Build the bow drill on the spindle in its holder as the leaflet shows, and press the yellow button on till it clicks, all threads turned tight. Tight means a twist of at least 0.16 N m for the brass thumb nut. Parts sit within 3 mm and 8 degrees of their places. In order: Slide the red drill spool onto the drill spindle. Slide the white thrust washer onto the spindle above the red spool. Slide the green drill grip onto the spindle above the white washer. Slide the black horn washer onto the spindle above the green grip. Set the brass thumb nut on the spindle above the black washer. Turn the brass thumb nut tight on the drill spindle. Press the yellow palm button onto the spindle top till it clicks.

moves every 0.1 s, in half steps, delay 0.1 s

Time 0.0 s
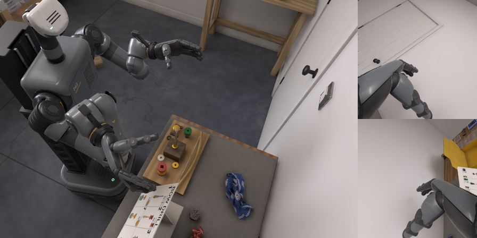C556 R494638314599491493496529404096t517487622i529606624m506607625r482607621e456724352 L514650415545483413414519452096t517513622i529394624m506393625r482393621e463741487

hold
B502500494
B506500479
R499500498 B512500460
L504502494 B516499446
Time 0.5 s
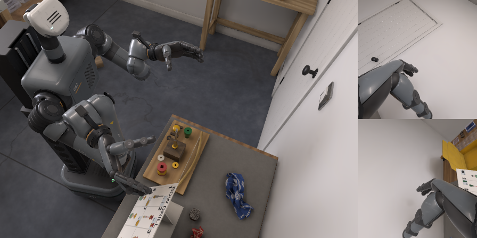C556 R489637308599491487490529405096t517487622i529606624m506607625r482607621e454724347 L515650408540483410412519457096t517513622i529394623m506393625r482393621e469741482

R502504490 L502502490 B517499442
B516499447
R496498502 L496498502 B512499460
R497496508 B507500479
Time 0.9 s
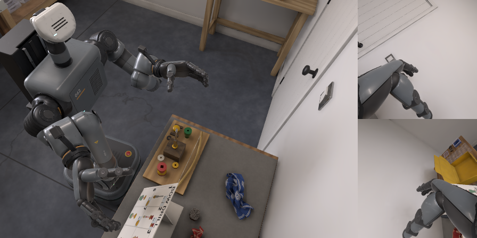C556 R475638289596491472475530408096t517487622i529606623m506607625r482607621e445724335 L517650383525483405406519472096t517513622i529394623m506393625r482393621e482741466

L499498507
R502498508 L500498509
R502498504
L500500500
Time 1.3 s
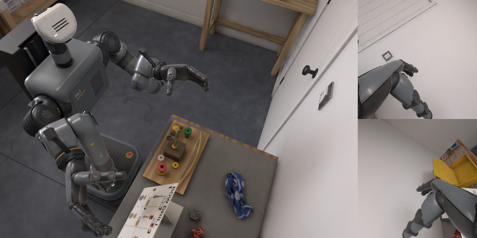C556 R474638290595491471475529408096t517487622i529606623m506607625r482607621e445724335 L517650384525483405406519472096t517513622i529394623m506393625r482393621e483741465

hold
hold
hold
hold
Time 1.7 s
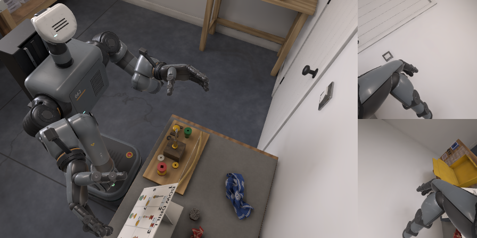C556 R474638289595491471475529408096t517487622i529606623m506607625r482607621e446724335 L517650383525483405406519472096t517513622i529394623m506393625r482393621e483741466

R500496500 L500498500
R500490500e500490500 L500490500e500490500
R500482500e498482501 L500480500e500480500
R498474501e498474501 L498472501e498472501
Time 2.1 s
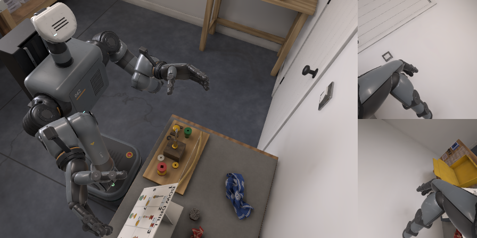C556 R474635289595491471475529408096t517487622i529606623m506607625r482607621e446721335 L517648383525483405406519472096t517513622i529394623m506393625r482393621e483739465

R498464501e500466500 L498466501e498466501
R498456501e502456499 L500456500e502458499
R500450500e504450498 L500450500e505452496
R500450500e504448498 L500450500e505452496
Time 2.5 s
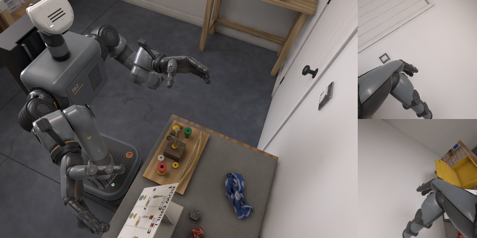C556 R474626289595491471475529408096t517487622i529606623m506607625r482607621e446712335 L517638383525483405406519472096t517513622i529394623m506393625r482393621e484729465

R500456500e502456499 L500456500e501456497
R500460500e500460500 L498458501e500460500
R501460502e500460500 L499460503e500460500
R501460502e500462500 L501462502e498462501
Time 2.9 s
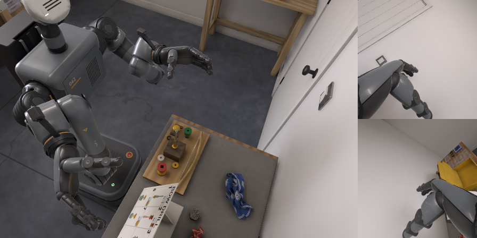C556 R474616289595491471475529408096t517487622i529606623m506607625r482607621e446702334 L517629383525483405406519472096t517513622i529394623m506393625r482393621e484720464

R500460500e500460500 L500460500e500460500
R500462500e500462500 L500460500e500460500
R498462501e498462501 L500462500e498462501
R498460501e500460500 L500462500e498460501
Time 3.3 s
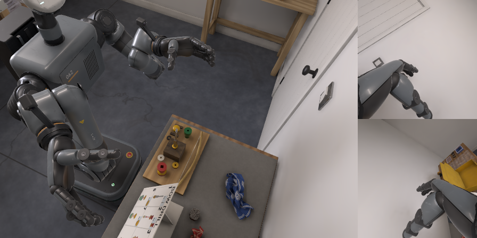C556 R474608289595491471475529408096t517487622i529606623m506607625r482607621e446694334 L517620383525483405406519472096t517513622i529394623m506393625r482393621e484712465

R500456500e502456499 L498456501e502456499
R500460500e500460500 L498458501e500460500
R500460500e500460500 L500460500e500460500
R500460500e500462500 L500462500e498462501
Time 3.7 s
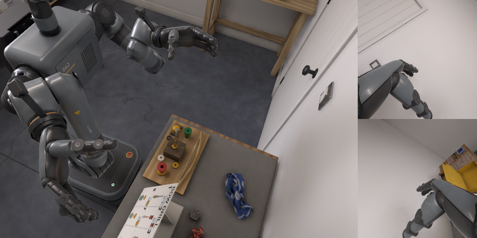C556 R474599289595491471475529408096t517487622i529606623m506607625r482607621e446685334 L517611383525483405406519472096t517513622i529394623m506393625r482393621e484702464

R498460501e500460500 L500460500e500460500
R498460501e500460500 L500460500e500460500
R498460501e500460500 L500460500e500460500
R500460500e500462500 L500460500e500460500
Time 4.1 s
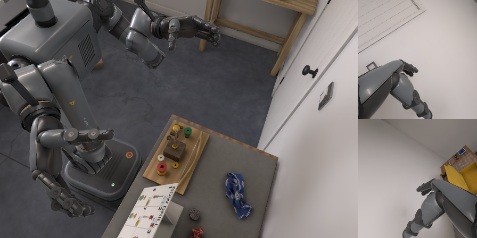C556 R474590289595491471475529408096t517487622i529606623m506607625r482607621e446676334 L517602383525483405406519472096t517513622i529394623m506393625r482393621e484693464

R500460500e500462500 L498460501e500460500
R500462500e500462500 L498462501e498462501
R500462500e500462500 L500462500e498462501
R500462500e500462500 L500462500e500462500
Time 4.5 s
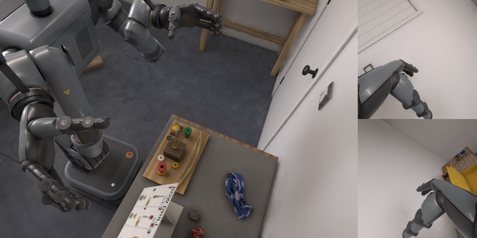C556 R474581289595491471475529408096t517487622i529606623m506607625r482607621e446667334 L517593383525483405406519472096t517513622i529394623m506393625r482393621e484685465

R500462500e500462500 L500462500e500462500
R498468501e496468502 L500468500e497466504
R498476501e493478503 L500476500e493472508
R500486500e495488503 L498486501e494484505
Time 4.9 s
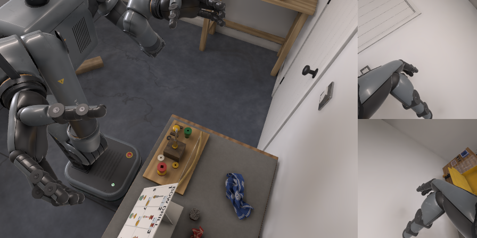C556 R474574289595491471475529408096t517487622i529606623m506607625r482607621e446660335 L517586383525483405406519472096t517513622i529394623m506393625r482393621e483677465

hold
hold
hold
hold
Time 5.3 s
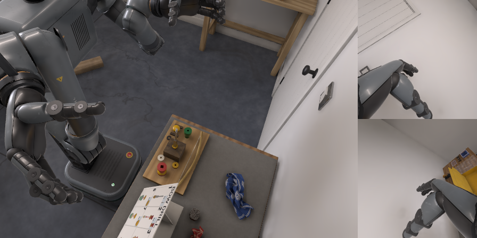C556 R474574289595491471475529408096t517487622i529606623m506607625r482607621e445660335 L517586383525483405406519472096t517513622i529394623m506393625r482393621e483677466

hold
hold
Lr500504501
Lr502523500
Lr505557482
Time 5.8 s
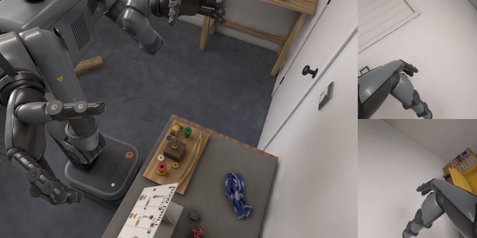C556 R474573289595491471475529408096t517487622i529606623m506607625r482607621e445660335 L517586383525483405406519472096t517513622i529394623m506393625r482395622e483677465

Lr505561457
Lr503541450
hold
Lr500502486
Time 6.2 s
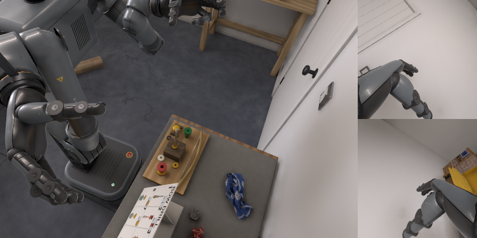C556 R474574289595491471475529408096t517487622i529606623m506607625r482607621e445660335 L517586383525483405406519472096t517513622i529394623m506393625r487460578e483677465

Lr500501494
Lr500500496
Rr500497501 Lr500499497
Rr502477499
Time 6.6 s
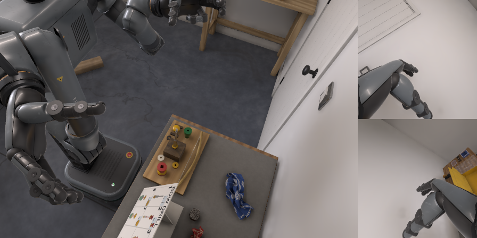C556 R474573289595491471475529408096t517487622i529606623m506607625r482607621e445660335 L517586383525483405406519472096t517513622i529394623m506393625r487461568e483677465

Rr505443481
Rr505439456
Rr503459450
hold
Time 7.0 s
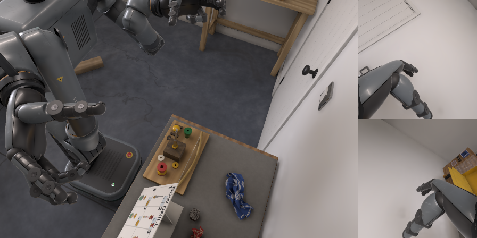C556 R474573289595491471475529408096t517487622i529606623m506607625r487545593e445660335 L517586383525483405406519472096t517513622i529394623m506393625r487460567e483677465

hold
Rr500500494
R509498505495500503500t500504501i500497501m500496500 L503506501503498501500t500496501i500503501m500504500
R534496521473496508500t500509502i499491501m500491500 L512528507511496506500t500491502i499509501m500509500
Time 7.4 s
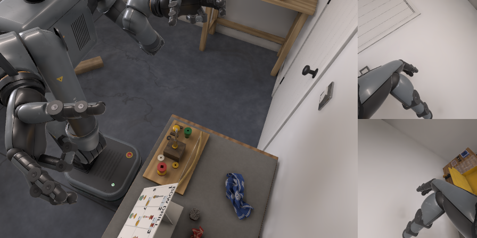C556 R474573289595491471475529408096t517487622i529606624m506607625r487540569e445660335 L517586383525483405406519472096t517513622i529394624m506393625r487460567e483677466

R562498537450492515500t500511501i499489501m500488500 L522554514520494510500t500489501i499511501m500512500
R582512557428488525500t500512501i499488500m500488500e432568488 L528576522528492513500t500488501i499512500m500512500e497510546
R587534572419484534500t500512500i499489500m500488500e408572479 L529590528535490514500t500488500i499511500m500512500e497508555
R580566580415480540500t500512500i499488500m500488500e390570477 L525600530541492516500t500488500i499512500m500512500e491508555
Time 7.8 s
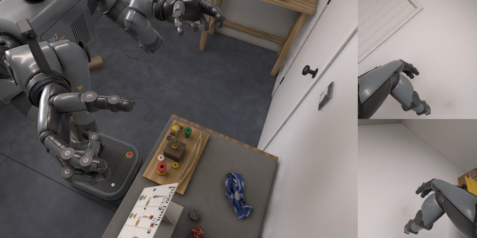C556 R489575299598496480480485403076t517500624i528592625m506594625r487540567e432673332 L522600387531502405406516470076t517500624i528408625m506407625r487460567e481679475

R568594579421478544500t500512500i499489500m500488500e378558476 L518604529543494517500t500488500i499512500m500512500e488506554
R557614568435476544500t500506500i500497500m500497500r500500499e378542476 L512608530543496517500t500498500i500501500m500501500e486504555
R547624562447474543500t500499500i500499500m500499500e386526478 L508608532545500516500t500490500i500504500m500504500r500500498e484502556
R540632556460472541500t500502500i500498500m500498500e397516482 L506610532545504516500t500499500i500503500m500503500r500500499e483500557
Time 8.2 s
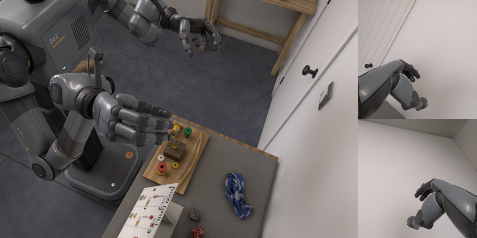C556 R503597315597521492508434425054t517512624i527582625m506583625r487540567e407682327 L526625394532536412405514471056t517490624i527417625m506417625r487460567e478681487

R533638551470472540500t500509499i500494499m500494499r500500499e406506484 L504610531543508515500t500497500m500505500e483498557
R525640544481474540500t500499500i500499500m500499500e415498485 L501610530542512514500t500496500e480498556
R516642539487476539500t499500500i500501500m500499500r500500501e425490487 L499610531542516514500t501485498i500507499m500507498r500500498e477496555
R507642534494476538500t500498500i500501500e432488488 L496610529537518513500t500499500i500501500m500501500r500500501e475494556
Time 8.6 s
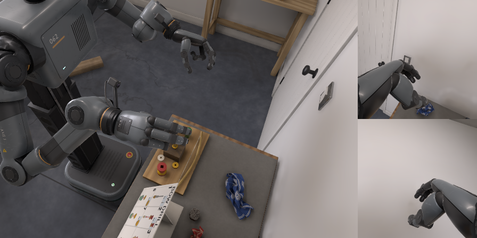C556 R510629326587549503542429444049t517514624i527579624m506580624r487540566e389682325 L526650401520566427402511483047t517484624i526421625m506421625r487460566e473680500

R499644531500478538500e441484488 L495612527535522512500e473492555
R494644529504480538500e450482488 L497614526529524511500e471492551
R490644531509482538500e459482488 L498614528524526509500e468490550
R483640530512484539500e466482489 L498614529519526509500e468488548
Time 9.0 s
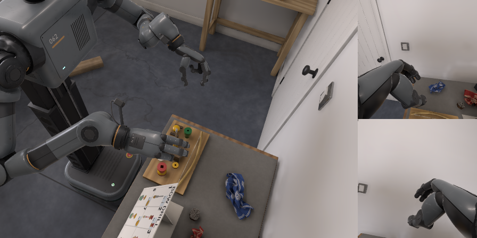C556 R509662334569571517569445453049t517514623i527580624m506580624r487540567e377679323 L524676407503583444400505502045t517484624i526423625m506422625r487460567e466678512

R473640532513484538500e469480490 L499614531514526507500
R464640532518486538500e471482489 L500614533507526506500
R458634533520488537500e478484491 L499610536504524503500
R454624533520490537500 L499604540500518500500
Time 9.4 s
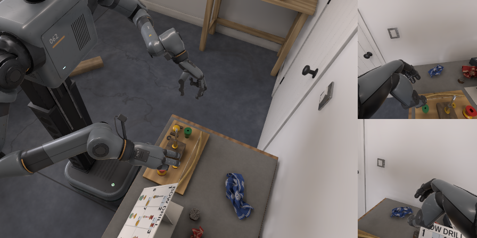C556 R501693342543584533586473456049t517514623i527580624m506580624r487540567e371676321 L523702415488587453403499523046t517484624i526422625m506422625r487460567e459676521

R455604532517492532500 L499590540497514499500
R461580525513492527500 L496570535497510499500
R471552518509494518500 L499546525499506498500
R486526507504498509500 L499522512
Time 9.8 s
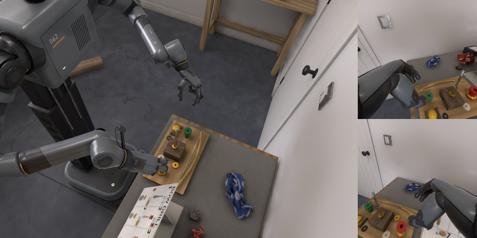C556 R491714349522587545592497460049t517514623i527580624m506580624r487540567e369674320 L523720423484587453405500532046t517484624i526422625m506422625r487460567e453674526

hold
hold
hold
hold
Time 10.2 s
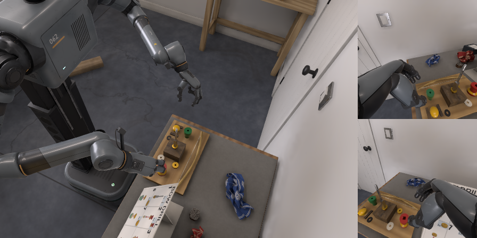C556 R490716349520587546592500461049t517514623i527580624m506580624r487540567e369674320 L523721424484587453406500533046t517484624i526422625m506422625r487460567e453674526

hold
R501498502
L500500500
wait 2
R509528514500510500500
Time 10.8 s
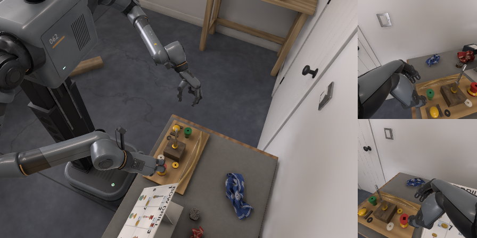C556 R490716349520587546592500461049t517514623i527580624m506580624r487540567e369674320 L523721424484587453406500533046t517484624i526422625m506422625r487460567e453674526

R519560526500518500500 L501500502
R525578535498524501500
R528584536496526502500 L501500502
R524586533496524502500
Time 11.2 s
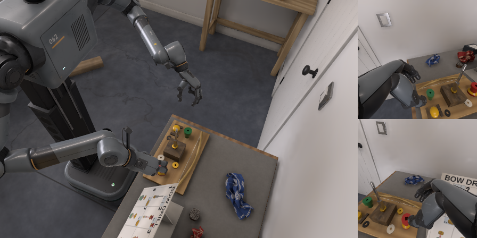C556 R495729355525587542585500448049t517514623i527580624m506580624r487540567e373688336 L523721424484587453406500533046t517484624i526422625m506422625r487460567e453674526

R517584527497520499500
R509574515499512498500
R501562506e507510525
R499534498
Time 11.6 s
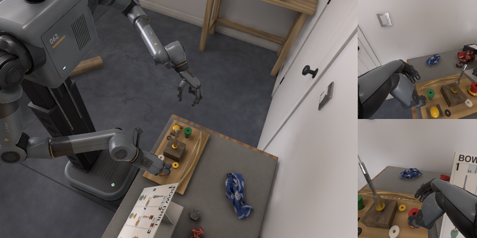C556 R499746360530588538579500438049t517514623i527580624m506580624r487540567e375694348 L523721424484587453406500533046t517484624i526422625m506422625r487460567e453674526

R498510496 L499500498
hold
hold
R500512500498500501500
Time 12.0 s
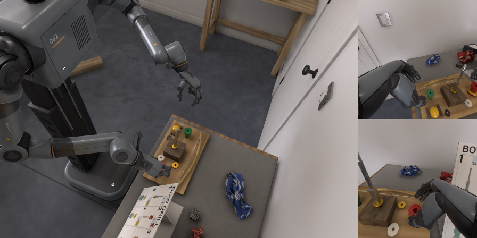C556 R498749359530588538579499438049t517514623i527580624m506580624r487540567e375694349 L523721424484587453406500533046t517484624i526422625m506422625r487460567e453674526

R500526500
R500530500
R499528498
R499516498
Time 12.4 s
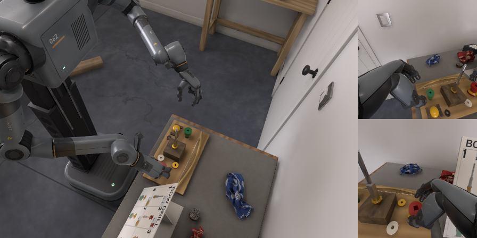C556 R498754359530588537579499438049t517514623i527580624m506580624r487540567e376695351 L523721424484587453406500533046t517484624i526422625m506422625r487460567e453674526

R500504500
hold
hold
Rt500505500i500495500m500495500
hold
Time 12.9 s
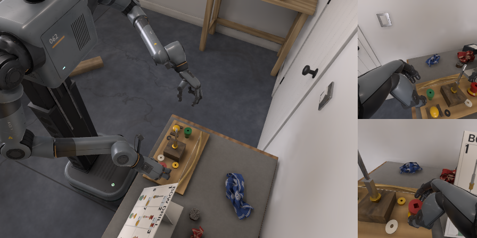C556 R498756359530588537579499438048t517514623i526579624m506579624r487540567e377695351 L523721424484587453406500533046t517484624i526422625m506422625r487460567e453674526

Rt500505500m500495500
Rt500504500i500496500m500495500
Rt500504500i500496500m500495500
Rt500499500i500496500m500495500
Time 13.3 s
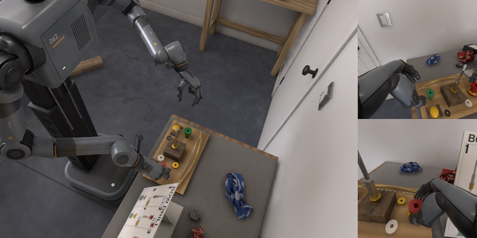C556 R498756359530588537579499438038t517519624i526573624m506573625r487540567e377695351 L523721424484587453406500533046t517484624i526422625m506422625r487460567e453674526

Rt500502500i500500501m500499500
R500496500t500508499i500498500m500497499r500501498
R501472502t501516497i500496499m500496498r500500497
R502442504500502500500t501516497i500493498m500494498
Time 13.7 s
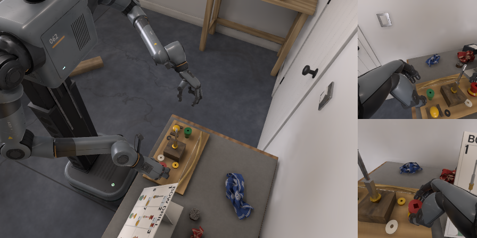C556 R498753359530588537579499438036t517520623i526573625m506572625r487540566e376695350 L523721424484587453406500533046t517484624i526422625m506422625r487460567e453674526

R506420513500508500500t501516496i499491498m500491497r500500497
R510408522500512500500t501515497r500500497e503504512
R514400531500516500500r500500497e514508520
R517398536500518500500m500491498r500500497e525512530
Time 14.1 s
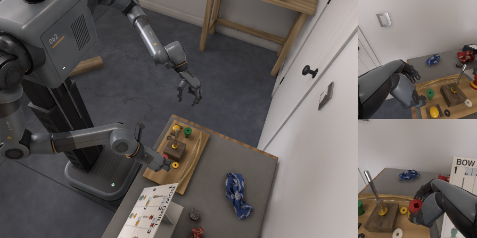C556 R500734363533588534573499432034t517521623i526572624m506572624r487540562e377696353 L523721424484587453406500533046t517484624i526422625m506422625r487460567e453674526

R518400534500520500500e536514534
R518400534500520500500t502516497i499492499r500500497e546514536
R516400534498520501500e554510530
R517402536500518500500e567502506
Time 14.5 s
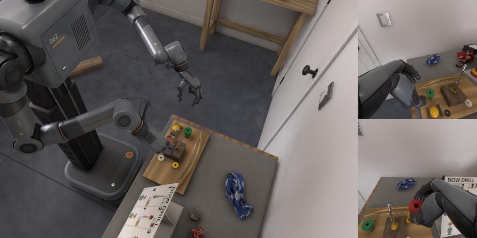C556 R504711370538588528561499421034t517521623i526572625m506572625r487540559e386699360 L523721424484587453406500533046t517484624i526422625m506422625r487460567e453674526

R523418544500516500500r500501498e577496486
R528438551500514500500e586488475
R529472553e571486478
R527502547r500502499e547492496
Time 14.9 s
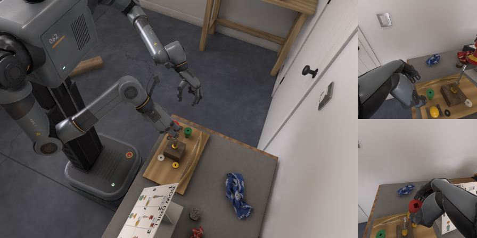C556 R510698381541588525553499415034t517521623i526572625m506572625r487541557e403697356 L523721424484587453406500533046t517484624i526422625m506422625r487460567e453674526

R516508530500500500500
hold
hold
hold
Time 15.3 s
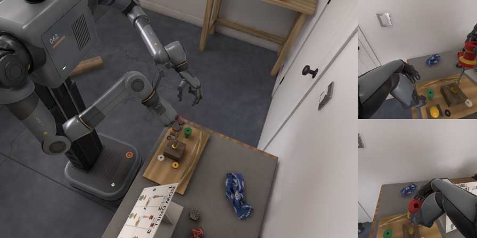C556 R512699385541588524553499415034t517521623i526572625m506572625r486543556e406696357 L523721424484587453406500533046t517484624i526422625m506422625r487460567e453674526

hold
hold
R500502500 L500500500
hold
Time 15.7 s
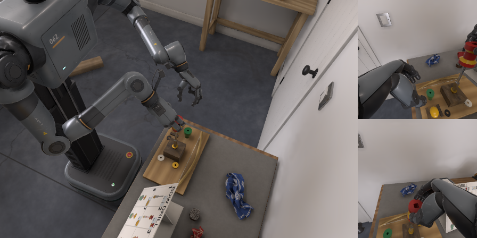C556 R512699385541588525553499415034t517521623i526572625m506572625r486543556e405696357 L523721424484587453406500533046t517484624i526422625m506422625r487460567e453674526

hold
hold
R500504500496500502500 L500500500
R502510499495500503500
R501514502
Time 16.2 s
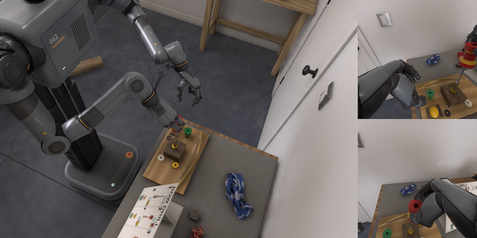C556 R512700385540589523553498416034t517521623i526572625m506572625r486543556e406696357 L523721424484587453406500533046t517484624i526422625m506422625r487460567e453674526

R500520500
R499536498
R500554500
R499570498e479502492
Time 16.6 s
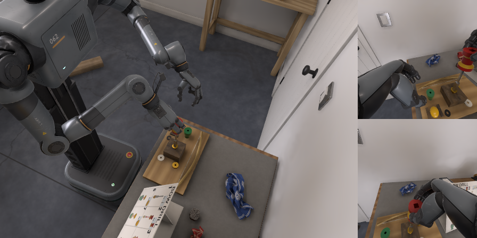C556 R512707385540589522553497416034t517521623i526572625m506572625r486543556e403697357 L523721424484587453406500533046t517484624i526422625m506422625r487460567e453674526

R499578498e478500491
R500564500e485500496
R498546501e488502499
R498530501e493502499
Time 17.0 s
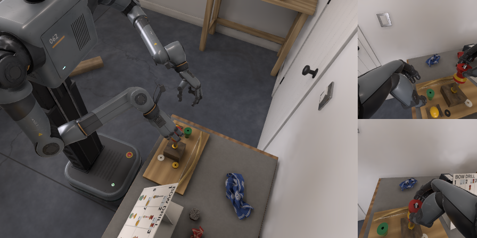C556 R512722385540589522554497416034t517521623i526572625m506572625r486543556e399697356 L523721424484587453406500533046t517484624i526422625m506422625r487460567e453674526

R500520500
R500516500
R500514500
hold
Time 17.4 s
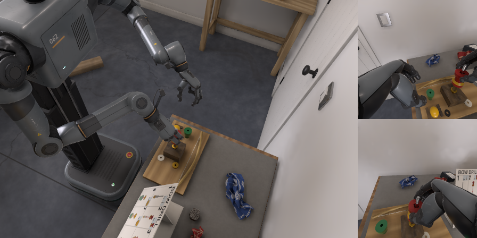C556 R512727385540589523554497416034t517521623i526572625m506572625r486543556e399697356 L523721424484587453406500533046t517484624i526422625m506422625r487460567e453674526

hold
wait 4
R498498501
hold
hold
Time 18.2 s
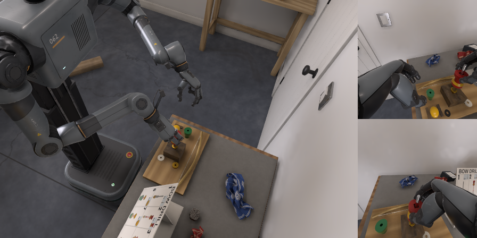C556 R512727385540589523554497416034t517521623i526572625m506572625r486543556e399697356 L523721424484587453406500533046t517484624i526422625m506422625r487460567e453674526

hold
R500524500
R500548500
R500550500501500502500
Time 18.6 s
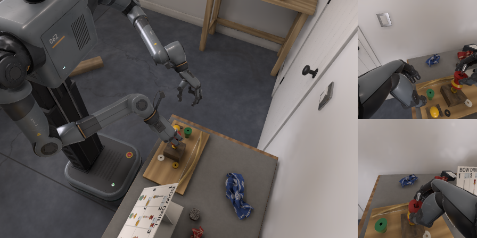C556 R512732385540589522554497416034t517521623i526572625m506572625r486543556e398697356 L523721424484587453406500533046t517484624i526422625m506422625r487460567e453674526

R499540498
R499528498
R498518501
Re505498496
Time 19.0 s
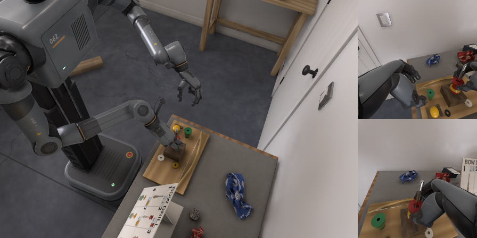C556 R512739385539589523554498416034t517521623i526572625m506572625r486543556e398698357 L523721424484587453406500533046t517484624i526422625m506422625r487460567e453674526

hold
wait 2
R499500498t501508499i500496500m500496499
Rt500501500i500499500m500499500
Rt500499500i500501500m500501500
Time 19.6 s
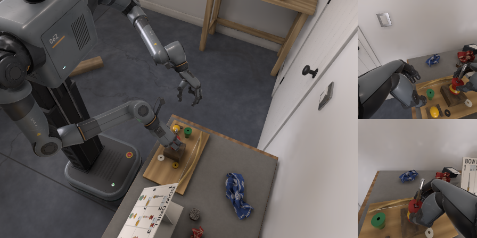C556 R512739385539589523554498416036t517519624i526572625m506572625r486543556e398697356 L523721424484587453406500533046t517484624i526422625m506422625r487460567e453674526

Rt500499500i500502500m500502500
Rt500498500i500502500m500503500
Rt500498500i500503500m500503500
Rt500494500i501506500m500507500r500499504
Rt500495500r500497506
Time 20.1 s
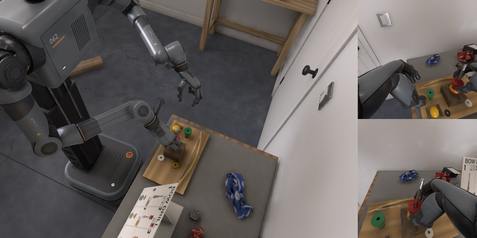C556 R512739385539589523554498416043t517516624i526576625m506576625r486543557e398697356 L523721424484587453406500533046t517484624i526422625m506422625r487460567e453674526

Rt500497500m500504500r500498507
Rr500499506
Rr500500505
hold
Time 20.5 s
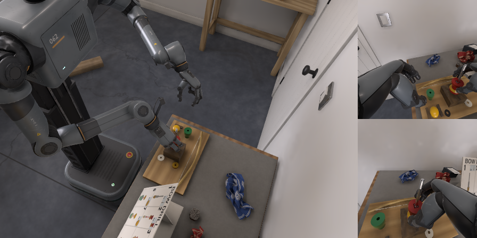C556 R512739385539589523554498416050t517513624i527580625m506580625r487540565e398697356 L523721424484587453406500533046t517484624i526422625m506422625r487460567e453674526

hold
R497500499
R490496494
R478492486
R463486478
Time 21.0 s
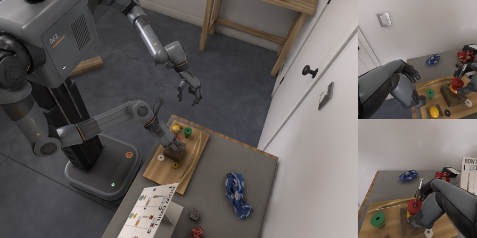C556 R510738384539589523554498416050t517513624i527580625m506580625r487540566e395697355 L523721424484587453406500533046t517484624i526422625m506422625r487460567e453674526

R451484470
R447486467
R453494471e452490474
R466498480
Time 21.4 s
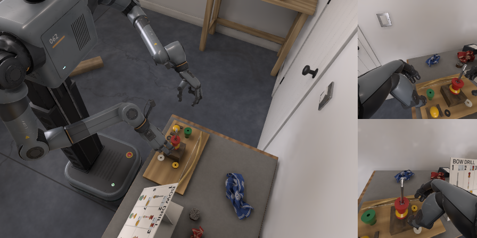C556 R500735377539589523554498416050t517513624i527580625m506580625r487540566e384696350 L523721424484587453406500533046t517484624i526422625m506422625r487460567e453674526

hold
hold
hold
hold
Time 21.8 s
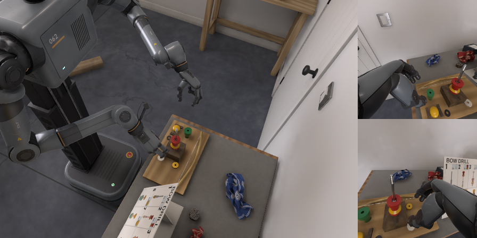C556 R497736376539589523554498416050t517513624i527580625m506580625r487540566e382695349 L523721424484587453406500533046t517484624i526422625m506422625r487460567e453674526

hold
R498502496
hold
hold
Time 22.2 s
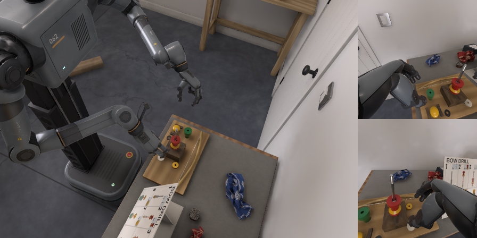C556 R497736375539589523554498416050t517513624i527580625m506580625r487540566e382695349 L523721424484587453406500533046t517484624i526422625m506422625r487460567e453674526

hold
Rt500499500i500501500m500499499
Rt500494501i501508501m500489495
Rt500485501i502517501m500474481
Rt500478499i502519500m500467463
Rt500480497i502517497m500475459
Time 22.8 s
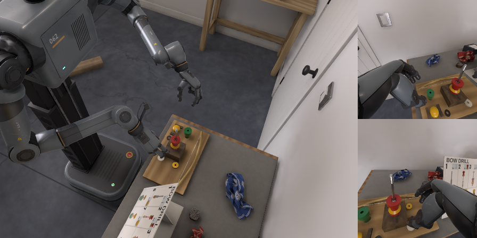C556 R497736375539589523554498416057t517504625i528593627m506562613r487540566e382695349 L523721424484587453406500533046t517484624i526422625m506422625r487460567e453674526

Rm500489470
Rm500499487
Rm500500495
Rm500500498
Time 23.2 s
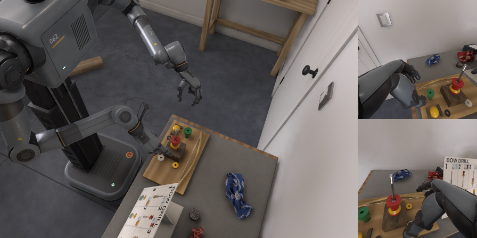C556 R497736375539589523554498416071t517488622i529605623m506545576r487540566e382695349 L523721424484587453406500533046t517484624i526422625m506422625r487460567e453674526

Rm500499498
hold
R500504500t500512502i499490502
R500512500499496503500t500516500i498484501
R498522501497492504500t500517496i498484498
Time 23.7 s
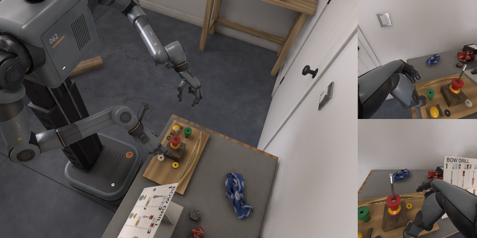C556 R497737375538589523555498416057t517496623i528596625m506544575r487540566e382695348 L523721424484587453406500533046t517484624i526422625m506422625r487460567e453674526

R499530498497490504500t500514490i499488493
R499534498499488503500t500514486i499489486
R500534500499486503500t500512489i499489487
R500538500498486505500t500510493i499490491
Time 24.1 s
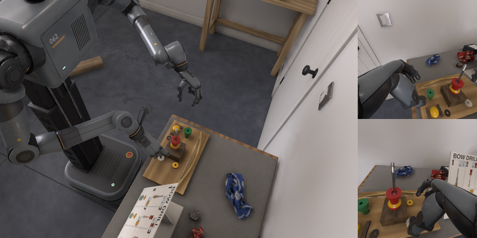C556 R497744375534591525562499421029t517515610i527579612m506544575r487540566e382695346 L523721424484587453406500533046t517484624i526422625m506422625r487460567e453674526

R500538500498486505500t501500500i500500501e510494484
R500538500497486504500t500502499i500501499e509494482
R500538500497486504500t500502500i500497499
R500538500500486504500t500505498i499493496m500500499
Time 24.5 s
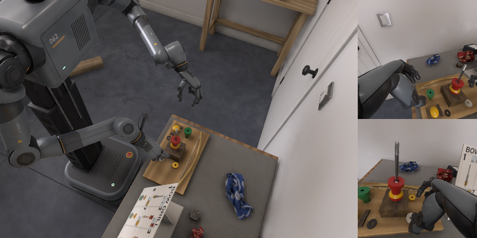C556 R496753376528592526570499429025t517519608i527576610m506544575r487540566e385694344 L523721424484587453406500533046t517484624i526422625m506422625r487460567e453674526

R500536500500486504500t500507498i499491497m500500497r500500497
R500534500497488504500t500499500i500499500m500500501r500500501
R500530500497490504500t500501500i500498500m500500499r500500499
R498526501499492503500t500497501i500503502m500500502r500500502
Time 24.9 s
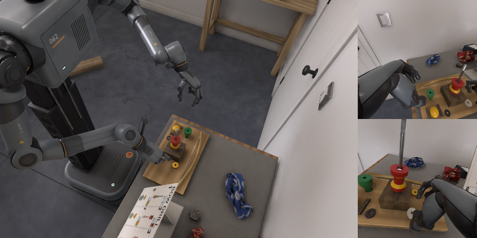C556 R496761376522594527576501436019t517522607i526570608m506544574r487540566e387693343 L523721424484587453406500533046t517484624i526422625m506422625r487460567e453674526

R498522501499492503500i500502501
R500514500
R500506500500498500500
R500500500
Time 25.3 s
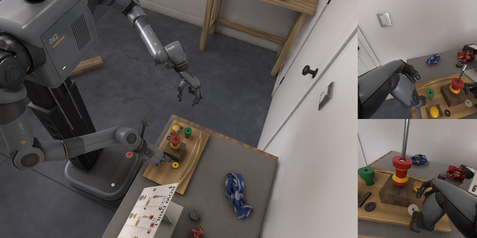C556 R496764376520594528579501439021t517521608i526572609m506544575r487540567e388693342 L523721424484587453406500533046t517484624i526422625m506422625r487460567e453674526

hold
hold
R501518502e507500501
R501534502
R501532502
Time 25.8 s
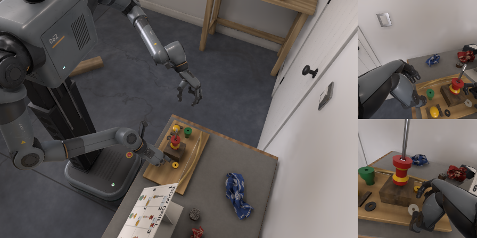C556 R496767376520594528579501439021t517520608i526572609m506544575r487540567e389694343 L523721424484587453406500533046t517484624i526422625m506422625r487460567e453674526

R499522503
R498512501
hold
hold
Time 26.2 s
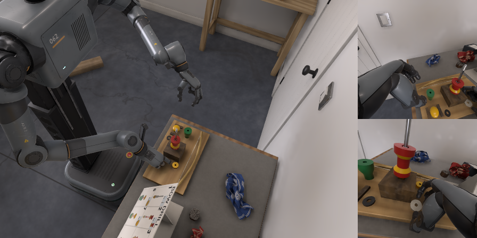C556 R496771376520594528579501439021t517520608i526572609m506544575r487540567e389694345 L523721424484587453406500533046t517484624i526422625m506422625r487460567e453674526

Rt500503500i500497500
Rt500505500i499495500
hold
Ri499495500
Rt500502500i499495500
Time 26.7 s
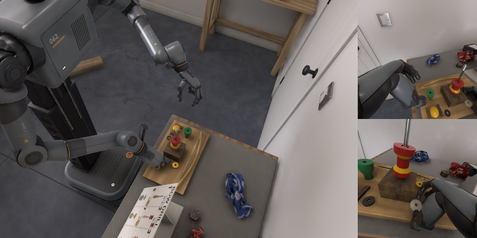C556 R496771376520594528579501439014t517525608i526567609m506544575r487540567e389694345 L523721424484587453406500533046t517484624i526422625m506422625r487460567e453674526

Ri499495500
Rt500499499i500498499m500500499r500500499
Rt501502498i500497497m500500497r500500497
hold
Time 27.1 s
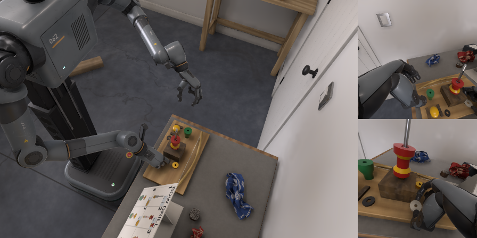C556 R496771376520594528579501439014t517524608i526565609m506544574r487540566e389694344 L523721424484587453406500533046t517484624i526422625m506422625r487460567e453674526

Rt501505499i500495499m500500497r500500497
Rt500504499i500495499m500500497r500500497
Rm500500497r500500497
R500498500i500495498m500500497r500500497
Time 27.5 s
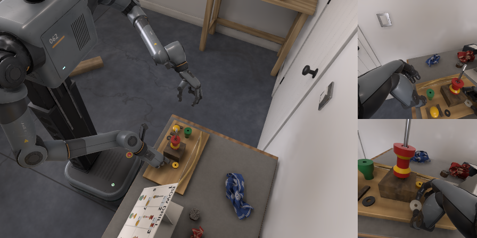C556 R496771376520594528579501439013t518525608i526565610m506544570r487540562e389694344 L523721424484587453406500533046t517484624i526422625m506422625r487460567e453674526

R500490500
R499476498m500500497r500501498
R496454497
R494434496e486486469
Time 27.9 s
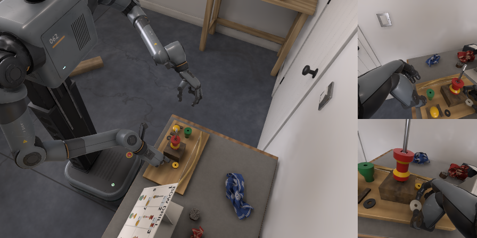C556 R496765376520594528579501439013t517525608i526565610m506544567r487541559e388693343 L523721424484587453406500533046t517484624i526422625m506422625r487460567e453674526

R485418492m500501498r500501498
R479410488
R489406494
R505402502e506486475
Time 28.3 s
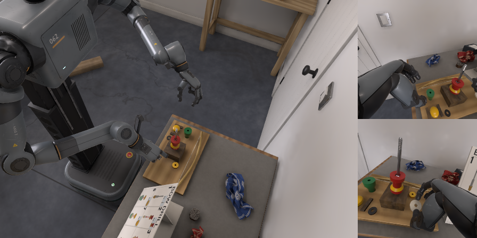C556 R493746374521594528579501438013t517525608i526565610m506545565r487542558e383690335 L523721424484587453406500533046t517484624i526422625m506422625r487460567e453674526

R520402510e526490479
R529404515e537496489
R533410518e546500498
R534414521e554500501
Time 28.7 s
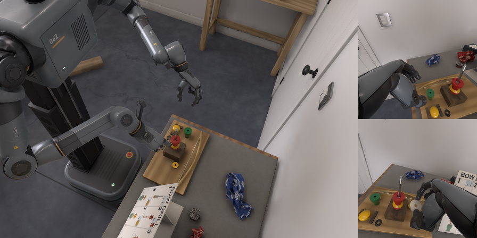C556 R498725377520594528579501438013t517525608i526565610m506545565r487542558e390688333 L523721424484587453406500533046t517484624i526422625m506422625r487460567e453674526

R542428524
R549452525
R552480526
R546504523
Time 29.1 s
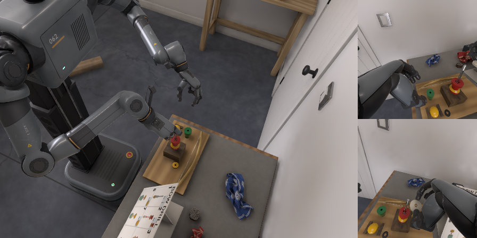C556 R508714382520594528579501439013t517525608i526565610m506545565r487542558e404689336 L523721424484587453406500533046t517484624i526422625m506422625r487460567e453674526

R527508514
hold
R499498498
hold
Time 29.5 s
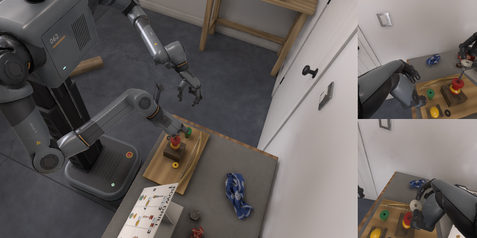C556 R512715384520594528579501439013t517525608i526565610m506545565r487542558e407689338 L523721424484587453406500533046t517484624i526422625m506422625r487460567e453674526

hold
hold
hold
R501500502
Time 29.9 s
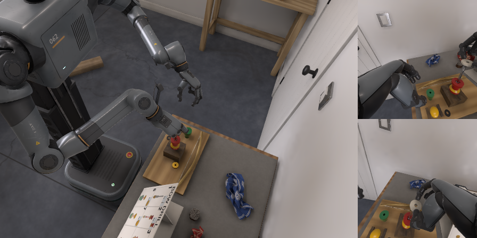C556 R512715384520594528579501439013t517525608i526565610m506545565r487542558e407689338 L523721424484587453406500533046t517484624i526422625m506422625r487460567e453674526

L500500500
L501500502
hold
hold
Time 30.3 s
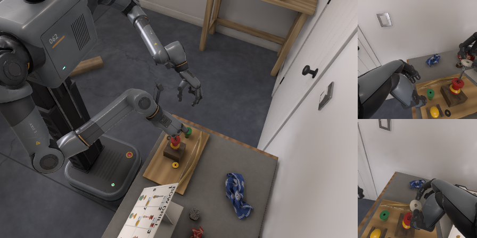C556 R512715384520594528579501439013t517525608i526565610m506545565r487542558e407689338 L523721424484587453406500533046t517484624i526422625m506422625r487460567e453674526

R502504499497500504500
R502510499494500507500
R501518502
R500528500
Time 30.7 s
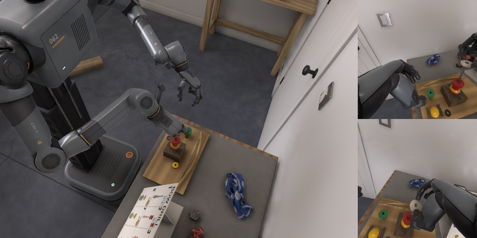C556 R512717384517595525579502439013t517525608i526565610m506545565r487542558e409689339 L523721424484587453406500533046t517484624i526422625m506422625r487460567e453674526

R500550500
R500570500e491504504
R499578498e491504504 L499500498
R499574498e491506509 L499500498
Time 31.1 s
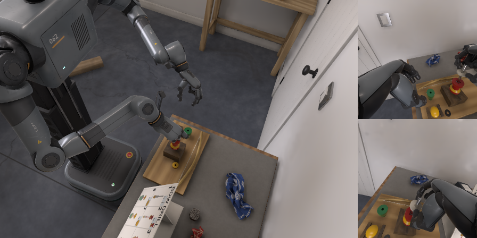C556 R512731384517595525579502439013t517525608i526565610m506545565r487542558e407690340 L523721424484587453406500533046t517484624i526422625m506422625r487460567e453674526

R498552501500500500500
R498528501
R500512500
R500502500
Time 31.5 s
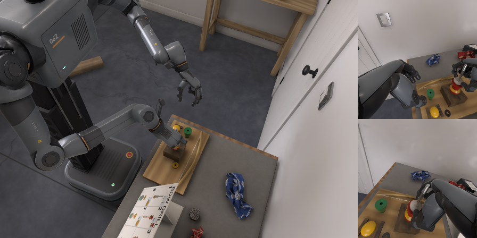C556 R512739384517595525579502439013t517525608i526565610m506545565r487542558e406691341 L523721424484587453406500533046t517484624i526422625m506422625r487460567e453674526

hold
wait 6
R499498498t500501500i500497499
R497498499t501500500i500499500 L501504497
R496498497t500499500i500501500 L503524479500492500500
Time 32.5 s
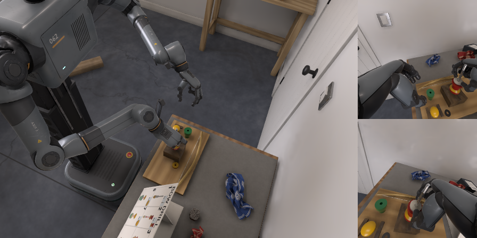C556 R512738384517595525579502439013t517525608i526565610m506545565r487542558e405691341 L523721424484587453406500533046t517484624i526422625m506422625r487460567e453674526

R494498492t500498500i500502500 L505548460503482501500
R482490475t499497500i500503500 L508568446504476500500
R467482458t500495500i501507500m500499504r500499503 L509576438504474500500
R460470444504494498500t500497499i501505499m500499506r500499505e449480449 L504578443504476500500
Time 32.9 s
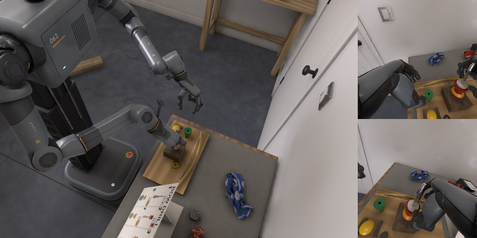C556 R509737380517595525579502439017t517523608i526568610m506545565r487542558e400690337 L525733415490588453402499520046t517484624i526422625m506422625r487460567e448689509

R459458435508488494500m500499507r500499505e440466433 L502578453502480499500
R459450431512484492500m500500506r500499505e431452429 L501572473502488499500
R459446427514482491500r500499504e428438428 L498560492
R460442428513480490500r500499503e431424429 L499534503
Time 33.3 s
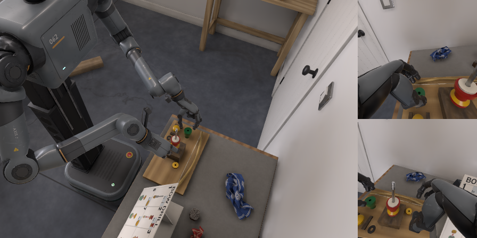C556 R500727366519592533584502446021t517520607i526572609m506544573r487541564e386680322 L526749406495588454400499508046t517484624i526422625m506422625r487460567e444695497

R461442432513478490500m500500501r500500502
R467450440512480492500 L501500502
R476462454510486493500
R487478473
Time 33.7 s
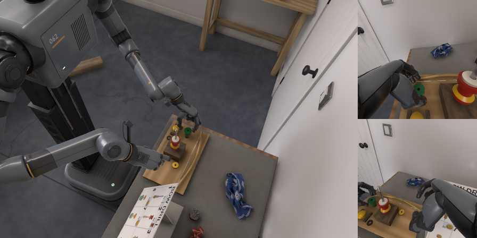C556 R492716352519587544591500460021t517520607i526572609m506544574r487540566e374662310 L526752407496588454400499508046t517484624i526422625m506422625r487460567e444695496

R497494493502498499500
hold
hold
hold
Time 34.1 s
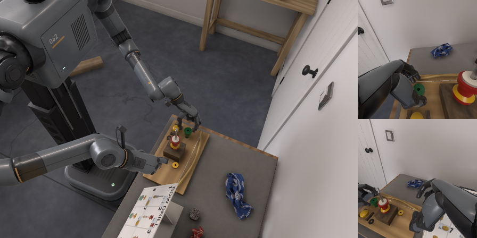C556 R491714350520586546592500461021t517520607i526572609m506544574r487540566e373660309 L526752407496588454400499508046t517484624i526422625m506422625r487460567e444695496

R498500496 L499500498
Rt500500501i500501502m500500501
Rt500495508i500508510m500501512
Rt499483515i502521516m500510532
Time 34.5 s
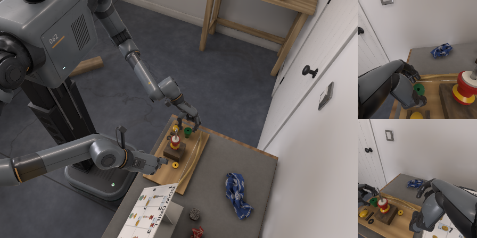C556 R491714350520586546592500461021t517520608i526573610m506544575r487540566e373660309 L526752407496588454400499508046t517484624i526422625m506422625r487460567e444695496

Rt500472514i502527512m500538546
Rt500472507i502522505m500560537
Rm500554518
Ri500504499m500527502
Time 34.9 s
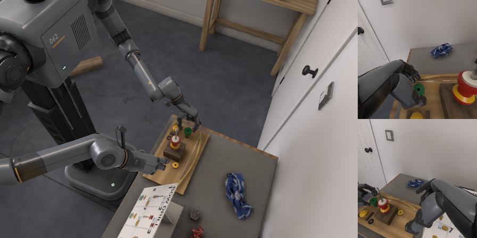C556 R491714350519586546592500461087t517491623i529602624m506587625r487540566e373660309 L526752407496588454400499508046t517484624i526422625m506422625r487460567e444695496

Ri500503499m500511499
hold
hold
L501512502
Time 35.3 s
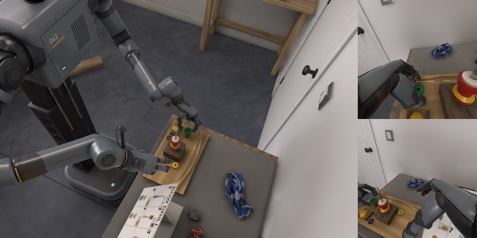C556 R491714350520586546592500461096t517487622i529606623m506606624r487540566e373660309 L526752407496588454400499508046t517484624i526422625m506422625r487460567e444695496

L504526503
L503532501
L501530502
L500518500
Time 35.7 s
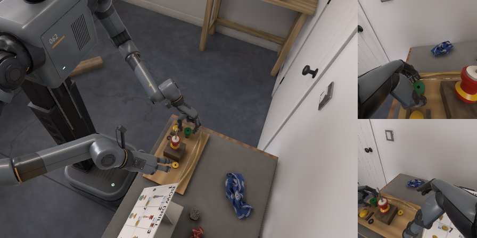C556 R491714350520586546592500461096t517487622i529606623m506607624r487540566e373660309 L526757407496589454400499508046t517484624i526422625m506422625r487460567e444696494

R499500503 L501504502500498500500
hold
L498500501
hold
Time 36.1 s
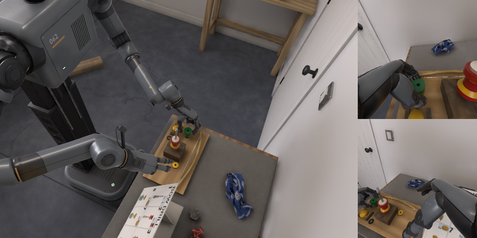C556 R491714350520586546592500461096t517487622i529606623m506607624r487540566e373660309 L527759407496588454400499507046t517484624i526422625m506422625r487460567e443696494

L500500500
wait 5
R499500498t500509502i500497501m500496500 Lt500497500i500504500m500503500
Rt500515501i499491501m500491500 Lt500495500i500505500m500505500
Rt500517501i499489501m500488500 Li499505500m500505500
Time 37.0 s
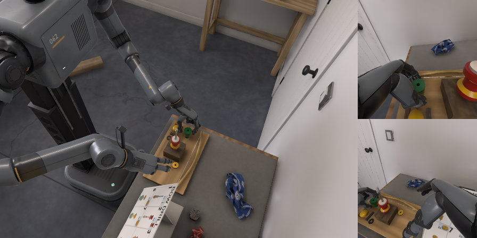C556 R491714350520586546592500461092t517495624i529603624m506603624r487540566e373660309 L526759407496588454400499507041t517482624i526425625m506424625r487460567e443696494

Rt500512500i499488500m500488500 Lt500495500i499505500m500505500
Rt500512500i499488500m500488500 Lt500496500i499506500m500505500
Rt500513500i499488500m500488500 Lt500496500i499506500m500505500
Rt500512500i499487500m500488500 Lt500499500i500501500m500501500
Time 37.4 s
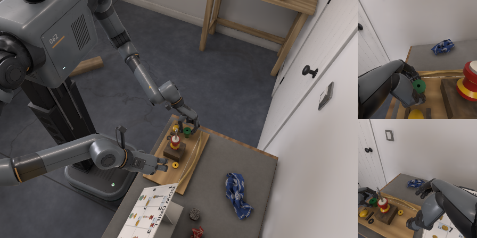C556 R491714350520586546592500461060t517511624i527587625m506588624r487540566e373660309 L526759407496588454400499507033t517480624i526430625m506429625r487460567e443696494

Rt500511500i499488500m500488500 L499496498t501491498i500504499m500503499r500500499
Ri499488500m500488500 L499472498t501483496i499507498m500506498r500500497e508494516
Rt500501500i500495500m500495500 L498442496t502479494i499510497m500509496
Rt500501500i500495500m500495500 L493420490r500500497
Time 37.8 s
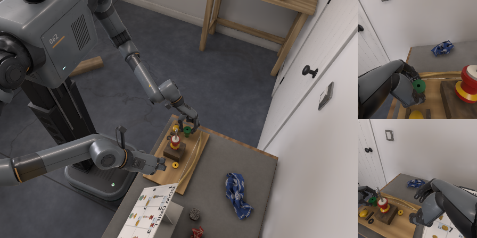C556 R491714350519586546592500461036t517521624i526573625m506574624r487540566e373660309 L526752407496588454400499507031t517477623i526430625m506430625r487460565e444695496

Rt500499500i500499500m500499500 L488410484t502480495i499512497m500510497r500500497
R500500500t500507499i500496499m500496499r500500499 L483402477i499513497r500500497
Rt499500500i500499500m500499500r500500501 L481400474498502501500r500500497e515494504
Rt500506499i500496499m500497499r500500499 L482400471e522494499
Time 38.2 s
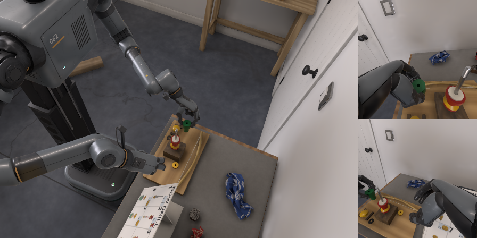C556 R491714350520586546592500461031t517523623i526570624m506571624r487540566e373660309 L523731402496588453400499507030t516477623i526430625m506431624r487460561e446694498

Rt500499501i500501501m500500501r500500501 L483400473r500500497e524498489
Rt500499500 L480402472e524500480
L479402470e527500472
Rt500499500 L473418462t502483497i499511498m500507498r500499498e525502464
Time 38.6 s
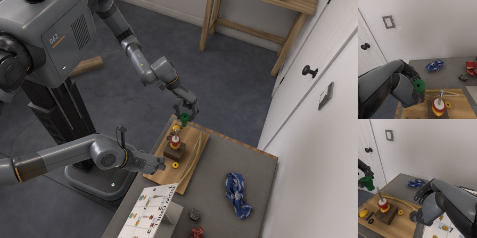C556 R491714350519586546592500461032t517523623i526571625m506571625r487540567e373660309 L519710396496588453400499507030t516477623i526430625m506431624r487460558e451694494

L469438453t502485497i499510498m500506498e522502457
L468470451t502486497i499509498e510504460
L471500456r500498499e501506469
L482508475t503485496
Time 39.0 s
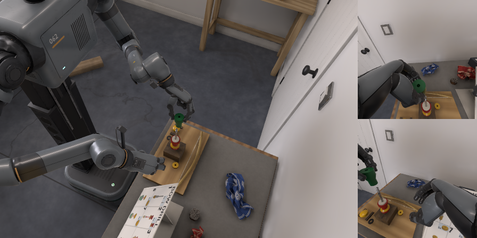C556 R491714350519586546592500461033t517522624i526571625m506572625r487540567e373660309 L512702386496588453400499507030t516477624i526430625m506431624r487458557e453695486

Lt502486497
hold
hold
L502504499505500502500
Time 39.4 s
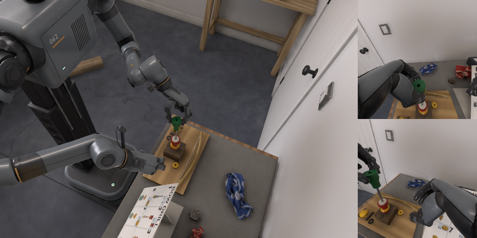C556 R491714350519586546592500461033t517522624i526571625m506572625r487540567e373660309 L511702385496588453400499507030t517477623i526430625m506431624r486457556e453695485

R500500500 L504506498512500501500
L503510496510500502500
L504514498505500502500
L503522501
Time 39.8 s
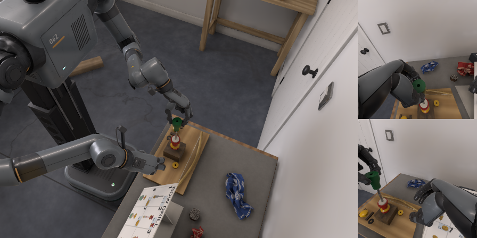C556 R491714350519586546592500461033t517522624i526571625m506572625r487540567e373660309 L512705385494591458400497507030t517477623i526430625m506431624r486457556e455695483

L501530502502500499500
L498550501
L497570499
L499570498e486502513
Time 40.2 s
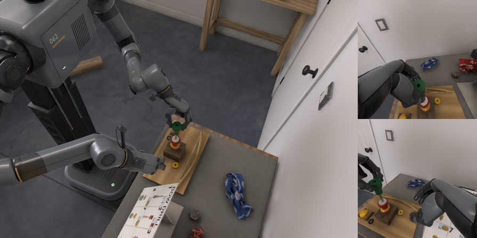C556 R491714350520586546592500461033t517522624i526571625m506572625r487540567e373660309 L512716385494591459400497507030t517477623i526430625m506431624r486457556e452696485

L500560500
L501542502t502485497i499510498
L498524501t502486497i499509498m500505499
L497510499
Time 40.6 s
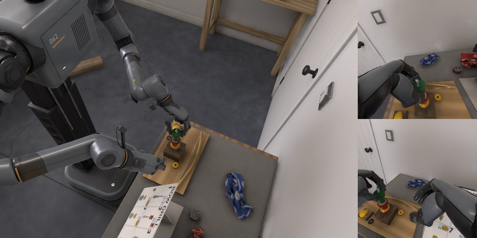C556 R491714350519586546592500461033t517522624i526571625m506572625r487540567e373660309 L512726385494591459400497507030t517477623i526430625m506431624r486457556e450696486

L500502500
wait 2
R500500500 Lt502489498i499507498m500504499
Lt500496500i500502500m500501500
Lt500501500i500499500m500499500
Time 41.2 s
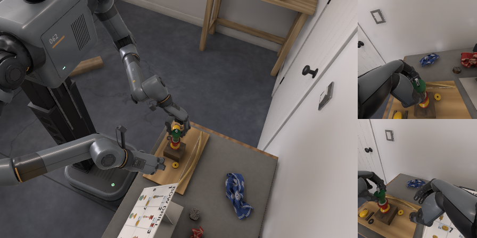C556 R491714350520586546592500461033t517522624i526571625m506572625r487540567e373660309 L512726385494591459400497507031t517478624i526430625m506431625r486457556e450696486

Lt500501500i500499500m500498500
Lt500502500i500498500m500498500
Lt500502500i500498500m500497500
Lt500506500i501493500m500494500r500501502
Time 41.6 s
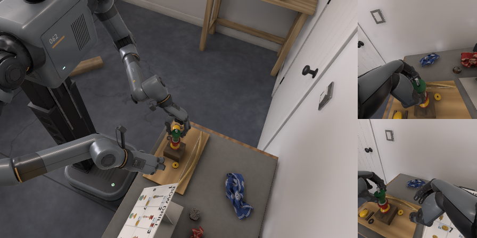C556 R491714350520586546592500461033t517522624i526571625m506572625r487540567e373660309 L512726385494591459400497507035t517480624i526428625m506428625r486457556e450696486

Lm500494500r500501505
Lt500504500r500501505
Lt500501500r500501505
Lm500499500r500501505
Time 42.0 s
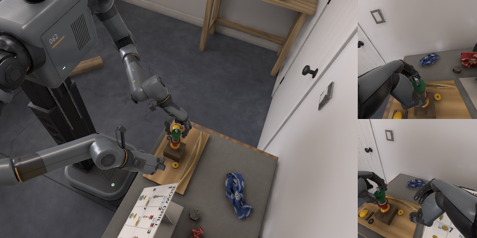C556 R491714350520586546592500461033t517522624i526571625m506572625r487540567e373660309 L512726385494591459400497507046t517485624i526421625m506423625r487458561e450696486

L500500504i500501500r500501505
L501498506r500501504
L502494519
L503490534
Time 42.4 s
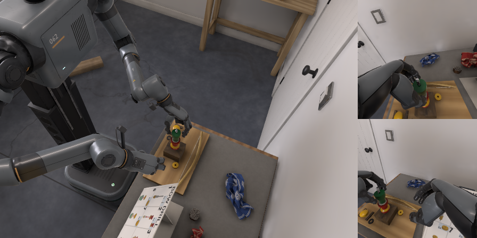C556 R491714350520586546592500461033t517522624i526571625m506572625r487540567e373660309 L512725387495591459400497507046t517485624i526422625m506422625r487460567e450696488

L501486550
L503484563
L504490560e491488551
L503496549
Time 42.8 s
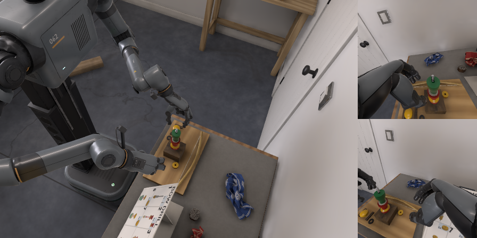C556 R491714350520586546592500461033t517522624i526571625m506572625r487540567e373660309 L512722399495591459400497507046t517485624i526422625m506422625r487460567e447694498

L501498526
hold
hold
hold
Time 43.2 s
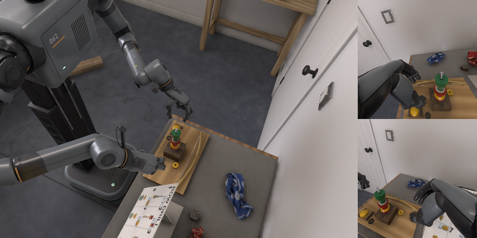C556 R491714350519586546592500461033t517522624i526571625m506572625r487540567e373660309 L513722402494591459400497507046t517485624i526422625m506422625r487460567e446693501

Li500499499
Lt516494501i501491500m500495501r500500501
Lt542472493i503466494m500480502r500501515
Lt553450477i505449483m500456497r499474547
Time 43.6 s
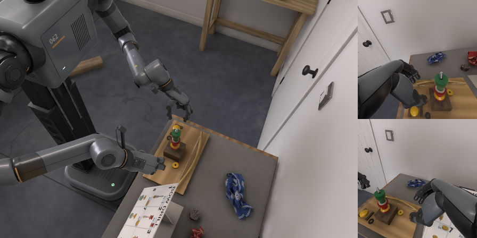C556 R491714350520586546592500461033t517522624i526571625m506572625r487540567e373660309 L513722402494591459400497507048t534478624i527411625m506416626r487461570e446693501

Lt538434461i505451477m500441485r494424546
Lt505436456i503472482m500451480r492402519
L501500502t486457470i501488490m500472483r493422489
Lt484479486i501494494
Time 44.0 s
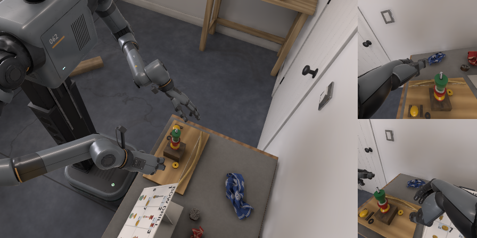C556 R491714350520586546592500461033t517522624i526571625m506572625r487540567e373660309 L513722402494591459400497507028t568405578i532364603m506355609r480370610e446693501

Lt493497500i499506506m500501500
Lt496512509i496537523m500537517r502517510
Lt490527513i493571527m500585505r507569513
Lt478539509i492580514m500594471r508595481
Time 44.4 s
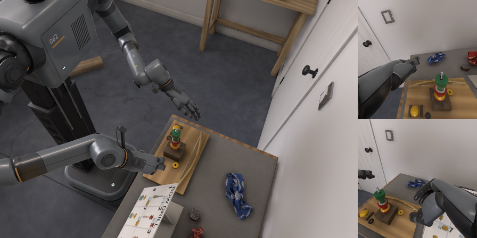C556 R491714350520586546592500461033t517522624i526571625m506572625r487540567e373660309 L513722402494591459400497507000t558409583i529394623m506391624r481384616e446693501

Lt467546500i494559500m500565452r506576456
Lt474532495i497528496r502534453
Lt484517494i499509497
Lt490507494i500499500m500501495r500501492
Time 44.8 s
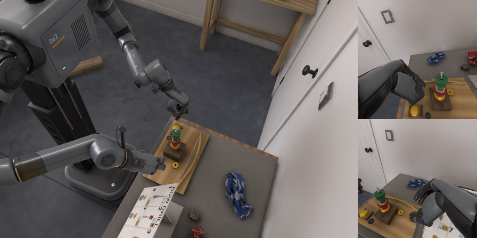C556 R491714350520586546592500461033t517522624i526571625m506572625r487540567e373660309 L513722402494591459400497507000t535451587i523460621m506456577r487460570e446693501

L499504498501500497500t491505496r500500496
L494520501505496491500t492504494m500500499r500500498
L488538503508492483500t492504495i501491505
L484550503508490474500t492504494
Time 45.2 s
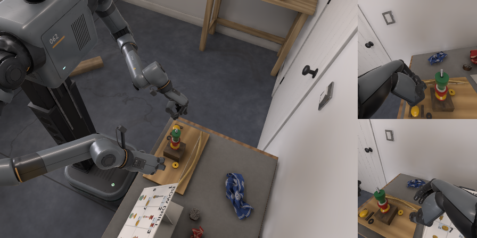C556 R491714350519586546592500461033t517522624i526571625m506572625r487540567e373660309 L512727403502593462400504504000t535453586i523465618m506456575r487460567e443694500

L479558503509490472500t492504495i501490505
L478562504511488471500t493504496i501488505e460508490
L479562503510488469500t493504496e470508488
L481564502510488469500t494504496i501488505e476508482
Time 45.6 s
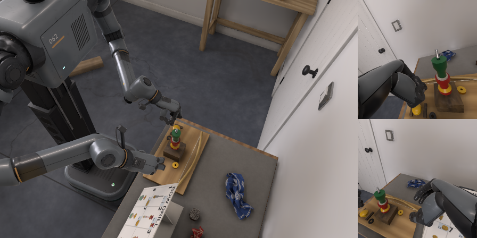C556 R491714350520586546592500461033t517522624i526571625m506572625r487540567e373660309 L508740404526592470403526497000t535455585i523463619m506456575r487460567e434696498

L481566502511490471500i501487505
L483570501511490471500
L486576502508490474500t494504496i501486506
L492570502506494484500
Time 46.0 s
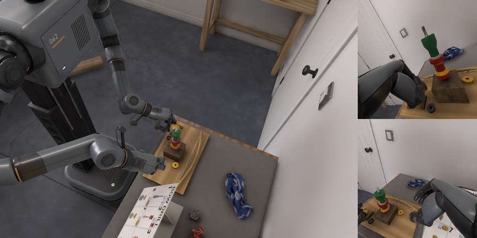C556 R491714350520587546592500461033t517522624i526571625m506572625r487540567e373660309 L505755404547586480412546492000t535456585i523464619m506456575r487460567e433698491

L496556502
L501530502t496502496i501492503
Lt499500498
Lt499500498i500501500
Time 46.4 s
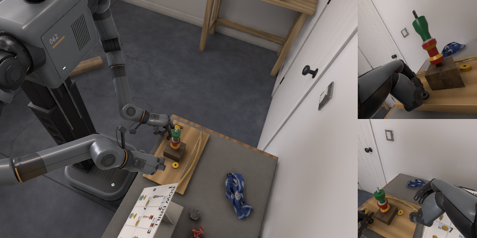C556 R491714350519586546592500461033t517522624i526571625m506572625r487540567e373660309 L505763405549585481413549492000t529459582i524449625m506456575r487460567e434699488

Lt498499498
hold
Lt498498499i500501500
L501510502t497498499
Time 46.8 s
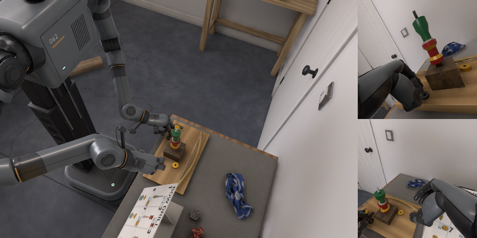C556 R491714350520586546592500461033t517522624i526571625m506572625r487540567e373660309 L505763405549585481413548492000t527458581i524451625m506456575r487460567e434699488

L501526502i500501500
L502530499t498499499i500501500
L502520499
L496510495t499499500i500501500
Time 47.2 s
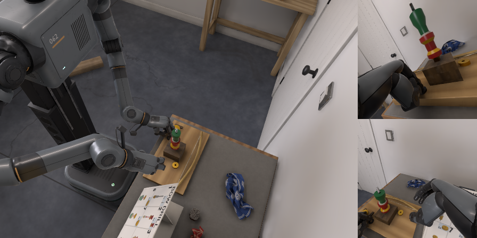C556 R491714350520586546592500461033t517522624i526571625m506572625r487540567e373660309 L505768405549585481413549492000t524457581i524452624m506456575r487460567e436699486

L486506489i500502499
L482506486
L489504492i500503499
L496490497i500503499
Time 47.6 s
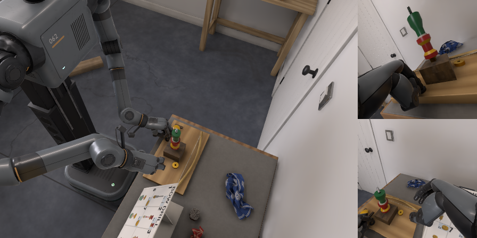C556 R491714350520586546592500461033t517522624i526571625m506572625r487540567e373660309 L503768402549585481413549491000t524456581i524451624m506456575r487460567e435699484

L500468500500498504500i500504499
L500454500500496513500i500502499
L503454501500494524500
L503458501501492530500i500499500e478500501
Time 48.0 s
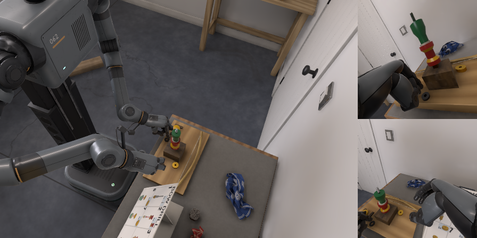C556 R491714350519586546592500461033t517522624i526571625m506572625r487540567e373660309 L503760402541590482409539489000t524457581i523454624m506456575r487460567e430699487

L504464500500492533500e492500497
L506470499498492534500e506500495
L506472499498492534500e521500492
L506474499499492531500e531500494
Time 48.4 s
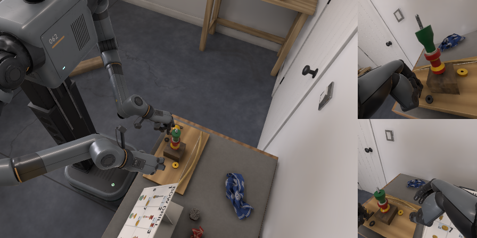C556 R491714350520586546592500461033t517522624i526571625m506572625r487540567e373660309 L503753402518597483403515483000t524457581i523453624m506456575r487460567e431699486

L504478500500494529500e527500492
L502486499500496520500e514500491
L499492498
R500500500
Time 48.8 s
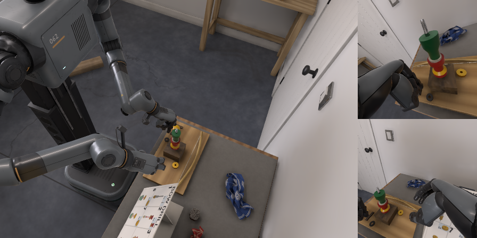C556 R491714350519586546592500461033t517522624i526571625m506572625r487540567e373660309 L503750402504599483402500480000t524457581i523453624m506456575r487460567e435699485

hold
hold
Lt500499502i501496502
Lt499500515i502482505
Lt496517536i503463505
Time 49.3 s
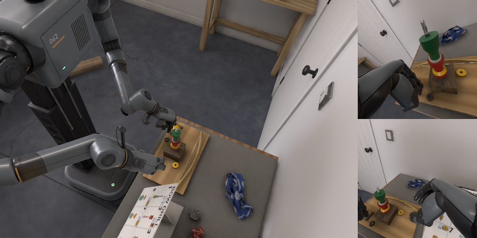C556 R491714350519586546592500461033t517522624i526571625m506572625r487540567e373660309 L503750402504599483402501480000t523456584i524449625m506456575r487460567e435699485

Lt494545540i504453501
Lt495552527i504457496
L500500500i503473495
Lt499520498
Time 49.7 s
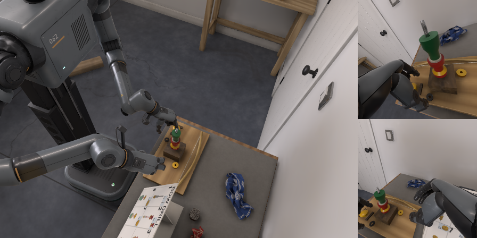C556 R491714350520586546592500461033t517522624i526571625m506572625r487540567e373660309 L503750402504599483402501480060t517505624i528401626m506456575r487460567e435699485

Lt500508498
hold
hold
Lt500501500
L500502500t500496501i500504501
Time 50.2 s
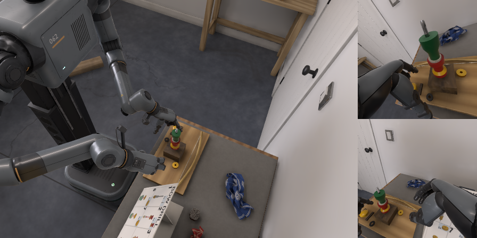C556 R491714350520586546592500461033t517522624i526571625m506572625r487540567e373660309 L503750402504599483402501480071t517513622i529395624m506456575r487460567e435699485

L500506500498500501500t499491502i499510501
L498508501496500500500t500486502i499511501
L498512501t500488501i499512498
L498514501496500500500i499511492
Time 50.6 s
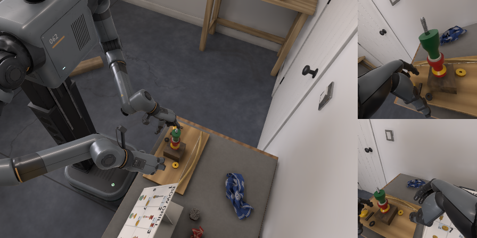C556 R491714350520586546592500461033t517522624i526571625m506572625r487540567e373660309 L503752402504598482402500480053t517502624i528407625m506456575r487460567e434699485

L499514498496502500500t500496500i499512487
L498516501496502500500i499511486
L497516499493500499500t499499496i499511491
L498518501493500499500t500494491i499511496
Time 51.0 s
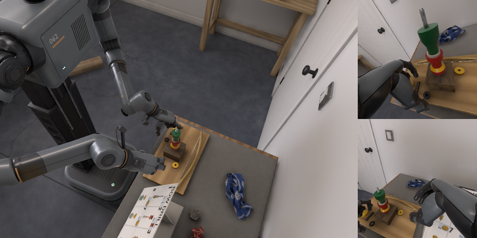C556 R491714350519586546592500461033t517522624i526571625m506572625r487540567e373660309 L502755402504597477402500481040t517497624i527423610m506456575r487460567e433699486

L498518501494500501500t500489484i499509499
L498520501494500501500t500489486
L498520501493500499500t500491491i500502500
L498518501495500498500t500490497
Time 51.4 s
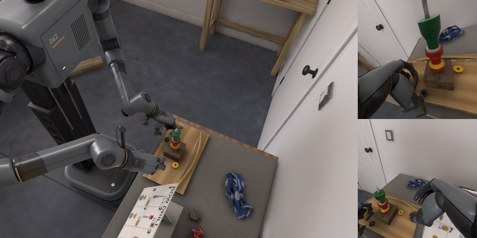C556 R491714350520586546592500461033t517522624i526571625m506572625r487540567e373660309 L502759402504596472402499481023t517484608i526432609m506456575r487460567e433699487

L498516501496500500500t500499499i500502499
L497514499496500500500t500500499i500500501
L498512501496500500500t500497500i500499500
L497512499496500500500t500496500i500499500
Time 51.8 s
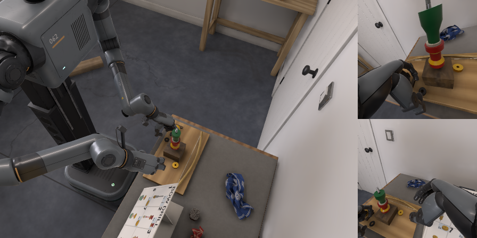C556 R491714350520586546592500461033t517522624i526571625m506572625r487540567e373660309 L502762401504595469402498481020t517480607i526432609m506456575r487460567e432699488

L500510500496500500500t500496500
L500508500t500499499i500503499
L498508501498500501500t501496499i500506498m500500497r500500497
L497508499497500499500t500501500i500500501m500500501r500500499
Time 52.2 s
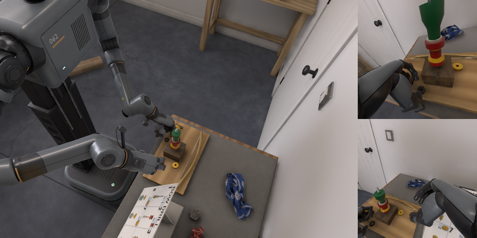C556 R491714350520586546592500461033t517522624i526571625m506572625r487540567e373660309 L501764401504594467402498481015t517476607i526434608m506456574r487460566e432699488

L500504500t500499501m500500501r500500501
Lr500500502
Li500498500r500500501
hold
L500506500
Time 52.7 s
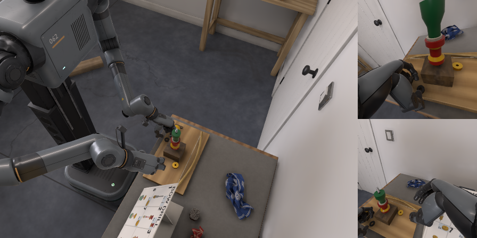C556 R491714350520586546592500461033t517522624i526571625m506572625r487540567e373660309 L501765401505594466402498481015t518475608i526432609m506456575r487460567e432699488

L500522500
L500532500e511500495
L498530501
R500500500 L500520500
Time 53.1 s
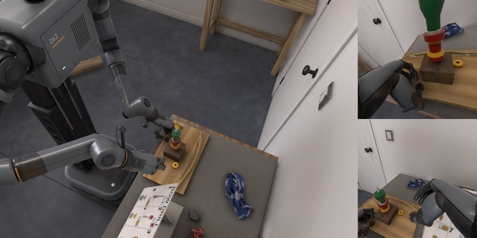C556 R491714350520586546592500461033t517522624i526571625m506572625r487540567e373660309 L501770401505594466402498481015t518475608i526432609m506456575r487460567e433699487

hold
hold
hold
hold
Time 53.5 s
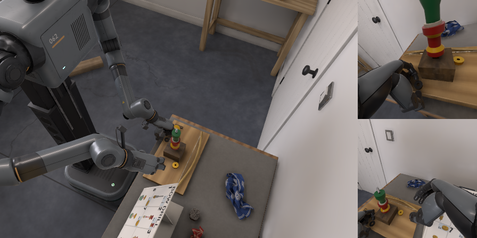C556 R491714350520586546592500461033t517522624i526571625m506572625r487540567e373660309 L501772401505594466402498481015t517475608i526432609m506456575r487460567e433699487

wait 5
Lt500500499
hold
hold
Li500501500
L501502502t500496501i500505500
hold
L500502500i500505500
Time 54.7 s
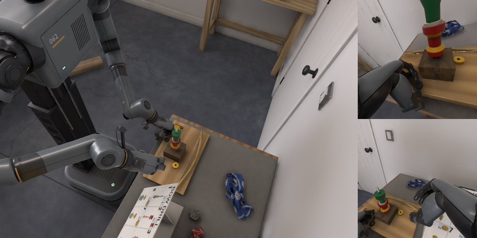C556 R491714350520586546592500461033t517522624i526571625m506572625r487540567e373660309 L501772401505594466402498481012t518474607i526435609m506456575r487460567e433699487

L500502500t500497500i500505500
Lt500497500i500505500
Lt500501499i500501499m500500499
L501504502t500498499i500503498m500500497r500500497
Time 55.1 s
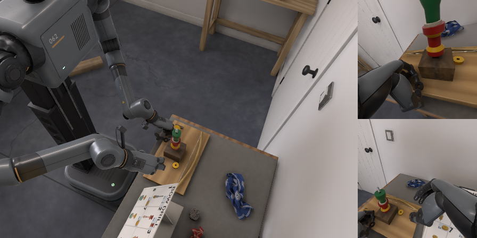C556 R491714350520586546592500461033t517522624i526571625m506572625r487540567e373660309 L501772401505594466402498481009t517473608i525438610m506456575r487460567e433699487

hold
Lt500496499i500503499m500500497r500500497
R500500500 Lm500500497r500500497
Lm500500497r500500497
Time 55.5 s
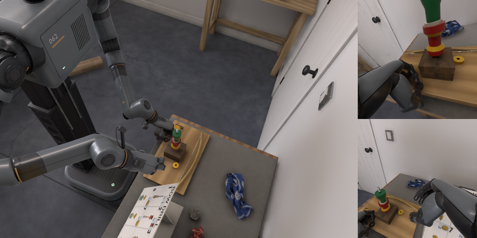C556 R491714350520586546592500461033t517522624i526571625m506572625r487540567e373660309 L501772401505594466402498481009t517472607i525438609m506456571r487460563e433699487

Li500504498m500500497r500500497
L500502500
Lm500500497r500499497
hold
L500498500
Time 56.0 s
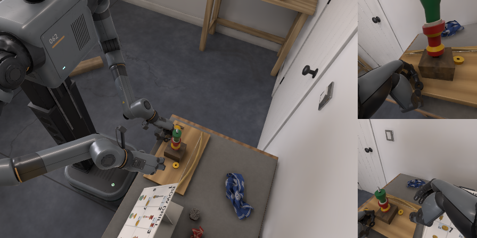C556 R491714350520586546592500461033t517522624i526571625m506572625r487540567e373660309 L501772401505594466402498481008t517472607i525437609m506456567r487459559e433699487

L500488500m500500498r500499499
L499468503
L498444505
L496424511
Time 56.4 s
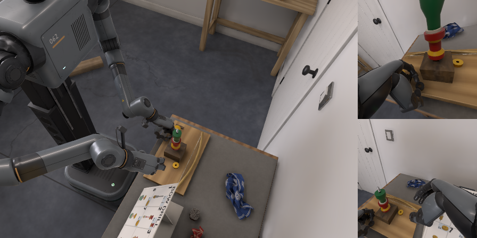C556 R491714350519586546592500461033t517522624i526571625m506572625r487540567e373660309 L501765402505594466402498481008t517471607i525438608m506456565r487458558e432698489

L491412518500502500500e488494536
L492408515e496494533
L498406501500504500500e502496514
L508402485e513500494
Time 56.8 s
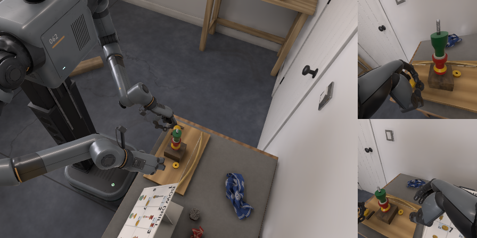C556 R491714350520586546592500461033t517522624i526571625m506572625r487540567e373660309 L500745404504594466402498483008t517471607i525438608m506456565r487458558e430697495

L514402473500502500500
L518406467500502500500
L519408465500504500500
L522420461e543504451
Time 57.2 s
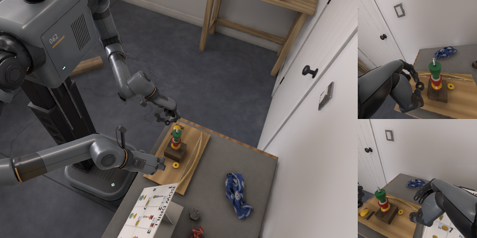C556 R491714350520586546592500461033t517522624i526571625m506572625r487540567e373660309 L503724398504594466401498485008t517471607i525438608m506456565r487458558e435698488

L527438454e565496454
L532462450e570490461
L530490451500502500500e557490466
L522506461e540492477
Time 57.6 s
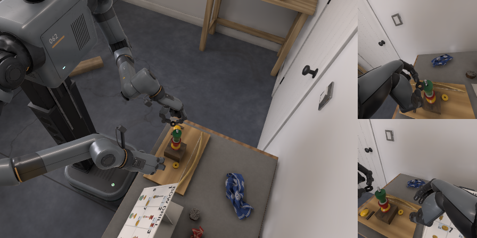C556 R491714350520586546592500461033t517522624i526571625m506572625r487540567e373660309 L510715387503594466401498486008t517471607i525438608m506456565r487458558e449697479

L509506482e520494491
hold
hold
hold
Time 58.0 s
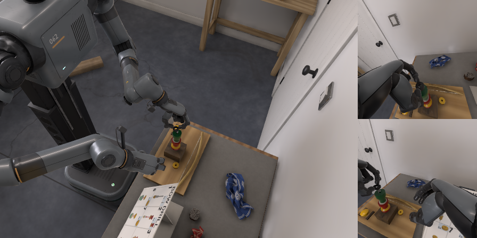C556 R491714350520586546592500461033t517522624i526571625m506572625r487540567e373660309 L511716385503594466401498486008t517471607i525438608m506456565r487458558e451696478

hold
L502500499
hold
R499500498 L499500498
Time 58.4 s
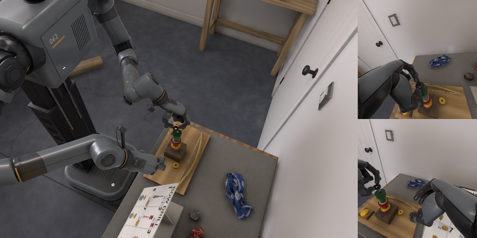C556 R491714350519586546592500461033t517522624i526571625m506572625r487540567e373660309 L511716385503594466401498486008t517471607i525438608m506456565r487458558e451696478

hold
R500500500
hold
hold
L504500503496500497500
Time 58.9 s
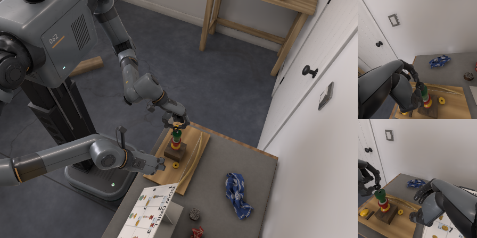C556 R491714350519586546592500461033t517522624i526571625m506572625r487540567e373660309 L511716385503594466401498486008t517471607i525438608m506456565r487458558e451696477

L508502503493500494500t502497499i500504499
L506506504491500495500
L504512503
L503522501
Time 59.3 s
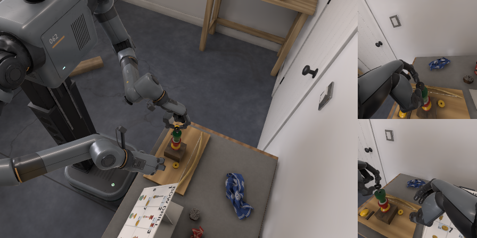C556 R491714350520586546592500461033t517522624i526571625m506572625r487540567e373660309 L512717385506592461401501486008t518472607i525438609m506456565r487458558e450697480

L503534501499500498500
L501532502
L500524500
L500512500
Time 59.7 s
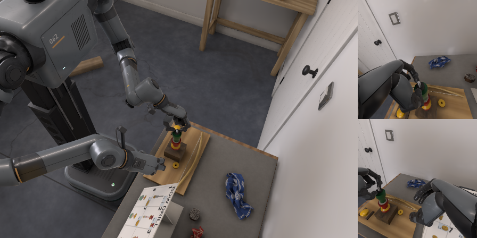C556 R491714350520586546592500461033t517522624i526571625m506572625r487540567e373660309 L513724385507592461401501486008t518472607i525438609m506456565r487458558e449697481

hold
hold
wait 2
L500498500
hold
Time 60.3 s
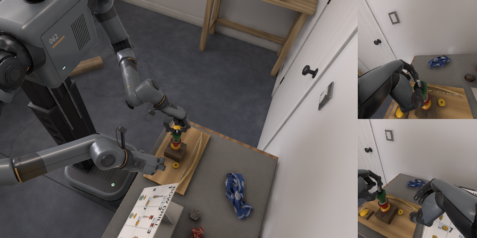C556 R491714350520586546592500461033t517522624i526571625m506572625r487540567e373660309 L513724385507592461401501486008t518471607i525438609m506456565r487458558e448697481

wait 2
L499500503t500498500i500503499
R504504503498500501500 Lt500499500i500501500
R515524513491500504500 L499496507t500501500i500499500
R532546525482500509500 L500492513t500502500i500498500
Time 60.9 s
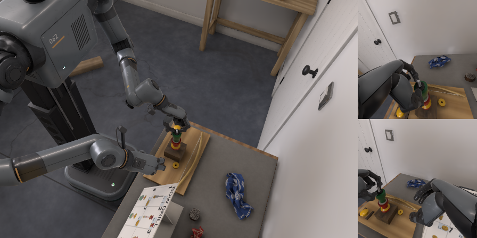C556 R492715350519587545592500461033t517522624i526571625m506572625r487540567e376663310 L512724386507592461401501486008t518472608i525439609m506456565r487458558e448697482

R546562536476500511500 L498484534t500503500i500497500
R550572541472502511500 L500476555498504501500t500504500i501494500m500500504r500501503e493496550
R552574544470502512500 L508478574496514502500t500502500m500500506r500501505e497486579
R550574545470500512500 L519486582495524503500m500500506r500501505e499474596
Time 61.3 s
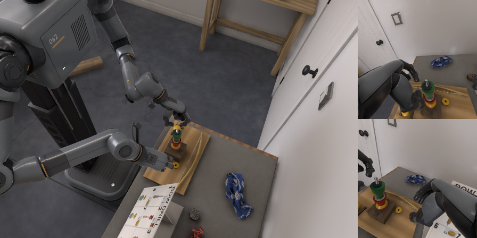C556 R501730357511595528592500461032t517522624i526571625m506571625r487540567e392677319 L512720394505591460401501489013t518475608i526434609m506456567r487459559e447696493

R548574541472500511500 L526496578492532502500m500500506r500501505e502464598
R545576539472502511500 L530502574492536502500r500501504e510456597
R539576530476502509500 L532504567492536502500m500500503e518446591
R531574523481500507500 L531504565492534502500
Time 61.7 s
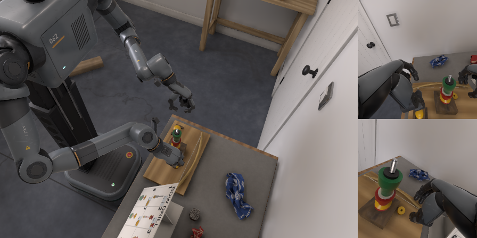C556 R511747365503600507592500461032t517522624i526571625m506571625r487540567e409685332 L517719411494589455401500514015t518475608i526432609m506456574r487460566e449686514

R518568514491500504500 L527504558493530503500
R504556505 L521502545493522503500
R497532499e505502506 L512500525496512502500
hold
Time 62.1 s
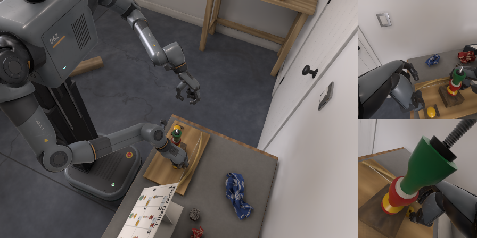C556 R515760368500600500592500461032t517522624i526571625m506571625r487540567e414687338 L523720422483587453406499533015t518475608i526432609m506456575r487460566e453675525

hold
R499500498500500500500
hold
hold
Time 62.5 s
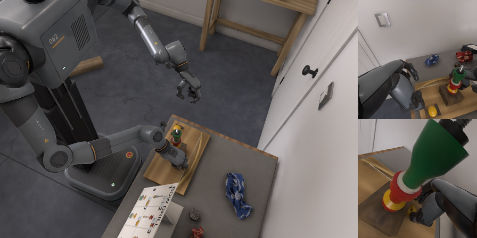C556 R514761367500600500592500461032t517522624i526571625m506571625r487540567e414687338 L522720422482587454406499534015t518475608i526432609m506456575r487460566e454675525

R502498504
hold
hold
R500500500
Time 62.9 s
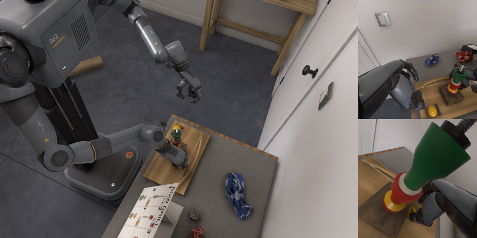C556 R515760368500600500592500461032t517522624i526571625m506571625r487540567e414687338 L522720422482587454406499534015t518475608i526432609m506456575r487460566e454675525

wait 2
Lt500501501i500499502m500500501
Lt499506508i501491510m500499512
Lt499519515i502477516m500490532
Lt500527514i503469512m500462546
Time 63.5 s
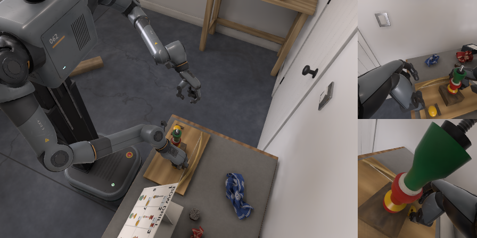C556 R515760368500600500592500461032t517522624i526571625m506571625r487540567e414687338 L522720422482587454406499534021t517479612i526426616m506457581r487460566e454675525

Lt500530507i502474504m500440537
Li501487499m500447518
Li501494498m500473502
Lt500504499m500489499
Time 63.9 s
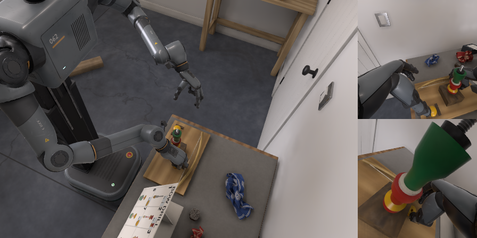C556 R515760368500600500592500461032t517522624i526571625m506571625r487540567e414687338 L522720422482587454406499534095t517510623i529397624m506399625r487460566e454675525

R497500499
hold
R500510500
R500526500
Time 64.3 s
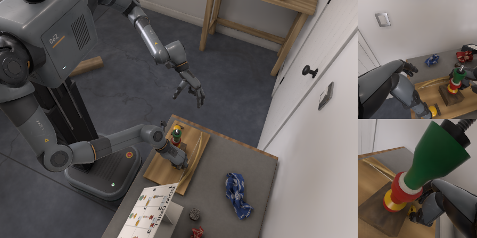C556 R514761368500600500592500461032t517522624i526571625m506571625r487540567e414687338 L522720422482587454406499534096t517513622i529394623m506393625r487460566e454675525

R497534499
R498528501
R500516500
R500506500
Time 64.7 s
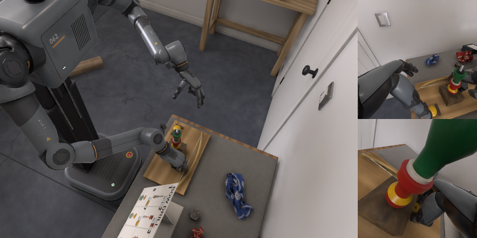C556 R514767368500600500592500461032t517522624i526571625m506571625r487540567e414688341 L522720422482587454406499534096t517513622i529394623m506393625r487460566e454675525

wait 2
Ri500500499
hold
R499502498
hold
R498502501
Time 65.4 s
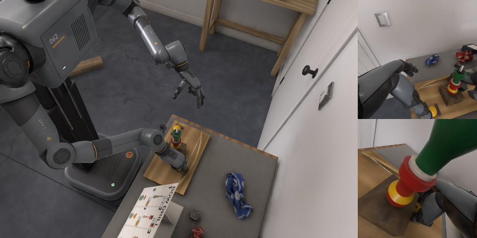C556 R514767368500600500592500461032t517522624i526571624m506571625r487540567e414688341 L522720422482587454406499534096t517513622i529394623m506393625r487460566e454675525

R500502500
hold
Rt500503500i500499501m500497500 Lt500498501i499508502m500503500
Rt500505500i500497501m500495500 L500500504t500492502i499514502m500508500
Ri500496500m500495500 L501500511500502500500t500488501i498516501m500512500
Rt500505500i499494500m500495500 L502500514t500487501i499512500m500512500
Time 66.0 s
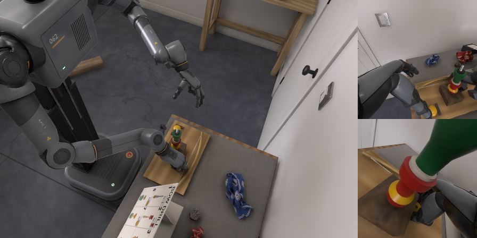C556 R514767368500600500592500461027t517525624i526570625m506567625r487540567e414688341 L522720424482587454406499534087t517507623i528407625m506400625r487460566e453674526

Rt500499500i499493500m500494500 L502500514500502500500i499511500m500512500
Rt500499500m500499500 L501500517500504500500i499512500m500512500
Rt500504499i500499499m500498499 L502500519t500496498i499506500m500512500
Rt501511498i500499499m500498499r500500498 L503500521500502500500t500491499i500505500m500511500
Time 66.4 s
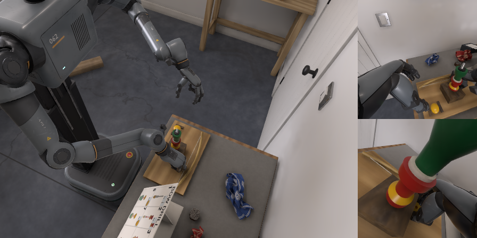C556 R514767368500600500592500461024t517524624i525565625m506565625r487540567e414688341 L523720427481587454407499536062t517497624i527420625m506415625r487460566e453671529

R497500499t501516496i500496498m500495497r500500497 L502500523500504500500t500489500i500503500m500505500
R497490499 L501500522t500498500i500501500m500501500
R500474500i499493498m500493497r500500497 L503500521500504500500t500496500i500504499m500503499
R502448495500494500500r500500497 L502500519t500499500i500501500m500502500
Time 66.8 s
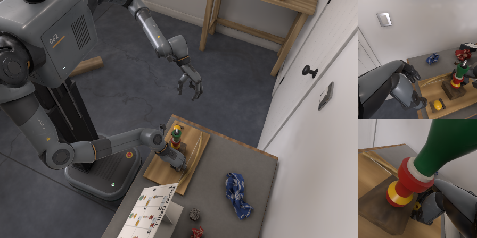C556 R514765368500600501592500461022t517528623i525566625m506566624r487540564e414688340 L523720432480587455408499539051t517489624i526423625m506421624r487460566e453666532

R501428488500486500500e494476454 L501498517500502500500t500495500
R500424482500476500500r500500497e492464442 L500498513500502500500t500498500
R501430479500466500500e493460439 L501500511t500493500i500503500m500503500r500500499
R501436484500464500500e496458444 L502502510500502500500t500499500i500501500m500501500r500500501
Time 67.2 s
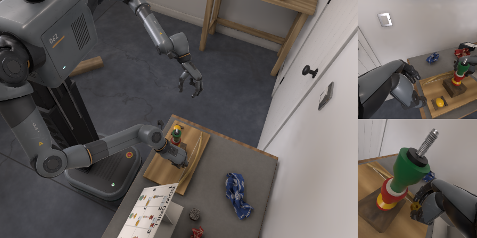C556 R514749364500600500597500477022t516528623i525566624m506566624r487540560e412681328 L523720435479587455408499540045t517485624i526424625m506423625r487460566e453663534

R501438493500464500500r500501497e501456451 L502500508t500499500i500499500
R500440504500464500500e504454456 Lm500499500r500500501
R499438512500464500500e508452461 L499500503m500499500
R499438516500464500500e512452465 L499500503
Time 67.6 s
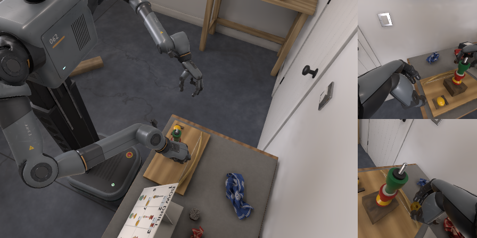C556 R514736364500600500600500505022t516528623i525566624m506566624r487541558e412671318 L524720436479587455409499541044t517484624i526423625m506423625r487460567e454662535

R498440519500464500500t502513497m500493498r500501499e516450468
R499440521500464500500
R500438524503464501500
R499440525501464502500
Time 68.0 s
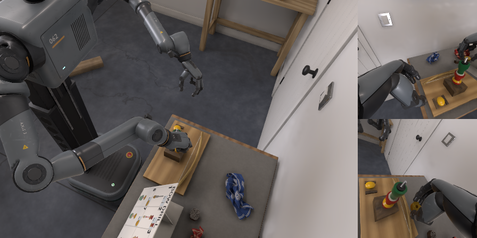C556 R514723369501600500595499532022t517527623i525566624m506566625r486542557e416660312 L524720437479587455409499541044t517484624i526423625m506423625r487460567e454662535

R498440529500464500500
R496446539500466500500
R496456548500470500500
R495482555501482502500
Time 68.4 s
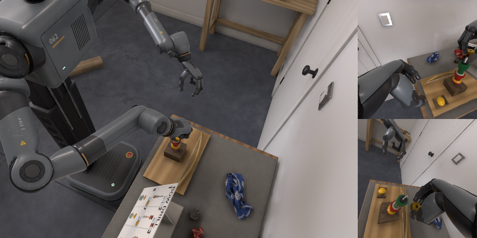C556 R513711377501600500583499555022t517527623i525566624m506566625r486542557e421652310 L524720437479587455409499541044t517484624i526423625m506423625r487460567e454662535

R497502555
R497508532
L499500498
R499500498502500499500
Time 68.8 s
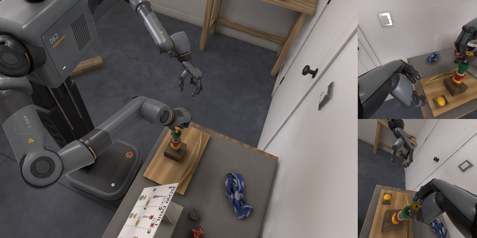C556 R512712385500600500582500557022t517527623i525566624m506566625r486542557e424654312 L524720437479587455409499541044t517484624i526423625m506423625r487460567e454662535

hold
hold
R499502498499500498500
R496506497
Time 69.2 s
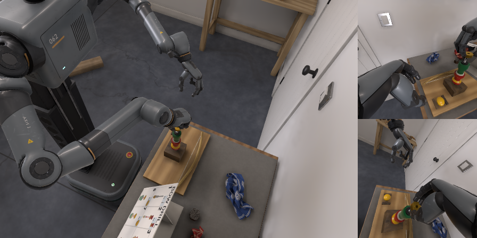C556 R512712384501600501582499558022t517527623i525566624m506566625r486542557e424654312 L524720436479587455409499541044t517484624i526423625m506423625r487460567e454662535

R497508499499500498500
R500508500
R500508500
R500508500
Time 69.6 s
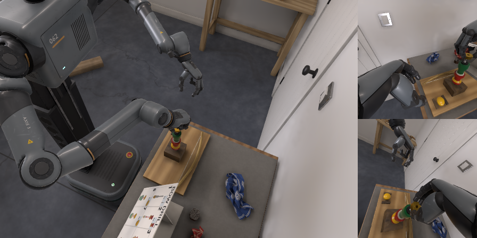C556 R512714384502600500582499558022t517527623i525566624m506566625r486542557e423655312 L524720436479587455409499541044t517484624i526423625m506423625r487460567e454662535

R500506500 L501500502
hold
hold
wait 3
R499498498
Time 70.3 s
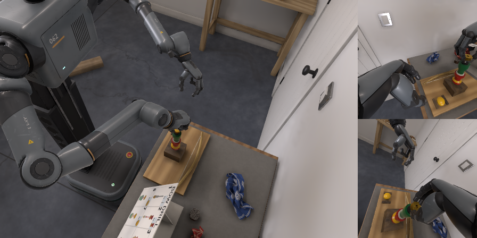C556 R512715384502600500582498558022t517527623i525566624m506566625r486542557e423656313 L524720437479587455409499541044t517484624i526423625m506423625r487460567e454662535

hold
hold
hold
R500508500
R500516500
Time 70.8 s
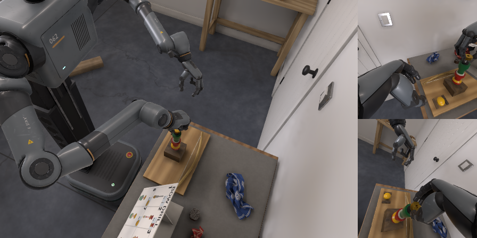C556 R512715384502600500582498558022t517527623i525566624m506566625r486542557e423656313 L524720437479587455409499541044t517484624i526423625m506423625r487460567e454662535

R498516501
R499512498
R499506498
R500502500500506500500
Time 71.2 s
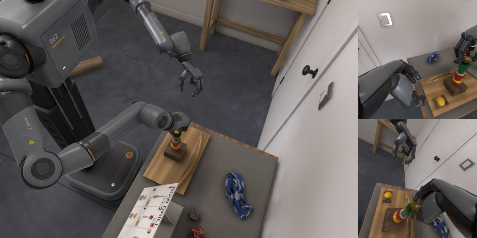C556 R512718384502600500582498558022t517527623i525566624m506566625r486542557e422657313 L524720437479587455409499541044t517484624i526423625m506423625r487460567e454662535

R500502500500532500500
R501502502500560500500 L499500498
R499502503500582500500
R501502502499596498500e501570555
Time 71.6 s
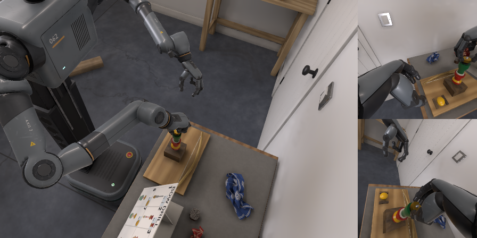C556 R512718384501600500596499529022t517527623i525566624m506566625r486542557e420667318 L524720436479587455409499541044t517484624i526423625m506423625r487460567e454662535

R503502501497602499500
R503502501498602501500
R503502501500602500500
R503502501497602499500e541536596
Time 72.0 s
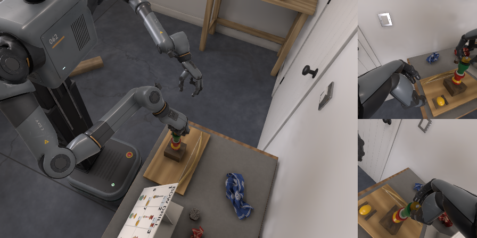C556 R513718384501600499590498456022t517527623i525566624m506566625r486542557e425680335 L524720436479587455409499541044t517484624i526423625m506423625r487460567e454662535

R500502500498590501500
R500502500498574501500 L500500500
R500502500498544501500
R500502500498514501500
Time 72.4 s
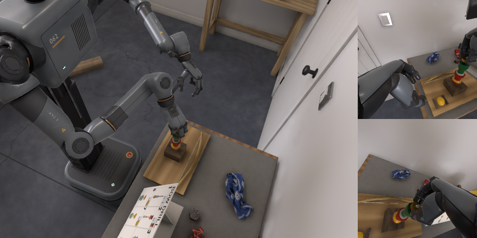C556 R513717385501600498548498412022t517527623i525566624m506566625r486542557e431684351 L524720437479587455409499541044t517484624i526423625m506423625r487460567e454662535

hold
hold
R499502498500500500500t500506499i500497499m500496499
R500502500t499500500i500499500m500499500
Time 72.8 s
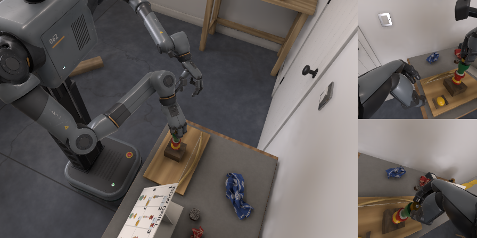C556 R513717384500600498545498411022t517527623i525566624m506566625r486542557e431684351 L524720436479587455409499541044t517484624i526423625m506423625r487460567e454662535

Rt500499500i500501500m500501500
R500502500500494500500t501499500i500502500m500502500
R499502498500466500500t501498500i500503500m500503500
R497502499500432500500e474484426
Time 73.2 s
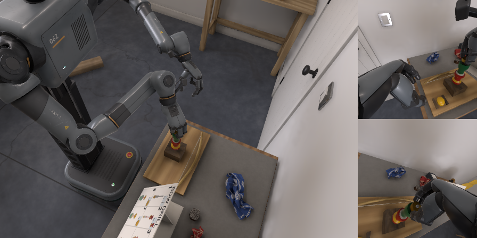C556 R513718384501600498550498413026t517525624i525567624m506567625r486542557e430683348 L524720437479587455409499541044t517484624i526423625m506423625r487460567e454662535

R497502499503408501500
R497500499503394501500m500501500r500499504
R497500499503388501500r500499505e461448399
R498500501503386501500r500499505
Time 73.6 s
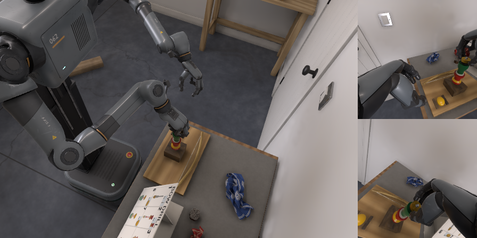C556 R512719384500600499594499467029t517524624i526569625m506569625r487542558e422675328 L524720436479587455409499541044t517484624i526423625m506423625r487460567e454662535

R501498502503386501500r500499505 L501500502
R501498502503388501500r500499504
R500498500503398501500
R501498497503406501500r500500502
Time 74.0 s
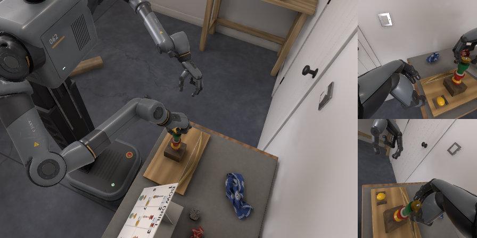C556 R512719384499600499587501548029t517524624i526569625m506570625r487540564e423659314 L524720437479587455409499541044t517484624i526423625m506423625r487460567e454662535

R502498499503412501500
R502496499503416501500
R500496500503416501500
R501496502503410501500
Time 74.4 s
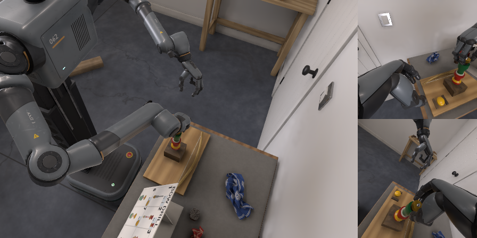C556 R512719384499600499540501592029t517524624i526569625m506570625r487540566e433648316 L524720437479587455409499541044t517484624i526423625m506423625r487460567e454662535

R501496502502400499500
R501498502500392500500
R501498502501388502500
R502498504501388502500r500500501e576484597
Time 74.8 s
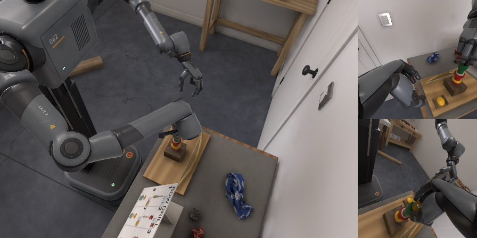C556 R512719383500600499465501594029t517524624i526569625m506570625r487540566e448649330 L524720436479587455409499541044t517484624i526423625m506423625r487460567e454662535

R501498502500386500500
R500496500498394501500
R500498500498408501500
R500498500498436501500
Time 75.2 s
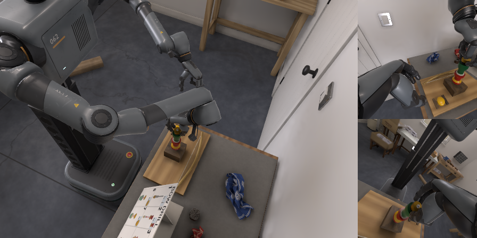C556 R513719383500600500408500539029t517524624i526569625m506570625r487540567e459646349 L524720437479587455409499541044t517484624i526423625m506423625r487460567e454662535

R499498498498472501500
hold
R499500498
hold
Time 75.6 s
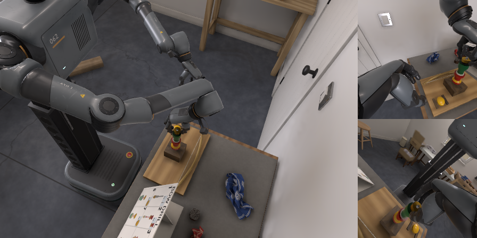C556 R513719383500600500402500520029t517524624i526569625m506570625r487540567e460646352 L524720437479587455409499541044t517484624i526423625m506423625r487460567e454662535

L500500500
hold
Rt500505500i500495500m500494500
hold
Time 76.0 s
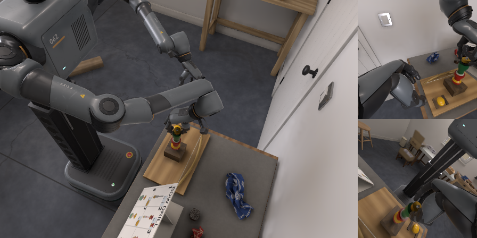C556 R513719383500600500402500520029t517524624i526569625m506570625r487540567e460646352 L524720437479587455409499541044t517484624i526423625m506423625r487460567e454662535

Rt500505500m500494499
Rt500502500i500499500m500498499
Rt501507498i500498499m500497498r500500499
Rt501512497i500496499m500495498r500500497
R499500498500518500500t501515496i500494498m500493497
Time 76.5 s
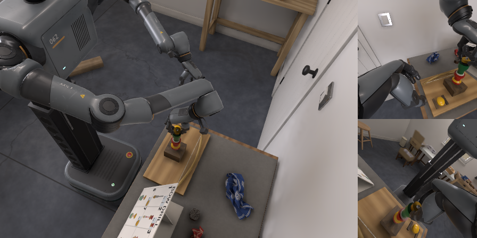C556 R513719383500600500402500520023t517526624i525566625m506566625r487540566e460646352 L524720437479587455409499541044t517484624i526423625m506423625r487460567e454662535

R499500498499550498500t501513497r500500497e489498463
R500500500499580498500t502513497r500500497
R499498498500602500500r500500497
R497498499502612499500m500493498r500500497e440514400
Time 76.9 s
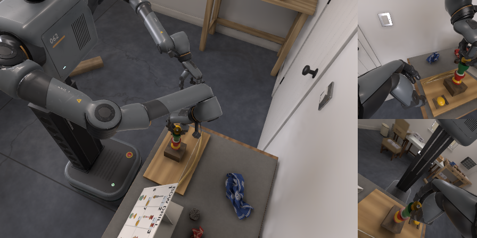C556 R513719383500600498420501560022t516527624i525565624m506566624r487541562e455647340 L524720437479587455409499541044t517484624i526423625m506423625r487460567e454662535

R497500499502614499500
R498500501502614499500r500500497
R498498501501610497500e425498420
R500500500501604497500
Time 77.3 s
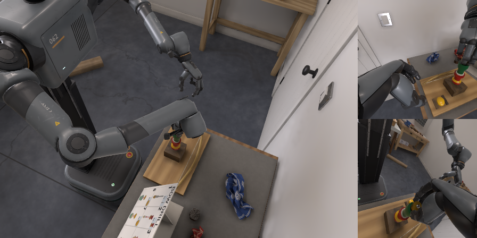C556 R512719383500600499493501600022t516527624i525565624m506566625r487541559e439649320 L524720436479587455409499541044t517484624i526423625m506423625r487460567e454662535

R501500502502594499500r500501498
R499500503502586499500e447522472
R500500504501586497500e445550486
R499500503501586497500r500502499
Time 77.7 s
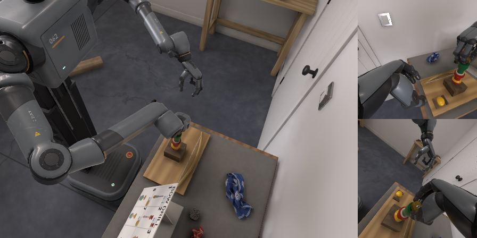C556 R512719384499600499559501580022t516527624i525565624m506566625r487541557e427653313 L524720437479587455409499541044t517484624i526423625m506423625r487460567e454662535

R501500502499590498500
R501500502499600498500
R503500501499608498500
R503500501499614498500
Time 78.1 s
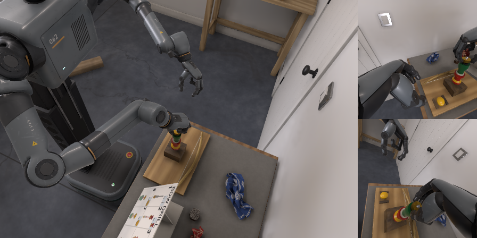C556 R512719384500600500598500522022t516527624i525565624m506566625r486543556e421669320 L524720436479587455409499541044t517484624i526423625m506423625r487460567e454662535

R503500501497616499500
R502498499497616499500
R503498501497612499500e542540604
R502498499497600499500
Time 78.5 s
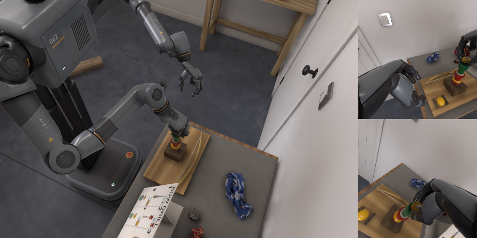C556 R513719384500600500580500440022t516527624i525565624m506566625r486543556e427682341 L524720437479587455409499541044t517484624i526423625m506423625r487460567e454662535

R500498500497580499500e539508574
R498498501498546501500
R498498501498516501500
hold
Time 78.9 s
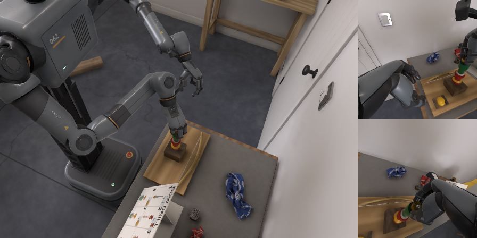C556 R513719384500600499543499410022t516527624i525565624m506566625r486543556e432683351 L524720437479587455409499541044t517484624i526423625m506423625r487460567e454662535

hold
R499498498t502510497i500496499m500495498
Rt500503500i500499500m500499500
Rt500499500i500501500m500501500
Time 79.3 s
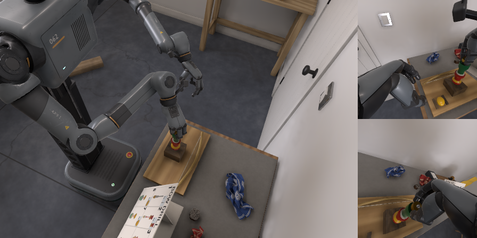C556 R513718384500600499542499409023t517526624i525565624m506566625r486543556e432683351 L524720437479587455409499541044t517484624i526423625m506423625r487460567e454662535

R500498500500494500500t500499500i500501500m500501500
R500500500500466500500t500498500i500502500m500502500
R498500501500432500500i500502500m500502500e476484430
R497500499500408500500t500498500
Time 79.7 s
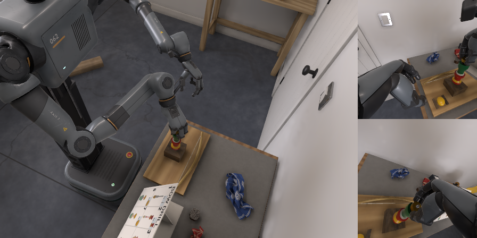C556 R513718385500600499565499424027t516524624i525567624m506568625r486543556e429682343 L524720437479587455409499541044t517484624i526423625m506423625r487460567e454662535

R497500499503394501500t500499500
R496502500503388501500m500502500r500499501e459450400
R497500499502384499500
R498498501503384501500m500501500r500499505 L501500502
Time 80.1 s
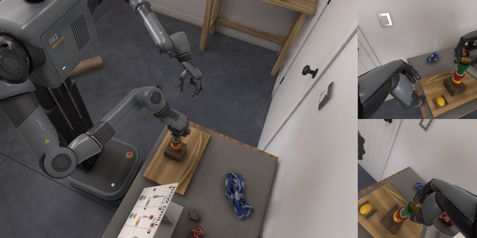C556 R513719384500600499600500497030t516523624i525568624m506570625r486542557e422671323 L524720436479587455409499541044t517484624i526423625m506423625r487460567e454662535

R499498503503388501500r500499504e507414439
R502498499502398499500
R501498497503412501500
R501498497501416502500
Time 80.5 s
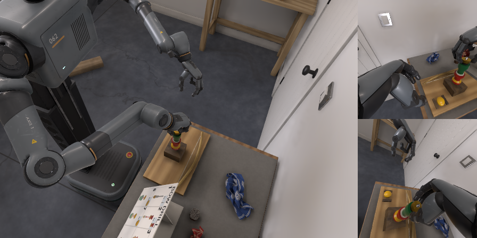C556 R512719384499600499574501567030t516523624i525569624m506570625r487541561e426653313 L524720437479587455409499541044t517484624i526423625m506423625r487460567e454662535

R501498497501416502500
R502498499503416501500
R501498502503410501500t500501500r500499502
R500498500501398502500i500501500
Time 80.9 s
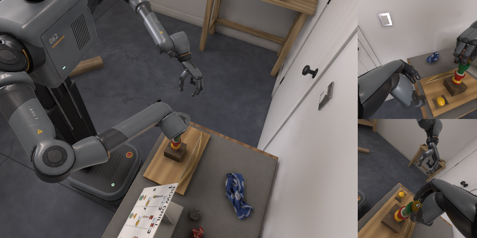C556 R512720383500600499518501598030t516523624i525569624m506570625r487541561e437647318 L524720437479587455409499541044t517484624i526423625m506423625r487460567e454662535

R501496502501392502500m500499499r500499503
R501496502501390502500r500500503
R501498502501386502500
R501500502498386501500r500500502
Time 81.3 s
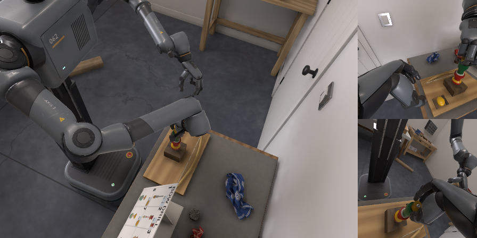C556 R513719383500600500439501579029t516524624i526569624m506569624r487541565e452648335 L524720437479587455409499541044t517484624i526423625m506423625r487460567e454662535

R501498502498392501500e554482596
R500498500498406501500r500500501
R499498498498432501500r500500501
R499498498498470501500
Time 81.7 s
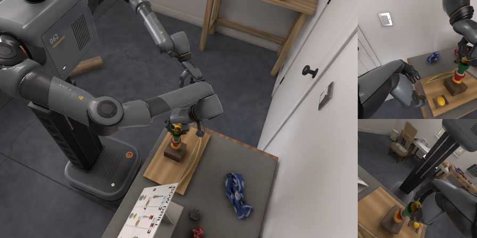C556 R513719383500600500403500523029t516524624i526569624m506569624r487540566e460645351 L524720437479587455409499541044t517484624i526423625m506423625r487460567e454662535

R499498498498492501500
hold
hold
R500500500t500506500i500496500m500496500
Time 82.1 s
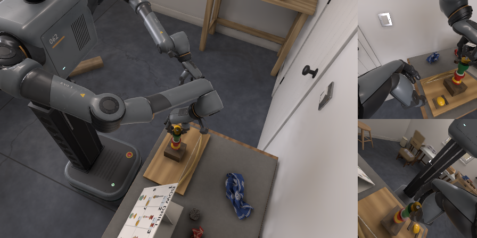C556 R513719383500600499402500519029t516524624i526569624m506569624r487540566e460645352 L524720437479587455409499541044t517484624i526423625m506423625r487460567e454662535

hold
R499500498t500506500i500496500m500496500
R499500498t500500499i500495500m500501500
R500500500
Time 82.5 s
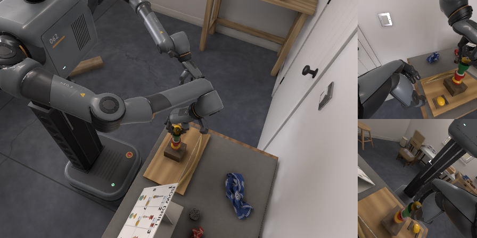C556 R513719383500600499402500520024t516526624i525566625m506568625r487540566e460645352 L524720437479587455409499541044t517484624i526423625m506423625r487460567e454662535

R500500500500506500500t501507498i500499499m500497499
R500500500500534500500t501513498i500499499m500495499r500500498
R500500500500568500500t501512498r500500497e481504451
R498500501500592500500i500497499m500495498
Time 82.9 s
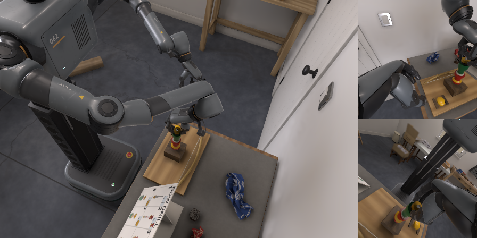C556 R513719383500600498410501544022t516528624i525566624m506568625r487540565e458646347 L524720437479587455409499541044t517484624i526423625m506423625r487460567e454662535

R497500499499606498500t501510498i500495499m500493498r500500497
R496502497501612497500t502512497r500500497e434510398
R497500499502614499500t502513497i500494499m500492498
R498500501502612499500t502514496m500492497r500500497
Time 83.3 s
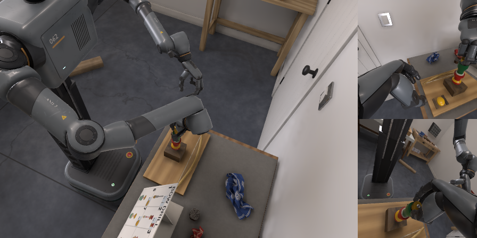C556 R512719383500600498473502596021t516528624i525565624m506568625r487540561e445648326 L524720436479587455409499541044t517484624i526423625m506423625r487460567e454662535

R499502503501608497500e430492427
R499502503501598497500r500501497
R499502503502590499500e447506463
R499502503502586499500e446536479
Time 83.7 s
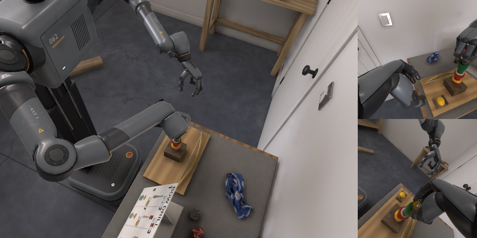C556 R512719384499600499546502589021t516529624i525565625m506568625r487541558e432647314 L524720437479587455409499541044t517484624i526423625m506423625r487460567e454662535

R499502503501582497500r500501499
R498500501499584498500
R500502500499592498500
R501502502499602498500 L500500500
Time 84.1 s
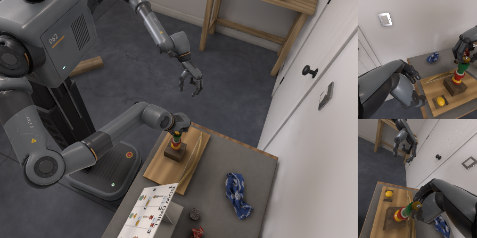C556 R512719384499600500591501542021t516529623i525565625m506568625r487542557e423660315 L524720437479587455409499541044t517484624i526423625m506423625r487460567e454662535

R501502502499612498500
R503502501497614499500
R502500499497614499500
R502500499497614499500
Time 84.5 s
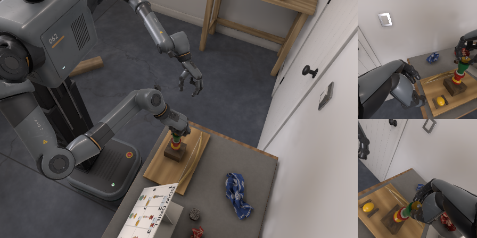C556 R513719384500600501592501460021t516529623i525565625m506568625r487542557e424677331 L524720437479587455409499541044t517484624i526423625m506423625r487460567e454662535

R502500499497608499500e543538601
R500500500496594500500
R497500499496568502500
R498500501498532501500
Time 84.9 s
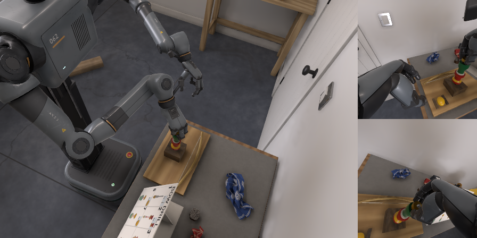C556 R513719384500600500546500411021t516529623i525565625m506568625r487542557e431683350 L524720437479587455409499541044t517484624i526423625m506423625r487460567e454662535

hold
hold
hold
hold
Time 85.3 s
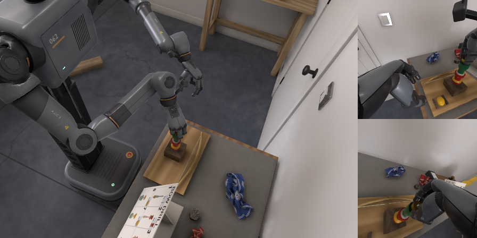C556 R513719384501600500542499409021t516529623i525565625m506568625r487542557e432683351 L524720437479587455409499541044t517484624i526423625m506423625r487460567e454662535

Rt501507499i500497499m500496499
Rt499500500i500499500m500499500
Rt500499500i500501500m500501500
R499500498500494500500t500499500i500502500m500502500
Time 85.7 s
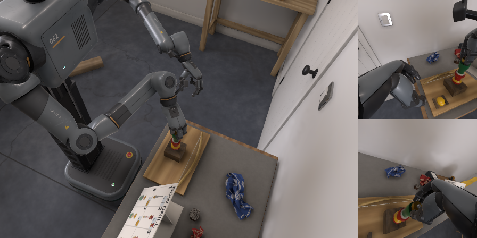C556 R513719384500600499543499410024t516527624i525566625m506569625r487542557e432683351 L524720437479587455409499541044t517484624i526423625m506423625r487460567e454662535

R500500500500466500500t500498500i500503500m500502500
R498500501500432500500i500503500m500502500e478484429
R497500499500408500500
R497500499501394502500t500498500m500499500r500499502
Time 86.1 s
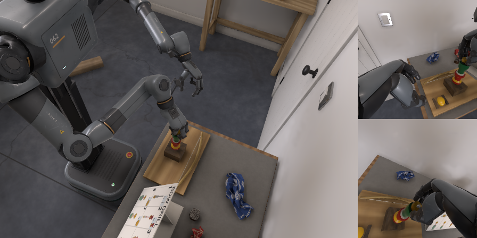C556 R513719384500600499578499437028t516525624i526569625m506571625r487542557e427680338 L524720437479587455409499541044t517484624i526423625m506423625r487460567e454662535

R497500499501388502500e460448402
R497498499503386501500
R498500501503384501500r500499504
R499500503503386501500r500499505e505414436
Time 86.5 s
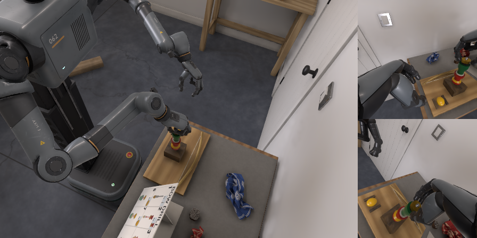C556 R512720384499600499598501518029t516524624i526569625m506570625r487541560e421667319 L524720436479587455409499541044t517484624i526423625m506423625r487460567e454662535

R502496499504398500500t501500500r500499505
R503496496504410500500r500500503
R501498497503416501500r500500502
R501498497500416500500
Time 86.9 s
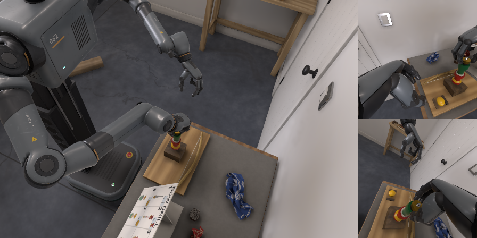C556 R512720384499600499563502578029t517524624i526569625m506570625r487540565e429650313 L524720436479587455409499541044t517484624i526423625m506423625r487460567e454662535

R502496499500416500500
R501496502501410502500
R501496502501398502500r500500501
R501496502504390503500
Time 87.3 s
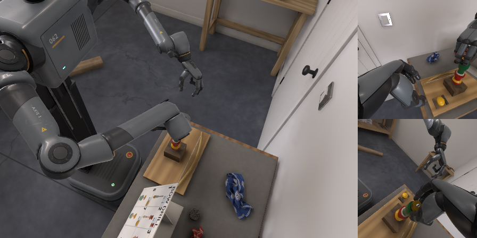C556 R512720383500600498499502600029t517524624i526570625m506570625r487540565e440647321 L524720437479587455409499541044t517484624i526423625m506423625r487460567e454662535

R501498502502388504500
R501498502501386502500
R501498502498384501500
R501498502498392501500e554482596
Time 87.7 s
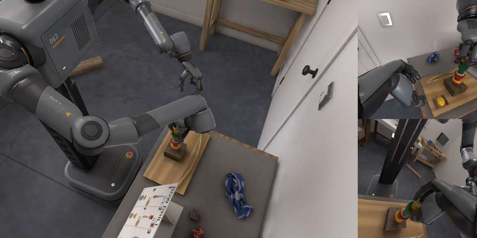C556 R513720383500600499423501564029t517524624i526570625m506570625r487540566e455647341 L524720437479587455409499541044t517484624i526423625m506423625r487460567e454662535

R498496501499406503500
R500496500499432503500
R500498500498470501500
hold
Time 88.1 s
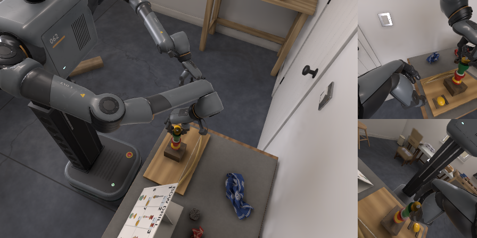C556 R513719383500600499402500520029t517524624i526570625m506570625r487540566e460645352 L524720437479587455409499541044t517484624i526423625m506423625r487460567e454662535

hold
Rt500506500i499495500m500494500
hold
Ri499495500m500494500
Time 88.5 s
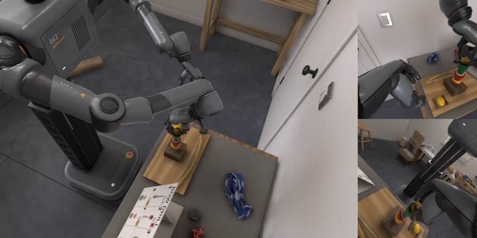C556 R513719383500600498402500520024t517526624i525566625m506567626r487540566e460645352 L524720437479587455409499541044t517484624i526423625m506423625r487460567e454662535

Rt500500499i499494500m500499499
R500500500i499494500
R500500500500504500500i499494500
R500500500500532500500t500507499i500499499m500496499
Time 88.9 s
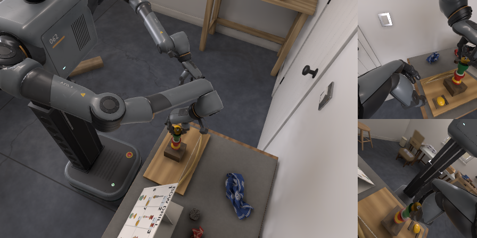C556 R513719383500600498402500521023t517524624i525561625m506566625r487540566e460645352 L524720437479587455409499541044t517484624i526423625m506423625r487460567e454662535

R500500500499568498500t501513497i500498498m500494498r500500498e483504450
R497500499499592498500t502517497i500497498m500492498r500500497
R497500499502606499500i500495498m500492497
R497500499502612499500m500491497r500500497e435510400
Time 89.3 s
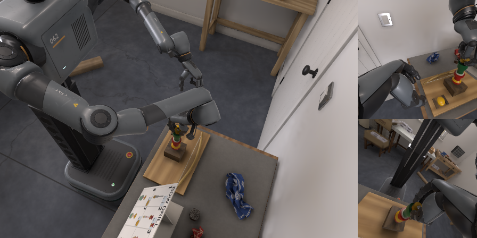C556 R513719383500600498434502575020t517528624i525562624m506566625r487540564e453648337 L524720437479587455409499541044t517484624i526423625m506423625r487460567e454662535

R497500499502616499500r500500497
R498500501502612499500i500494498
R498502501501608497500r500500497e430492427
R501502502499600498500
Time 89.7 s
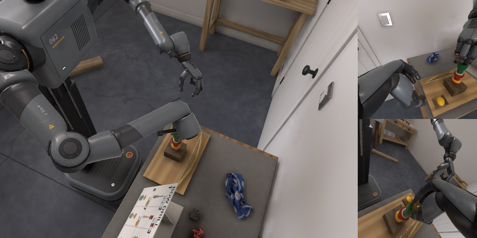C556 R512719383499600498514502599020t517528624i525561624m506566625r487540560e438647318 L524720437479587455409499541044t517484624i526423625m506423625r487460567e454662535

R499502503502588499500e447506463
R499502503502584499500t501514496r500501498e445536477
R500500500501584497500
R500500500501584497500
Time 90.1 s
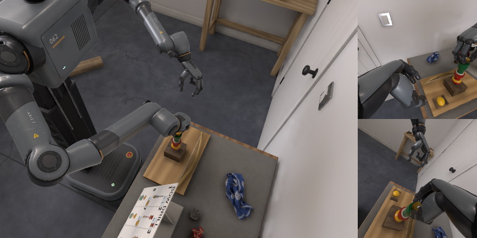C556 R512719384499600499572501570020t517528624i525561624m506566625r487541558e427652313 L524720437479587455409499541044t517484624i526423625m506423625r487460567e454662535

R499502503499590498500r500501499
R499502503497602499500
R501500502496610497500
R504500498498614496500
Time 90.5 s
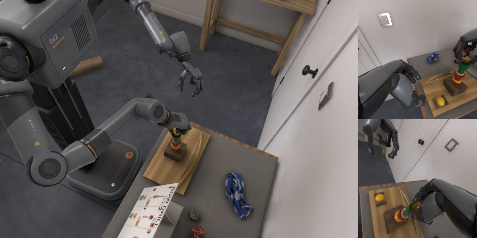C556 R512719385499600500600501502020t517528624i525561624m506566625r487542557e422669321 L524720437479587455409499541044t517484624i526423625m506423625r487460567e454662535

R504500498499614498500
R502500499497616499500
R499500498496608500500
R498500501497594499500e539522592
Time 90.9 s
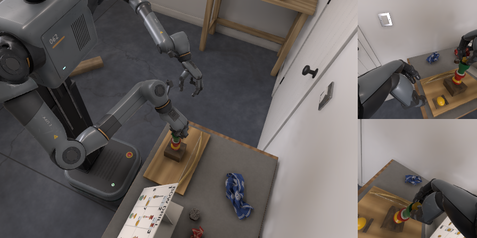C556 R513719384501600501568500426020t517528624i525561624m506566625r487542557e428682342 L524720437479587455409499541044t517484624i526423625m506423625r487460567e454662535

R498500501498566501500
R497500499498530501500
R497500499498508501500
hold
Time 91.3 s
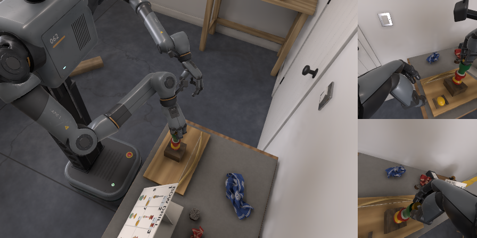C556 R513719384501600500542500409020t517528624i525561624m506566625r487542557e432683351 L524720437479587455409499541044t517484624i526423625m506423625r487460567e454662535

hold
Rt501507498i500498499m500495498
R500500500t500501500i500499500m500499500
Rt500499500i500501500m500501500
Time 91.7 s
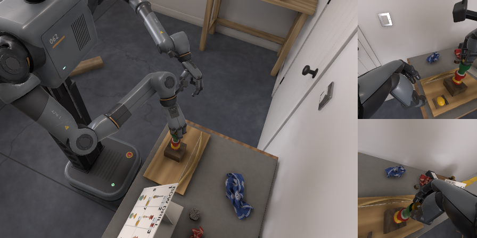C556 R513719384501600499543499410021t517527624i525562624m506567625r487542557e432683351 L524720437479587455409499541044t517484624i526423625m506423625r487460567e454662535

R499500498500494500500t500499500i500502500m500502500
R500500500500466500500t500498500i500503500m500502500
R500500500500432500500t500498500i500503500m500503500
R499500498500408500500t500497500i500503500e466474408
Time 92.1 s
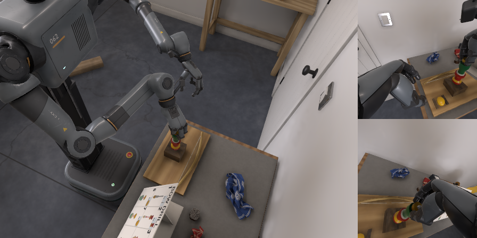C556 R514719385500600499565499424026t517525624i525565624m506569625r487542557e429682344 L524720437479587455409499541044t517484624i526423625m506423625r487460567e454662535

R497500499500392500500t500498500
R497500499503388501500e462448401
R496500502503386501500i500502500r500499504
R498498501503384501500i500502500 L501500502
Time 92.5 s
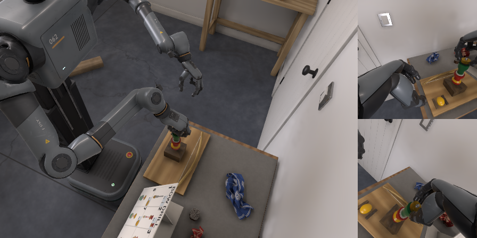C556 R513720384500600499600500497029t517523624i525567624m506571625r487542558e422671323 L524720436479587455409499541044t517484624i526423625m506423625r487460567e454662535

R498498501503388501500t500501500e507414439
R500496500502398499500r500500502
R501498497503412501500
R501498497503416501500m500499499
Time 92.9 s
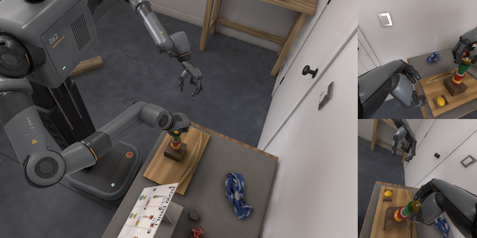C556 R512720384499600499574502568030t517524624i526569624m506571625r487541562e426653313 L524720437479587455409499541044t517484624i526423625m506423625r487460567e454662535

R504498498501418502500r500499502
R502498499501416502500
R501496502503410501500
R501496502503398501500r500500502
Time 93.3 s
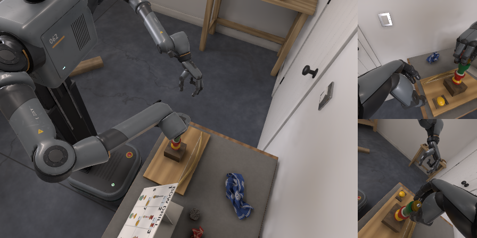C556 R512720383500600498518502598029t517524624i526569624m506570624r487540563e437647318 L524720437479587455409499541044t517484624i526423625m506423625r487460567e454662535

R501496502501392502500i500501500
R501496502501388502500r500500502
R501498502499388503500
R500498500499386503500r500500501e569484605 L500500500
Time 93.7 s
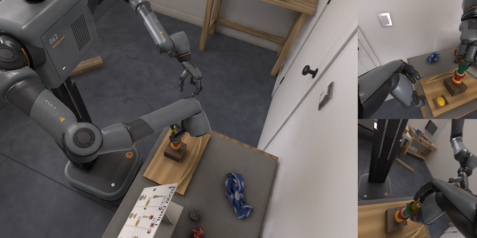C556 R513720383500600499439501579029t517524624i526570624m506570624r487540565e452648335 L524720437479587455409499541044t517484624i526423625m506423625r487460567e454662535

R501496502498392501500r500500501
R500496500498406501500
R499498498498432501500
R499498498498470501500
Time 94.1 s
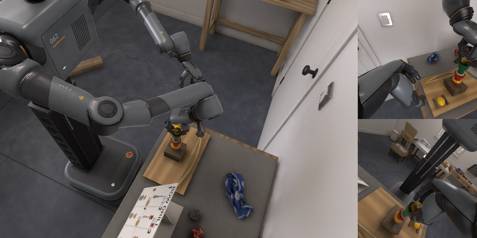C556 R513720383500600499403500523029t517524624i526570624m506570624r487540566e460646351 L524720437479587455409499541044t517484624i526423625m506423625r487460567e454662535

hold
hold
hold
R503498501t500506500i500496500m500495500
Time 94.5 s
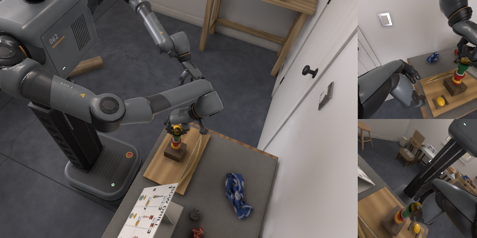C556 R513719383500600499402500520029t517524624i526570624m506570624r487540566e460645352 L524720436479587455409499541044t517484624i526423625m506423625r487460567e454662535

hold
Rm500495500
Rt500500499i500496500m500501500
R500500500i500496500
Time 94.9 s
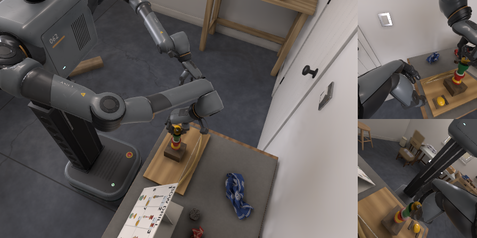C556 R513719383500600498402500520023t517527624i525566624m506567625r487540566e460645353 L524720437479587455409499541044t517484624i526423625m506423625r487460567e454662535

R500500500500504500500i500496500m500500499
R501500502500534500500t500502500i500501500m500498500
R498502501500568500500t501507499i500499499m500496499r500500499e483502450
R496502497500592500500t501508499r500500497
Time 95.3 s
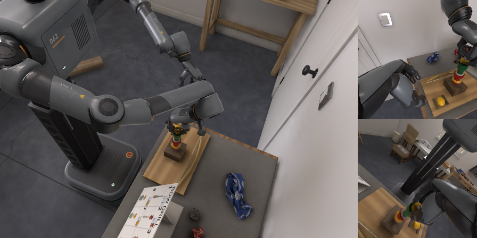C556 R513719383500600498410501544023t517527623i525564624m506568625r487540566e459646348 L524720437479587455409499541044t517484624i526423625m506423625r487460567e454662535

R496500497499608498500t501509498i500497499m500495498
R496502497501612497500t501509498m500494498r500500497e434514396
R497502499502614499500t501510498i500496499r500500497
R498500501502612499500t501511497m500493498e426500413
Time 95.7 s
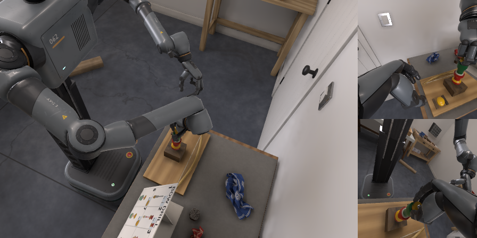C556 R513720383500600498473502596021t517528623i525563624m506568625r487540562e446648327 L524720436479587455409499541044t517484624i526423625m506423625r487460567e454662535

R498500501502608499500t501512497i500495499m500492498r500500497
R499502503502600499500r500500497 L501500502
R499502503502590499500m500492497e446504461
R498502501501584497500r500501498e448532478
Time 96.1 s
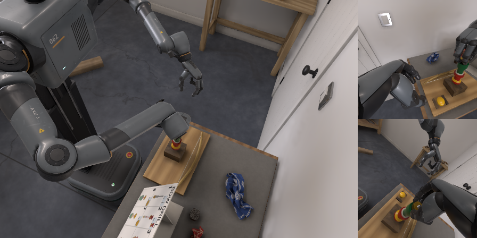C556 R512720384499600499546502589020t517529623i525563624m506567625r487540559e432647314 L524720437479587455409499541044t517484624i526423625m506423625r487460567e454662535

R498502501499584498500 L500500500
R500500500499584498500
R501502502499590498500i500496499r500501499
R501502502499602498500 L500500500
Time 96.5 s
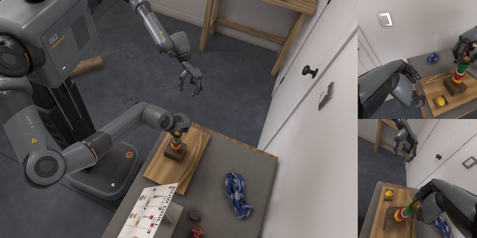C556 R512720384499600500590501543020t517528623i525563624m506567625r487541558e423660315 L524720437479587455409499541044t517484624i526423625m506423625r487460567e454662535

R500500500499612498500
R502500499498616496500
R502500499496614497500
R502500499497614499500
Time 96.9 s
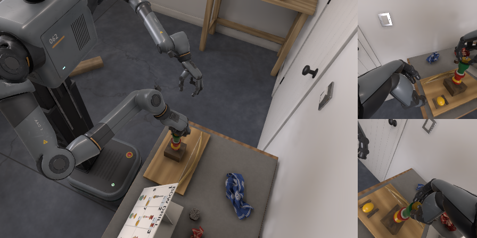C556 R513719384500600501592500460020t517528623i525563624m506567625r487542557e424677331 L524720437479587455409499541044t517484624i526423625m506423625r487460567e454662535

R502500499497608499500e541538602
R499500498498594501500
R497500499498566501500
R496500500496532502500
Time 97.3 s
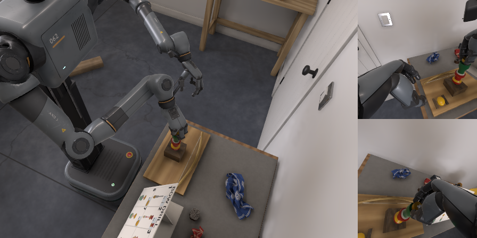C556 R514719384501600500546500411020t517528623i525563624m506567625r487542557e431683350 L524720437479587455409499541044t517484624i526423625m506423625r487460567e454662535

R497500499
hold
hold
Rt500506499i500498500m500496499
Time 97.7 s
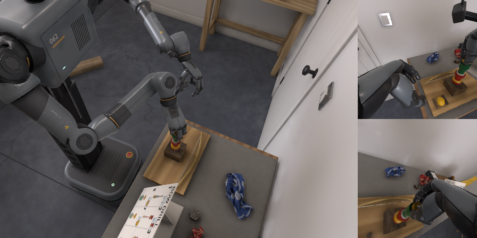C556 R513719384500600499542499409020t517528623i525563624m506567625r487542557e432683351 L524720437479587455409499541044t517484624i526423625m506423625r487460567e454662535

Rt499500500i500499500m500499500
Rt500499500i500501500m500501500
R499500498500494500500t500498500i500502500m500502500
R500500500500466500500t500498500i500503500m500503500
R500500500500432500500m500502500e476486430
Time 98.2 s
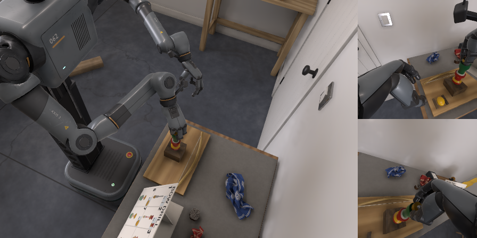C556 R513719384500600499552499415025t517526624i525565624m506570625r487542557e431683348 L524720437479587455409499541044t517484624i526423625m506423625r487460567e454662535

R499500498502408499500m500500499
R497500499503394501500m500499500e460460397
R496500502501388502500i500502500m500499500r500500501
R498498501502386499500e472438412
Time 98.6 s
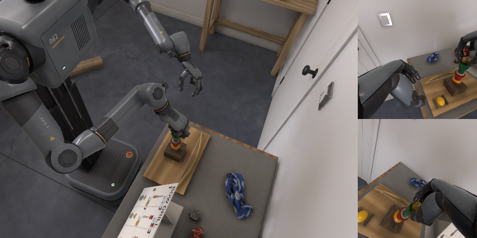C556 R513720384499600499597500474027t517525624i525567624m506570625r487542557e423675328 L524720436479587455409499541044t517484624i526423625m506423625r487460567e454662535

R499500503503384501500r500499503
R500498500503388501500r500499502
R502496499503400501500r500499502
R501496497503410501500r500500502
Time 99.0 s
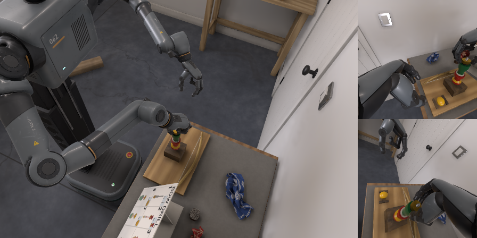C556 R512720384499600499584502554028t517525624i525568625m506569625r487541560e424658314 L524720437479587455409499541044t517484624i526423625m506423625r487460567e454662535

R499498498503414501500r500500502
R502498499503418501500
R502498499502420499500
R501496502501412502500i500501500r500500501
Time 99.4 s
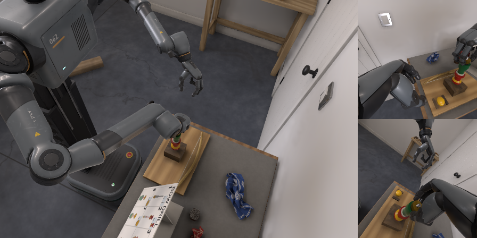C556 R512720383500600499537501593028t517525624i525568625m506569625r487541562e433647315 L524720437479587455409499541044t517484624i526423625m506423625r487460567e454662535

R501496502501400502500t500499500r500500502
R501496502501392502500r500499502
R501498502501388502500r500499502
R501498502501386502500r500500502e576488597 L500500500
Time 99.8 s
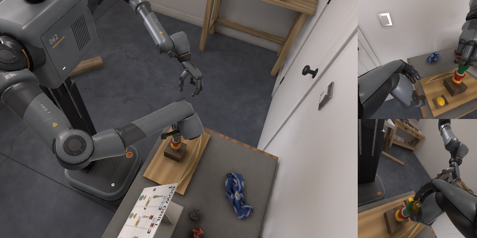C556 R512720383500600499459501591029t517524624i526569625m506569625r487540564e448649329 L524720436479587455409499541044t517484624i526423625m506423625r487460567e454662535

R501498502499386503500r500500502
R500496500498392501500
R500498500498406501500r500500501
R500498500496430502500r500500501
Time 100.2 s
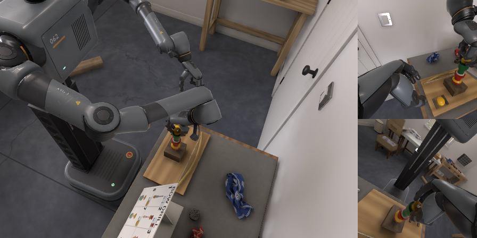C556 R513720383500600500406501535029t517524624i526569625m506569625r487540566e459646349 L524720437479587455409499541044t517484624i526423625m506423625r487460567e454662535

R500498500496466502500
R500498500498490501500
hold
R500500500
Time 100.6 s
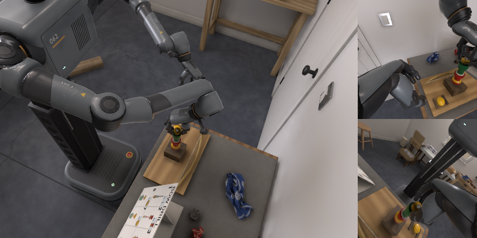C556 R513720383500600499402500519029t517524624i526569625m506569625r487540566e460646353 L524720436479587455409499541044t517484624i526423625m506423625r487460567e454662535

Rt500505500i500495500m500495500
hold
R499498503500502500500t500505500m500495500
Rt500499500i500495500m500499500
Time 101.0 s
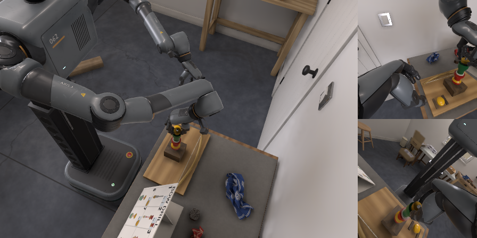C556 R513720383500600498402500520023t517526624i525565625m506567625r487540566e460646353 L524720437479587455409499541044t517484624i526423625m506423625r487460567e454662535

R500500500500500500500i500495500m500500499 L500500500
Ri500495500
R500500500500514500500t500507499i500500499m500496499e498494492
R498500501500548500500t501512498i500499499m500494499r500500498
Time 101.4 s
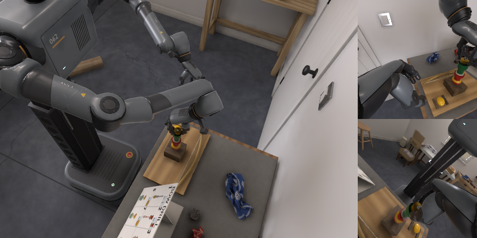C556 R513720383500600498403500524022t516525624i525562625m506566624r487540566e460645352 L524720437479587455409499541044t517484624i526423625m506423625r487460567e454662535

R500500500499578498500t501510498i500500499m500496499r500500497
R499502498499598498500i500498499m500495498e460510415
R498500496502610499500t501509498i500496499m500494498r500500497
R498500496502614499500t501510498m500493498r500500497
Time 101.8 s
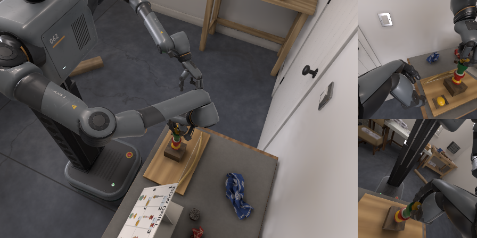C556 R513720383500600498441502581021t517527624i525563624m506566625r487540563e452647335 L524720437479587455409499541044t517484624i526423625m506423625r487460567e454662535

R497500499502614499500t501512497i500495499e426502404
R498500501502610499500t502513497m500492498r500500497
R499502503502606499500t502514496m500492497
R501502502501594497500r500501497
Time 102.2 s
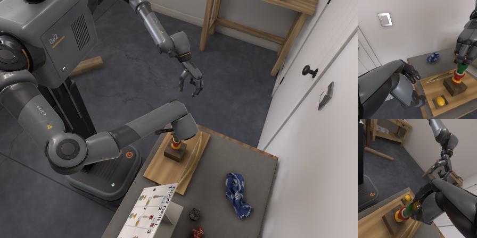C556 R513720384499600499521502598020t517528624i525562624m506566625r487540560e437647318 L524720437479587455409499541044t517484624i526423625m506423625r487460567e454662535

R498502501501584497500e447514467
R498502501502582499500r500501498e448542483
R500500500502582499500
R501500502499586498500
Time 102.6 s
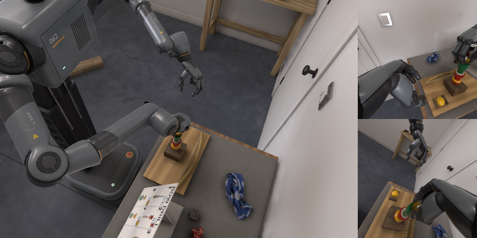C556 R512720384499600500574501567020t517528623i525562624m506566625r487541557e426653313 L524720437479587455409499541044t517484624i526423625m506423625r487460567e454662535

R501502502499596498500r500501499
R501502502499606498500
R500500500499612498500
R502500499497614499500
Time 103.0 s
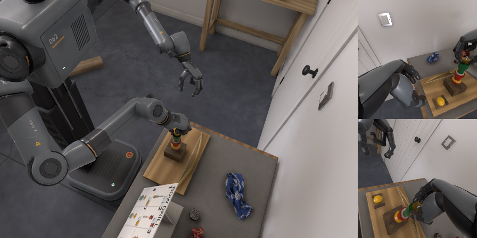C556 R513720385500600501600500496020t517528623i525562624m506566625r486542556e421671322 L524720437479587455409499541044t517484624i526423625m506423625r487460567e454662535

R504500498497616499500
R502500499497616499500e542548604
R500500500497604499500
R498500501497590499500
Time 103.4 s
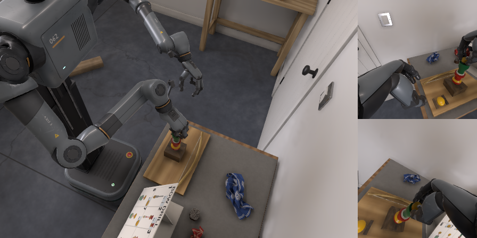C556 R514719384502600501564500423020t517528623i525562624m506566625r486542556e429682343 L524720437479587455409499541044t517484624i526423625m506423625r487460567e454662535

R498500501498558501500t500513497
hold
R499498498498504501500
hold
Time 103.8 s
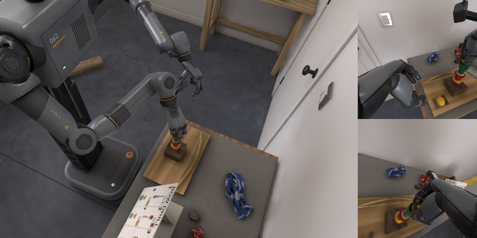C556 R514719384501600500542499409020t516528624i525562624m506566625r486542556e431683351 L524720437479587455409499541044t517484624i526423625m506423625r487460567e454662535

hold
hold
Rt501513497
Rt501506499i500498500m500496499
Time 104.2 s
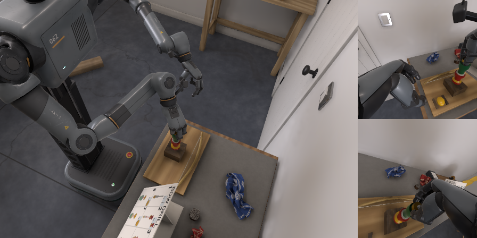C556 R514719384501600500542499409020t516528624i525562624m506566625r486542556e432683351 L524720437479587455409499541044t517484624i526423625m506423625r487460567e454662535

Rt500499500i500501500m500500501
Rm500501500
R498500501500494500500t500498500i500502500m500502500
R498500501500466500500t500498500i500502500m500502499e491492462
R500500500500432500500t500497500i500503500m500503500
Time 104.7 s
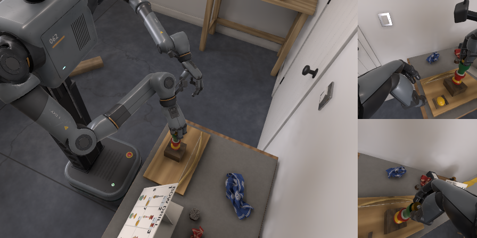C556 R514719385501600500552499415025t516525624i525565625m506568625r486542556e431683348 L524720437479587455409499541044t517484624i526423625m506423625r487460567e454662535

R499500498501408502500m500502500
R496502497501392502500i500502500m500501500e461460399
R496502497500386500500i500502500r500500501
R497500499500386500500i500502500r500499503
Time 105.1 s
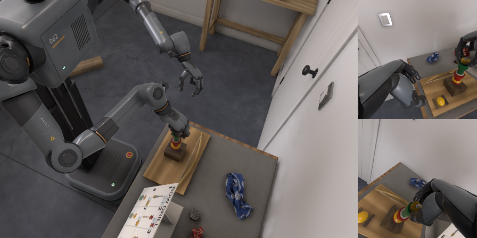C556 R513720384500600499597500475029t516523624i525567625m506570625r486542557e423675327 L524720436479587455409499541044t517484624i526423625m506423625r487460567e454662535

R496500502501388502500t500501500i500502500r500499505e488426424
R499498503503388501500r500499505
R500496500503396501500r500499505 L501500502
R501498497503410501500r500499504
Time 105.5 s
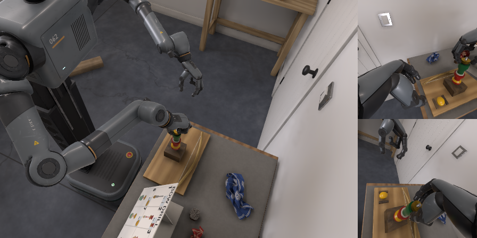C556 R512720385499600499584501554029t516524624i526569625m506570625r487541562e424658314 L524720437479587455409499541044t517484624i526423625m506423625r487460567e454662535

R501498497503416501500r500499504
R501498497503418501500
R502498499501420502500
R501498502501412502500
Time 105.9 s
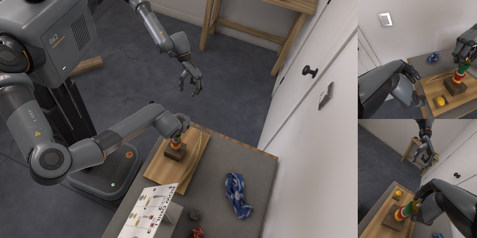C556 R512721383499600498537502593029t516524624i526569625m506570625r487540566e434647315 L524720437479587455409499541044t517484624i526423625m506423625r487460567e454662535

R501496502501400502500
R501496502501392502500
R501498502501388502500
R500498500501386502500
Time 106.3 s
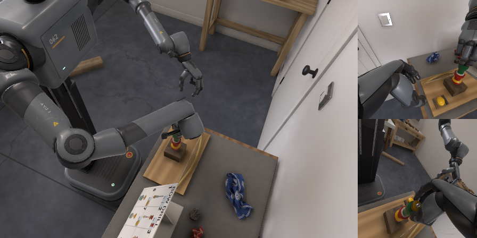C556 R513720383500600499459501591029t516524624i526569625m506570625r487540566e448648330 L524720437479587455409499541044t517484624i526423625m506423625r487460567e454662535

R500498500501386502500e566484602 L500500500
R500498500499392503500
R500498500496404502500
R498498501498428501500
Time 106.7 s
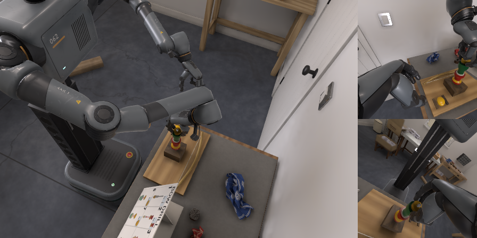C556 R513720383500600499406500534029t516524624i526569625m506570625r487540566e459646350 L524720437479587455409499541044t517484624i526423625m506423625r487460567e454662535

R499498498498466501500r500500501
R499500498
hold
hold
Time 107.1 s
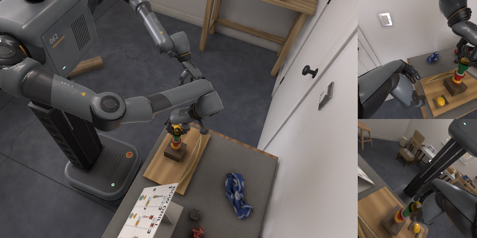C556 R513720383500600499402500520029t516524624i526569625m506570625r487540567e460646353 L524720436479587455409499541044t517484624i526423625m506423625r487460567e454662535

Rt500506500i500495500m500494500
R500498500
Rt500506500i500495500m500494500
Rt500500499i500495500m500500499
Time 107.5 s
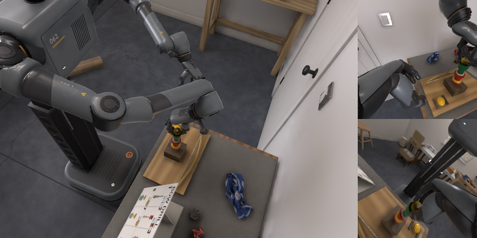C556 R513720383500600498402500520023t516527624i525565625m506566626r487540567e460646353 L524720437479587455409499541044t517484624i526423625m506423625r487460567e454662535

R498500501t501507498i500498499m500496498
R498500501500504500500t502518495i499493498m500491496r500500498
R500500500500532500500t503528491i499489496m500487495r500500497e495498480
R500500500499564498500t502522493i499491497m500489496
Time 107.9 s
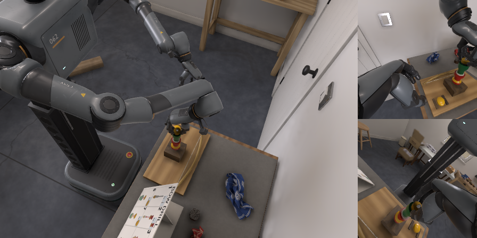C556 R513720383500600498404500530020t516529623i525564624m506566625r487540565e460645351 L524720437479587455409499541044t517484624i526423625m506423625r487460567e454662535

R500500500499586498500t503522493i499490497m500488496r500500497
R496500497502600499500t503523492m500487495r500500497e456510410
R496500497502606499500t504526491i499489497m500486495r500500497
R497500499502606499500t504529490i499487496m500484494r500500497
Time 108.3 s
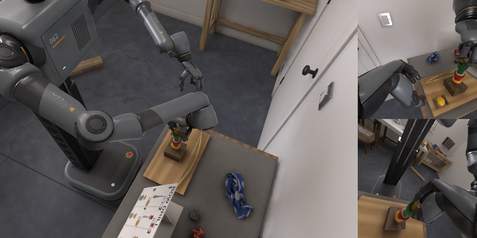C556 R513720383500600498448502585019t516529623i525563624m506566625r487540562e451647333 L524720436479587455409499541044t517484624i526423625m506423625r487460567e454662535

R498500501502608499500r500500497e428502412
R500500500499606498500t504528489
R501502502499596498500r500501497
R499502503501588497500
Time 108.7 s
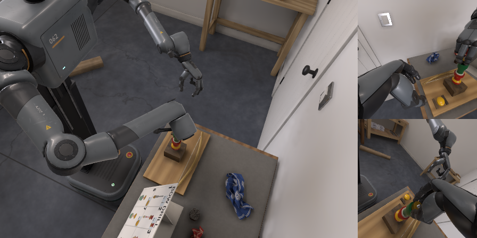C556 R513720384499600498524502597019t516529624i525563624m506566625r487540559e437647317 L524720437479587455409499541044t517484624i526423625m506423625r487460567e454662535

R498502501501584497500e448518469
R498502501502584499500r500501499
R498502501499584498500e450560497
R501502502499590498500
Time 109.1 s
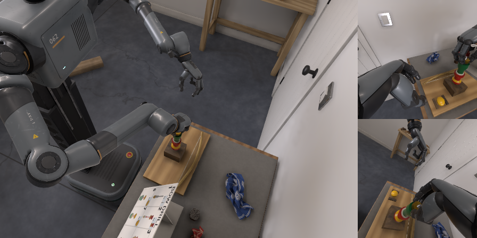C556 R512720384499600500577501564019t516529623i525563624m506566625r487542557e426654313 L524720437479587455409499541044t517484624i526423625m506423625r487460567e454662535

R501502502499602498500
R502500499499608498500
R502500499497608499500
R502500499497608499500
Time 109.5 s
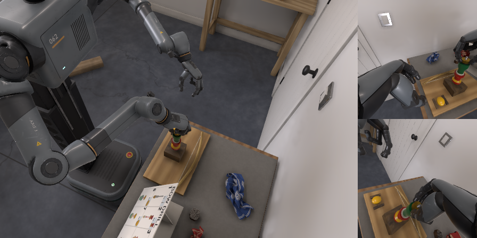C556 R513720384499600501600501491019t516529623i525563624m506566625r487542557e422672323 L524720437479587455409499541044t517484624i526423625m506423625r487460567e454662535

R502500499497606499500e532554587 L500500500
R500500500497598499500
R499500498496582500500
R497500499496550502500t510528490i499490496m500482492r500501500
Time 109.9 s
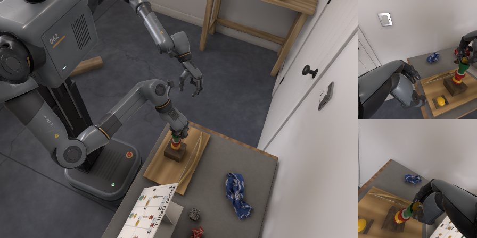C556 R514720385501600500569499428018t511529623i525561624m506568626r487542557e428681341 L524720437479587455409499541044t517484624i526423625m506423625r487460567e454662535

R496500497498518501500
R496498495500504500500
Rt512529489i499492497m500481492
hold
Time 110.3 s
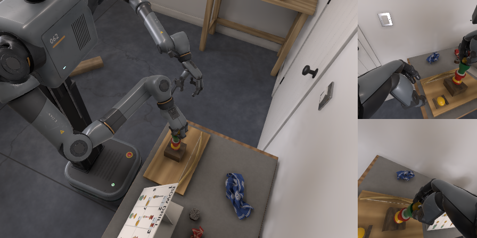C556 R513720385501600500564499423019t512529623i525560624m506568625r486543557e429682344 L524720437479587455409499541044t517484624i526423625m506423625r487460567e454662535

Rt510524493i499493498m500484494 L496502497
Rt503509498i500497499m500494498 L491520480507504497500
R498498496t499500500i500501500m500501500 L481542460514510491500
Rt499499500 L474558444519512489500
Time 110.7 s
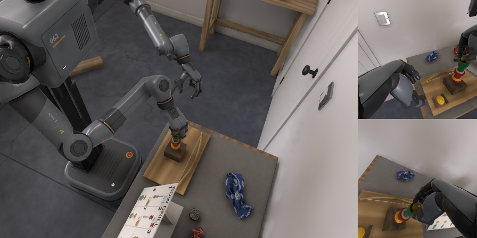C556 R513720385501600500564499423021t511527623i525561624m506569626r486543557e429682344 L522725433480589460410499544044t517484624i526423625m506423625r487460567e454667532

Rt500499500i500502500m500502500 L470568437523512487500
R498494496t501499500i500502500m500502500 L470570437524512486500
R496488497t501496499i501506500m500505499r500500501 L472572440523512487500
R490472487504496498500t504495499i501508500m500503499r500499505e492494477 L475572448519512489500
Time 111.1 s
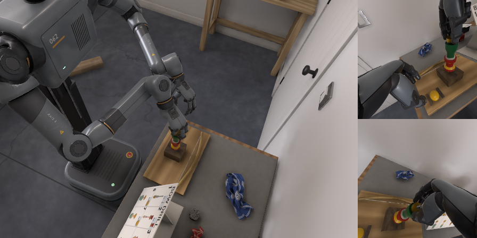C556 R513718384501600500563499422027t512524624i525565624m506571626r486543557e429682344 L516741420486596478415500552044t517484624i526423625m506423625r487460567e454681518

R479458474506492495500t505496499i501509500m500500499e476492458 L478572457515510491500
R469470457513486490500t504499501i500504501r500499505e444496438 L485568474510506493500
R464490442520480486500t502501501r500499505 L493558490
R460500435522476485500 L497534499
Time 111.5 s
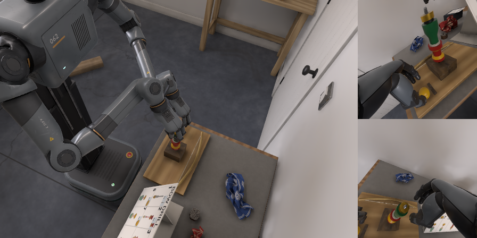C556 R507713376507599510571502429034t516521624i526572625m506572625r487541563e417681331 L513756414490599486418499557044t517484624i526423625m506423625r487460567e453687509

R461504436521474484500i500499500r500499504 L498512501
R462506438523474483500
R462506438523476483500e387454443
R462506438521476484500
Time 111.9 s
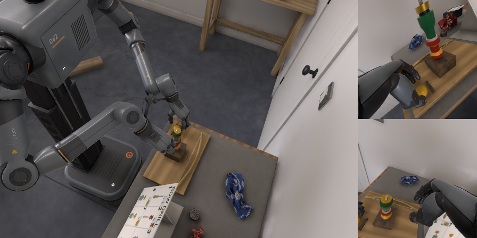C556 R499713362516595528583503445033t516522624i526571625m506571625r487540567e392674317 L513757414490598486417499556044t517484624i526423625m506423625r487460567e452688509

R464506437522476485500
R467504445520478486500
R474502455516482488500 L502500499
R485502474510490493500
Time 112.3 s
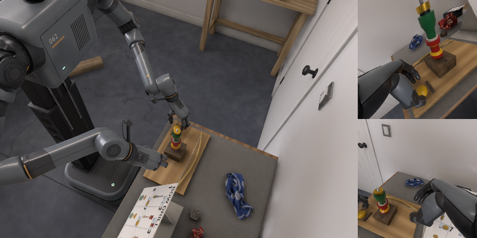C556 R492714351519588545592501460033t516522624i526571625m506571625r487540567e375661309 L513757414490598486417499556044t517484624i526423625m506423625r487460567e453688508

hold
hold
hold
hold
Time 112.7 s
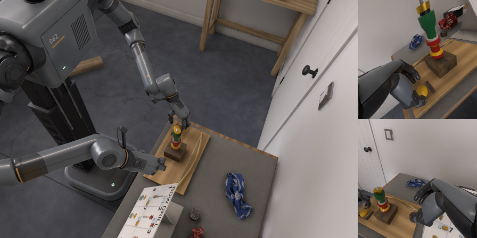C556 R492714350519587546592501461033t516522624i526571625m506571625r487540567e374659309 L513757414490598486417499556044t517484624i526423625m506423625r487460567e453688508

R499500498
L500506500
L501522502
L502534504
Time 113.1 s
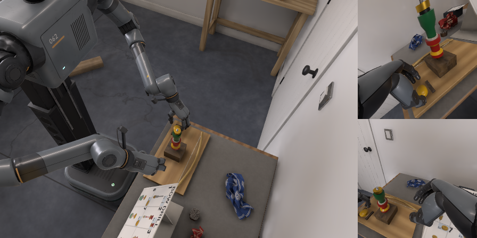C556 R491714349519587546592501461033t516522624i526571625m506571625r487540567e374659309 L513759414490598486417499556044t517484624i526423625m506423625r487460567e452688508

L501538502
L500532500
L499516498
hold
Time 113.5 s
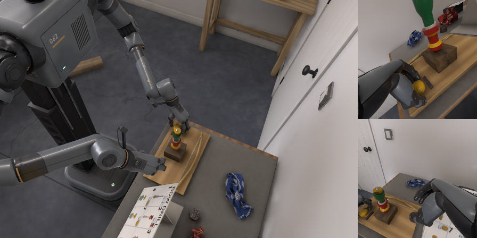C556 R491715349519587546592501461033t516522624i526571625m506571625r487540567e374659309 L514766414490598486417499556044t517484624i526423625m506423625r487460567e451690505

hold
Lt500498500i500502500m500502500
L501500502t500495500i500505500m500505500
hold
Lt500495500i500505500m500505500
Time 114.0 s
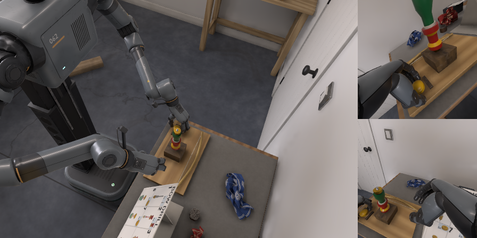C556 R491715349519587546592501461033t516522624i526571625m506571625r487540567e374659309 L514766415490598486417499556037t517480624i526427625m506427625r487460567e451690505

Lt500496500i500505500m500505500
Lt500496500i500505500m500505500
Lt500496500i500505500m500505500
L500494500t500495499i500502499m500502499
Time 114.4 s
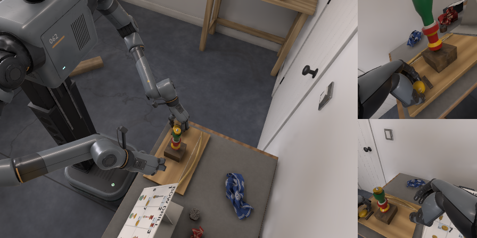C556 R491714349519587546592501461033t516522624i526571625m506571625r487540567e374659309 L514766415490598486417500556030t517478624i526431625m506431625r487460567e451690505

L500470500t501485496i500506498m500506497r500500498
L498442496500498500500t502475493i499510497m500510496r500500497e512486521
L498420486500496500500t502474492i499512497m500511496
L498408472501492502500i499514497m500513496r500500497
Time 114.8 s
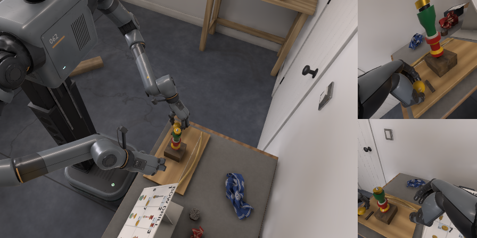C556 R491715350519587546592501461033t516522624i526571625m506571625r487540567e374659309 L513754413490598486417500555027t517475623i526431624m506432624r487460564e453687509

L498402463501490502500r500500497
L498400459500488500500i499514496r500500497
L496400458500488500500t503475492r500500497
L496400458500488500500
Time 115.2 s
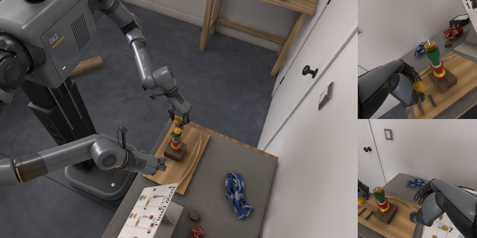C556 R491715349519587546592501461033t516522624i526571625m506571625r487540567e374659309 L513732405491598485412499547027t516476623i525432625m506432625r487460561e456688505

L498402459500488500500r500500497e532502461
L497404457500488500500
L496418449501490502500
L497440442501492502500t504475492r500499499
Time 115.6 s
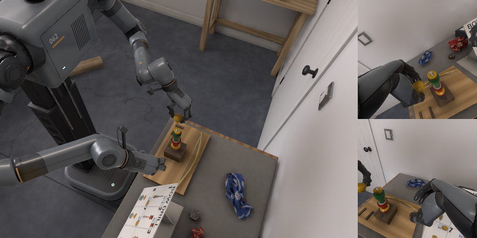C556 R491714350519587546592501461033t516522624i526571625m506571625r487540567e374659309 L512712395492598484408499539027t516476623i525432625m506432625r487460558e463689494

L495474438500496500500
L495500443
L498506468m500512495r500499499
hold
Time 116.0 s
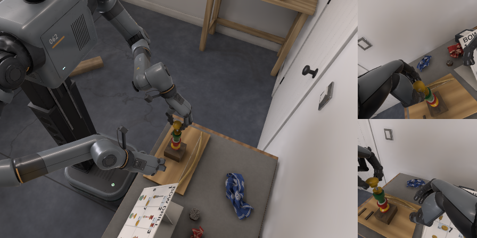C556 R491715349519587546592501461033t516522624i526571625m506571625r487540567e374659309 L512710384493598484407499537027t517476623i525432625m506432625r487459557e467689483

R500498504 L499500503
hold
hold
hold
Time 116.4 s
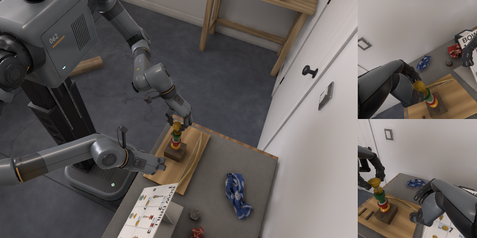C556 R491714350519587546592501461033t516522624i526571625m506571625r487540567e374660309 L512710384493598484407499537027t517476623i525432625m506432624r487458557e466689483

L501500497
R499500498
L499500498
hold
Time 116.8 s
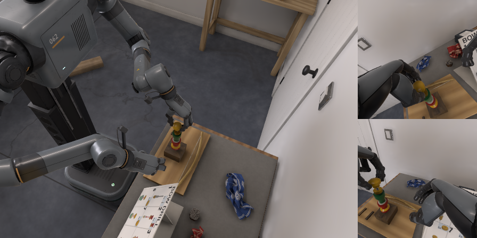C556 R491714349519587546592501461033t516522624i526571625m506571625r487540567e374659309 L512710384493598484407499537027t517476623i525432625m506432624r487458557e466689483

hold
hold
L503502501501500502500
L506506504500500504500
L504508503500500504500
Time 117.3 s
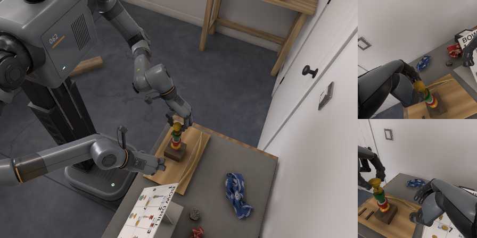C556 R491714349519587546592501461033t516522624i526571625m506571625r487540567e374659309 L512710384491598484407498537027t517476623i525432625m506432624r487458557e467689483

L501510502
L500510500
L500510500
hold
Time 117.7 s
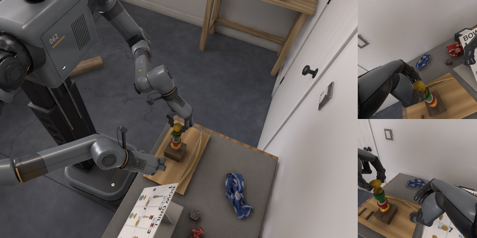C556 R491714349519587546592501461033t516522624i526571625m506571625r487540567e374659309 L512712384490598484407497537027t517476623i525432625m506432624r487458557e466690483

hold
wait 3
L499500503
hold
hold
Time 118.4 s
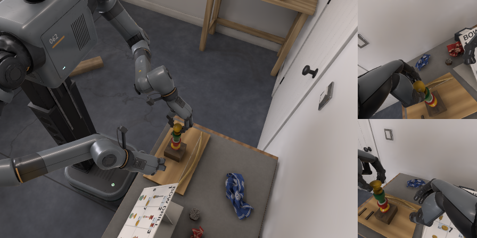C556 R491714349519587546592501461033t516522624i526571625m506571625r487540567e374659309 L512713384490598484407497537027t517476623i525432625m506432624r487458557e466690483

hold
L500506500t502473491i499514496m500513495r500499500
L500512500
L500514500
L498516501
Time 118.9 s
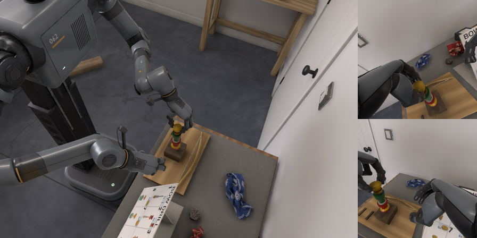C556 R491714349519587546592501461033t516522624i526571625m506571625r487540567e374659309 L512714384490598484407497537027t517476623i525432625m506432624r486457557e466690483

L498522501
L501526502
L501526502
L501526502
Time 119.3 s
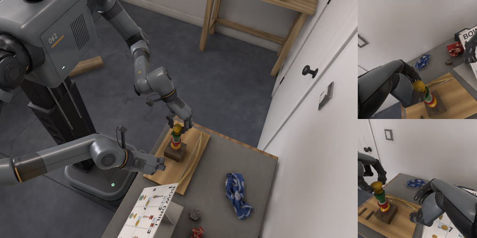C556 R491714350519587546592500461033t516522624i526571625m506571625r487540567e374659309 L512714384491598483407498538027t517476623i525432624m506433624r486457557e465690484

L501520502
L501512502
L501504502
L501496502e507496501
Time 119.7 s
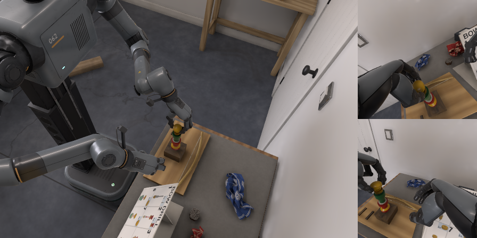C556 R491714350519587546592501461033t516522624i526571625m506571625r487540567e374659309 L512714384490598484407497537027t517475623i525432624m506432624r486457557e465690484

L500490500e509494500
L500484500
hold
L499492503
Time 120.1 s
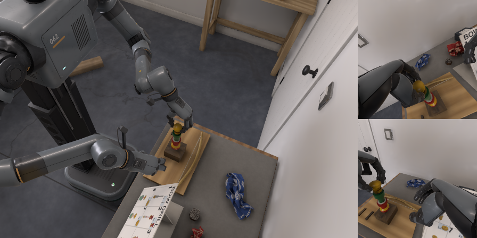C556 R491714349519587546592501461033t516522624i526571625m506571625r487540567e374659309 L512713384490598484407497537027t516475623i525432624m506432624r486457557e466689484

R501500502
hold
hold
L500504500
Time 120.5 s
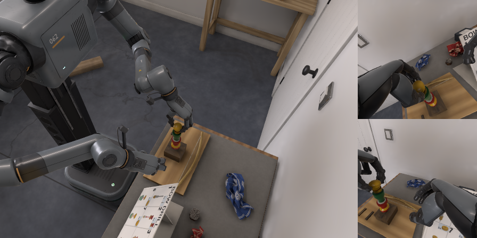C556 R492714350519587546592501461033t516522624i526571625m506571625r487540567e374660309 L512712384490598484407497537027t516475623i525432624m506432624r486457557e466689484

L500510500
hold
hold
hold
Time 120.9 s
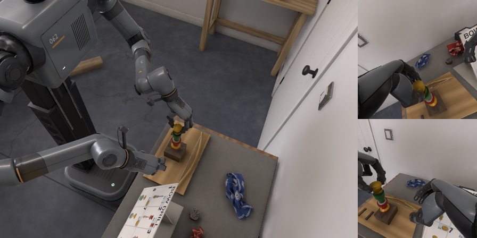C556 R492714350519587546592501461033t516522624i526571625m506571625r487540567e374660309 L512714384490598484407497537027t516475623i525431625m506432625r486457557e466689484

Lt502486497i499507499m500507498
Lt499500500i500501500m500501500
R497500499 Lt500501500i500499500m500499500
Lt500501500i500498500m500498500
Lt500501500i500498500
Lt500502500i500497500m500497500
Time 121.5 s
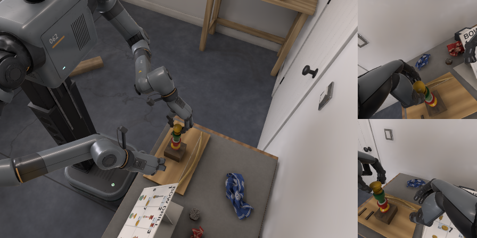C556 R491714349519587546592501461033t516522624i526571625m506571625r487540567e374659309 L512714384490598484407497537032t516478623i526429625m506430625r486457557e466689484

Lt501507500i501493500m500493500r500501504
Lt501506500i501495500r500502506
Lt501504500r500502507
Li500499500r500501505
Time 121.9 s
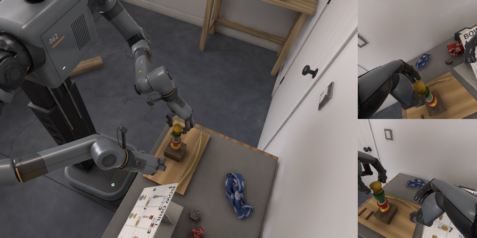C556 R491715349519587546592501461033t516522624i526571625m506571625r487540567e374659309 L512714384490598484407497537044t517484623i526424625m506423625r487459562e466689484

Lr500500504
hold
Lr500500502
hold
L501492502
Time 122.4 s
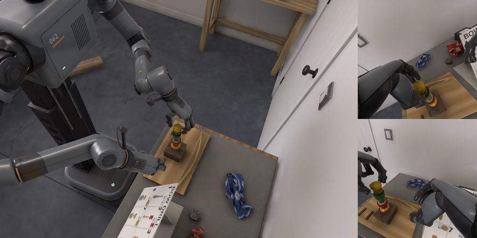C556 R491714349519587546592501461033t516522624i526571625m506571625r487540567e374659309 L512714384490598484407497537044t517484623i526423625m506423625r487459566e466689484

L502480504
L503472521498500501500
L504470547492500502500
R501498502 L505482573486498504500
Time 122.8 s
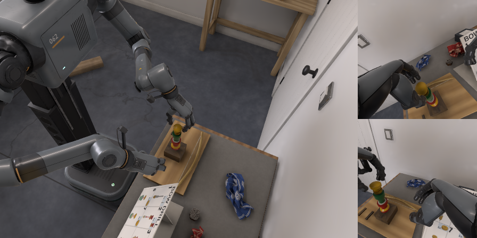C556 R491715349519587546592501461033t516522624i526571625m506571625r487540567e374659309 L513709387490598483407497537044t517484623i526423625m506423625r487460567e465689488

L506502592483498506500
L505518599481500507500
L505522599481500507500
L505520599480498505500e435474592
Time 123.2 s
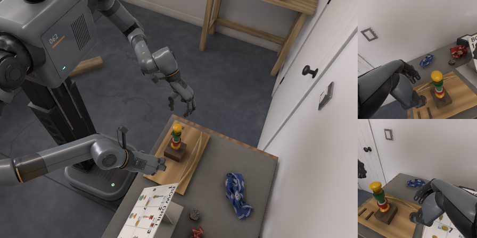C556 R492714350519587546592501461033t516522624i526571625m506571625r487540567e374659309 L514710407486594470407498537044t517484623i526423625m506423625r487460567e452688508

L504520598480498505500
L504518589483498506500
L504516575485498505500
L502510552488500503500
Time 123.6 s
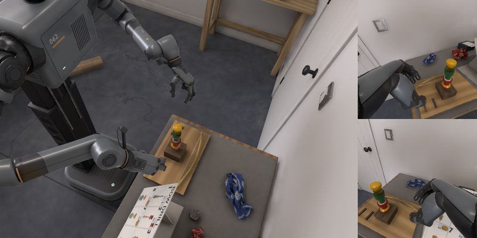C556 R491714350519587546592501461033t516522624i526571625m506571625r487540567e374659309 L515714426482588457407499536044t517484623i526423625m506423625r487460567e440680524

L501504522
hold
R499502498
L500502500
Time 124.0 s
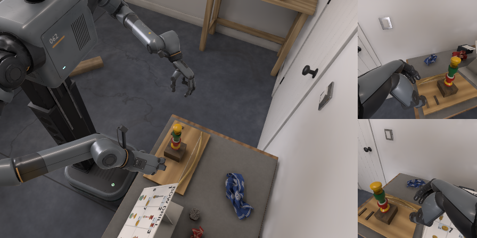C556 R491714350519587546592501461033t516522624i526571625m506571625r487540567e374660309 L515714431481587453407500537044t517484623i526423625m506423625r487460567e438679527

hold
hold
hold
hold
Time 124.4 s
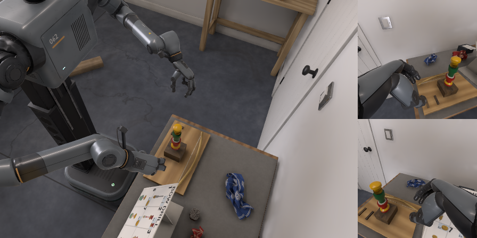C556 R491714350519587546592501461033t516522624i526571625m506571625r487540567e374660309 L515715431481587454407500537044t517484623i526423625m506423625r487460567e438679527

hold
hold
hold
hold
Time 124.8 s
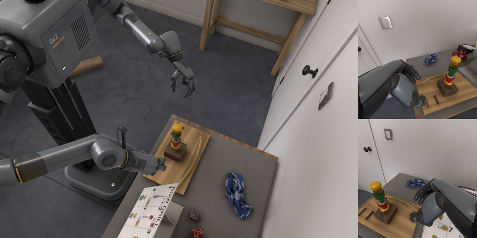C556 R491714349519587546592501461033t516522624i526571625m506571625r487540567e374660309 L515715431481587454407499537044t517484623i526423625m506423625r487460567e438679527

hold
hold
hold
hold
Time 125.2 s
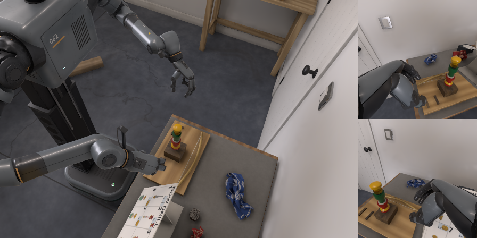C556 R491714350519587546592501461033t516522624i526571625m506571625r487540567e374660309 L515715431481587454407499537044t517484623i526423625m506423625r487460567e438679527

done
